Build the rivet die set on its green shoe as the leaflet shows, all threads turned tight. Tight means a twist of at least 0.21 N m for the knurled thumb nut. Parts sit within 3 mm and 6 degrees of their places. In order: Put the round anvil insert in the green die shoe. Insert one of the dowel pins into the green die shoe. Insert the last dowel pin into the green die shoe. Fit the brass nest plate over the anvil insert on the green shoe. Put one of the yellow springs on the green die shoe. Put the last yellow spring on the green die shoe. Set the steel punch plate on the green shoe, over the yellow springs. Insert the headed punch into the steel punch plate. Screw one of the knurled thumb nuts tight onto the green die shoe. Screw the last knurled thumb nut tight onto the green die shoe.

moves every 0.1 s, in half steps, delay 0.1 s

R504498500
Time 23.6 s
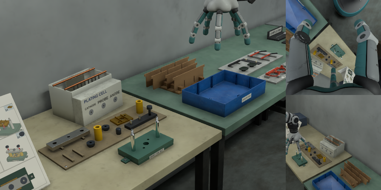C524 R557590554500600500423500436158t500410647i585472647m553573647r447573647l415472647e638487508

B502503500
B507512500
B515524500
B522535500
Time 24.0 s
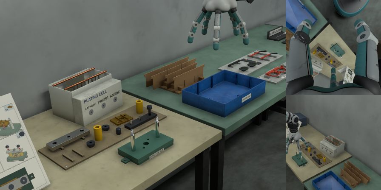C524 R554589554500600500423500436158t500410647i585472647m553573647r447573647l415472647e636487508

B527543499
B530548499
B532551500
B532551500
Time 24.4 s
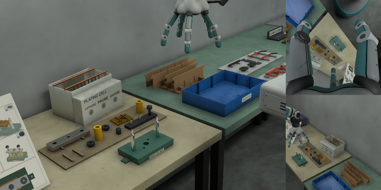C524 R531590551500600500423500436158t500410647i585472647m553573647r447573647l415472647e615487505

B530548500
B526543499
B521535499
B515524500
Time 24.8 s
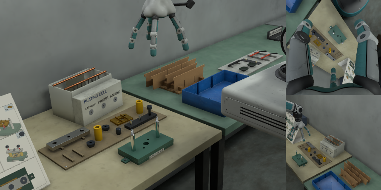C524 R507590548500600500423500436158t500410647i585472647m553573647r447573647l415472647e591487502

B508512500
hold
hold
hold
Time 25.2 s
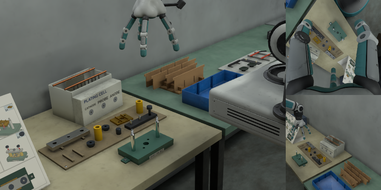C524 R502590547500600500423500436158t500410647i585472647m553573647r447573647l415472647e583486500

hold
hold
hold
hold
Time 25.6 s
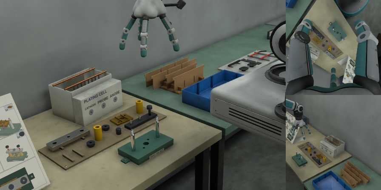C524 R501590547500600500423500436158t500410647i585472647m553573647r447573647l415472647e583487501

hold
Ri502500499l498500499
Ri509497496l491497496
Ri513496493l487496493
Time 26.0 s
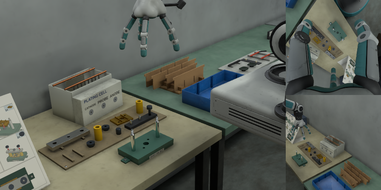C524 R502590547500600500423500436158t500410647i586472646m553573647r447573647l414472646e583487501

Ri517494490l483494490
Ri513496492l487496492
Ri512496491l488496491
Ri510497492l490497492
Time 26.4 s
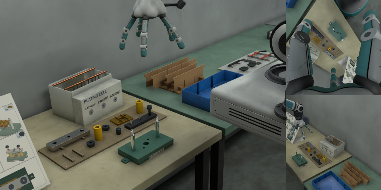C524 R502590547500600500423500436158t500410647i604466637m553573647r447573647l396466637e583487501

Ri508497493l492497493
hold
R496498502500494500500t500503500m498497500r502497500
R483498508500486500500t500507500m496494500r504494500
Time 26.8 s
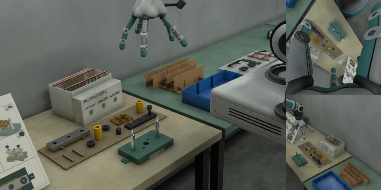C524 R501590547500600500423500436158t500410647i612463629m553573647r447573647l388463629e583487501

R460500518500470500500t500510500m494492500r506492500
R435502531500450500500t500511500m494492500r506492500
R420516539500436500500t500509500m494492500r506492500
R414538541500432502500t500507500m494492500r506492500
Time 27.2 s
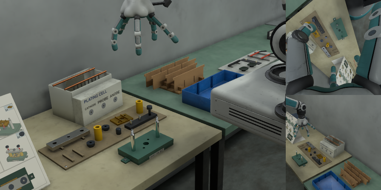C524 R490590552501600500445500416140t500422647i613463629m546563647r454563647l387463629e575489505

R422566539500440502500t500505500m494491500r506491500
R439592531500452502500t500505500m494491500r506491500
R454610521500462502500t500506500m494491500r506491500
R467618514500474502500t500507500m493491500r507491500
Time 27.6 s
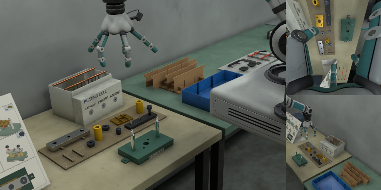C524 R474607560501600500484500401118t500430647i613463629m539553647r461553647l387463629e556498515

R479624510500482502500t500508500m493491500r507491500
R487626507502488502500t500508500m493491500r507491500
R494620505502492502500t500508500m493491500r507491500
R498612500t500508500m493491500r507491500
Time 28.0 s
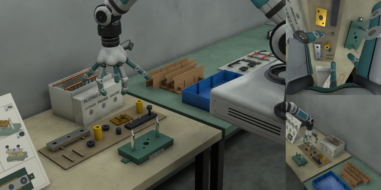C524 R469634562501600500498500400095t500439647i613463629m531543647r469543647l387463629e542510522

R502592500500498502500t500508500m493490500r507490500
R502564500t500509500m493490500r507490500
R502536502t500510500m493490500r507490500
Rt500511500m493490500r507490500
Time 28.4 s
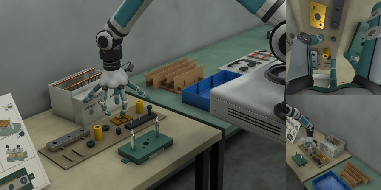C524 R468652562501600500500500400070t500449647i613463629m523531647r477531647l387463629e534519527

R504500500t500512499m493491499r507490499
Rt500512499m496495499r504495499
Rt500511500m497496500r503496500
Rt500511500m499498500r501498500
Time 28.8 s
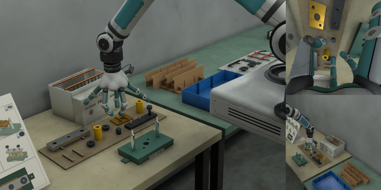C524 R468653562500600500499500400045t500464646i613463629m516522647r484522647l387463629e534520527

Rt500502499m498497499r502497499
R504496500t500509496i496501503m494491496r506491496l504501503
Rt500502500i500501500m500499500r501500500l500501500
R504496500i501500499m501502501r499502501l499500499
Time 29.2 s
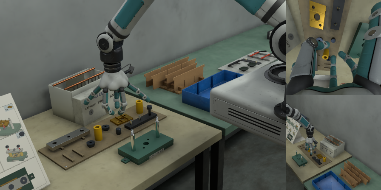C524 R469653562500600500499500400030t500473644i611464631m513517645r488517645l389464631e534520527

Rt500500502m503504502
Rt500503499i500500501m498498499r501498499l500500501
R502500500t500500501i501500500m501501500r499501500l499500500
R502508500t500501500e500512500
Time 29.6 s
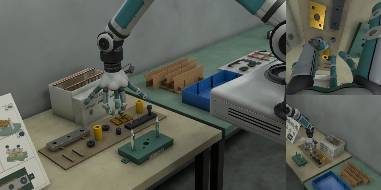C524 R469653562500600500499500400032t500475646i613464629m514519646r486519646l387464629e534520527

R502524500t500500501e500526500
R504534500e500538500
R502534500e500538500
R502522500i501499499l499499499e500528500
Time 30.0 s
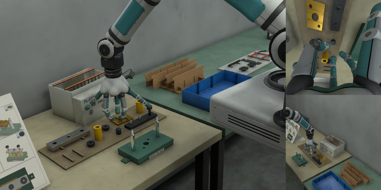C524 R469659562500600500499500400035t500475647i612464630m515521646r485520646l388464630e534525527

R502508500
hold
R504498500
hold
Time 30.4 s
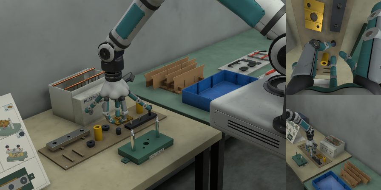C524 R469661562500600500499500400035t500475647i613463629m515521646r485521646l387463629e534528527

hold
R502504500
R502512500
R500522500500500502500
R500530500
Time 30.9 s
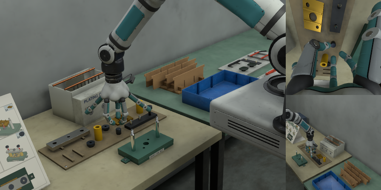C524 R469664562500600500499500400035t500475647i613463629m515521646r485521646l387463629e533529527

R502536500
R504536500
R502526500
R502514500
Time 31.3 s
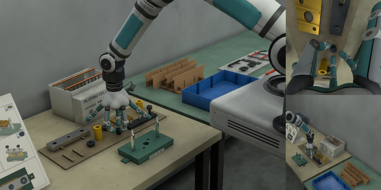C524 R468672562500600500499500400035t500475647i613463629m515521646r485521646l387463629e530534529

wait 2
R502498500
hold
Rt500502500m499499500r500499500
Rt500505500m497496500r503496500
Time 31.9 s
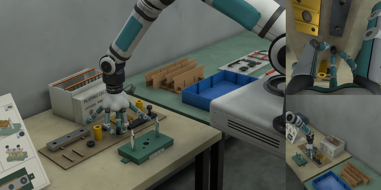C524 R468673562500600500499500400035t500475647i613463629m515521646r485521646l387463629e530535529

Rt500509500m495494500r505494500
Rt500511500m494492500r506492500
Rt500505500m494492500r506492500
Rt500505500m497496500r503496500
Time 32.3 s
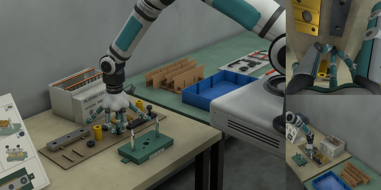C524 R468673562500600500499500400019t500484647i613463629m511515647r490515647l387463629e530535529

Rt500504498m498497498r501498499
Rt500511494i498501502m496494495r504495496l502501502
R504496500t500516490i494502505m493490492r507491492l506502505
R502484500i493503506m492489492r508490492l507503506
R504466500500498500500t500515491i494502505m491487492r508489492l506502505
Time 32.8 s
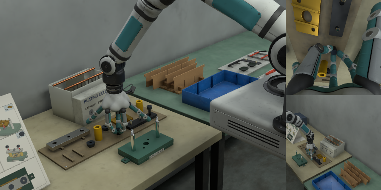C524 R468673562500600500499500400015t500486647i611464631m510514647r491513647l389464631e530535529

R511444493500494500500t500515491i494502505m491487492l506502505
R520430482500484500500i494502505l506502505
R542442457500464500500i494502504l506502504
R563464435500444500500i495502504l506502504
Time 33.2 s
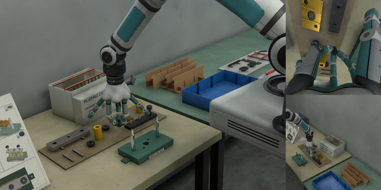C524 R470662560500600500505500400015t500486646i603467637m510514647r491513646l397467637e534527526

R575484426500434500500
R577500425500434500500i496501502l505501503
R571520432500440498500i499500500
R558534441498450498500
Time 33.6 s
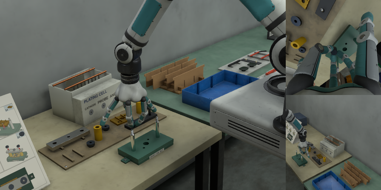C524 R485658545499600501549501413015t500486646i598468641m510514647r491513646l403468641e543515518

R536536464498468500500i498501501m491487491l502501501
R518530484500486500500i495501503l502501501
R508518495
Ri496501502l502501501
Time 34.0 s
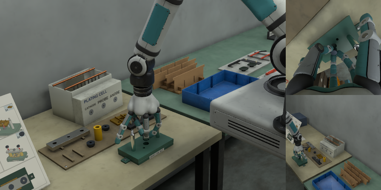C524 R493666537500600500570500429015t500486646i596469642m510514646r491513646l406469643e542515516

hold
hold
Ri499501500l502501501
R502502502
R502506502i498501501
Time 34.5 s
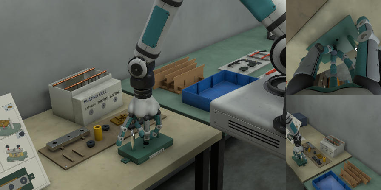C524 R494667537500600500570500429015t500486646i591470644m510514646r491513646l409471644e541516516

R502508502
R502508500
R502508500
R502508500
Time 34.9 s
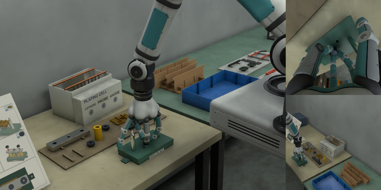C524 R493669537500600500570500429015t500486646i590471645m510514646r491513646l409471645e540517517

R502508500
R502506500
hold
hold
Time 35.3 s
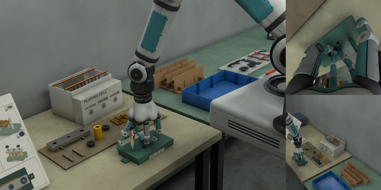C524 R493671537500600500570500429015t500486646i589471645m510514646r491513646l409471645e539519518

Rr509490493l501500500
hold
Rt500508496m496493496r505495497
Rt500499500m499500500r500499500l499500500
Rm500501500r499500500
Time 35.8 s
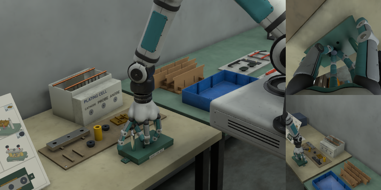C524 R493671537500600500570500429015t500486646i589471645m510514647r491513646l410471645e539519518

Rr499500500
Rt500500499m500500499r500501499
Rt500499499m501501499r500501499
Rt500496499m503503499r498504499
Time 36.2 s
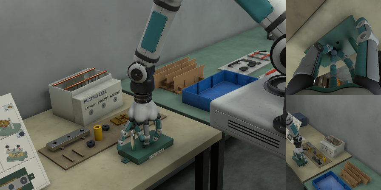C524 R493671537500600500570500429019t500484647i589471645m511516647r490514647l409471645e539519518

Rt500496500
Rt500496500i507498496m502502500r498502500l494498496
Ri513496492m500500501r499501501l488496492
Ri518494488l487495492
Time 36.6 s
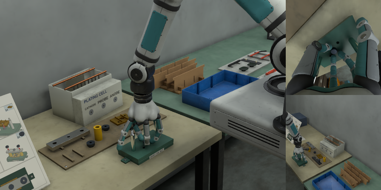C524 R493671537500600500570500429026t500480646i590471645m513518646r488517646l408471644e539519518

R504496500t500499501i515495490l485495490
R504488500i511496491l489496492
R502476500i506498495l493498494
R499458508500504500500i503499497l496499496
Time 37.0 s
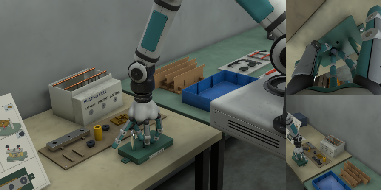C524 R493670537500600500570500429027t500478647i610465632m513518647r487518646l392465633e539518517

R493438525500512500500i502499498l497499497
R483434552498526500500i504499496
R474448579498540500500
R466470596500550500500
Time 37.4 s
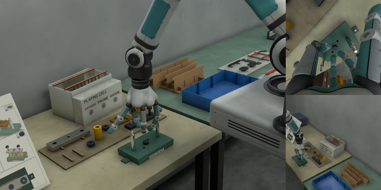C524 R491658543500600500562500422027t500478647i610464632m513517647r487518646l390464632e546513517

R463486603500554500500i502499498
R464500598500552500500
R469510590502546500500
R479518567502534500500i504499496
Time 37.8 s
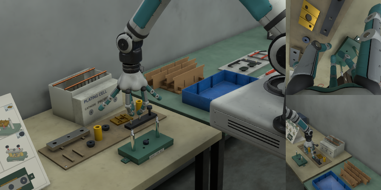C524 R483655564500600499528499404027t500478647i610464632m513517647r487518646l389464631e543519527

R490524537502520500500
R498520514
R500508504500502502500
hold
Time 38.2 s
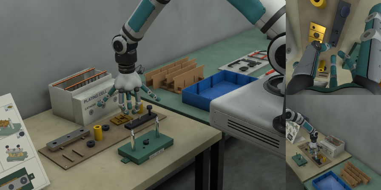C524 R480660574500600500510500401027t500478647i610464632m513517647r487518646l389464631e540526532

hold
R502502500
R502510498
R502522498
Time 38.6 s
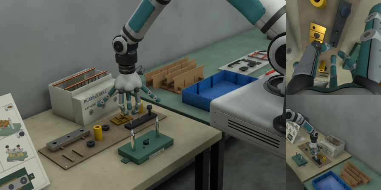C524 R480660574500600499510499401027t500478647i610464631m513517647r487518646l389464631e540526533

R504532500
R504536500
R502534500502500500500
R502524500
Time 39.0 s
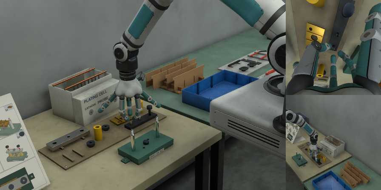C524 R480667574500600499510499401027t500478647i610464631m513517647r487518646l389464631e537530534

R502514500
R502504500
hold
hold
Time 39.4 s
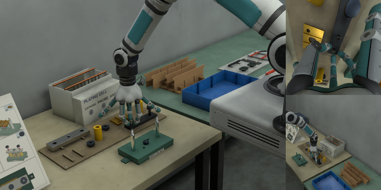C524 R480671574500600500510500401027t500478647i610464631m513517647r487518646l389464631e536532535

Rt500504500i502499498m498497500r502497500
Rt500506500m497495500r503496500
Rt500506500m497495500
Rt500506500m496495500r503496500
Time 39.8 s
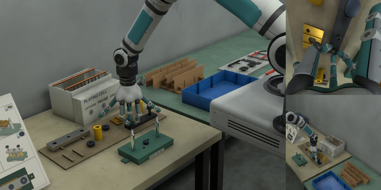C524 R480671574500600500510500401020t500482647i611464631m511515647r489515647l389464631e536532535

Rt500506500i502499498m496495500r503496500
Rt500506500m496495500r503496500
Rt500506499m496495499r503495499
Rt500506499m496494500r503495499
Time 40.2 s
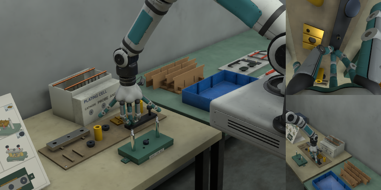C524 R480671574500600500510500401008t500489647i612464630m507510648r492511647l389464631e536532535

Rt500501499m499498499r503496500
Rt500503498m498497497r501499499
Rt500507496i499500501m495494495r503496497l500500499
Rt500512494i496502504m493491494r505494495l504501503
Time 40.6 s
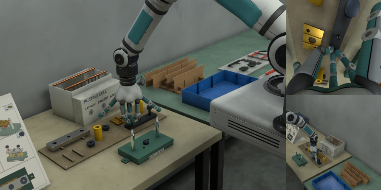C524 R480671574500600500510500401005t500490647i612463630m507508648r493509647l389464631e536532535

R502490500t500509495i492503507m494493495r504495496l506502505
R502474500l506502505
R504452498i493502506m495492495l504501503
R505426491500496500500i494502504
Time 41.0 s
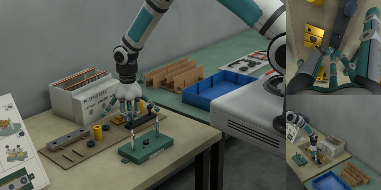C524 R480668574500600500510500401004t500492647i605466636m506508647r493509646l398467638e536531535

R513420466500482500500
R521436431500462500500m494492495l500501500
R528460404498448500500
R531480392498442500500t500509495i503499498m494492494r505494496l499500499
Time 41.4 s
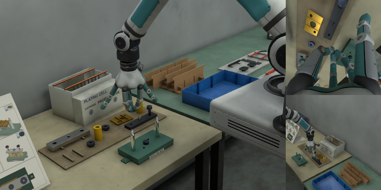C524 R483653564500600500530501405004t500491647i596469643m506508648r493509646l402468641e543519527

R532496390500440500500t500510494m493491493r505493495
R532506390500440498500t500511493m493490493r506493495
R530524400498446498500
R526546419498456500500
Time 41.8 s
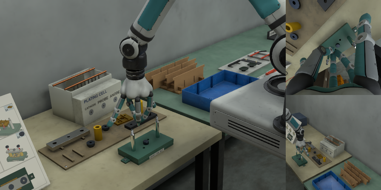C524 R489653539500600501569500427003t500492646i597469642m506508647r493509646l404469643e547511515

R518554446498470500500
R510546477t500509495m494492494r505494496
R504528496500498500500t500508496m494492495r504495496
R502510500t500507496m495493495
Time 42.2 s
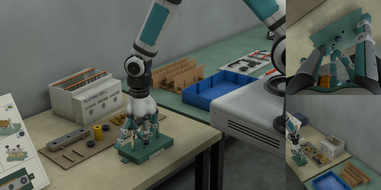C524 R492664530501600500581499441004t500492646i597469642m506508647r493509646l405469643e542514512

Rr504495497
hold
hold
R502500502
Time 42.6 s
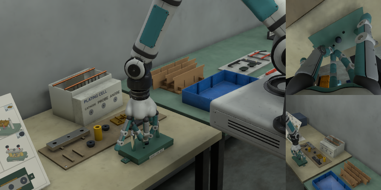C524 R492665530500600500581500441004t500491647i597468642m506508647r493509646l405469643e541515512

R502502502
R502504502
R502506500
R502508500
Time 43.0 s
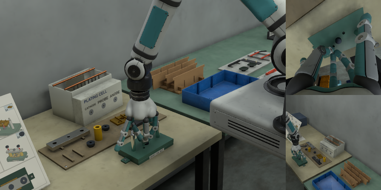C524 R492666530500600500581500441004t500491647i597468642m506508647r493509646l405469643e541515513

R504510500
R504510500
R502508500
R502508500
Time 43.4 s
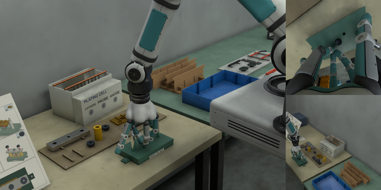C524 R492668530501600500581500441004t500491647i597468642m506508647r493509646l405469643e539517513

R502508500
R502506500
hold
hold
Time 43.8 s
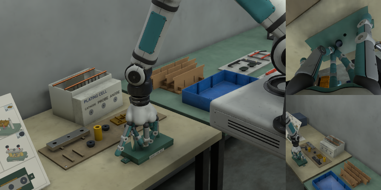C524 R492670530500600500581500441004t500491647i597468642m506508647r493509646l405469643e538518514

hold
Rt500504498i501500499m497496498r502497498l498499499
Rt500501500i501500500m500499500r500499500l499500500
Rt500499500m500501500r500501500
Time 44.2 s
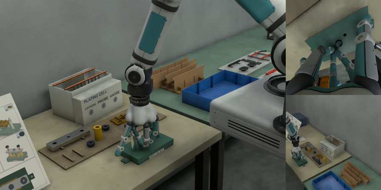C524 R492670530500600500581500441004t500491647i596469642m506509647r493509646l404469643e538518514

Ri501499499m500501500r499501500
Rt500499499m500501499
Rt500498499i501500500m501501499r499501499l498499499
Rt500494500i504499498m503504499r497504500l495498497
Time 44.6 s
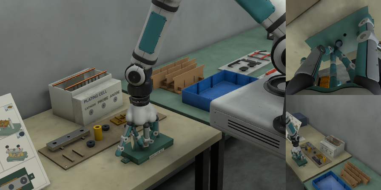C524 R492670530500600500581500441008t500489647i597468642m507510647r492510647l406470644e538518514

Rt500493500i509497493m504505499r497506500l490496493
Ri506498495r498504500l487495490
Ri507498494r499502500
Ri509497493l495498496
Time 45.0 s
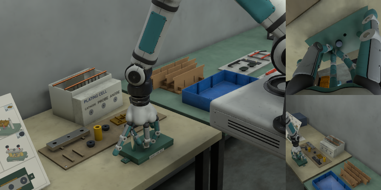C524 R492670530500600500581500441019t500482647i604466637m510514646r489514646l395466636e538518514

Rl496499496
Ri506498495l496499496
R502496500
R502486502l496499497
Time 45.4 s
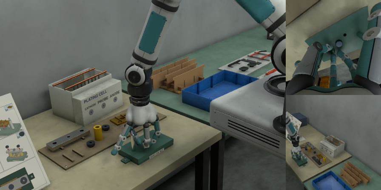C524 R492670530500600500581500441020t500482647i612464630m511515646r489514646l392465634e538518514

R502472504500502502500
R501454526500514502500
R498438559500530500500l497499497
R495440589498546500500
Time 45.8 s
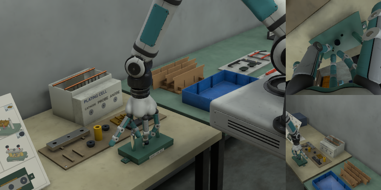C524 R491663534500600500576500435020t500482647i613463629m511515646r489514646l389464631e542515514

R494458609500556500500
R493476621500562500500
R493488623500564498500
R493498619500562498500
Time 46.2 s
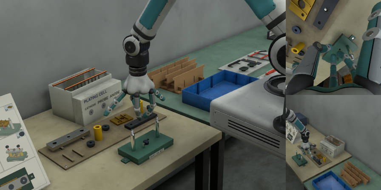C524 R489655559500600499541499409020t500482647i613463629m511515646r489514646l387463629e547514522

R494508613502560500500
R495518589502548500500
R500524552502528500500
R500522522502512502500
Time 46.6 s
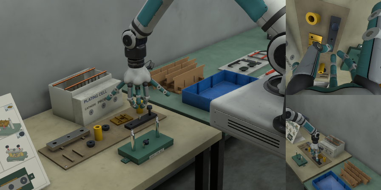C524 R488658581500600499502499400020t500482647i613463629m511515646r489514646l387463629e545522534

hold
R502500500
hold
hold
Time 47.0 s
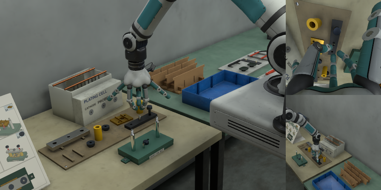C524 R488660582500600500499500400020t500482647i613463629m511515646r489514646l387463629e544525536

R502504500
R502510500
R502522500
R502532498
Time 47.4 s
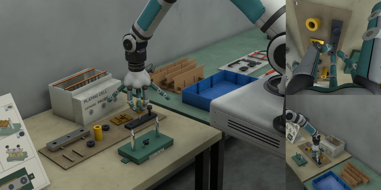C524 R488662582500600500500500400020t500482647i613463629m511515646r489514646l387463629e543526537

R502536498
R502532500
R504524500
R504514500
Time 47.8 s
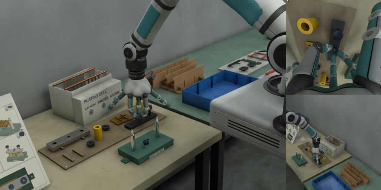C524 R487669582500600500500500400020t500482647i613463629m511515646r489514646l387463629e540530539

R504506500
hold
R502498500
hold
Rt500502500m499499500r501499500
Rt500505500m497497500r503497500
Rt500505500
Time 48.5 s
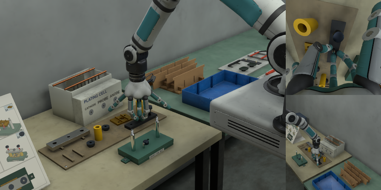C524 R488671582500600500500500400019t500483647i613463629m511515646r490514646l387463629e540531540

Rt500505500m497496500r503496500
Rt500505500m498496500r503496500
Rt500505500m498496500r502496500
Rt500505500m497496500r503496500
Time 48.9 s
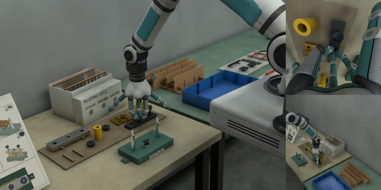C524 R488671582500600500500500400008t500489647i613463629m508510647r493510647l387463629e540531540

Rt500501500m497496500r503495500
Rt500503498m498498498r502497498
Rt500508495i498501502m496495496r504495496l504501503
Rt500513492i494502505m494493494r506493493l506502505
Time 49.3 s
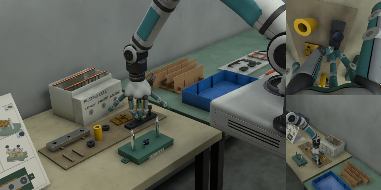C524 R488671582500600500500500400005t500490647i613463629m507509647r494508648l387464629e540531540

Ri493502506l506502505
R502496500t500511493i494502505l506502505
R502482500i494502505m494492494l506502505
R502464500t500510494i494502505l506502504
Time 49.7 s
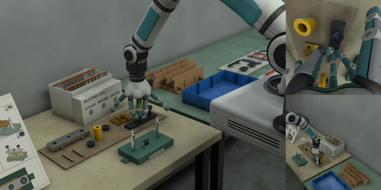C524 R488671582500600500500500400004t500492646i606466635m507509647r494509646l395466635e540531540

R504434496500506500500i494502504r506492494l506502504
R505410489500514500500i495502504l506502504
R507404475500538500500i497501502l507502504
R512416461500564498500i496501502l507502504
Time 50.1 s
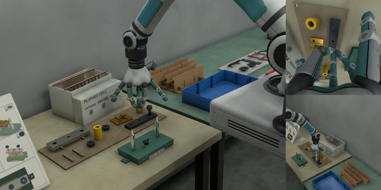C524 R488655580499600500491500400003t500492646i600468640m507509646r494508646l402468640e544523535

R513438450500578498500i499500500l507502504
R512460444498584500500l506502503
R514476444498588500500
R514486444500588500500
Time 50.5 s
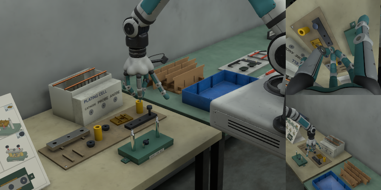C524 R490643569500600500436500423003t500492646i594469644m507509646r494508646l409470644e551513526

R514492444500588500500
R514498442498590500500
R514504444498590500500
R514514444500588500500
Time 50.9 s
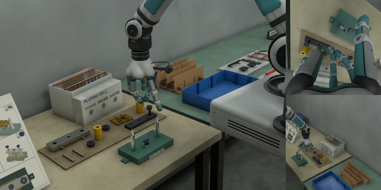C524 R493643557500600500402500480003t500492646i594469644m507509646r494508646l411471645e554508519

R514530446500586500500
R515548448498580500500
R510570463498560500500
R508584477500536500500
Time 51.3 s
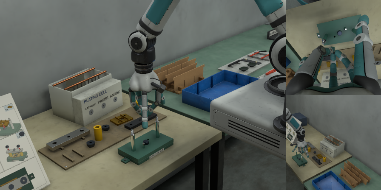C524 R495651545500600500408500540003t500492646i594469644m507509646r494508646l411471645e553508516

R505570489500516500500
R504542498
R504516500
R504504500
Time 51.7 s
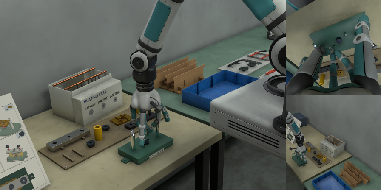C524 R496665543500600500413500550003t500492646i594469644m507509646r494508646l411471645e544515519

R502498500
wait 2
R502500500
R502504500
R502508500
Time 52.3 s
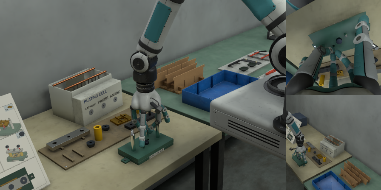C524 R496665543500600500413500550003t500492646i594469644m507509646r494508646l411471645e544515519

R502508500
R502508500
R502508500
R502508500
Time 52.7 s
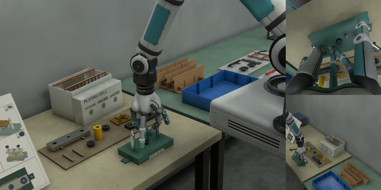C524 R496667543500600500413500550003t500492646i594469644m507509646r494508646l411471645e542517520

R504508500
R502508500
R502508500
R502504500
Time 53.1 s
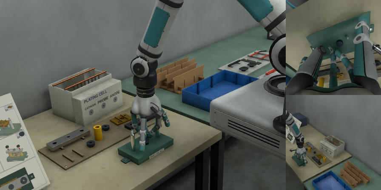C524 R496669543500600500413500550003t500492646i594469644m507509646r494508646l411471645e541518521

hold
hold
Rt500505497i503499498m497495497r503496497
Rt500500499i501500500m500499500r500499500
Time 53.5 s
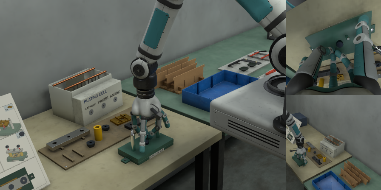C524 R496670543500600500413500550003t500492646i594469644m507509646r494508646l411471645e541519521

Rt500499500m500501500r500501500
R502498500500502500500m500501500r500501500
Rt500500499m500501500r499501500
Rt500499500m501501500r499501500l498500499
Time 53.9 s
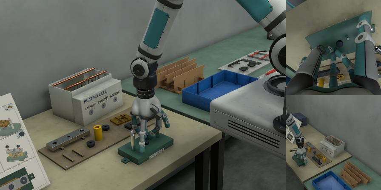C524 R496670543500600500414500550007t500490647i594469644m507510647r493510647l411471645e541519521

Rt500494499i505498497m503504499r497504499l493498497
Rt500490500i510497493m505508499r495507499l487496493
Rt500488500i512496491m506509500r494509500l487496492
Rt500488501i507498494m507510501r493510501l487496491
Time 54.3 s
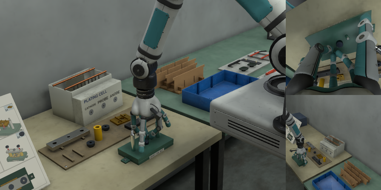C524 R496670543500600500414500551015t500485646i598468641m510513646r491512646l404469642e540519521

Rt500489501i508497494m507510501r493510501l489496491
Rt500489500i508497493m507510500r493510500l491497493
Rt500489500m507510500r493510500
Rt500489500m507510500r493510500l497499497
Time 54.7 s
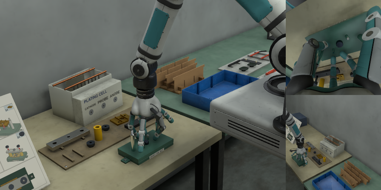C524 R496670543500600500414500551043t500471647i609465633m517524647r483524646l390464632e541519521

Rt500489500m507509500r493509500
Rt500493500m504505500r496506500
hold
hold
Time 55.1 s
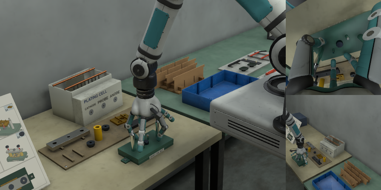C524 R496670543500600500414500551069t500458647i612463629m525535647r475534646l388464630e541519521

hold
R502496500
R502488500
R504472500
R504444500
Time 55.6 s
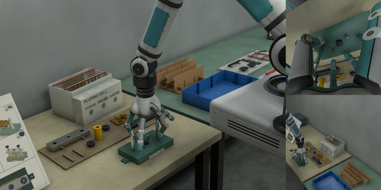C524 R495668543500600500414500551070t500457647i612463629m525535647r475535646l387464629e541518521

R504412500
R497396508500502500500
R487400526500506500500
R470424556500512500500
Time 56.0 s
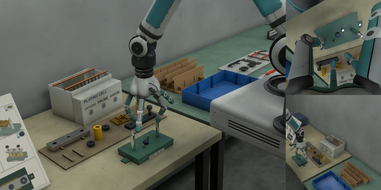C524 R495650545500600500414500552071t500457647i612463629m525535647r475535646l387464629e551509516

R453458586500520500500
R441488605498526500500
R437506611500528500500
R439520609502528500500
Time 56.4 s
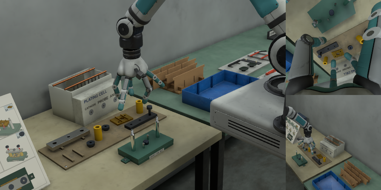C524 R484642564500600499424500565071t500457647i612463629m525535647r475535646l387464629e550511521

R443538603502526500500
R451560588500522502500
R463580566500516502500
R478578541502510502500
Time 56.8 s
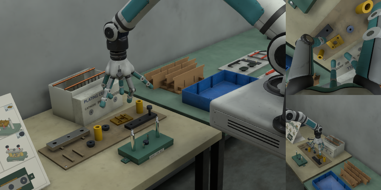C524 R471653585500600499437501577071t500457647i612463629m525535647r475535646l387464629e539528535

R492560517
R500534504
hold
hold
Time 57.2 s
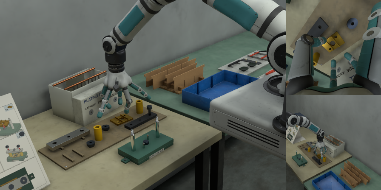C524 R469664589500600500439500579071t500457647i612463629m525535647r475535646l387464629e534539540

hold
R502504498
R502512498
R504522500
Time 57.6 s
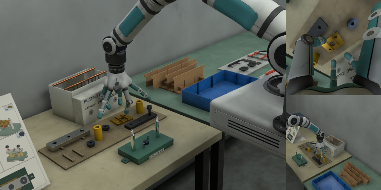C524 R469665589500600500439500579071t500457647i612463629m525535647r475535646l387464629e534539540

R504530500
R504534500
R502534498
R504526498
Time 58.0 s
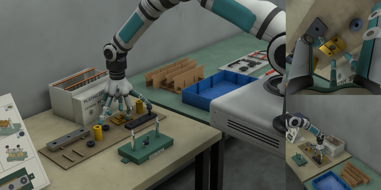C524 R469672589500600500439500579071t500457647i612463629m525535647r475535646l387464629e532543541

R504514500
R502506500
R502500500
hold
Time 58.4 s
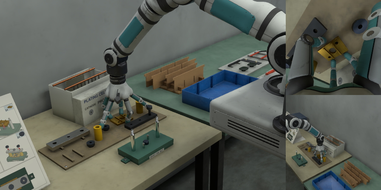C524 R469675589500600500439500579070t500457647i612463629m525535646r475535646l387464629e531546542

hold
Rt500502500m499499500r501499500
Rt500505500m497496500r503496500
Rt500509500m495493500r505493500
Rt500511500m494491500r506491500
Rt500508500m494491500r506491500
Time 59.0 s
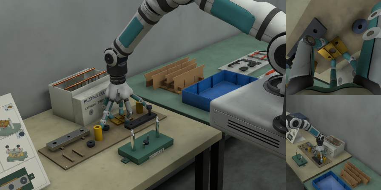C524 R469675589500600500439500579059t500463647i612463629m522531647r478531647l387464629e531545542

Rt500509496i499501501m496494497r504493497l502501502
Rt500519490i496502504m491487492r510486492l504501504
Rt500526485i494502505m487482489r513481489l506502505
R502496500i494502505m489482490l506502505
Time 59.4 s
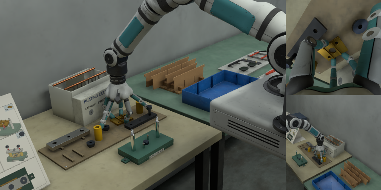C524 R469675589500600500439500579051t500466646i611464631m518528645r482528645l389464631e531546542

R502490500t500523489i494502505m492483493r507483493l506502505
R502478500i494502505m492483492r508484492l506502505
R502452500t500521489i494502505m491483492r508483492l506502504
R506430495t500522489i494502504l506502504
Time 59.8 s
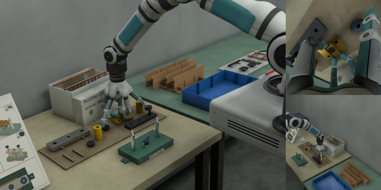C524 R469672589500600500439500579043t500470644i604467637m515525644r485525644l397467637e532544542

R512412481i497501502r508484492l506502504
R518408464500498500500l507502504
R528422443500496500500t500523488i497501502l507502504
R536442426500494500500
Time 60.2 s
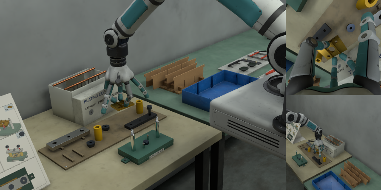C524 R472654583500600500438499579041t500470645i599468640m513525644r487525644l404469642e537531536

R541458415498494498500l505502502
R543470411498494498500
R542482407500494500500
R544490407500492500500
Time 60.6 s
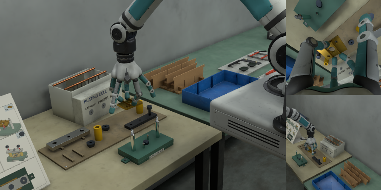C524 R481647564500600500435500576041t500470645i596469642m513525644r487525644l410471645e545517525

R546498407498492500500
R543506411498494500500
R538524422500496498500
R530544439500496498500
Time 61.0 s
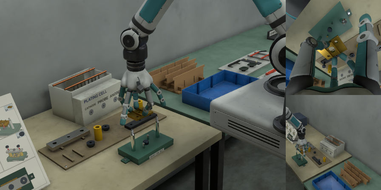C524 R490648544499600500431499572041t500470645i596469642m513525644r487525644l411471645e551509516

R518558466498496500500
R509560489
R504546498
R502528500
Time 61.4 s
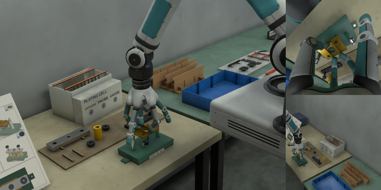C524 R493661538500600500429500571041t500470645i596469642m513525644r487525644l411471645e546512515

R502510500
hold
hold
hold
R502500500
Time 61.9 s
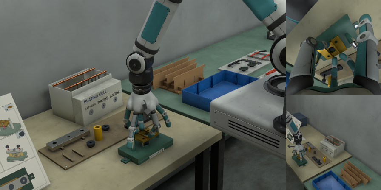C524 R493663538500600500429500571041t500470645i596469642m513525644r487525644l411471645e543515516

R502504500
R502504500
R502504500
R502506500
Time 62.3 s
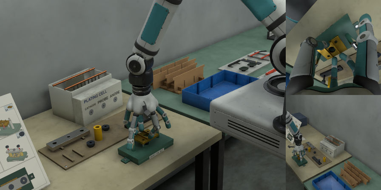C524 R492665538500600500429500571041t500470645i596469642m513525644r487525644l411471645e542515516

R502508500
R502506500
R502506500
R502506500
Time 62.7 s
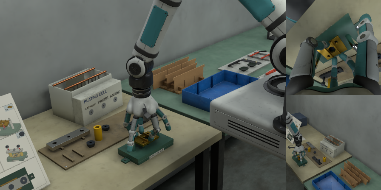C524 R492667538500600500429500571041t500470645i596469642m513525644r487525644l411471645e541517517

R502506500
R504506500
R504506500
R502506500
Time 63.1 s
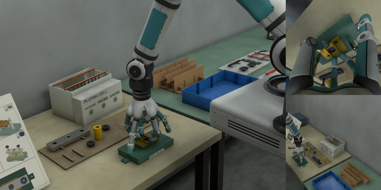C524 R493669538500600500429500571041t500470645i596469642m513525644r487525644l411471645e540518518

R502504500
R502502500
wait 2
R502496500
hold
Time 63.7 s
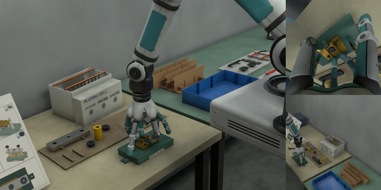C524 R493670538500600500429500571041t500470645i596469642m513525644r487525644l411471645e539519518

hold
hold
R502498500t500521489i501499499m494486493r506486493l499499500
Rt500511494i506498495m499493497r501493497l492497496
Rt500497500i512496491m506503501r494503501l486495492
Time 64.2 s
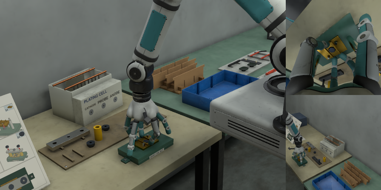C524 R492670538500600500429500571041t500470645i596469642m513525644r487525644l410471645e539519518

Rt500490502i512496491m510508503r490508503l483494489
Rt500488502i512496490m511509503r489509503l485495489
R504500500t500488502m508507502r493506502l489497491
Rt500494501m503502500
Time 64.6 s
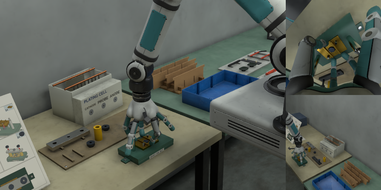C524 R492670538500600500429500571058t500463646i608465633m521531646r479531646l394465635e539519518

Rt500500501
Rt500502500
R502496500
R502490500
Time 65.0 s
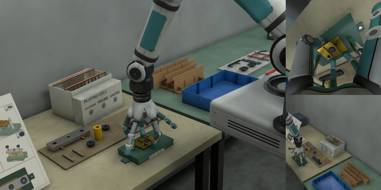C524 R493670538500600500429500571066t500459647i613463629m524533646r476533647l388464629e539519518

R502476500
R502454500
R502424500
R490404505
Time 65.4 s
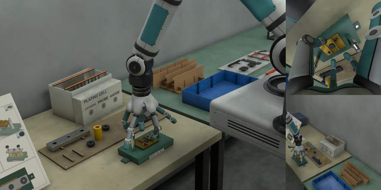C524 R492663538500600500429500571065t500459647i613463629m524533646r476533647l387464629e542516517

R462404516
R431422530
R406452538
R392480544
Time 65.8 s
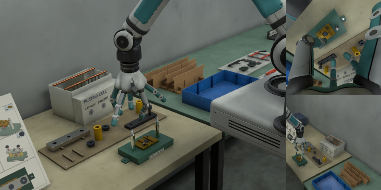C524 R481645542500600500429500571065t500459647i613463629m524533646r476533647l387464629e549510513

R388500546
R396518543
R413542535
R438554525
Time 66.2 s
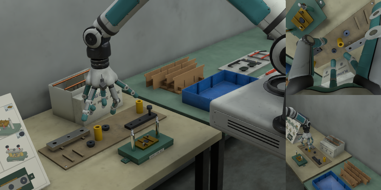C524 R457647552501600499429501571065t500459647i613463629m524533646r476533647l387464629e536522519

R469548513
R492532505
R502514500
hold
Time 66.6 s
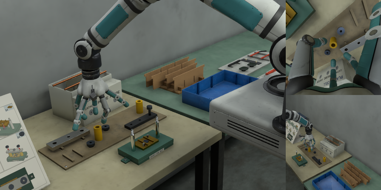C524 R451656554501600499429501571065t500459647i613463629m524533646r476533647l387464629e527533522

hold
R504504500t500501500r501499500
R504512500t500505500m498497500r503497500
R504522500t500508500m496494500r505494500
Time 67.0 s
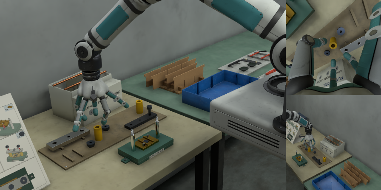C524 R451657554500600500429500571065t500460647i613463629m524533646r476532647l387464629e527534522

R504530500t500505500m494492500r503496500
R504536500t500505500m497497500r503496500
R502534500t500504500m497497500r503496500
R502524500t500506498i499500502m498497499r503496499l501500501
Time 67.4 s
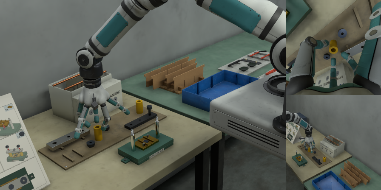C524 R451664554500600500429500571050t500467647i613463629m519527646r480528647l387464629e525537523

R502514500t500501500i500500501m500499500r500499500l500499500
Rt500502500m499499500r501498500
Rt500506498i498501502m497496498r503495498l503501503
Rt500501500i500500499m500499500r501499500l500501500
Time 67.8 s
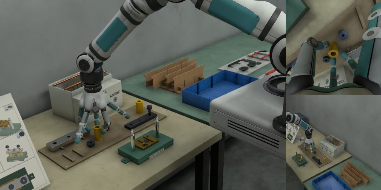C524 R451667554500600500429500571044t500471646i612463630m518525646r482525646l387463629e524540524

Rt500498501i501500499m500500501r499501501l499500500
Rt500498501r499501501
Rt500503501m498498501r502497501
Rt500508500m496494500r505494500
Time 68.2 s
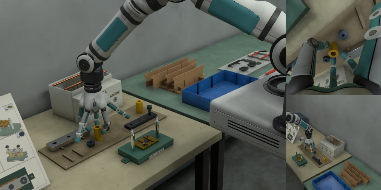C524 R451667554500600500429500571043t500471646i613463629m518524647r483524647l387463629e524540524

Rt500510500m494492500r506491500
Rt500510500m493491500r507491500
Rt500505500m497495500r503495500
Rt500501499m499499499r501498499
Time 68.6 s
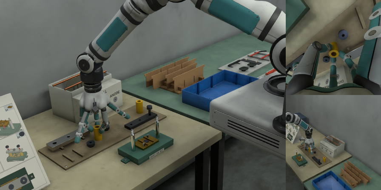C524 R451667554500600500429500571025t500481647i613463629m512517648r488517648l388464630e524540524

Rt500505497i498501502m497496497r503496497l500500499
Rt500510495i494502505m495493495r505493495l503501503
Rt500512494m494492495r507491495l506502505
R502496500i494502505r506491495l507502505
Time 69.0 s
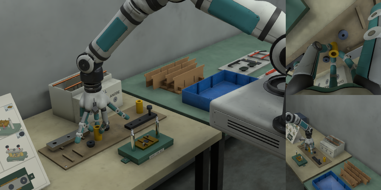C524 R451667554500600500429500571023t500481647i610465632m512516647r488516647l391465633e524540524

R504482500i494502505l507502505
R506460497i494502505l506502505
R513428491i494502504l506502504
R522404482i494502504l506502504
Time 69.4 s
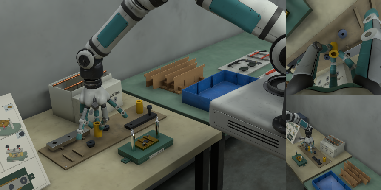C524 R452662554500600500429500571023t500481647i603467637m512516647r488516647l398467638e525537523

R543398465i493502504l503501502
R563410449i493502504l504501502
R581434433i493502504
R592460424i493502504
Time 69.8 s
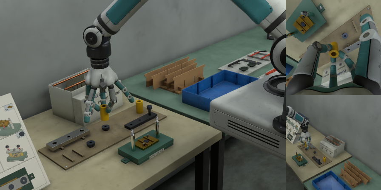C524 R462642545499600500429499571023t500481647i595469642m512516647r488516647l404469642e537520517

R592484422l503501502
R585498429l503501502
R563508451
R537512472l501501500
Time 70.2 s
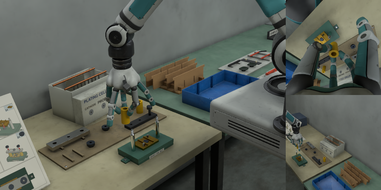C524 R481639529499600500429499571023t500481647i590471645m512516647r488516647l408470644e551507508

R515510488
R506502495
Rl502501501
hold
hold
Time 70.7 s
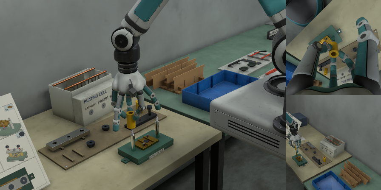C524 R484641526500600500429500571023t500481647i590471645m512516647r488516647l409471645e553506506

R504502500
R504506500
R504510500
R504514500
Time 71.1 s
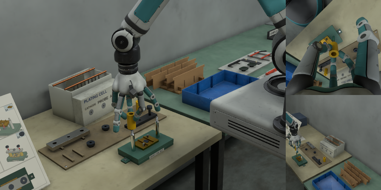C524 R484642526500600500429500571023t500481647i590471645m512516647r488516647l411471645e552506506

R504520500
R502526500
R502536500
R502544500
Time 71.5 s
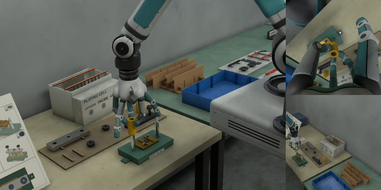C524 R484648526500600500429500571023t500481647i590471645m512516647r488516647l411471645e549508507

R502548500
R502548500
R504542500
R504534500
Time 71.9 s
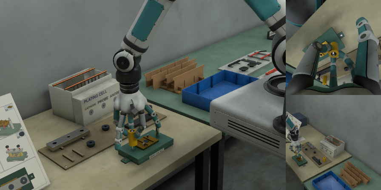C524 R484659526500600500429500571023t500481647i590471645m512516647r488516647l411471645e543513509

R502522500
R502512500
hold
R504500500
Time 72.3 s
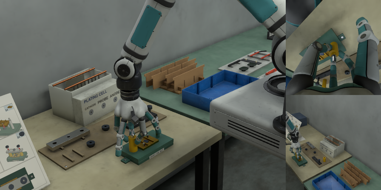C524 R484663526500600500429500571023t500481647i590471645m512516647r488516647l411471645e539516510

Rt500511494m495492496r505490495
hold
Rt500508496m496494497r504493496
Rt500503499m499498499r502498499
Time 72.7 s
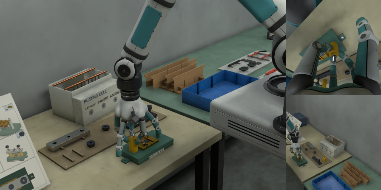C524 R484663526500600500429500571023t500482646i590471645m512516647r488516647l411471645e539516510

Rt500499500m500501500r500501500
hold
Rt500499500m500501500r499501500
Rm501501500
Rt500497499m502502499r498502499
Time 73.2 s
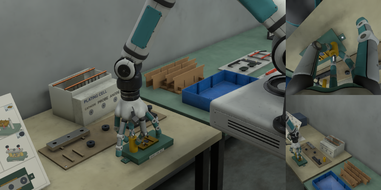C524 R484663526500600500429500571027t500480647i590471645m513518647r487518647l411471645e539516510

Rt500492499i508498496m504505499r496505499l492497496
Rt500492500i513496492m504505500r496506500l487495492
Ri513496492r497505500l482494488
Ri513496491l485495489
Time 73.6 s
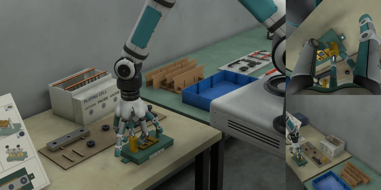C524 R484663526500600500429500571039t500472646i598468641m516522647r484522647l402468641e539516510

Ri511496491l489497491
Ri509497493l493498495
R502496500i506498495
R502494500
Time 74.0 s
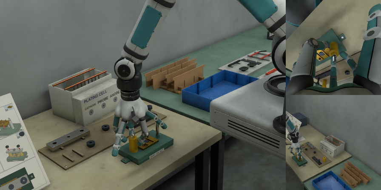C524 R484663526500600500429500571042t500471647i611464631m517523647r483524647l389464631e539516510

R502480500
R502462500
R502436500
R503420506
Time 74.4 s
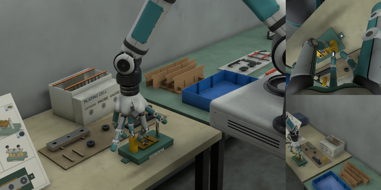C524 R484658526500600500429500571042t500471647i613463629m517523647r483524647l388464630e542514510

R504430536500496500500
R507452570500492500500
R507472602500490500500
R507484620500486500500
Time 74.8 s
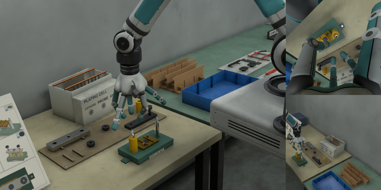C524 R484644537499600500427500568042t500471647i613463629m517523647r483524647l388464630e550508510

R508494628500484500500
R510498628502486500500
R510502628502486500500
R508506628502484500500
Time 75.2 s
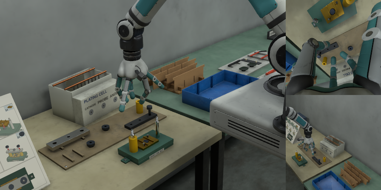C524 R486643565500600499420500559042t500471647i613463629m517523647r483524647l388464630e550512522

R508512628502484500500
R507518626502486500500
R508532614502488500500
R508544596502490500500
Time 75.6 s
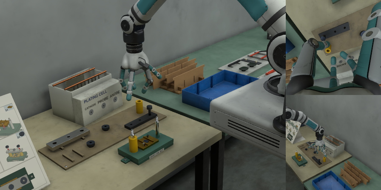C524 R487647593500600499413501550042t500471647i613463629m517523647r483524647l388464630e547522536

R506544560502494502500
R503534528502496502500
R501516506
R502504500
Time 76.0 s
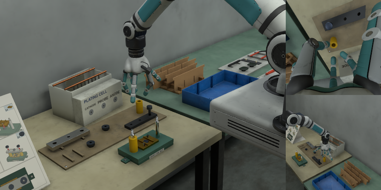C524 R487656605500600500411500545042t500471647i613464629m517523647r483524647l388464630e545532546

hold
hold
R502504498
R502512498
R504522498
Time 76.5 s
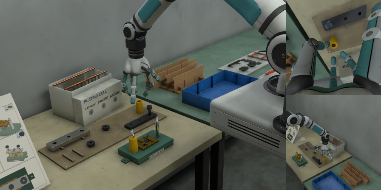C524 R487657604500600500411500545042t500471647i613464629m517523647r483524647l388464630e545532546

R504530498
R502534498
R502534500
R502526500
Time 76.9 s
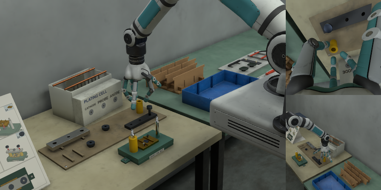C524 R487663604500600500411500545042t500471647i613464629m517523647r483524647l388464630e543536547

R502516500
hold
hold
hold
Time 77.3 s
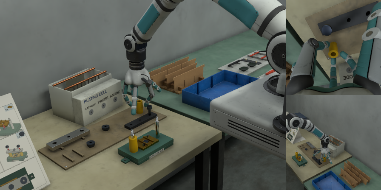C524 R487668604500600500411500545042t500471647i613464629m517523647r483524647l388464630e542538548

hold
Rt500504500m498497500r502497500
Rt500507500m496494500r504494500
Rt500510500m494491500r506492500
Rt500511500m493491500r507491500
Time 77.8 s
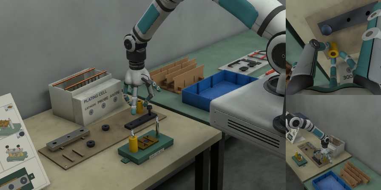C524 R487668604500600500411500545034t500476647i613464629m515520647r485521647l388464630e542538548

Rt500504498m498497498r502497498
Rt500507496i497501502m496495496r504495496l504501503
Rt500510493i494502505m494492494r505492494l506502505
Ri494502505l506502505
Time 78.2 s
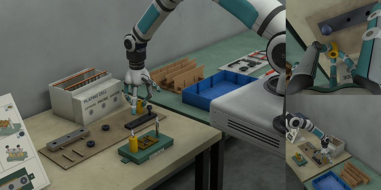C524 R487668604500600500411500545023t500481646i611464631m512516646r488516646l390464631e542538548

R504488500i494502505l506502505
R504472498t500509496i494502505l506502505
R505446489500502500500i494502505l506502504
R509418475i494502504l506502504
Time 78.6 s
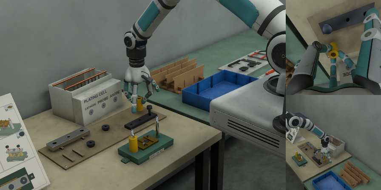C524 R487664604500600500411500546022t500482646i604466637m511515646r488516646l397467637e543537548

R517404452500504500500i494502504m495493496l507502504
R524408425498506500500i495501503l507502504
R530428402498508500500i494502503r506493496l507502504
R534450388500508500500l506502503
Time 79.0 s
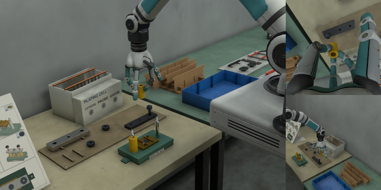C524 R491644591499600500413499549022t500482646i597468641m511515646r488516646l404469642e549521538

R538468381500510498500i496501502l505502503
R539482377498510498500i495501502l504501502
R537494379498510500500
R536500388498508500500
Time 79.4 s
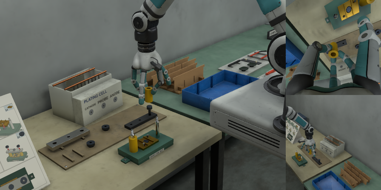C524 R499639565500600501417499555022t500482646i591470644m512515646r489516646l410471645e558507522

R530506408498506500500
R520512440498504500500
R511510471
R505504491498502500500
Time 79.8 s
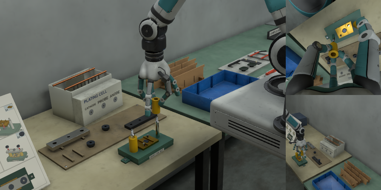C524 R504641547500600500419499559022t500482646i589470645m512515646r489516646l411471645e563502513

hold
hold
hold
R502502498
R504506496
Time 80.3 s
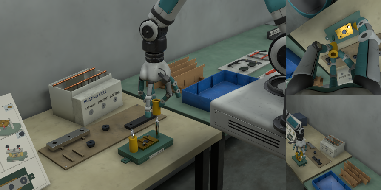C524 R504641547500600500419500559022t500482646i589470645m512515646r489516646l411471645e563502513

R504510496
R504514498
R502520500
R502526502
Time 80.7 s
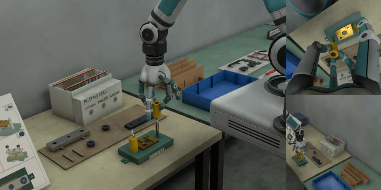C524 R504644546500600500419500559022t500482646i589470645m512515646r489516646l411471645e561503513

R502536500t500510495m494494497r505494497
R502544500
R504548500
R504548500
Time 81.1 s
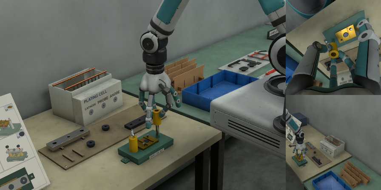C524 R504652546500600500419500559022t500482646i589470645m511516647r489516646l411471645e556506517

R502544500t500509495m494492495r505492496
R502536500
R504522498
R504512498
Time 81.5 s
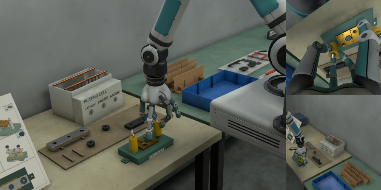C524 R504662547500600500419500559022t500483646i589470645m511516647r488516646l411471645e550511520

hold
R502500500
hold
Rr507493495
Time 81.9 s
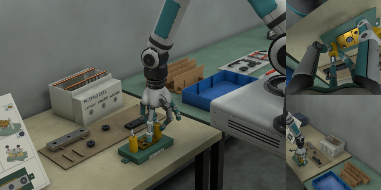C524 R504663547500600500419500559022t500483646i589470645m511516646r488516646l411471645e549512521

Rt500507497m496494497r505495497
Rt500502499m499498499r502498499
Rt500499500m500501500r499500500
Rr499500500
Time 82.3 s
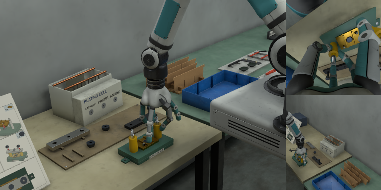C524 R504663547500600500419500559022t500482646i589470645m511516647r488516646l411471645e549512521

Rt500499500m500501500r499501500
Rm501501500
Rt500497499m502502499r499503499
Rt500493500i508498496m504505500r497505500l492498496
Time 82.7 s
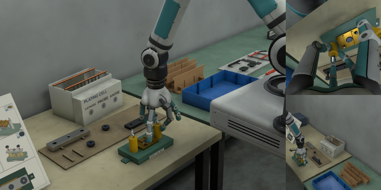C524 R504663546500600500419500559026t500480646i589470645m512518647r486518647l411471645e549512521

Rt500490500i513496493m506507500r495508500l485495491
Rt500488500i513496492m507509500r493509500l484495490
Rt500488500i513496491m507509500r493509500l485495490
Ri511497492r496506500l490497493
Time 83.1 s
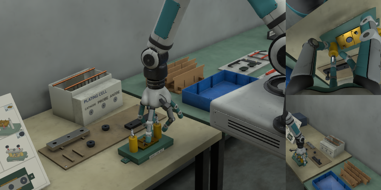C524 R504663546500600500419500559043t500471646i600467639m517524647r482524646l399467638e548512521

Rl493498494
Ri506498495
Rl498499498
Rl496499496
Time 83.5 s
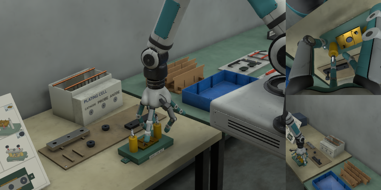C524 R504663546500600500419500559058t500462646i611464631m522530647r478530647l390464632e549512521

R502494500l496499496
R502478500
R504460500l497499497
R502440500l498499498
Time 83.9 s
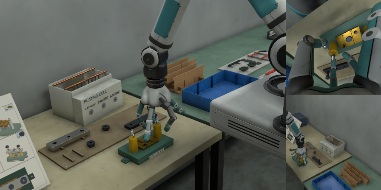C524 R504662547500600500419500559059t500462646i613463629m522530647r478530647l389464631e550511520

R494428501
R458438502500502498500l497499497
R418458505500504498500
R388480508500506500500
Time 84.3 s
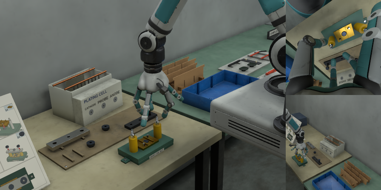C524 R500648547500600500420500560059t500462646i613463629m522530647r478530647l389464631e556506516

R374492509500508500500l498499498
R370498510500508500500
R370500510500508502500
R372506508500508502500
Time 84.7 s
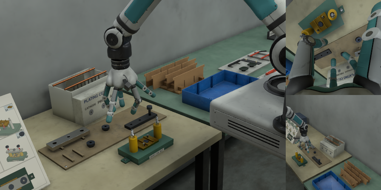C524 R473646549501600500423501564059t500462646i613463629m522530647r478530647l387463630e542515517

R374510507500506502500
R380518509500506502500
R386524508500506504500
R402534506500506504500
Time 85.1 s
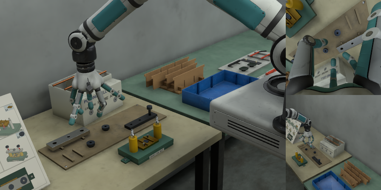C524 R445648550501600500427501568059t500462646i613463629m522530647r478530647l387463629e527533520

R416546507500506502500
R436552505
R464548504
R486532501
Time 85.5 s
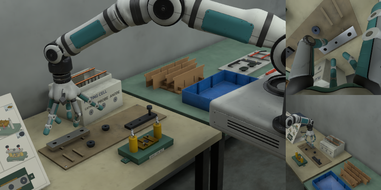C524 R426658551502600499429502571059t500462646i613463629m522530647r478530647l387463629e515557521

R498514500
hold
hold
R504502502
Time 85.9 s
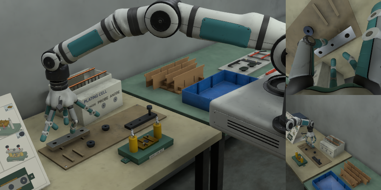C524 R424663552501600500429501571059t500462646i613463629m522530647r478530647l387463629e514563521

R504510502
R506520501
R506528499
R504534500
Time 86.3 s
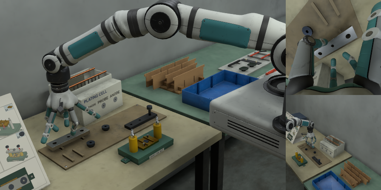C524 R424666552501600500429501571059t500462646i613463629m522530647r478530647l387463629e514564522

R502534500
R504524500
R504512500
R504504500
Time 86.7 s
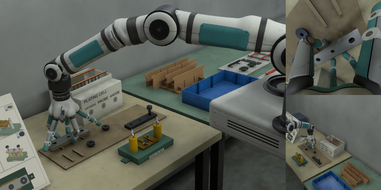C524 R424673552501600500429501571059t500462646i613463629m522530647r478530647l387463629e513569522

hold
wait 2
Rt500502500m498497500r502497500
Rt500506500m496494500r504494500
Rt500509500m494492500r506492500
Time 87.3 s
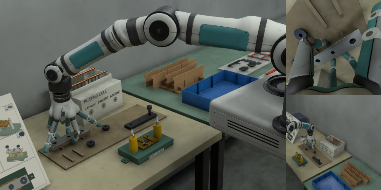C524 R424674552500600500429501571056t500463646i613463629m521529647r479529647l387463629e513570522

Rt500511501m496494500r506492500
Rt500504501m497496500r503496500
Rt500500499m499499499r500499499l501500500
Rt500510495i499501501m494492496r505493496l502501502
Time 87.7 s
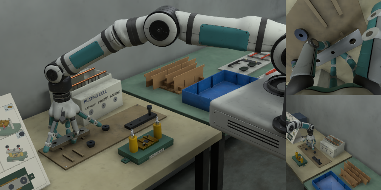C524 R424674552500600500429501571042t500470648i613463629m517524647r484523647l387463629e513569522

Rt500519490i496501504m490486492r509486492l505502504
R502492500t500524487i493502506m488482490r512483490l506502505
R504482500t500524486m489482489r511482489l506502505
R508462499t500525486i494502505m491482490r510482490l504501503
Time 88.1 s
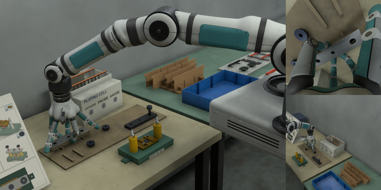C524 R424674552501600500429501571037t500472646i608465634m513522646r487522645l396466637e513570522

R514438497i494502505r508482490l502501502
R527420493t500524487i494502505m492481490l502501501
R547416491
R565424487
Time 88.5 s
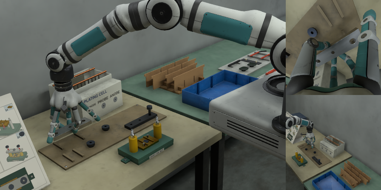C524 R428662551500600500429500571037t500472646i601467639m513522646r487522645l400468640e515557521

R579440484500502500500m493481491r507481491l504501502
R589452482r506481491l506502503
R593462482500500500500
R594472480m494481490l506502503
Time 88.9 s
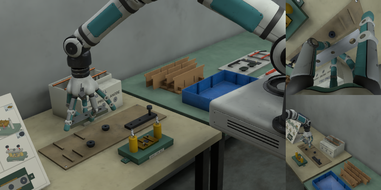C524 R446650548499600500430499571037t500472646i600467640m513522646r487521646l405469642e526534519

R596480478t500523488r506481491l506502503
R596484480m495481491r505481491
R596488480
R598492479t500523488m496481491r504482491
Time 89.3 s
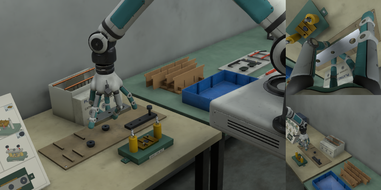C524 R466647543499600500430499571036t500471646i600467640m513521646r486521646l411471645e538519515

R598496479
R591498482t500522488m497482491
R579500484m497482492r503482492
R559504488
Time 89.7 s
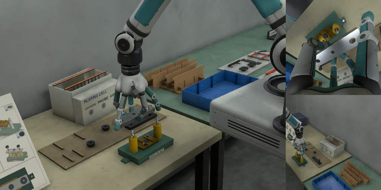C524 R486648539499600500430499571036t500471646i600467640m514521646r486521645l411471645e549510513

R537506492
R518504496
R508498499t500523488m498482492r502482492
hold
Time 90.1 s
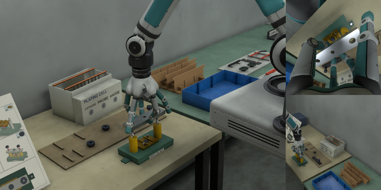C524 R493650537499600500430499571036t500470646i600467640m514520646r486520645l411471645e552507512

hold
hold
R500496500
R500498500500498500500m499482492r501482492
R500502500
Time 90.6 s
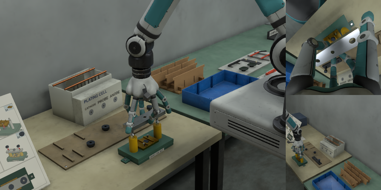C524 R493650538500600500430500571036t500470646i600467640m514520646r486520645l411471645e552507512

R502504500
R502504500
R502504500t500524487m500482492r500482493
R502504500
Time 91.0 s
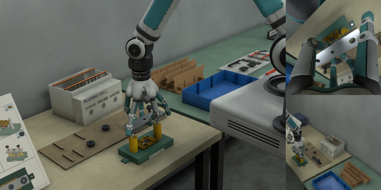C524 R493652538500600500429500570037t500470646i600467640m514520646r486520645l411471645e551508513

R504504500
R504504500
R502504500m501481492
R502504500
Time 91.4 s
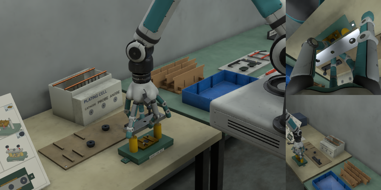C524 R493654538500600500429500570037t500470646i600467640m514520646r486520646l411471645e549509513

R502504500
R504504500m502482493r499482493
R502504500
R502506500
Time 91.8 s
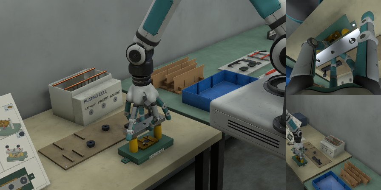C524 R493656538500600500429500570037t500470646i600467640m514520646r486520646l411471645e548510514

R502506500
R502490500
Rm503482493r498483493
hold
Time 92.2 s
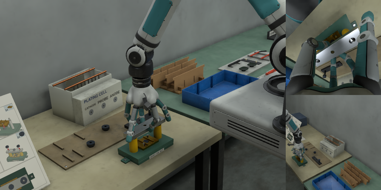C524 R493657538500600500429500570037t500470646i600467640m514520646r485520646l411471645e547511514

hold
hold
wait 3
R502496500m504482493r497483493
R502498500
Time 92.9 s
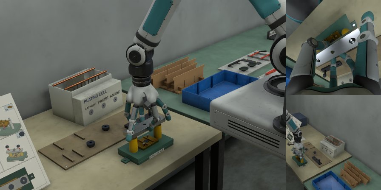C524 R493657538500600500429500570037t500470646i600467640m515520646r486520646l411471645e547511514

R502500500
R502502500
R502502500
R502500500
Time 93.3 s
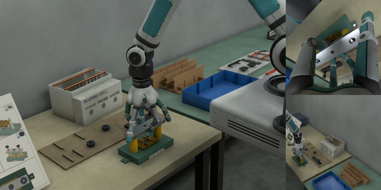C524 R493658538500600500429500571037t500470646i600467640m515520646r485520646l411471645e547511515

R502500500
R504500500t500525486m505481493r496482493
R504500500
hold
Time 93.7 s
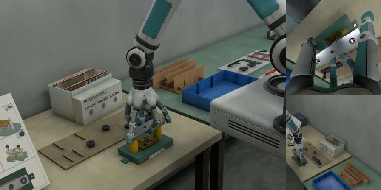C524 R493659538500600500429500571037t500470646i600467640m515520646r485520646l411471645e546512515

hold
R502500500t500521490m502486495r499486495
Rt500508497m500495499r500495499
Rt500499500m501500500r499500500
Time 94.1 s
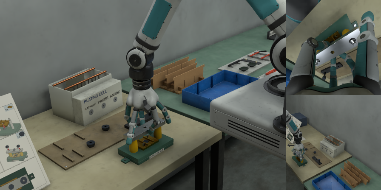C524 R493660538500600500429500571037t500470646i600467640m515520646r485520646l411471645e546512515

R502498500m501500500r499500500
Rm502500500r499500500
Rt500500499m502501500r499501500
Rt500498500m503502500r498502500
Rt500495500i504499497m505506500r494506500l493498497
Rt500495500i507498495m505506500r495506500l485495492
Rt500498500m503505500l482494488
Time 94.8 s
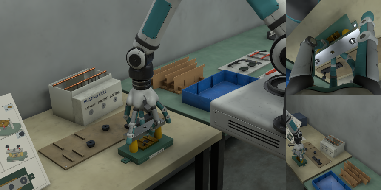C524 R493660538500600500429500570046t500466647i600467640m517523646r483523646l410471645e546512515

Rt500501500i506498495l486495489
Rt500502500l492497493
R504494500i504499497l494498494
R504482500i504499497
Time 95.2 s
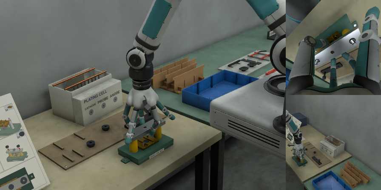C524 R493660538500600500429500570054t500464647i606465635m520528646r480528646l394466636e546512515

R502468500i504499497l494498495
R503450512500494500500i504499496
R505438530500486500500i504499496l494498495
R507448564500470500500i503499497
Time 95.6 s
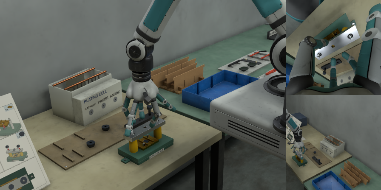C524 R493651540500600500427500568054t500465647i610464631m520528646r480528646l390464632e550509514

R510468597500456500500
R512486615500448500500
R513494617500444500500
R513500617500444500500
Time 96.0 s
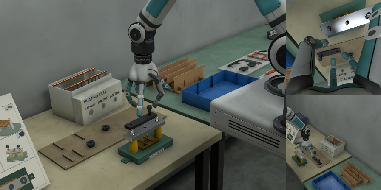C524 R495645561499600500408500540054t500465647i613464629m520528646r480528646l388463629e554509520

R513508617502444500500
R511520607502448500500
R510530593502454500500
R509534561502470500500
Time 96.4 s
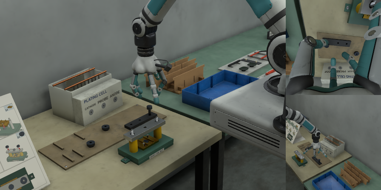C524 R497649585500600499400500501054t500465647i613464629m520528646r480528646l387463629e552516533

R505530528502486500500
R503518508
hold
hold
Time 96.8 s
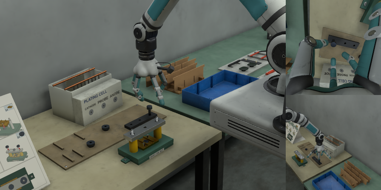C524 R498654592500600500400500490054t500465647i613464629m520528646r480528646l387463629e550522539

hold
R502504500t500503500m499498500r501498500
R502510500t500505500m498496500r502497500
R504522500
R504530498t500505500m497497500r503497500
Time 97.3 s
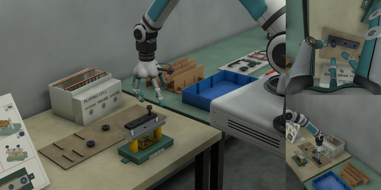C524 R498656592500600500400500490050t500467647i613464629m520527646r480527646l387463629e550522540

R502534500500498502500m497497500r503497500
R502534500m499499500r501499500
R504524500t500508497i497501503m496494498r504495498l502501502
R504514498t500501500i500499500m499499500r501499500l500500499
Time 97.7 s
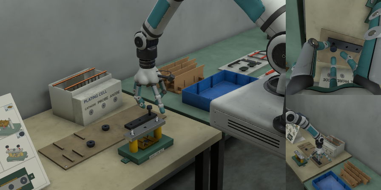C524 R497663592500600500401500489041t500472647i613464629m517523646r483524646l387463629e547526542

R502506500t500503499i499500501m498497499r502497499l501500501
Rt500496501i501500499m501501501r499501501l499500499
R502498500
Ri501500499r499501501
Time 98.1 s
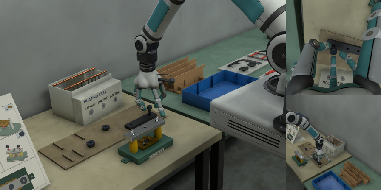C524 R498665592500600500401500489036t500475646i612464630m515521646r485522646l387463629e547527543

Rt500501501m500500501r500500501
Rt500505500m497497500r502497500
Rt500508500m495494500r504494500l497499497
Rt500510500m494491500r506491500
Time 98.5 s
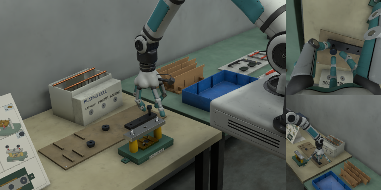C524 R498665592500600500401500489037t500474647i613464629m516521647r484522647l390465632e547527543

Rt500510500m494491500r507490500
Rt500503498i499500501m498497498r502497498
Rt500507496i495501504m495494496r504494496l500500499
Rt500512492i494502505m493491493r506492493l503501502
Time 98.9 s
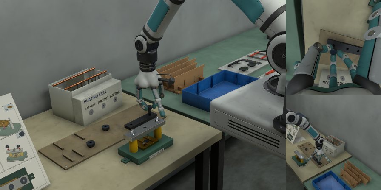C524 R498665592500600500401500489019t500483647i613464629m510514648r490514647l390465632e547527543

R502494500i494502505r506492495l505502504
R502480500t500511494i494502505l505501504
R504460500i494502505l503501502
R504430496i494502504
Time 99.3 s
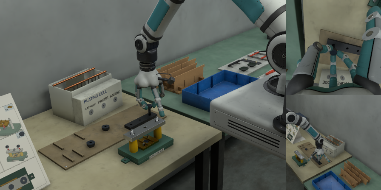C524 R497664592500600500401500489017t500484645i606466635m510514646r490514646l398467639e547526542

R502408486500494500500i494502504l501500501
R499412450500474500500i494502504m494491495l503501502
R495432412500454500500i493502504l504501503
R492456390500442498500i493502504l503501502
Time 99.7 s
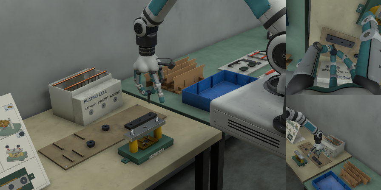C524 R497647587499600500402499481017t500484645i599468640m510514646r490514646l400467640e553516534

R493474382500438498500
R493488378498438500500i495502502l499500499
R495494380498438500500
R494498384500438500500
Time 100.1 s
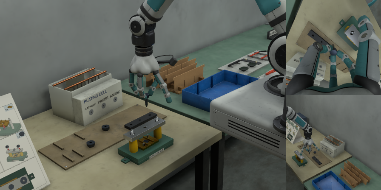C524 R495641561500600501420500440017t500484645i592470644m510514646r490514646l405469643e556507520

R495502394498444500500
R498508424498460500500
R500512458498478500500
R500508484498490500500i499500501m494490494r506493496
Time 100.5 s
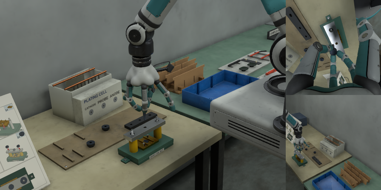C524 R494642539500600501451501413017t500484645i589471645m510514646r490514646l405469643e557504510

R502502496
hold
hold
R504500500
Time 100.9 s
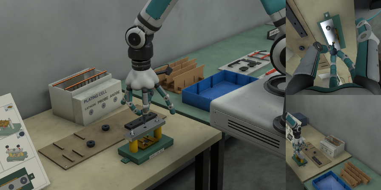C524 R493643537500600500455500411017t500484645i589471645m510514646r490514646l405469643e556504510

R506504497
R506510499
R504516500
R502520500
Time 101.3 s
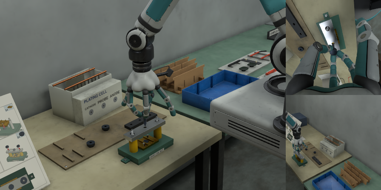C524 R494645537500600500454500411017t500484645i589471645m510513646r490514646l405469643e556505510

R502524500
R502528500
R502530500
R502526500
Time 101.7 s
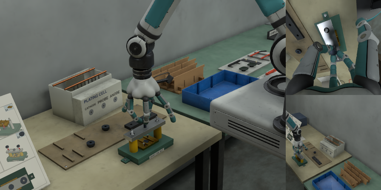C524 R494651537500600500454500411017t500484645i589471645m510513646r490514646l405469643e552507512

R504520500
R504510500
hold
hold
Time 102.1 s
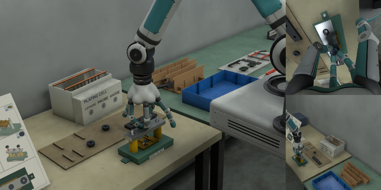C524 R494655537500600500454500411017t500484645i589471645m510513646r490514646l405469643e549510513

Rt500508496m495492495r504495496l496499498
Rt500503499m498497499r502498499l499499499
Rt500499500m500501500r500501500l501500500
Rl501500501
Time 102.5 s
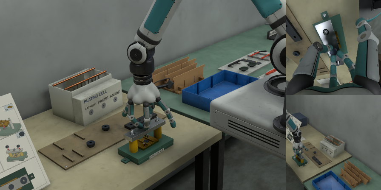C524 R494655537500600500454500411018t500483646i589471645m510514647r490514646l404469643e549510513

Rm501501500r499501500
Rt500499499
Rt500497500i504499498m503503500r498503500l498500499
Rt500491500i511496494m504506500r496505500l492498495
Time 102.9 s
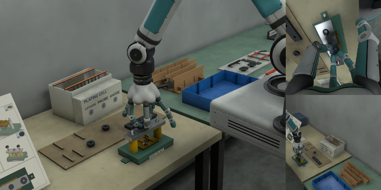C524 R494655537500600500454500411022t500482645i589471645m511515647r489515646l405469643e549510513

Rt500489501i513496492m506509500r494508500l491497494
Ri513496492r495507500l488496491
Ri512496491
Ri510497492l495498496
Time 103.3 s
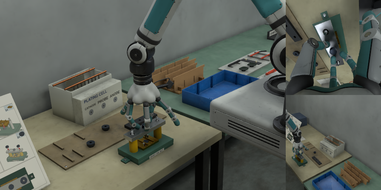C524 R494655537500600500454500411041t500471646i602467637m517523647r483523646l394466636e549510513

Rt500499500i508497493m501501500l496499497
R502496500l496499497
R502494500l496499496
R502486500i502500499
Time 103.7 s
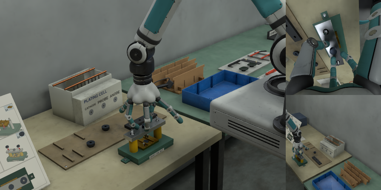C524 R494655537500600500454500411044t500470646i611464630m518524647r482524646l390465632e549509513

R500474500i501500499l497499497
R490454501500496500500
R478440502500490500500
R458452506500482500500
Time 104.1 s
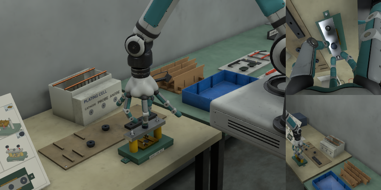C524 R492647537500600500457500410044t500470646i610464632m518525647r482524646l387464629e552507512

R445474508500476500500i502499498
R456498507500482500500i502499498
R478510502500490502500
R496508500i504499496
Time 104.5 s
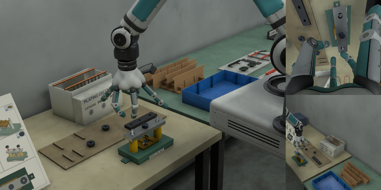C524 R482644538500600500469500405044t500470646i609465633m518525647r482524646l387464629e550508511

R502502500
R502498500500500500500
R502498500i502499498
Ri504499496r499501500
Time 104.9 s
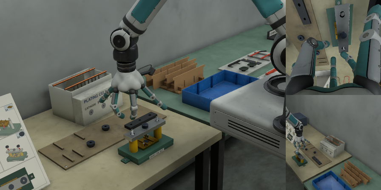C524 R482644538500600500470500404044t500470646i609465633m518525647r482524646l387464629e549509512

Rt500491503i500500499m505507502r495508503l504501503
Rt500476505i492503506m516523505r484523506l512504510
Rt500456504i483505511m527537503r474536504l521506515
Rt500453499i482506510m529539498r471539498l523507514
Rt500467496i488504506m521529495r479529495
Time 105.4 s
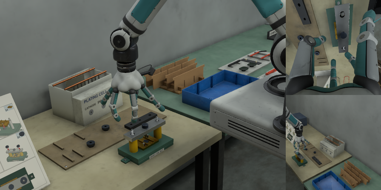C524 R482645538500600500470500405091t500446652i599468641m531544652r469544652l397467637e549509512

Rt500480495i495502501r488516495l510503504
hold
hold
Ri502499498
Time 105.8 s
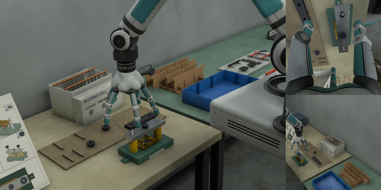C524 R482644538500600500470500405158t500410647i584473649m552572647r448572647l414472646e549509512

R500496500t500503500i499500499m500499500r501499500l502501501
R488490501500496500500t500507500i495501500m498496500r503496500l506502501
R468484505500490500500t500510500i492502500m495494500r505494500l509503501
R433488509500478500500t500511500i491503500m494492500r506492500l510503500
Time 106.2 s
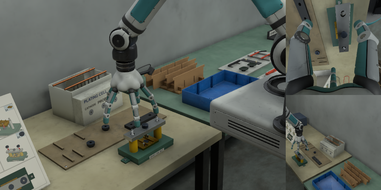C524 R480644538500600500471500404158t500412647i583473647m552571647r449571647l417473647e548510512

R401498513500466500500t500509499i490503499m494492499r506492499l509503499
R383518517500462500500t500507499i490503499m494492499r506492499l509503499
R385540516500464502500t500505499i490503499m494492499r506492499l509503499
R411570512500472502500t500505500i490503500m494492500r506492500l510503500
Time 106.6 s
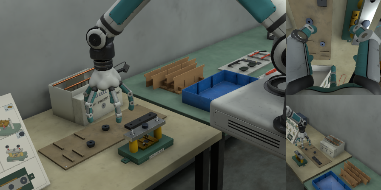C524 R460644541501600500493500400134t500425646i571477647m544560647r456560647l429477647e537519514

R441588508500480502500t500507500i490504500m494491500r506491500l511504500
R470576505500488502500t500508500i489504500m493491500r506491500l511504500
R492550501t500508500i489504500m493490500r507491500l511504500
R502522500t500508500i489504500m493490500r507491500l511504500
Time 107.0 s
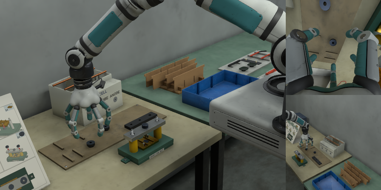C524 R445661543501600500510500401112t500433646i559481646m537550646r463550647l441481646e523537517

Rt500508500i489504500m493490500r507490500l511504500
Rt500509500i489504500m493490500r507490500l511503500
Rt500509500i489503500m493490500r507490500l511503500
Rt500510500i489503500m493490500r507490500l511503500
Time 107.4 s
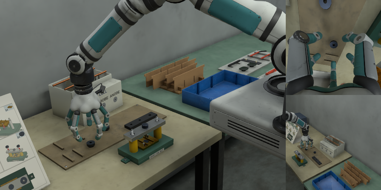C524 R445664543500600500510500401087t500443646i546485646m528539647r471539647l454485647e522539518

Rt500510500i489503500m493490500r507490500l511504500
Rt500511500i489504500m493491500r507490500l511504500
Rt500511500i496502500m497496500r503496500l505502500
Rt500511500i496502500m497496500r503496500l505501500
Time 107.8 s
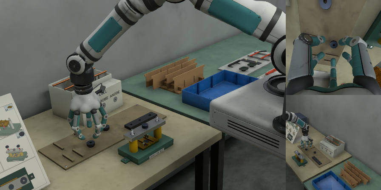C524 R445664543500600500510500400060t500455646i533489646m520528647r479528647l466489647e522539518

Rt500511500i497501500
Rt500502499i494502498m496494498r504494498l507502498
Rt500509496i482505492m489485492r511485492l518506492
R502500500t500501500i501499500m501502500r499502500l498500500
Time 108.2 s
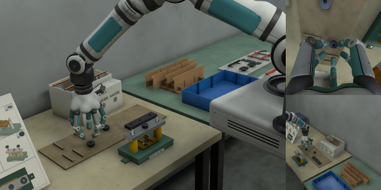C524 R445664543500600500510500400045t500467646i529491646m517524646r482524647l472491646e522539518

R504504498t500502500i501499500m501502500r499501500l499500500
R504508498t500498503i510497504m507509504r494509504l489497504
R504510500l494498502
R502510500
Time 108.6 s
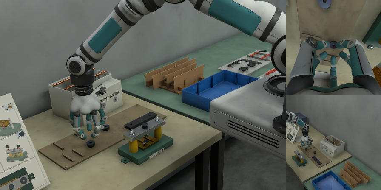C524 R445665543500600500510500400041t500469646i526491645m516522645r484522645l474492645e522539518

R502512500
R504512500r499501500
R504510500
R502510500
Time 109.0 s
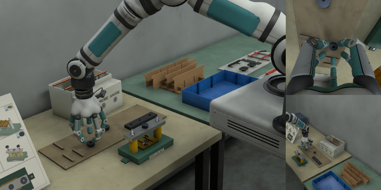C524 R445668543500600500510500400047t500468647i530490646m519525646r482525647l470490646e521541518

R502512500
R502512500
R504510500
R504510500
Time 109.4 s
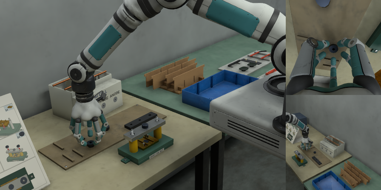C524 R445671543500600500510500400047t500468647i530490646m519525646r481526646l470490646e520543518

R504512500
R502510500
R502510500
R502506500
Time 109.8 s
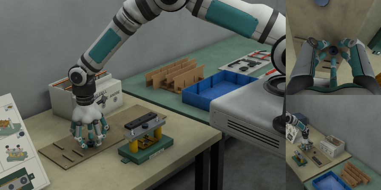C524 R445674543500600500510500400047t500468647i530490646m519525646r481526646l470490646e519545519

hold
R502498500
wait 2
Rt500504499i498501500m498498500r502498500l503501500
Rt500507499i494502500m496495500r504495500l506502500
Rt500510500i491503500m494492500r506492500l509503500
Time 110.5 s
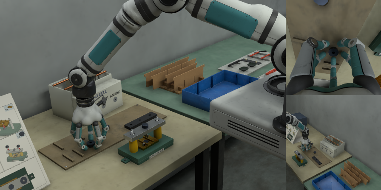C524 R445675543500600500510500400046t500469647i530491646m518525647r482525646l470491646e519546519

Rt500504500i490503500m496494500r506492500l507502500
Rt500504500i495501500m497496500r503496500
Rt500501500i499500500m499499500r500499500l501500500
Rt500504498i496501497m497496497r503496497l505501497
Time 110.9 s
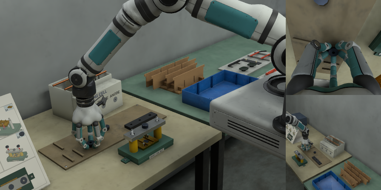C524 R445675543500600500510500400029t500477646i521493647m513518647r487518647l478493647e519545519

Rt500507497i491503495m494492495r505492495l509503495
Rt500508496i489504494m493491494r507490494l511504494
Rl509503496
R502488500i491503496
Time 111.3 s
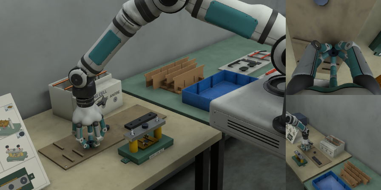C524 R445675543500600500510500400025t500480646i519493645m512516645r488517646l481494645e519546519

R504474498
R508448497500498500500m495493496
R517418492500494500500
R535400486500486500500
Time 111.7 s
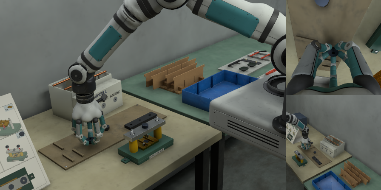C524 R446670543500600500511500401024t500480645i519493645m511516645r488517646l481494645e521542518

R562402475500476500500
R585418465500466500500
R600444455500458500500
R608470452500456498500
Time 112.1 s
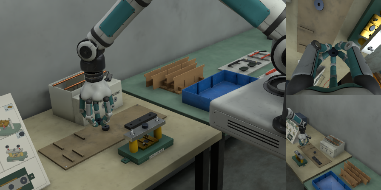C524 R458650538499600500527501404024t500480645i519493645m512516645r488517646l481494645e534522513

R608490454500456498500
R591504464500464498500
R560512476500476498500
R531512487498488498500
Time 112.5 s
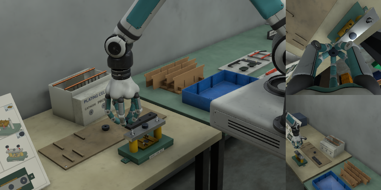C524 R480647528499600501556501417024t500480645i519493645m512516645r488517646l481494645e547510508

hold
R504500500500500500500i492504495
hold
hold
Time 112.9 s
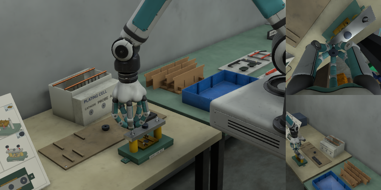C524 R483649526500600500560500420024t500480645i519493645m512516645r488517646l481494645e548509507

hold
R502502502
R504504502500492500500
R504506502500476500500
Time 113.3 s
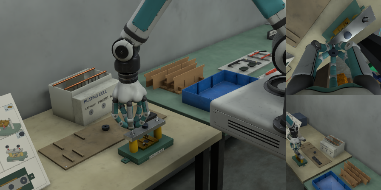C524 R483649526500600500560500420024t500480645i519494645m511516645r488517646l481494645e548509508

R502506500500466500500
R502506500500462500500
R502506500500462502500
R502508500500462502500
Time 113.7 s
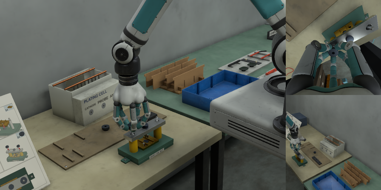C524 R483651527500600500577500436024t500480645i519494645m511516645r488517646l481494645e546510508

R504508500500470500500
R502506500500484500500
R502506500t500507497i492504496m496493497
R502506500
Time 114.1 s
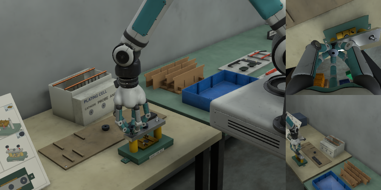C524 R483653527500600500589500454024t500480645i519494645m511516645r488517646l481494645e545511508

R502504500
hold
hold
R504500500500526500500t500508496i490504495m495491495r507490494l510503495
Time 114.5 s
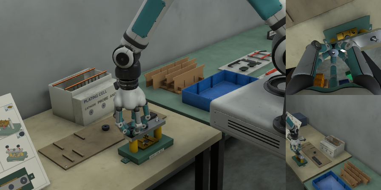C524 R483654526500600500589500454025t500480645i519494645m512516646r488517646l481494645e544511509

R504500500500554500500i489504494m494490494r508489493l511503494
R504500502500578500500i489505494l512503494
R502500502500596500500t500509496
R502498500500604500500m493491494l512502494
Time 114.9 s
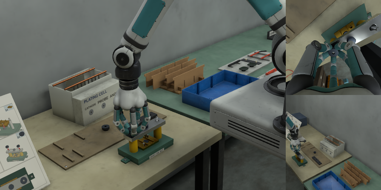C524 R483654527500600500567500425024t500480645i519493645m512516645r488517645l481494645e544512509

R504498500500604500500
R504500500500604500500
R502500500500604500500
R502498500500604500500
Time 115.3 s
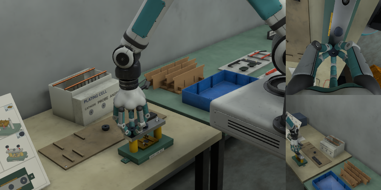C524 R483654527500600500494500400024t500481646i519494645m512516645r488517645l482494645e544512509

R502500500500606500500
R502500500500606500500
R502498500500604500500
R502500500500604500500
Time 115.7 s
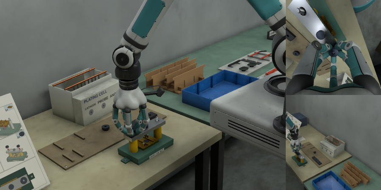C524 R483654527500600500425500434024t500481646i519493645m512516645r488517645l482494645e544512509

R502500500500606502500t500509495i490506494
R502498500500606502500
R502498500500604500500
R502500500500604500500
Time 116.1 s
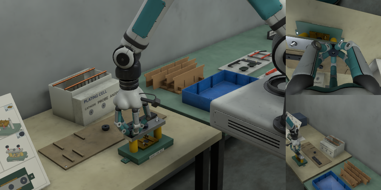C524 R484654527500600500400500508024t500481645i519494645m512516645r488517645l482494645e544512509

R502500500500604502500
R502498502500604502500
R502498502500606500500
R502500500500606500500
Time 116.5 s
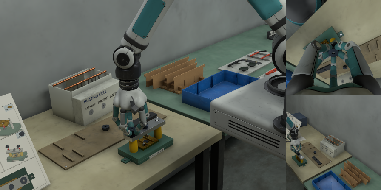C524 R484654526500600500435500576024t500480645i519494645m512516645r488517645l482494645e544512509

R502500500500604502500
R502498502500604502500
R502498502500606500500
R502500502500606500500
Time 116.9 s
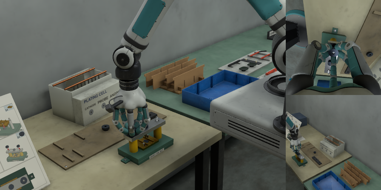C524 R483654526500600500509500600024t500480645i519494645m512516645r488517645l482494645e544512509

R502500502500604500500
R502498502500604502500
R502498502500606502500
R502500502500606500500
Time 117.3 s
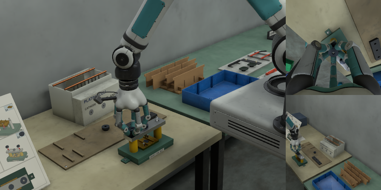C524 R483655526500600500577500564024t500480645i519494645m512516645r488517645l482494645e544512509

R502500502500604500500i490507495l512502494
R502498502500584500500
R504498502500544500500
hold
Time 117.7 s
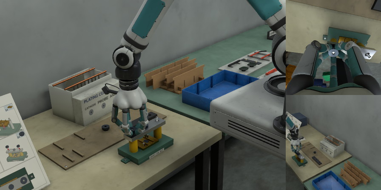C524 R483655526500600500600500495024t500481645i519494645m512516645r488517645l482494645e544512509

hold
R504500500502496500500t500507496i492505496m495493496r506490495l510502495
R504500500500494500500t500503498i497502498m498497498r502496498l504501498
R504500502500490500500t500499500i501500500m501500500r500501500l499500500
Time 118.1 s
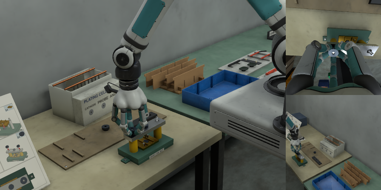C524 R483655526500600500600500490024t500480645i519494645m511516645r488517645l482494645e544512509

R502500502500482500500
R502500500500448500500t500499500i501500500m501501500r500501500
R504500500500414500500t500499500i501499500l499500500
R504498500500400500500t500498500i503499500m502502500r499502500l498500500
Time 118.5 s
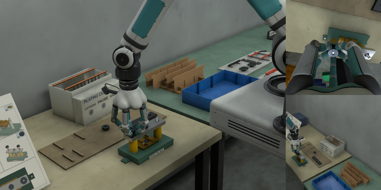C524 R483655527500600500599500510028t500479646i520494645m512518646r487518646l480493645e544512509

R504496500500398500500t500497500l498500500
R502496500500396500500t500498500l498500499
R502498500500396500500t500498500i502499500m501501500r499501500l498500500
R502498500500398500500t500498501i502499501m501501501l498499501
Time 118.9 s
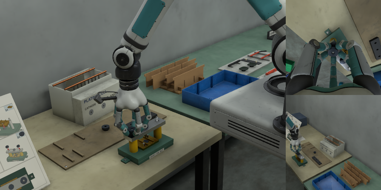C524 R484655527500600500564500577032t500476646i523493645m514519646r486520646l478493645e544512509

R502498500500398500500i502499501m502502501r499501500l498499501
R502498500500398500500t500498501i502499501l498499501
R502498500500398500500
R502498500500396500500
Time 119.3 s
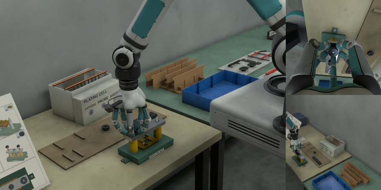C524 R483655527500600500492500600036t500474646i525492646m515521646r485521646l476492646e544512509

R504498500500396500500
R504498500498398500500
R502498500498398500500
R502498500500398500500
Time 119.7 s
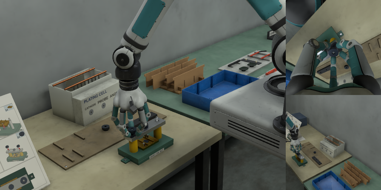C524 R484655527500600500424500565037t500473647i525492646m516522647r485521646l475492646e544512509

R502498500500398500500
R502496500500396500500
R502496500500396500500
R504498500500398502500
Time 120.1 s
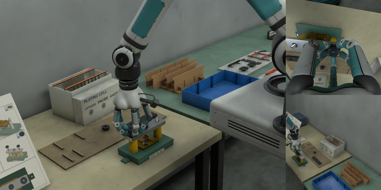C524 R483654527500600500400500493037t500473647i525492646m516522647r485521646l475492646e544512509

R502498500500398502500
R502498500500398500500
R502498500500398500500
R502498500500398500500
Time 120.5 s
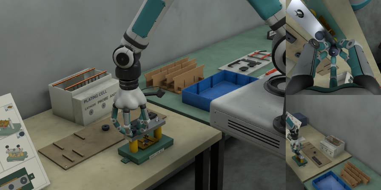C524 R483654527500600500434500425037t500473647i525492646m516522647r485521646l475492646e544512509

R504498500500396500500
R504498500500396500500
R502498500500398500500
R502498500500398502500
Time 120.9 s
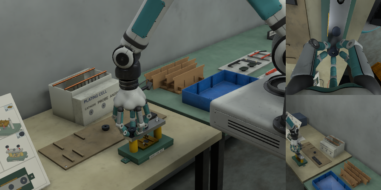C524 R484654527500600500506500400037t500473647i525492646m516522647r485521646l475492646e544512509

R502498500500398502500
R504496500500398500500
R502496500500406500500
R502498500500444500500
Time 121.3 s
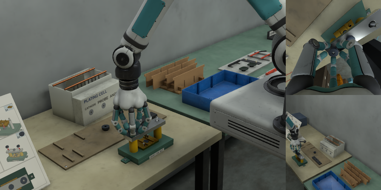C524 R483654527500600500574500433037t500473647i525492646m516522647r485521646l475492646e544512509

hold
hold
hold
Rt500504500i497501500m498497500r501498500l503501500
R502498500500504502500t500505500i496501500m497496500r502497500l504501500
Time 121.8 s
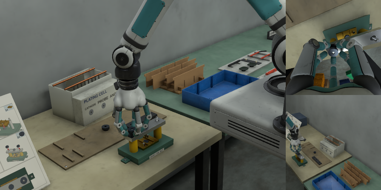C524 R483654527500600500588500453037t500473647i525492646m516522647r485521646l475492646e544512509

R502498500500508502500t500505500i495501500r502497501
R504498500500518500500t500504500i495501500m497496500r502497501l504502500
R504498500500552500500t500501500i499500500m499499500r500499500l501500500
R502498500500586500500t500504498i495502497m496495497r503496497l505502497
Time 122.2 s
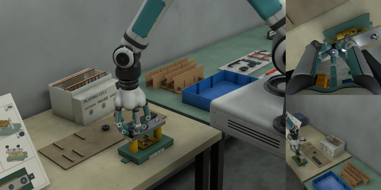C524 R483654527500600500585500447028t500478647i521493647m513518647r487518647l479493646e544512509

R502498500500600500500t500508495i490504494m493491494r506491494l510503494
R502498500500602500500t500511494i487505492m491488492r508488492l513504493
R502496500500602500500
R502496500500602500500t500509496
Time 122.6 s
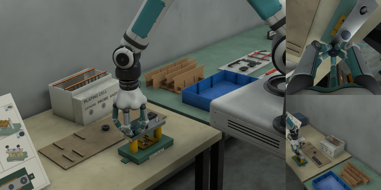C524 R483655527500600500530500405024t500480645i519493645m512516646r488517646l481494645e544512509

R502496500500604500500
R502496500500604500500i488506494
R502496500500602500500
R502496500500602500500
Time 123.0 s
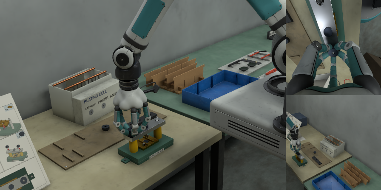C524 R483655527500600500454500411024t500481646i518493645m512516645r488517645l481494645e544512509

R502496500500604500500
R502496500500604500500
R502496500500602502500
R502496500500602502500
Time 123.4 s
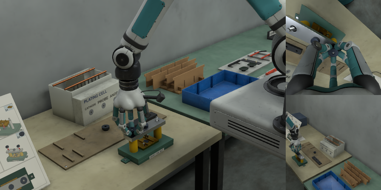C524 R484655526500600500405500469024t500481646i518493645m512516645r488517645l481494645e544512509

R502496500500602500500
R502496502500604500500i489507493r507489494l512502494
R502496502500604500500
R502496500500602500500
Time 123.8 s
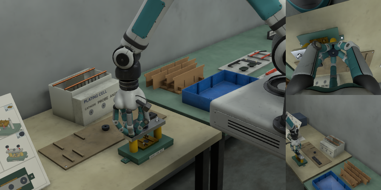C524 R483655526500600500410500545024t500481646i518493645m512516645r488517645l481494645e544512509

R502496500500602500500
R502496502500604500500
R502496502500604500500
R504496500500602502500
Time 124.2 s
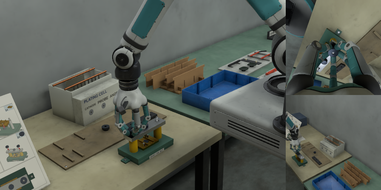C524 R483655526500600500468500595024t500480646i518493645m511516645r488517646l481494645e544512509

R504496500500602502500
R504496500500604500500
R502496500500604500500
R504496500500602500500
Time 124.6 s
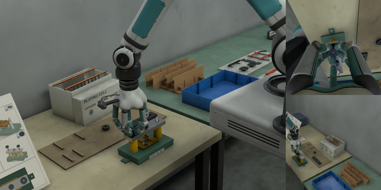C524 R483655526500600500544500590024t500481646i518493645m511516645r488517646l481494645e544512509

R504496500500602500500
R504496500500602500500
R504496500500602500500
R502496500500594500500
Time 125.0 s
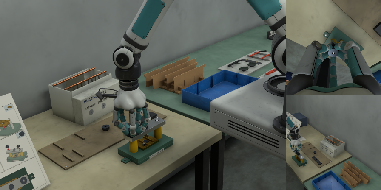C524 R483655527500600500594500534024t500481646i518493645m511516645r488517646l481494645e544512509

R502496500500556500500
R502496500500518500500
hold
hold
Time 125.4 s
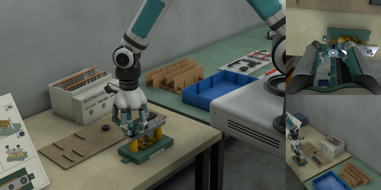C524 R483655527500600500600500490024t500481646i518494645m511516645r488517646l481494645e544512509

R504496500500498500500t500506497i492505496m495493496r505493496l509502496
R504496500500496500500t500502499i498501499m498498499r502498499l503501499
R502496500500492500500t500499500i501500500m501500500r500501500l499500500
R502496500500482500500m501500500
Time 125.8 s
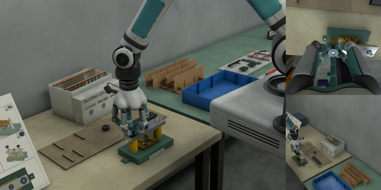C524 R483655527500600500600500492025t500480646i519493646m511516646r487517646l481494646e544512509

R504496500500448500500t500499500m501500500r500501500
R504498500500416500500i501500500m501501500r500501500l499500500
R502498500500400500500t500497500i503499500m502502500r498502500l497499500
R502498500500398502500t500497499i504498500m502503499l496499499
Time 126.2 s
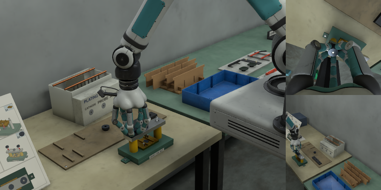C524 R483655527500600500593500537029t500478646i521493646m513518646r487519646l479493646e544512509

R502498500500398502500m502502499
R504498500500398500500t500498500m501502500r499501500l498500500
R502498500500396500500t500498501i502500501m501502501l499500502
R502498500500396500500r499501501
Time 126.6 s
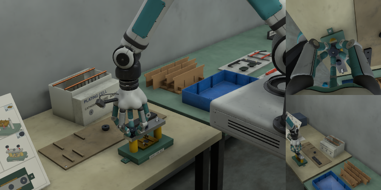C524 R483655527500600500540500592034t500475646i524492646m514520646r485520646l475492645e544512509

R502498500500398500500m501501501l499500501
R504498500500398500500i501500500r499501500
R504498500500398500500
R502496500500398500500
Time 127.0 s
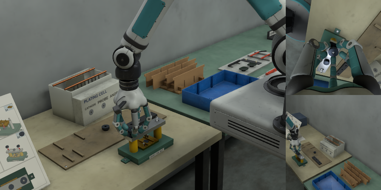C524 R484655527500600500464500593037t500474647i525492646m515522647r484521647l475492647e544512509

R502496500500396500500
R502498500500396500500
R502498500500398500500
R502498500500398500500
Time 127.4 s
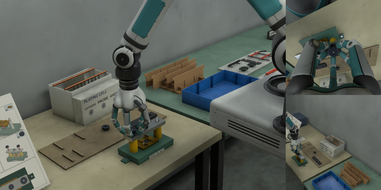C524 R483654527500600500409500540037t500474647i526492646m515522647r484522646l474492647e544512509

R502498500500398500500
R502498500500398500500
R504498500500398500500
R504498500500396500500
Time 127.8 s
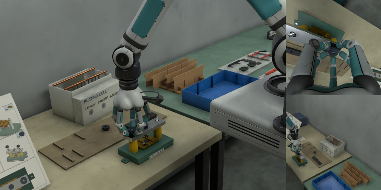C524 R483654527500600500406500465037t500474647i526492646m515522647r484522646l474492647e544512509

R502498500500396500500
R502496500500398500500
R502498500500398500500
R502498500500398502500
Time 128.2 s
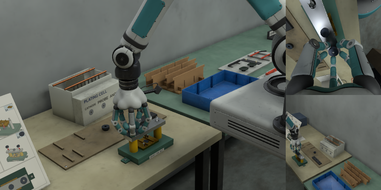C524 R483654527500600500458500409037t500474647i526492646m515522647r484522646l474492647e544512509

R502498500500398502500
R504498500500398500500
R504498500500396500500
R502498500500396500500
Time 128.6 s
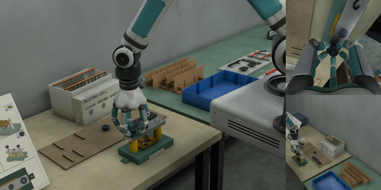C524 R483654526500600500534500406037t500474647i526492646m515522647r484522646l474492647e544512509

R502496500500398500500
R502496500500408500500
R502498500500444500500
hold
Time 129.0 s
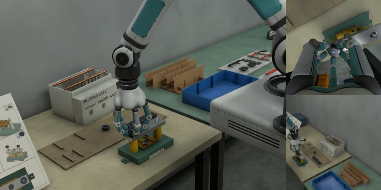C524 R483654527500600500587500450037t500474647i526492646m515522647r484522646l474492647e544512509

hold
hold
R504498500500502502500t500504500i497501500m498497500r502498500l504501500
R504498500500504502500t500505500i496501500m497496500r503497500l505501500
R502498500500510500500t500505500i496501500m497496500
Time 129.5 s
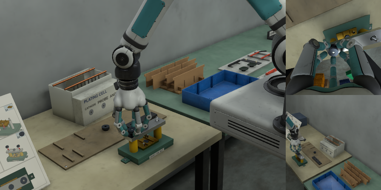C524 R483654526500600500588500453036t500474647i525492646m515521647r484521646l475492647e544512509

R502498500500520500500t500504500i496501500m497496500r503496500l505501500
R502498500500550500500t500501500i498501500m500499500r501498500l501500500
R504498500500584500500t500504498i495502498m496495497r503496498l505502498
R504498500500600500500t500508495i490503494m493490493r506492494l510503494
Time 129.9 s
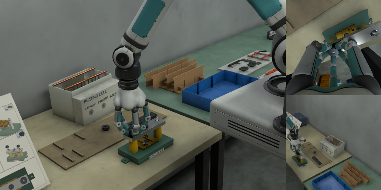C524 R483654526500600500577500436028t500479647i521493646m513518647r487518647l480493647e544512509

R502498500500602500500t500510495i488504493m492489493r507489493l513504493
R502496500500602500500l513503493
R502496500500604500500i489505494m492490494
R502496500500604500500
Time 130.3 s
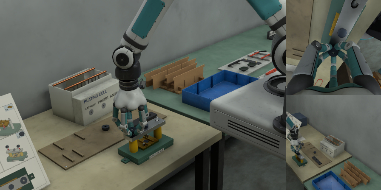C524 R483655526500600500511500401024t500480646i519493645m512516645r488517645l481495646e544512509

R502496500500602500500t500509495
R502496500500602500500
R502496500500604500500
R502496500500604500500
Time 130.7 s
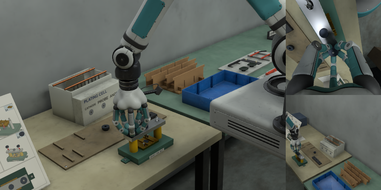C524 R483655526500600500438500422024t500480646i519493645m511516646r488517645l481495646e544512509

R502496500500602500500
R502496500500602500500
R502496500500602500500i490506494r506489494l513501493
R502496500502604500500
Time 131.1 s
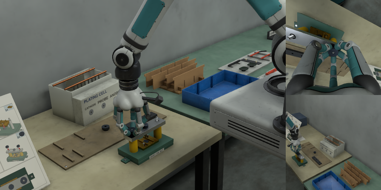C524 R483655526500600500401500488024t500480646i519493645m511516646r488517645l481495646e544512509

R502496500502604500500
R502496500500602502500
R504496500500602502500
R504496500500604500500
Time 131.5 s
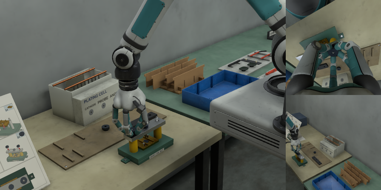C524 R483655526500600500421500561024t500480646i519493645m511516646r488516645l481494645e544512509

R502496500500604500500
R502496500500602500500
R504496500500602502500
R504496500500604502500
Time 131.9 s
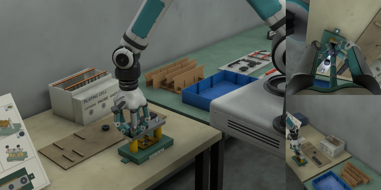C524 R483655526500600500487500599024t500480646i519494645m511516646r488517645l481494645e544512509

R502496500500604500500
R502496500500602500500
R502496500500602500500
R502496500500602500500
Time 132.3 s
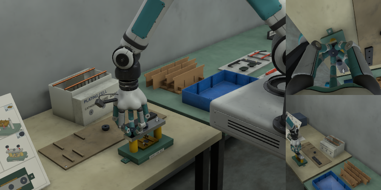C524 R483655527500600500560500580024t500480646i519494645m511516646r488516645l481494645e544512509

R502496500500602502500
R502496500500604502500
R502496500500594500500
R502496500500556500500
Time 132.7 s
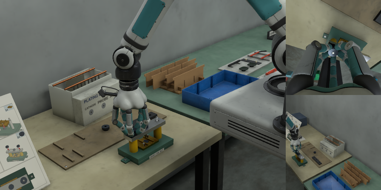C524 R483655527500600500599500515024t500480646i519494645m511516646r488517645l481494645e544512509

Rm494489493l513503493
hold
hold
hold
hold
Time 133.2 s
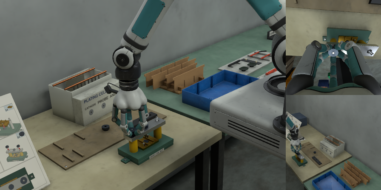C524 R483655527500600500600500490024t500480646i519494645m511516645r488517645l481494645e544512509

R502494500
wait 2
Rt500507497i493503497m496492496r505493496l509502496
R502494500500496500500t500502499i498501499m499498499r502498499l503501499
R502494500500490500500t500499500i501500500m500501500r499500500l499500500
R502496500500482500500
R502496500500450500500t500499499m501500499r500500499l499500499
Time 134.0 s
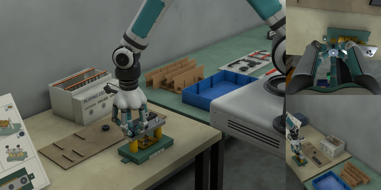C524 R483655527500600500600500494026t500479646i520494646m512517646r487518646l480494646e544512509

R502496500500416500500i501499499m501500499r500501499
R504498500500400500500t500497500i503499500m502502500r499503500l497499500
R504498500500396500500m502501500l497499500
R504498500500396500500
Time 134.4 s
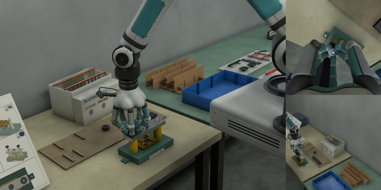C524 R483654527500600500589500546029t500478645i521493645m513518646r486519645l478493646e544512508

R502498500500398500500t500498500m502502500l498499500
R502498500498398500500i502499501l498499501
R502498500498398500500t500498501i502499501m501502501r499501501
R504498500500398500500i502499501m501501501
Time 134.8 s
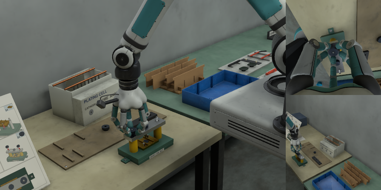C524 R483654526500600500530500595034t500475646i523493645m515520646r485520646l476492646e544512509

R504498500500396500500
R502498500500396500500l499500500
R502498500500398500500r500501500
R502498500500398500500i501500500
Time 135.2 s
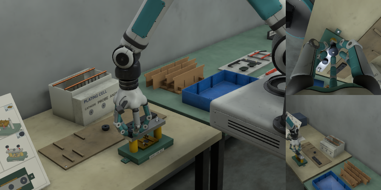C524 R483654526500600500454500589037t500473647i525492646m516522647r484521647l475492646e544512509

R502498500500398500500
R502498500500396500500
R502498500500396500500
R502496500500398500500
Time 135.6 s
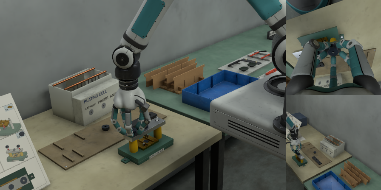C524 R483654526500600500405500531038t500473647i526492646m516522647r484522647l474492646e544512508

R504496500500398500500
R504498500500398500500
R502498500500398500500
R502498500500396500500
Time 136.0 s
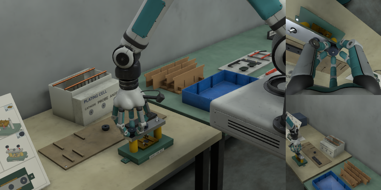C524 R483654526500600500410500456038t500473647i526492646m516522647r484522647l474492646e544512508

R502498500500396500500
R502498500500398500500
R502498500500398500500
R504498500500398500500
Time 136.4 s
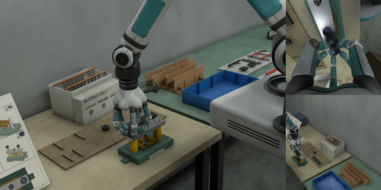C524 R483654526500600500467500405038t500473647i526492646m516522647r484522647l474492646e544512508

R504498500500398500500
R502498500500396500500
R502498500500396500500
R502498500500398500500
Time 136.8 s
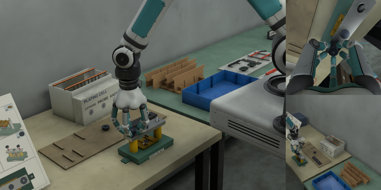C524 R483654526500600500543500410038t500473647i526492646m516522647r484522647l474492646e544512508

R504496500500408500500
R504496500500444500500
R502498500
hold
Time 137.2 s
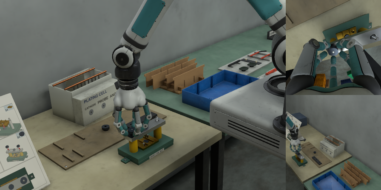C524 R483654526500600500588500453038t500473647i526492646m516522647r484522647l474492646e544511508

hold
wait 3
R504500500
hold
hold
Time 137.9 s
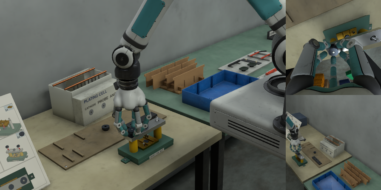C524 R483654526500600500588500453038t500473647i526492646m516522647r484522647l474492646e544512508

Rt500501500r500499500
Rt500504500i497501500m498497500r502497500l503501500
R502498500500504502500t500506500i496501500m497496500r503496500l504501500
R502498500500508502500t500506500m497496500r503496500l504501500
R504498500500518500500i496501500m497496500r503496500l505502500
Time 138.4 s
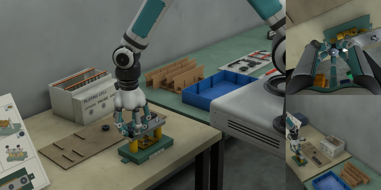C524 R483654526500600500587501451030t500478647i523492646m514519647r486519647l477492647e544512508

R504498500498552500500t500501500i499500500m499499500r501499500l501500500
R502498500498584500500t500506497i494502497m495494496r504494496l506502497
R502498502500600500500t500511494i488504493m492489492r507489492l511504493
R504498500500602500500i489504494r507489493
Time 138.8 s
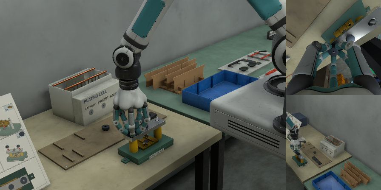C524 R483655526500600500557500418025t500479647i520493646m512517646r488517646l481494645e544512509

R504496500500602500500
R504496500500602500500t500512494i489504494m492488493r507488493l511504494
R502496500500604500500t500512493i488504493m491487492r508487492l512504493
R502496500500604500500t500513493l513504493
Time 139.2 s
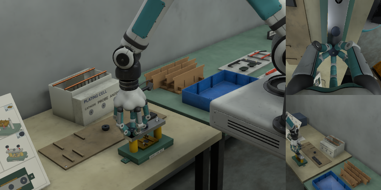C524 R483655527500600500483500401024t500480646i519494645m512516646r489517645l482494645e544512509

R502496500500602500500
R502496500500602500500i487504493m491486491r508486491l513504493
R502496500500602500500t500513493
R502496500500602500500
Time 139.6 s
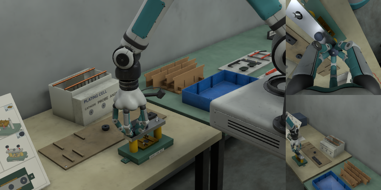C524 R483655527500600500419500442024t500480646i519494645m511516646r489516645l482494644e544512509

R502496500500604500500
R502496500500604500500
R502496500500602502500
R502496500500602502500
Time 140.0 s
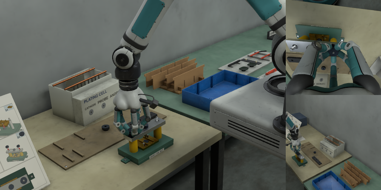C524 R483655527500600500401500516024t500480646i519494645m512516646r489516645l482494644e544512509

R502496500500604500500
R502496500500604500500
R502496500500602500500
R502496500500602502500
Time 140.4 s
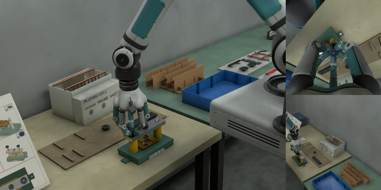C524 R484655526500600500441500581024t500480646i518494645m512516646r489516645l482494644e544512509

R502496500500602502500
R502496500500602500500m491485491r507485492
R502496500500604500500
R502496500500604500500
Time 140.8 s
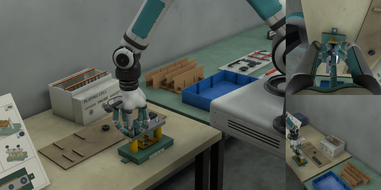C524 R483655526500600500514500599024t500480646i518494645m511516646r489516645l482494644e544512509

R502496500500602500500
R502496500500602500500
R502496500500602500500
R502496500500602502500
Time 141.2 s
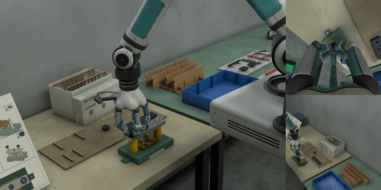C524 R483655526500600500580500560024t500480646i518494645m511516646r489516646l482494645e544512509

R502496500502604502500
R502496500500594500500
R502496500500554500500m492486491r507486492
R502496500500518500500
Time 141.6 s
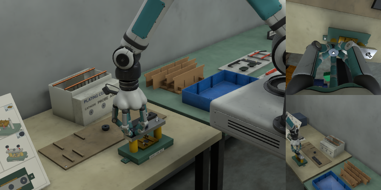C524 R483655526500600500600500494024t500480646i518494645m511516646r489516646l482494644e544512509

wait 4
R502494500
hold
hold
R502494500500498500500t500510495i491503496m495489494r504490495l509503496
R502494500500496500500t500503499i497501499m498497499r501497499l503501499
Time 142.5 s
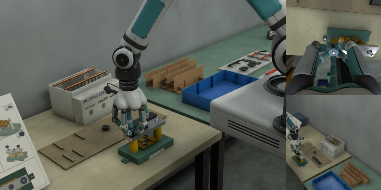C524 R483655526500600500600500492024t500480646i519494645m512516646r489516646l482494644e544512509

R502494500500492500500t500499500i501500500m500501500r500501500l499500500
R502496500500482502500
R502496500500450502500t500499499m501500499r500500499l499500499
R504496502500416500500i501499499r500500499
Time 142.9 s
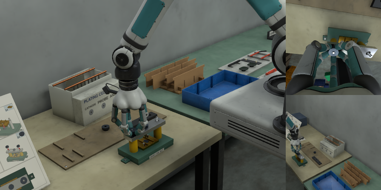C524 R483655526500600500600500499027t500479647i520494645m512519647r488518646l481493645e544512509

R504498502500400500500t500497500i503498500m503501499r498503500l497499500
R504498500500398500500t500496501i503498500r498503500l497500500
R502498500500398500500t500497500r498503500
R502498500500396500500t500497500m501502501
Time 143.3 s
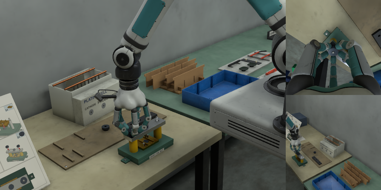C524 R483654527500600500577500563032t500476646i523492645m514519645r486520646l478492645e544512509

R502498500500396500500i501500501l498500501
R504498500500398500500i501500501m501501501r499501501l498499501
R504498500500398500500i502500501m501501500
R502498500500398500500
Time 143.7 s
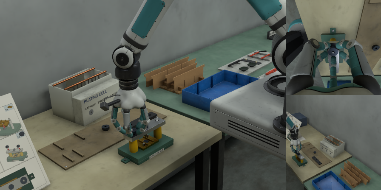C524 R483654527500600500510500599036t500473646i524492646m515521646r485521646l476492646e544512509

R502498500500398500500l499500501
R502498500500398500500
R502498500500398500500
R502498500500396500500
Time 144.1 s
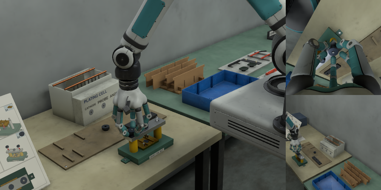C524 R483654527500600500438500578038t500473646i525492646m516522646r484522647l474492647e544512509

R504498500500396500500
R504498500500398500500
R502498500500398500500
R502498500500398500500
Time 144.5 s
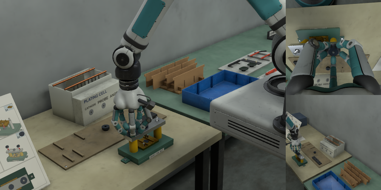C524 R483654527500600500401500512038t500473646i525492646m516522646r484522647l474492647e544512509

R502498500500398500500
R502498500500398500500
R502498500500398500500
R504498500500398500500
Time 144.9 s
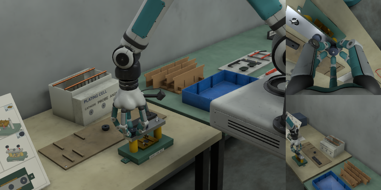C524 R483655527500600500421500439038t500473646i525492646m516522646r484522647l474492647e544512509

R504498500500398500500
R502498500500396500500
R502498500500396500500
R502498500500398500500
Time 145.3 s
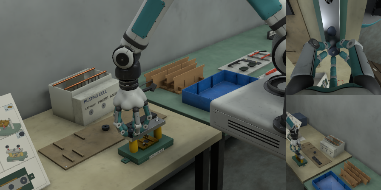C524 R483655527500600500487500401038t500473646i525492646m516522646r484522647l474492647e544512509

R504498500500398500500
R502496500500398502500
R502496500500398502500
R504498500500408500500
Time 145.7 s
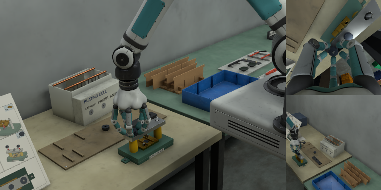C524 R483654527500600500560500420038t500473646i525492646m516522646r484522647l474492647e544512509

R504498500500444500500
R502498500
R502498500500498500500
hold
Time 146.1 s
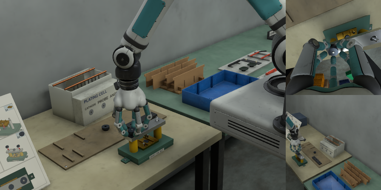C524 R483654526500600500589500454038t500473646i525492646m516522646r484522647l474492647e544512509

Rt500501500i499500500m499499500r501498500l502501500
R502498500500502500500t500504500i496501500m498497500r503496500l505501500
R502498500500506500500r503496500
R502498500500510500500t500504500i496501500m498497500r503495499l505502499
R502498500500520500500t500504500i496501500m497497500l504501499
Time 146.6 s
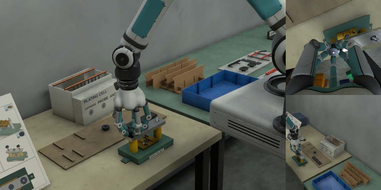C524 R483654526500600500588500452032t500476646i523493646m514520646r486519647l478493647e544512509

R504498500500554502500t500502500i499500500m499498500r501499500l501500500
R504498500500588502500t500503498i495502497m497496497r504495497l506502497
R502498500500600500500t500507496i489504494m493491494r507490494l512504494
R502498500500602500500t500512493i484505491m490487491r510484490l517506490
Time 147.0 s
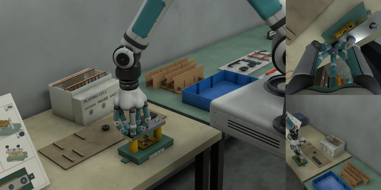C524 R483654526500600500563500422027t500478647i520493646m513518646r488517647l480494646e544512509

R502496500500604500500t500513493i484506491m490486491r510484489l517505490
R504496500500604500500i484506490r510483489l517505490
R504496500500602500500
R504496500500602500500r509483489
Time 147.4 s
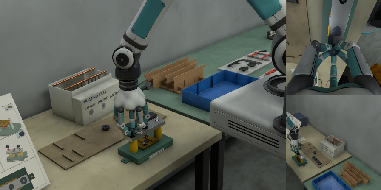C524 R483655526500600500490500401024t500480645i519494645m512516645r490516645l482494645e544512509

R502496500500604500500
R502496500500604500500
R504496500500602500500
R504496500500602500500
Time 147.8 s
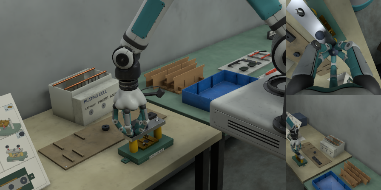C524 R483655527500600500423500436023t500480645i518494645m512516645r489516645l482494645e544512509

R502496500500604500500
R502496500500604502500
R502496500500602502500
R502496500500602500500
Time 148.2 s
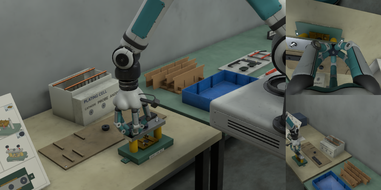C524 R483655527500600500400500509023t500480645i519494645m511516645r489516645l482494645e544512509

R502496500500604500500
R502496500500604500500i484505491m492487491r508483489
R502496500500602502500
R502496500500602502500
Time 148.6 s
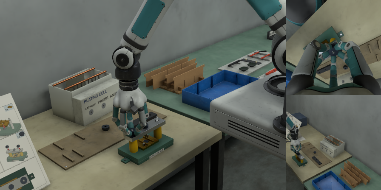C524 R483655527500600500436500576023t500480645i518493645m512516645r489516645l482494645e544512509

R502494500500604500500
R502496500500604500500t500513493i485508491m490489492r506481489l518503490
R502496500500604502500
R502494500500604502500i487512491m488492493r503479489l519499490
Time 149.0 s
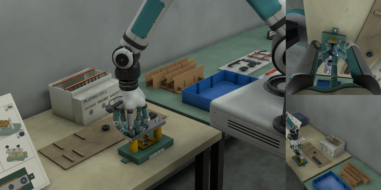C524 R483655527501600500507500600023t500480645i517490645m514513644r492518645l481497645e544512509

R502494500500604500500i488514491m487493493r502478489l520497490
R500494500500604500500i488517491m485494493r502478489l520494490
R500494500500604502500i489518491m483495493l519490491
R502498500500492500500i489520491m481496493l520488491
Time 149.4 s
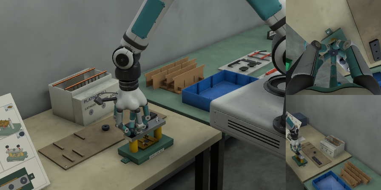C524 R484655526501600500575500566023t500481645i516487644m517511644r490515645l482501645e544512509

Ri490522491m479497492l520486491
R502498502500472500500
R504498500r509483489l522490489
hold
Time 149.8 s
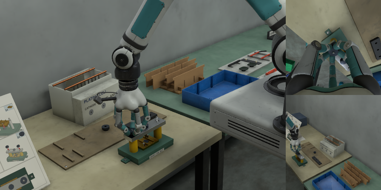C524 R483655526501600500571500570022t500481645i517490645m514514645r486513645l481496646e544512509

Rt500509495i488513491m486494493r509486491l519493490
Rt500504498i495505497m494497498r504494497l508499497
Rt500499500i500501500m500500501r499500500l499500500
Ri501501500m500501500r499500500
Ri501501500r499500500
Rt500499500i501501500m500501499l500498500
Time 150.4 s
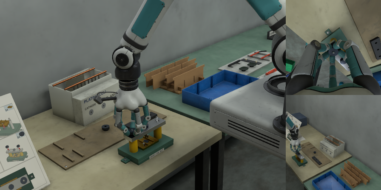C524 R484655526501600500572500569026t500479645i518488645m515515646r485515646l479496646e544512509

Rt500498500i503501500m500502500r498501500l498498500
Rt500493500i507501500m503506500r496507500l493496500
Rt500492500i510501500m503509500r497508500l492496500
Rt500494501i509502501m502507501r498508501
Ri505501501m501504501l497498501
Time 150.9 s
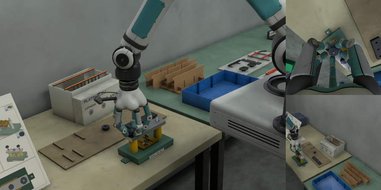C524 R484655526501600500572500569039t500472645i525489645m517522645r482520646l474493646e544512509

R502496500t500499501r500503501
R502494500i500501501
R502484502500498500500
R500470504500494500500
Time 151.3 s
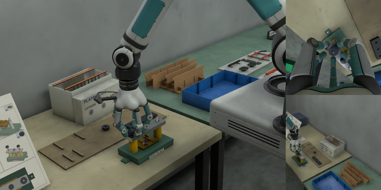C524 R484654526501600500572500569044t500470646i529490646m518524646r482524647l472491647e544512509

R494462515500470500500
R485464530500440500500
R478474541500420500500
R475484545500410500500
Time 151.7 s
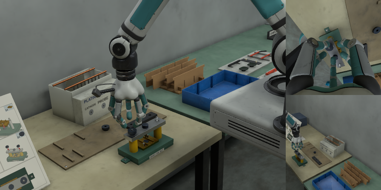C524 R481647531501600500547500588044t500470646i528491647m518524646r482524647l472491647e547510509

R473490547498408500500
R475494547498408500500
R475498547500406502500
R475500547500406502500
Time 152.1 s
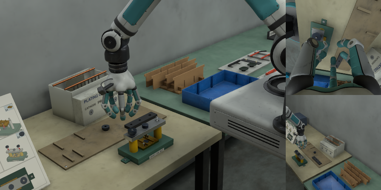C524 R475646541501600499480501598044t500470646i528491647m518524646r482524647l472491647e544513513

R475500545500408502500
R475502545500408500500
R475504545500406500500
R475506547500406502500
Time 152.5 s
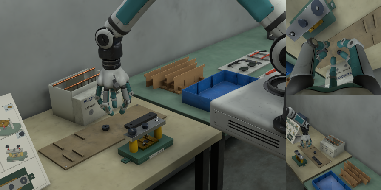C524 R468646551501600499421501561044t500470646i528491647m518524646r482524647l472491647e540518518

R475510547500408502500
R475514547500408502500
R475520547500408502500
R475526545502408500500
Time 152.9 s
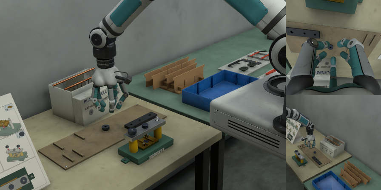C524 R462649562500600499400500496044t500470646i528491647m518524646r482524647l472491647e536525524

R476538541502414500500
R480552536500424502500
R489552525500448502500
R495540513500474502500
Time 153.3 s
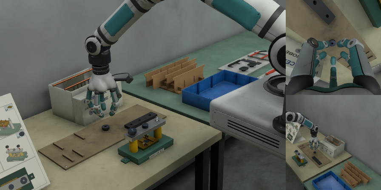C524 R457659571501600499420500439044t500470646i528491647m518524646r482524647l472491647e530535530

R500522502
hold
hold
hold
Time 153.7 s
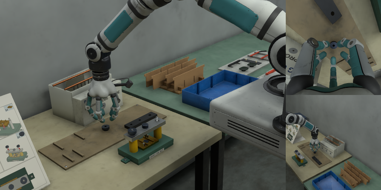C524 R456664571500600500425500434044t500470646i528491647m518524646r482524647l472491647e528540532

R502504500
R500510498502498500500
R500522498
R500530498
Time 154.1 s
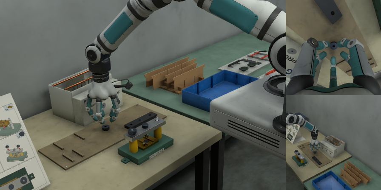C524 R456666571500600500425500434044t500470646i528491647m518524646r482524647l472491647e527541532

R500534498
R502532500
R502524500
R504516500
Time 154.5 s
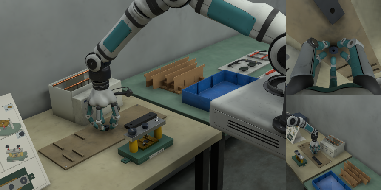C524 R456674571500600500425501434044t500470646i528491647m518524646r482524647l472491647e525545532

hold
hold
R502498500
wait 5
R502500500
hold
hold
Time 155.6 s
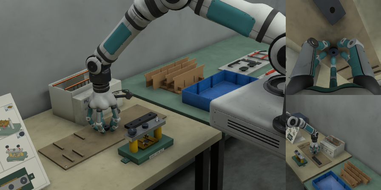C524 R456675571500600500425500434043t500470646i528491647m518524646r482524647l472491647e525547533

Rt500503500i496501500m498498500r502497500l504501500
Rt500507500i495502500m496495500r504494500l507502500
Rt500507500i495502500m494493500r503496500l505501500
Ri495502500m497496500r503496500l505501500
Rt500505500i495501500m497496500r503496500l505501500
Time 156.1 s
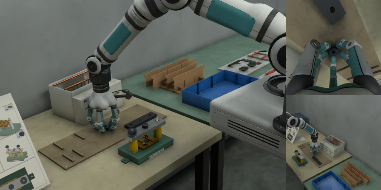C524 R456675571500600500425500434032t500477647i524492647m514519647r485520647l477492647e525547533

Rt500501500i499500500m500499500r501499500l501500500
Rt500504498i495501497m497495497r503496497l505502497
Rt500506496i491503495m494492495r505493495l508503495
Rt500508496i489503494m493490494r507491494l511504494
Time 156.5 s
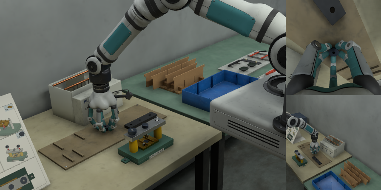C524 R456675571500600500425500434026t500479646i520493646m512517646r487517646l481494646e524547533

Rr506493496l509503496
R504488498500498500500i491503496r505493496l508503496
R504470498
R512442495500494500500
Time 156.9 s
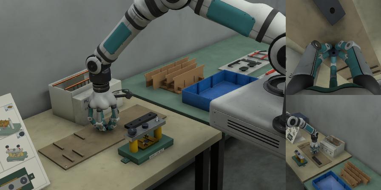C524 R456674571500600500426501433025t500480646i519494645m512517645r488516645l482494645e525547533

R525414489500484500500
R544402479500468502500
R567408467500450500500
R586428459500438498500
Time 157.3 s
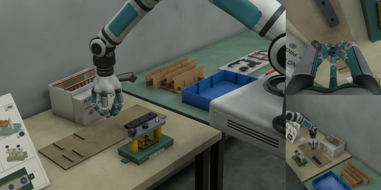C524 R463656567499600501439500421025t500480646i519494645m512517645r488516645l482494645e532532529

R598450453498430498500
R601470451498426498500
R603484451500424498500
R601494451500426500500
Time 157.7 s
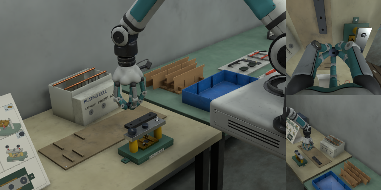C524 R484647557500600500488500401025t500480646i519494645m512517645r488516645l482494645e546515522

R598500453498430500500
R578506461500442498500m495490495r504493497
R552510474500462498500
R527510487500480498500
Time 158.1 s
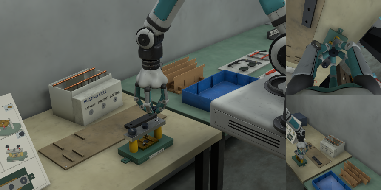C524 R502648548500600501535501406025t500480646i519494645m512517646r488516645l482494645e557506516

R512504497
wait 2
R502498500
R502500500
R502504500498498500500
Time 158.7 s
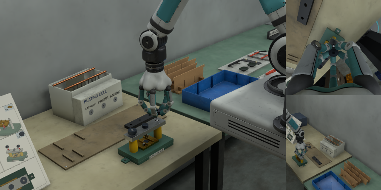C524 R504649547500600501540500408025t500480646i519494645m512517646r488516646l482494645e558505516

R502506500498484500500
R502508500500470500500
R502510500500462500500
R502510500500462502500
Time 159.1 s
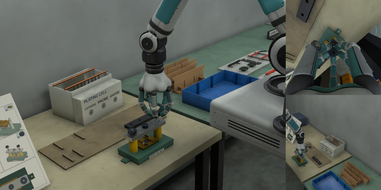C524 R504651547501600500550500413025t500480646i519494645m512517646r488516646l482494645e556506516

R502508500500462502500
R504508500500464500500
R502508500500478500500
R502508500
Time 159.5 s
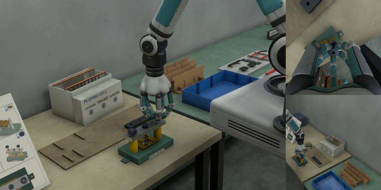C524 R504653547500600500573500431025t500480646i519494645m512517646r488516646l482494645e555507517

hold
Rm496490495l509502495
R502500502
hold
R502500500500504500500t500508496i491503495m495488494r506492495l510502495
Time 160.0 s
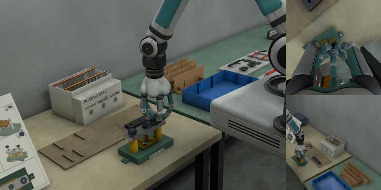C524 R504654547500600500575500434025t500480646i519494645m512517646r488516646l482494645e554508518

R502500500500524500500t500509495i489504494m494487493l511503494
R502500502500550500500r506491495
R502500502500578500500
R502500500500598500500
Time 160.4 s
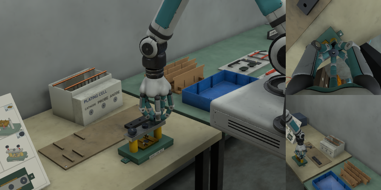C524 R504654547500600500561500421024t500480645i519494645m512516646r488517645l482494645e554508518

R502500500500606500500l511502494
R504500500500606500500
R504500500502606500500
R502500500502606500500
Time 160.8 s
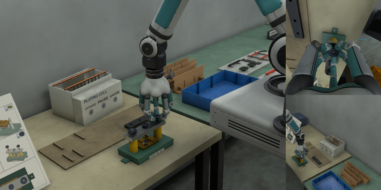C524 R504654547500600499490499400024t500480645i519493645m512516646r488517645l482494645e554508518

R502500500500606500500
R502500500500606500500
R502500500500606500500
R502500500500606500500
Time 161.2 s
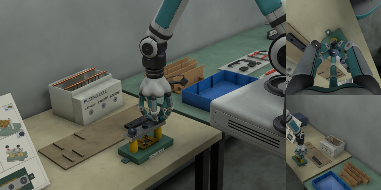C524 R504654547500600500422500437024t500480645i519493645m512516645r489516645l482494645e554508518

R502500500500606500500
R502500500500606500500
R502500500502606500500i489506494m493489493r504491495l511502494
R502500498502608500500
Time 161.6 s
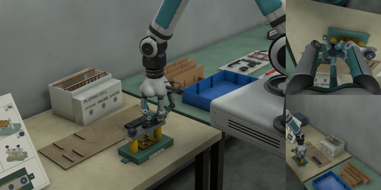C524 R504654547500600499401501511024t500479645i519493645m512516645r489516645l482494645e554508518

R502500498500608502500
R502498500500606502500
R502498500500606500500
R500500500500606500500
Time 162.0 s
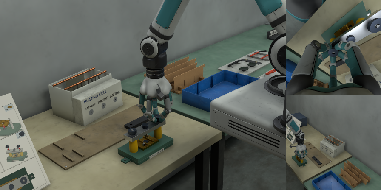C524 R504654547500600500438500579024t500479646i519494645m511516645r488516645l482493645e554508518

R500500500500604500500
R500498500500604500500
R500498500500604502500
R502500500502606502500
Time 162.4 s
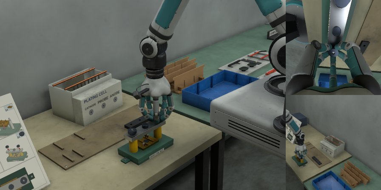C524 R504655547501600499513500599024t500480645i519494645m511516645r487516645l482493645e554508518

R502498500502606500500
R500498500500604500500
R500500502500604500500
R502498502500604500500i490504495m495487494r506492496l512504494
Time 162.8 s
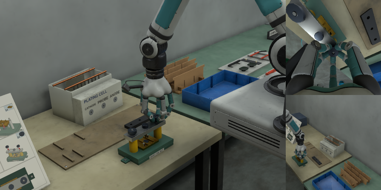C524 R504655547500600500580500560024t500480645i519494645m511517645r487516645l482493645e554508518

R502498500500604502500
R502500500500606502500
R502500502500586500500
R502500502500544500500
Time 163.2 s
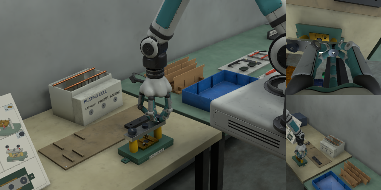C524 R504655547500600500599500485024t500480645i519494645m512516646r488516646l482494645e554508518

hold
hold
R502498500500500500500
hold
hold
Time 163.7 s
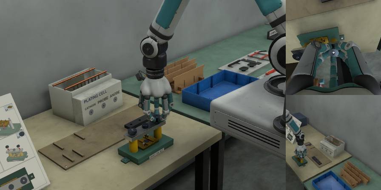C524 R504655547500600500594500466025t500480645i519494645m512516646r488516646l482494645e554508518

hold
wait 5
R502500500500498500500t500505498i495502497m497493496r503495497l506501497
R502500502500494500500t500501500i499500500m500499500r500499500l501500500
R502500502500490500500t500499500i501500500m500501500r500501500l499500500
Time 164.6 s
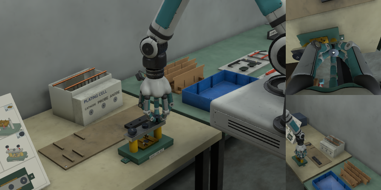C524 R504655547500600500594500467025t500480645i519494645m512516646r488516646l482494645e554508518

R502500500500482500500m501500500r500501500
R502500500500450500500t500499500i501500500m501500500r500501500l499500500
R502500500500414502500t500499500i501499500m501500500r499501500
R502498500500400502500t500497500i503499500m502501500r498502500l497500500
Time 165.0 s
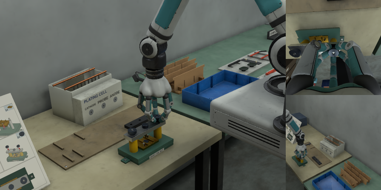C524 R504655547501600500599499486028t500478646i520494646m512519646r487518646l480493645e554508518

R504498500500398500500m502502499
R504498500500398500500m501501500l498500499
R504498500500398500500i501499500m501502500r499502500l498499500
R504498500500396500500t500499500i502499500m501502500
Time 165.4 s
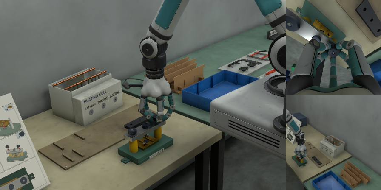C524 R504655547500600500581500559033t500476646i523493646m514520646r485520646l478493645e554508518

R502498500500396500500t500498500i502499500m501502500l498499501
R502498500500398500500t500498501i502499501
R502498500498398500500m501501501l498499501
R504498500498398500500i501500501
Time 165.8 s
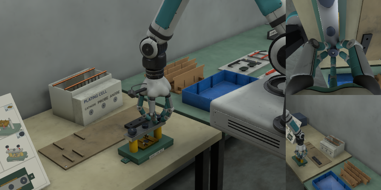C524 R504655547500600500516500599036t500474646i525492646m515522646r484521646l476492646e554508518

R502498500500398500500r500501500
R502498500500398502500
R502498500500396500500
R504498500500396500500
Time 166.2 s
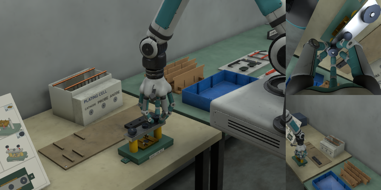C524 R504655547500600500442500582038t500473647i526492647m516522647r484522646l475491646e554508518

R502498500500398500500
R502498500500398500500
R502498500500398500500
R502498500500398500500
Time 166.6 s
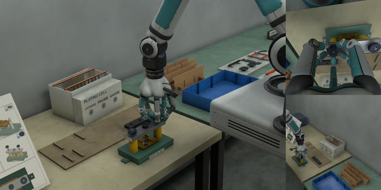C524 R504655547500600500401500517038t500473647i526492647m516522647r484522646l475491646e554508518

R504498500500398500500
R504498500500396500500
R502498500500396500500
R502498500500398500500
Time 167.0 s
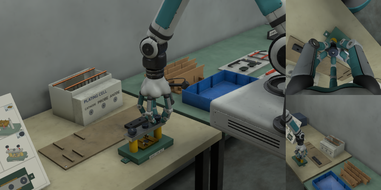C524 R504655547500600500418500443038t500473647i526492647m516522647r484522646l475491646e554508518

R502498500498398500500
R502498500498398500500
R502498500500398500500
R502498500500398502500
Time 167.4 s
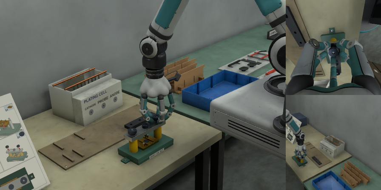C524 R504655547500600499481499402038t500473647i526492647m516522647r484522646l475491646e554508518

R504498500500398502500
R504498500500396500500
R502496500500406500500
R502498500500446500500
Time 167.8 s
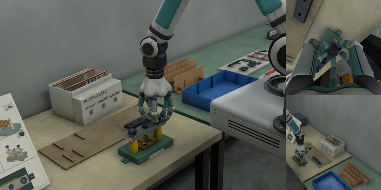C524 R504654547500600500556500417038t500473647i526492647m516522647r484522646l475491646e554508518

R502498500500482500500
hold
hold
R504498500500504502500t500502500i498501500m499498500r500499500l501501500
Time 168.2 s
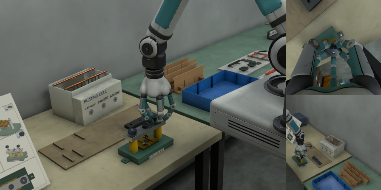C524 R504654547501600500575499434038t500473647i526492647m516522647r484522646l475491646e554508518

R504498500500506502500t500505500i495502500m497495500r502496500l504502500
R502498500500508500500t500505500
R502498500500518500500t500505500i495501500m497495500r503497500l504501500
R502498500500550500500i496501500m497497500r503496500l504501500
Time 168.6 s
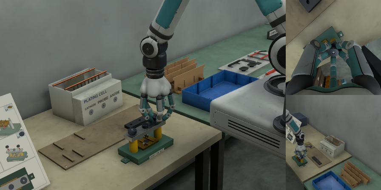C524 R504654547500600500572500431031t500477647i523493647m514519647r486519646l477493646e554508518

R504498500500584500500t500502499i496501498m497497498r502498499l503501499
R504500500500600500500t500505497i492503495m493493495r504494496l507502496
R502500500500604500500t500509495i488504493m491489492r506491494l511504494
R502498500500604500500t500509495r506491494
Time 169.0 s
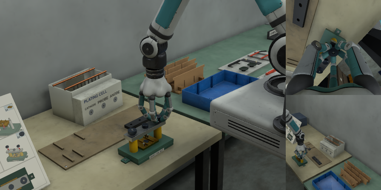C524 R504654547500600500525500403026t500479646i519493646m513517647r488517646l480494646e554508518

R502496500500602500500t500509495i489504494m491489492r506491494l511504494
R502496500500602500500i488504494m491488492
R502496500500602500500
R502496500500602500500
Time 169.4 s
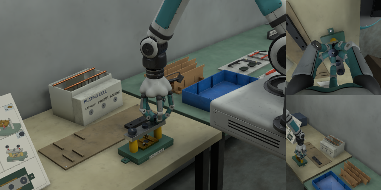C524 R504655547500600500450500413024t500480646i519494646m512516646r488516645l481494645e554508518

R502496500500604500500
R502496500500604500500
R502496500500602500500
R502496500500602500500
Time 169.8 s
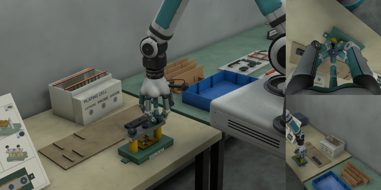C524 R504655547500600500404500473024t500480646i518494646m512516646r488516645l481494645e554508518

R502496500500604500500
R502496500502604500500
R502496500502602500500
R502496500500602500500
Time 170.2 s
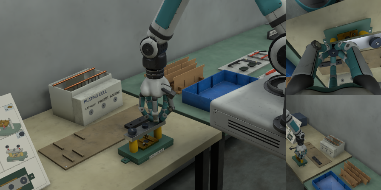C524 R504655547500600500413500549024t500480646i518494646m512516646r488516645l481493645e554508518

R502496500500602502500
R502496500500604502500
R502496500500604500500
R502496500500602500500
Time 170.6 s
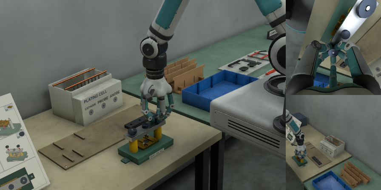C524 R504655547500600500472500596024t500480646i518494646m512516646r488516645l481493645e554508518

R502496500500602500500
R502496500500604500500
R502496500500604500500
R502496500500602500500
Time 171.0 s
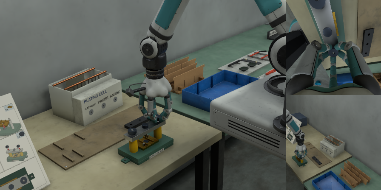C524 R504655547500600500548500588024t500480646i518494646m512516646r488516645l481494645e554508518

R502496500500602500500
R502496500502602500500
R502496500502602500500
R502496500500604500500
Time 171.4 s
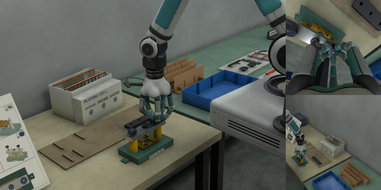C524 R504655547500600500596500529024t500480646i518494646m512516646r488516645l481494645e554508518

R502496500500594500500
R502496500500556500500t500509495i489503494m492488492r506492495l511505494
hold
Rt500508496i491502495m493489493r505493496l508505495
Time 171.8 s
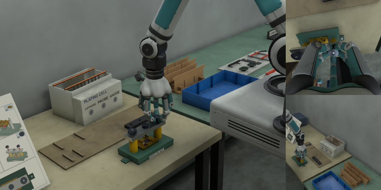C524 R504655547500600500595499468024t500480645i518494646m512516646r488516645l481494645e554508518

Rt500506498i493502497m494491495r503495498l506503497
hold
Rt500506497
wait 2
R504496500500498500500t500504498i495501498m495493497r503496498l505502498
R504496500500496500500t500501499i498500499m499498499r501499499l501501499
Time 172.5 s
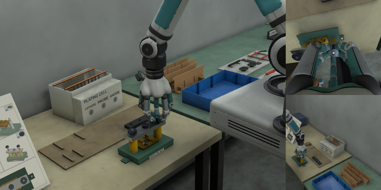C524 R504655547500600500594499467025t500480646i519494646m513517646r488517646l481494645e554508518

R502496500500492502500t500499500i501500500m500501500r500501500l499500500
R502496500500482502500m501501500
R504496500500450500500t500499500i501500500r499501500l499500500
R504498500500416500500t500499500i501499500m501500500
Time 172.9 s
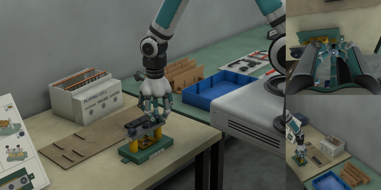C524 R504654547500600500598500479028t500479646i520494646m514518647r487518646l479493646e554508518

R502498500500400500500t500497500i503498500m502502500r498503500l497500500
R502498500500396500500t500497500i503498499m502503499
R504498500500396500500
R504498500500398500500t500498500i503499500m501502500l498499500
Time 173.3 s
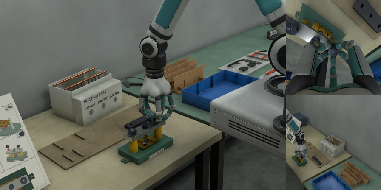C524 R504654547500600500586500551033t500476646i523492646m515520646r486520646l477493646e554508518

R502498500500398500500t500498501r499501501
R502498500498398500500l498499501
R502498500498398500500i501500501
R502498502500398500500t500499500
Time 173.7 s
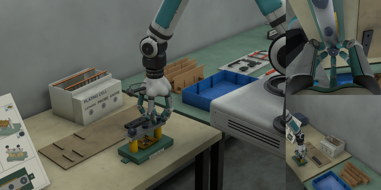C524 R504654547500600500526500597037t500474647i525492646m516521646r485521647l475492646e554508518

R502498500500396502500
R504498500500396502500
R504498500500398500500
R502498500500398500500
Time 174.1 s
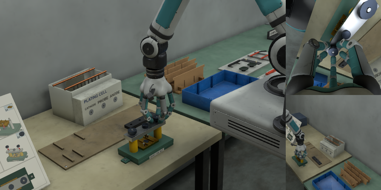C524 R504654547500600500450500587037t500473647i526492647m516521647r484522647l474492647e554508518

R502498500500398500500
R504498500500398500500
R504498500500396500500
R502498500500396500500
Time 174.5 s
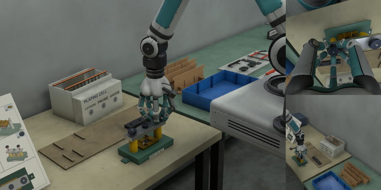C524 R504654547500600500404500527038t500473647i526492647m516521647r484522647l474492647e554508518

R502498500500398500500
R502498500500398500500
R502498500500398500500
R502498500500398500500
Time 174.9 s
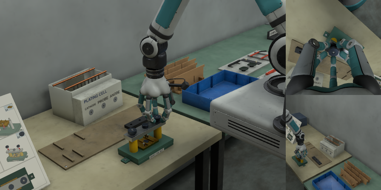C524 R504654547500600500413500451038t500473647i526492647m516521647r484522647l474492647e554508518

R502498500500396500500
R502498500500396500500
R502498500500398500500
R504498500500398500500
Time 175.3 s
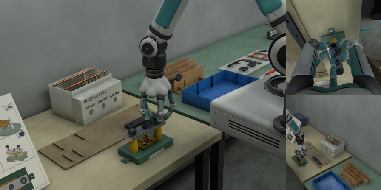C524 R504654547501600500472500404038t500473647i526492647m516521647r484522647l474492647e554508518

R504498500500398502500
R502498500498398502500
R502498500500398500500
R502498500500406500500
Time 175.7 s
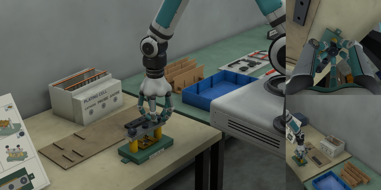C524 R504654547500600500547500412038t500473647i526492647m516521647r484522647l474492647e554508518

R502498500500444500500
R504498500500482500500
hold
hold
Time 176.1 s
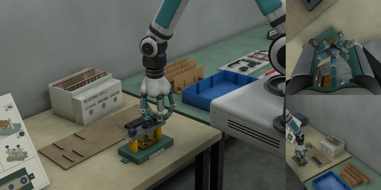C524 R504654547500600500575500434038t500473647i526492647m516521647r484522647l474492647e554508518

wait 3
R502500500
hold
hold
Rt500501500i499500500l501500500
R502498500500502500500t500504500i496501500m497497500r503496500l504501500
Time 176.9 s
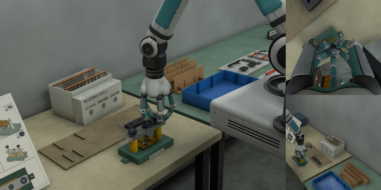C524 R504654547500600500575500433037t500473647i526492647m516521647r484522647l474492647e554508518

R502498500500504500500t500505500i495502500m497496500l505501500
R502498500500508500500t500505500i495502500m497496500r503495500l505502500
R504498500500518502500t500501499i498501499m499499499r501498499l502501499
R504498500500552502500t500504498i494502497m496495497r504494497l506502497
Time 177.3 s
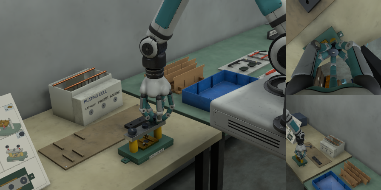C524 R504654547500600500571500430028t500478647i521493647m513518647r487518647l479493647e554508518

R502498500500584500500t500507496i489503494m493491495r507491494l511503494
R502498502500600500500t500511495i485505492m491488493r509487492l516504492
R502498502500602500500
R502498500500602500500t500509496
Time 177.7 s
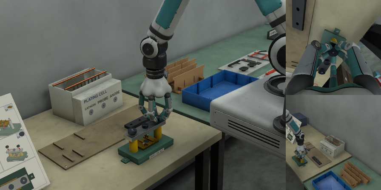C524 R504655547500600500516500401023t500481645i519494645m512516645r489516646l480495646e554508518

R502498500500604500500t500508496
R502498500500604500500m491490493
R502498500500602500500
R502498502500602500500
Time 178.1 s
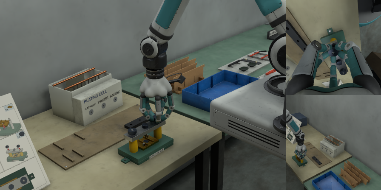C524 R504655547500600500442500418023t500480645i519494645m512516645r489516646l480495646e554508518

R502498502500604500500
R502498500500604500500
R502498500500602500500
R502498500500602500500
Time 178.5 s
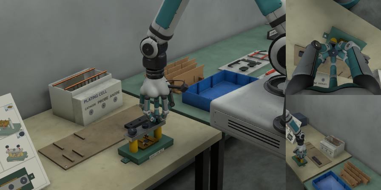C524 R504655547500600500401500483023t500480645i519494645m512516645r489515645l480495646e554508518

R502496500500602500500
R502496500500604500500
R502498500500604500500i487503493m490490493r508489493
R504498500500602500500
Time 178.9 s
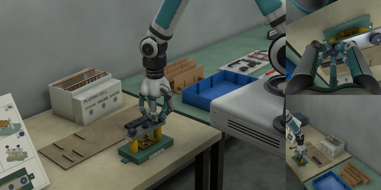C524 R504655547500600500418500557023t500480645i519494645m512515645r489515645l480495646e554508518

R504498500500602500500
R502498500500604500500
R502498500500604500500
R502498500500602500500
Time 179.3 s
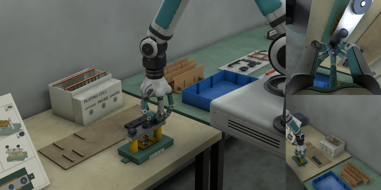C524 R504655547500600500482500598023t500480645i519494645m512516645r489515645l480495646e554508518

R502498500500602500500
R502498500502604500500
R502498500502604500500
R502498500500602502500
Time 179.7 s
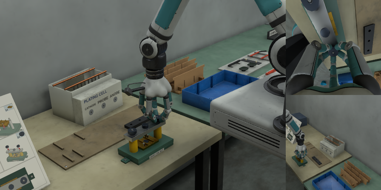C524 R504655547501600500556500583023t500480645i519494645m512516645r489515646l480495646e554508518

R502498500500602502500
R502498500500602500500
R502498500500602500500
R502498500500604500500
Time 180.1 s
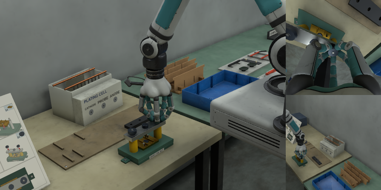C524 R504655547500600500598500520023t500480645i519494645m512516645r489515646l480495646e554508518

R502498500500594500500
R502498500500556500500
Ri487503494m490491493l515503492
Rt500507497i490502496m491493495r506491495l513502494
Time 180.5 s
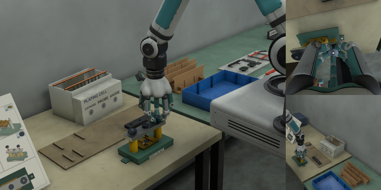C524 R504655547500600499594500467023t500480645i519494645m512516645r489515646l480495646e554508518

Rt500505498i492501497m492495496r505493496l511501495
Rt500504498i494501497m495496497r504495497l508501496
R502498500500498500500t500501499i498500499m498498499r501498499l502501499
R502498500500496500500t500500499i500500499m501500500r500500499l500501500
R502498500500492500500t500499500r500500499l499500500
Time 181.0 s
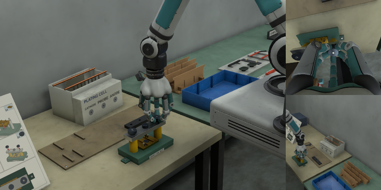C524 R504655547500600500595500467024t500480646i519494646m512516646r488516646l480494646e554508518

R502498500500478500500i501500500m501500500r500501500
R502498500500444500500t500499500i501499500m500501499l499500499
R502498500500414500500t500497500i503498500m502503499r499503500l497499499
R502498500500400502500l497499500
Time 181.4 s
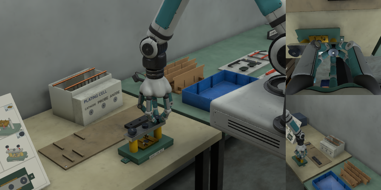C524 R504655547500600500599500489027t500479646i521494646m513517646r487517646l479494646e554508518

R504498502500398502500r499502499
R504498502500398500500t500499500m501501501r499502500
R504498500500398500500t500498500i502499500m501501501r498502500l499499500
R502498498500398500500t500498501i502499501m501501501r499502501l499499500
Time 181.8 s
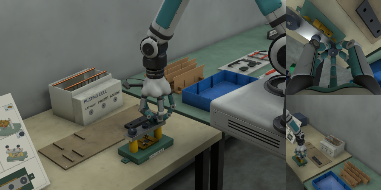C524 R504655547500600500580500561033t500476646i523493646m515520645r486520646l476493646e554508518

R502498500500398500500t500498501m501501501r499501501
R502498500500396500500l499499501
R504498500500398500500
R504498500498398500500m500501500
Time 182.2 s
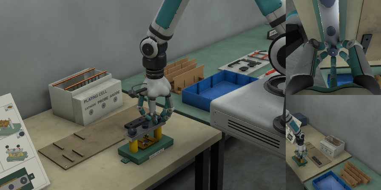C524 R504655547500600500514500599037t500474646i525492647m516521646r484522647l475492646e554508518

R502498500498398500500
R502498500500398500500
R502498500500396500500
R502498500500396500500
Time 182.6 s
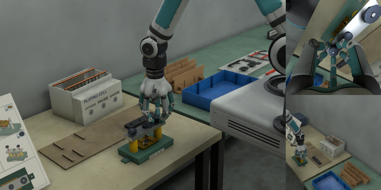C524 R504655547500600500441500581037t500473646i526492647m516522646r484522647l474492647e554508518

R502498500500398502500
R502498500500398502500
R504498500500398500500
R504498500500398500500
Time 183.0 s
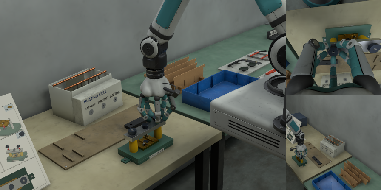C524 R504655547500600500401500516037t500473646i526492647m516522646r484522647l474492647e554508518

R502498500500398500500
R502498500500398500500
R502498500500396500500
R502498500500396500500
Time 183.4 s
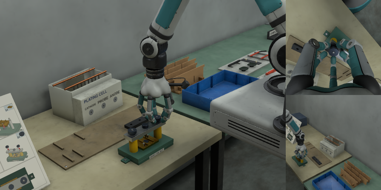C524 R504655547500600500419500442037t500473646i526492647m516522646r484522647l474492647e554508518

R502498500500398500500
R502498500500398500500
R504498500500398500500
R504498500500398502500
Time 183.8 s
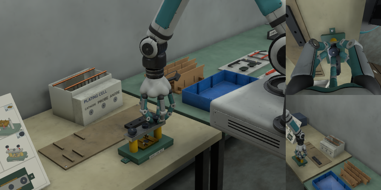C524 R504655547501600500483500401037t500473646i526492647m516522646r484522647l474492647e554508518

R502498500500398502500
R502498500500398500500
R502498500500410500500
R502498500500448500500
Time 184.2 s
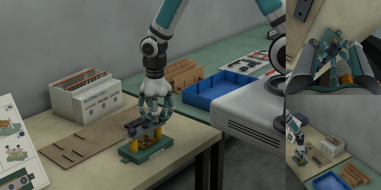C524 R504655547500600500557500418037t500473646i526492647m516522646r484522647l474492647e554508518

hold
hold
Rr500499500l502500500
R504498500500506500500t500504500i496501500m498497500r502496500l505501500
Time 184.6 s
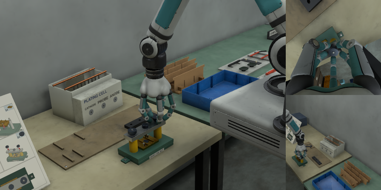C524 R504654547500600500574500433037t500473646i526492647m516522646r484522647l474492647e554508518

R504498500500510500500t500505500i495502500m497496500r503496500l506502500
R502498500500518500500t500505500r503496500l506502500
R502498500500550500500t500504500i495502500m497496500r503497500
R502498500500584502500t500502499i497501498m498497499r502497498l504502498
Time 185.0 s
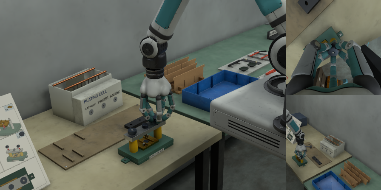C524 R504654547501600500569500427029t500478647i522493647m514519647r487518647l479493647e554508518

R502498500500600502500t500506497i490503495m495492495r506491495l511503494
R504498500500602500500t500510494i484505491m491488491r509487491l517504490
R504498500500590500500i485505492m491489492
R502496500500564500500i485505492l517503491
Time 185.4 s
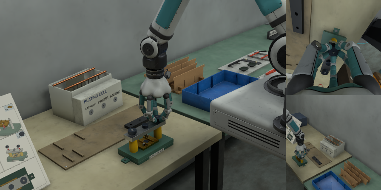C524 R504655547500600500506500400024t500480646i520493646m512516645r488516646l481495647e554508518

R502496502500542500500t500510495i484506491m490489492r509488492l518503490
R502496500500534500500t500506497i488504494m493493495r506492495l513501493
R502496500500534500500t500507496i487504493m492492494r507491494l514501492
R504496500500534500500t500507497i488504494m493493495r507492495l514501493
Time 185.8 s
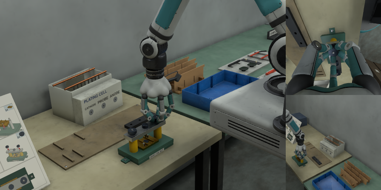C524 R504655547500600500468500405023t500481645i520494646m512516645r489515645l481495646e554508518

R504496500500534500500
R502496500500534500500t500507496i488504493m493492495r507491494
R502496500500534500500
R502496500500534500500
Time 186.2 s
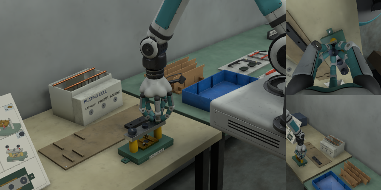C524 R504655547500600500444500417023t500480646i520494646m512516645r488516646l481495646e554508518

R504496500500534500500
R504496500500536500500
R502496500500536500500
R502496500500536500500i487503493m492492494l515501492
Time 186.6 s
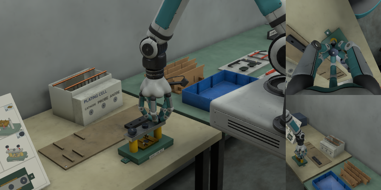C524 R504655547500600500424500435023t500480645i520494646m512516645r488515645l481495646e554508518

R504496500500556502500
R504496500500584502500
R502496500500598500500i487504493
R502496500500602498500t500509495i485505491m491491493r509490493l517501491
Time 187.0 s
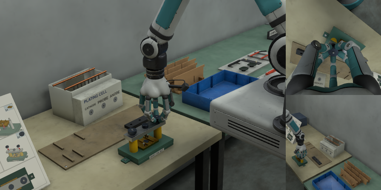C524 R504655547500600500403500474023t500480645i519493646m512516645r488515645l481495646e554508518

R502496500500604500500t500511494i482505489m489488491r510488491l520502489
R502496500500604500500t500512494i481506489r511487490l521502488
R504496500500602500500i481505489
R504496500500602500500m489488491r511487491
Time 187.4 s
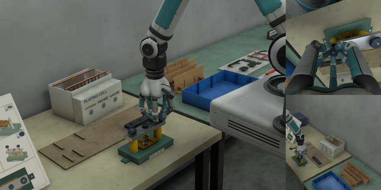C524 R504655547500600500413500549023t500480645i519494645m512516645r488515645l481494646e554508518

R502496500500602500500
R502496500500602500500
R502496500500604500500
R502496500502592502500
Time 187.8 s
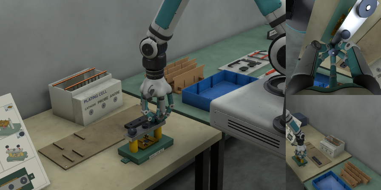C524 R504655547501600500472501596022t500481645i519494645m512516645r488515645l481494646e554508518

R502496500502566502500
R502496500500544500500
R502496500500536500500t500508496i486503493m492492495r509492494l517500492
R502496500500534500500i487502493m492493495r508493495l515500492
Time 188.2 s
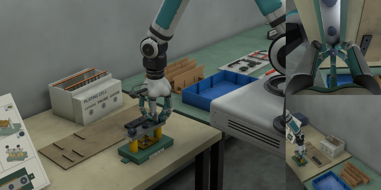C524 R504655547500600500525500597022t500481645i519494645m511516645r488515645l481494646e554508518

R502496500500534500500
R502496500500534500500
R502496500500534502500
R502496500500534502500
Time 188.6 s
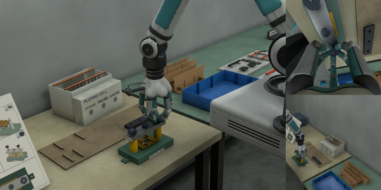C524 R504655547501600500549500587023t500480645i519493646m512516645r488515645l481494646e554508518

R502496500500534500500
R502496500500534500500
R502496500500534500500
R502496500500534500500
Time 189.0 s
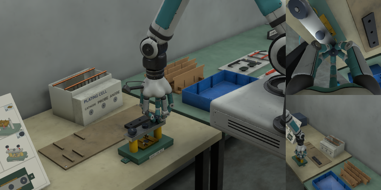C524 R504655547500600500570500571023t500480645i519493646m512516645r488516646l481494646e554508518

R502496500500534500500
R502496500500554500500
R502496500500582500500
R502496502502598500500i486503493m492491494r509491494l517500492
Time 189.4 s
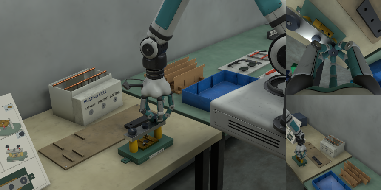C524 R504655547500600500589500546023t500480645i519493646m512516645r488516646l481494646e554508518

R502496502502602500500t500510495i484504491m491490493r510489493l519501490
R502496500500594500500t500511494i482505490m490488492r511488491l521501489
R502496502500556502500t500512494i481505489m489487491r512487491l522502488
R502496502500518502500
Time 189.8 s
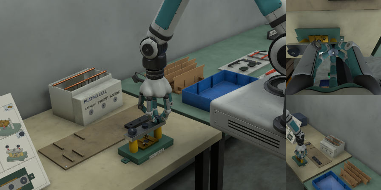C524 R504655547501600500597499475023t500480645i519493646m512516645r489515646l481494646e554508518

R502496500500502500500i481504489m489488491r512487490
hold
Rr511488491l521501489
Rt500507497i489502495m494494496r507493496l513500494
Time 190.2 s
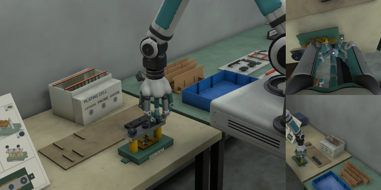C524 R504655547500600500594500467022t500481645i519494645m511516645r488515646l481494646e554508518

R502496502500498500500t500502499i497501499m498498499r502498499l504500499
R502496502500496500500t500499500i501500500m500501500r500501500l500500499
R502498500500490500500l500500499
R502498500500478500500m501500499r500500499l500500499
R502498500500446502500t500499499i500499499m501500499r500500499l500499499
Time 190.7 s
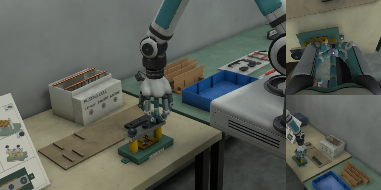C524 R504655547500600499595499470026t500479646i521494646m512517646r487517646l479494647e554508518

R504498500500414502500t500496500i503498500m502502500r499503500l497499500
R504498500500400500500m502502500r500503499
R504498500500396500500i502499500m502502500
R502498500500396500500i502500500r499502500l497499500
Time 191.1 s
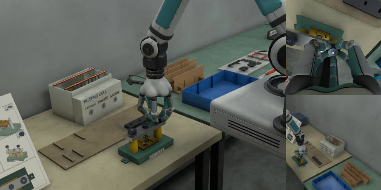C524 R504655547500600500597500526031t500476646i523492646m514519645r486519646l478493646e554508518

R502498500500398500500t500499500m501502501r499502501
R502498500500398500500t500498501i502500501r499502501l498499500
R504498500500398500500
R504498500500398500500m501501501
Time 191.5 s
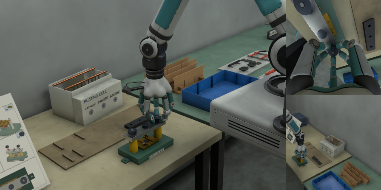C524 R504655547500600500550500586035t500474646i525492646m515521646r485521646l475492646e554508518

R502498500498398500500
R502498500498398500500
R502498500500396502500
R502498500500396502500
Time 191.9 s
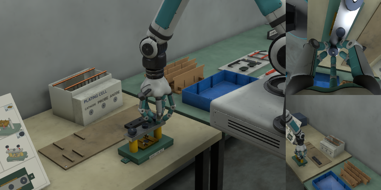C524 R504655547501600500476500597037t500473647i525492647m516522647r485521646l475492646e554508518

R504498500500398500500
R504498500500398500500
R502498500500398500500
R502498500500398500500
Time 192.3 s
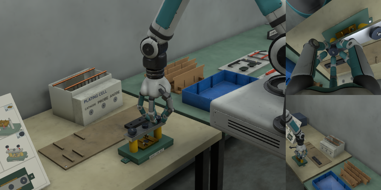C524 R504655547500600500414500552037t500473647i525492647m516522647r485521646l475492646e554508518

R502498500500398500500
R504498500500396500500
R504498500500396500500
R502498500500398500500
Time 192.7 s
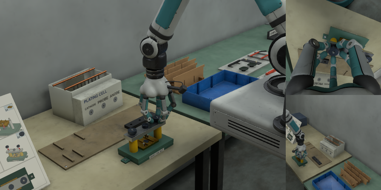C524 R504655547500600500403500476037t500473647i525492647m516522647r485521646l475492646e554508518

R502498500500398500500
R502498500500398500500
R502498500500398500500
R502498500500398500500
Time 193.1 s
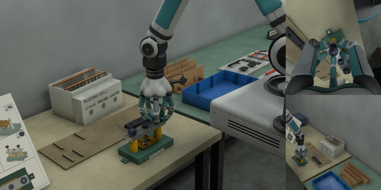C524 R504655547500600500447500415037t500473647i525492647m516522647r485521646l475492646e554508518

R502498500500396502500
R502498500500396502500
R504498500500398500500
R504498500500398500500
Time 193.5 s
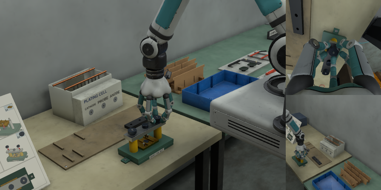C524 R504655547500600500522500403037t500473647i525492647m516522647r485521646l475492646e554508518

R502498500500410500500
R502498500500450500500
R502498500500484500500
hold
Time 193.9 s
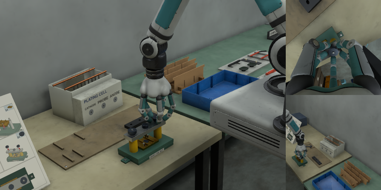C524 R504655547500600500574500433037t500473647i525492647m516522647r485521646l475492646e554508518

hold
R504498500500504500500t500503500i498501500m498498500r501499500l502501500
R504498500500506500500t500505500i495501500m497496500r502497500l504501500
R502498500500508500500t500505500m497496500
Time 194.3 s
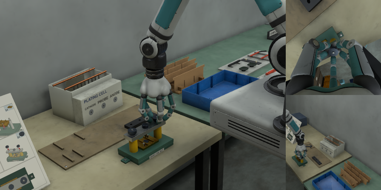C524 R504655547500600500574500433037t500474647i525492647m516521647r485521646l475492646e554508518

R502498500500518500500t500505500i495501500m497496500r502496500l504501500
R502500500500552502500t500501500i498501500m499499500r501498500l502501500
R502498500500584502500t500505498i494502497m496494497r503495498l506502498
R504498500500598500500t500509495i487505493m492489492r508489493l512504493
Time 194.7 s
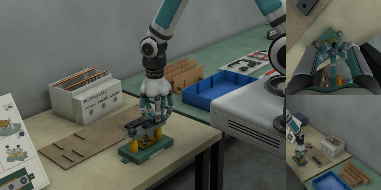C524 R504655547500600500559500419028t500479647i520493647m513518647r487518647l479493646e554508518

R504498500500602500500t500512494i484506490m489486490r510487491l516505491
R502498500500604500500t500510495i486506492m490488492r509489492l514504492
R502496500500604500500t500509495i486506492l514503492
R502496500500602500500t500509495m490488492r509489493l515503492
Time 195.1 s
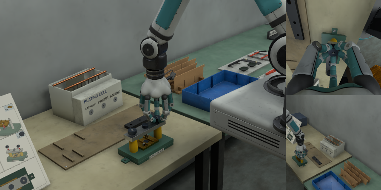C524 R504655547500600500487500401023t500481646i519493646m512516646r488516645l480495645e554508518

R502496500500602500500
R502496500500604500500i485505491m490488491r509488492
R502496500500604500500
R502496500500602500500
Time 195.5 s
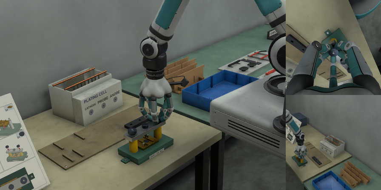C524 R504655547500600500421500439023t500481645i519493646m512516646r488516645l480495645e554508518

R502496500500602500500
R502496502500604500500
R502496502500604500500t500510494i484506491m489488491l516503491
R502496502500602500500
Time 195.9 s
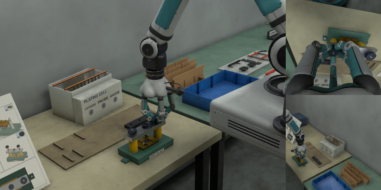C524 R504655547501600500401501512023t500481646i519493646m512515645r488516645l481495645e554508518

R502496502502602500500
R502496502502602500500t500511494i483507490m488487490r510487491l517503491
R502496500500604502500t500512494i482507489m487487490l518503490
R502496502500604502500
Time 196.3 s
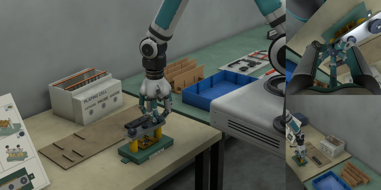C524 R504655547501600500437501578023t500481645i519493646m512515645r488516645l481494645e554508518

R502496502500602500500t500510495i485507491m488489492r508489493l515502492
R502496500500602500500t500509495i486507492m488491493r506489494l514501493
R502496500502604500500t500511494i485508490m486490491r506487492l516501491
R502496502502600500500t500512493i484510489m483490489r506485491l518501490
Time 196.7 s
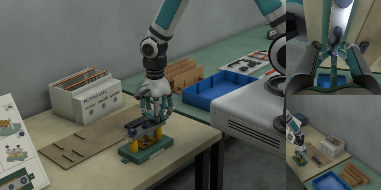C524 R504655547500600499510501600023t500481646i518491646m514514646r491517645l481495645e554508518

R502496502500576500500i485511490m482491490r504484491l516501491
R504496502500550500500i488511492m481493491r502481491l518499491
R506494499500538500500t500512494i490513493m479495491r501480491l520496490
R504498500500498500500i491515493m478496491r500479491l521495490
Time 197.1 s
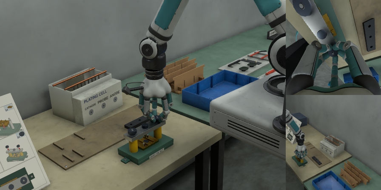C524 R504655547500600500562500579022t500481645i514490644m516510645r494519645l480498645e553508518

Rr499478490l522494489
Ri491515492m478496490l521494489
hold
Ri491515493m478496490r499478489
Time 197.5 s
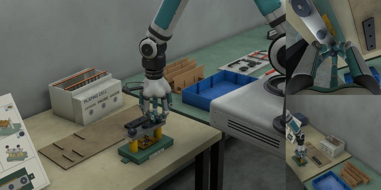C524 R503655547500600500561500579022t500481645i515492644m514512645r492519645l480495645e553508518

Rt500511494i491510494m483493491r503480490l519500490
Rt500505498i496505498m497494497r502492497l509499497
R504498498t500501500i499500500m505497500r500501500l500501500
Rt500500499i500500499m505497500l499500500
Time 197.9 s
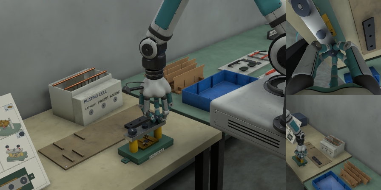C524 R504655547500600500561500580023t500480646i515491645m509516645r492519645l479494646e553508518

Rt500500499i500501499m503498500r498500500
Rt500499499i501501499m503498499r498500500l499499500
Rt500498500i502501500m503499500r498501500l498499500
Rt500494500i507500500m506503499r495504500l494497500
Rt500489501i513499501m508509500r491507501l491496501
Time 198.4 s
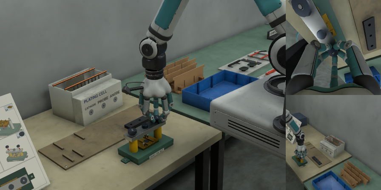C524 R504655547501600500561500579027t500479645i517490645m514516646r491521645l478494646e553508518

Rt500487501i516498502m508513501r489508501l488495501
Rt500487501i515497502m506513502r490509501l487495501
Ri510498501m503509501
Rt500495500r496504500l496498500
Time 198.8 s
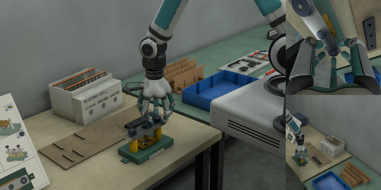C524 R504655547501600500561500579053t500465646i532489646m522527646r481528646l466489647e553508518

Rm501503500
Rt500498500
hold
R502496500
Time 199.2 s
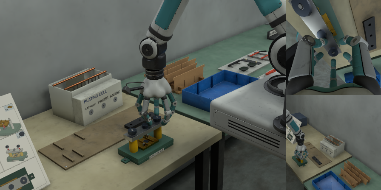C524 R504655547501600500561500579063t500461646i537488646m524532647r477532646l462487647e553508518

R502486500t500498500
R502472500t500498501
R502444502
R500418502t500501500
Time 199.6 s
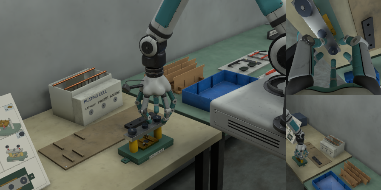C524 R504652547500600500561500579064t500459646i538488646m524532647r477532646l462487647e555507517

R497398506t500501500
R491388511
R482402522
R471428533
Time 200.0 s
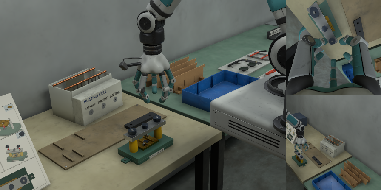C524 R502631548500600500561500579064t500460647i538488646m524532647r477532646l462487647e567500510

R471466533
R478502522
R491512511
R498506504500500502500
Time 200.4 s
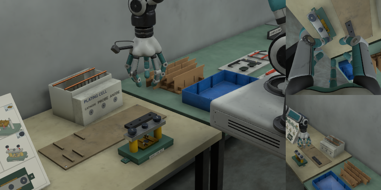C524 R496623555501600500561500579064t500460647i538488646m524532647r477532646l462487647e566501511

hold
R504498500
hold
hold
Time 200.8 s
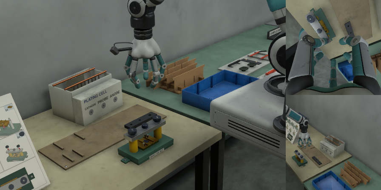C524 R496624555500600500561500579064t500460647i538488646m524532647r477532646l462487647e566501512

hold
hold
hold
hold
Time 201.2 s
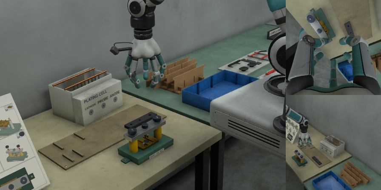C524 R496624555500600500561500579064t500460647i538488646m524532647r477532646l462487647e566501512

hold
hold
hold
hold
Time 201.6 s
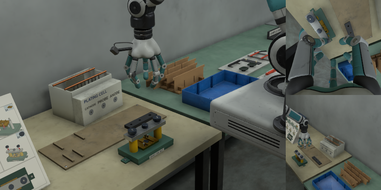C524 R496624555500600500561500579064t500460647i538488646m524532647r477532646l462487647e566501512

done
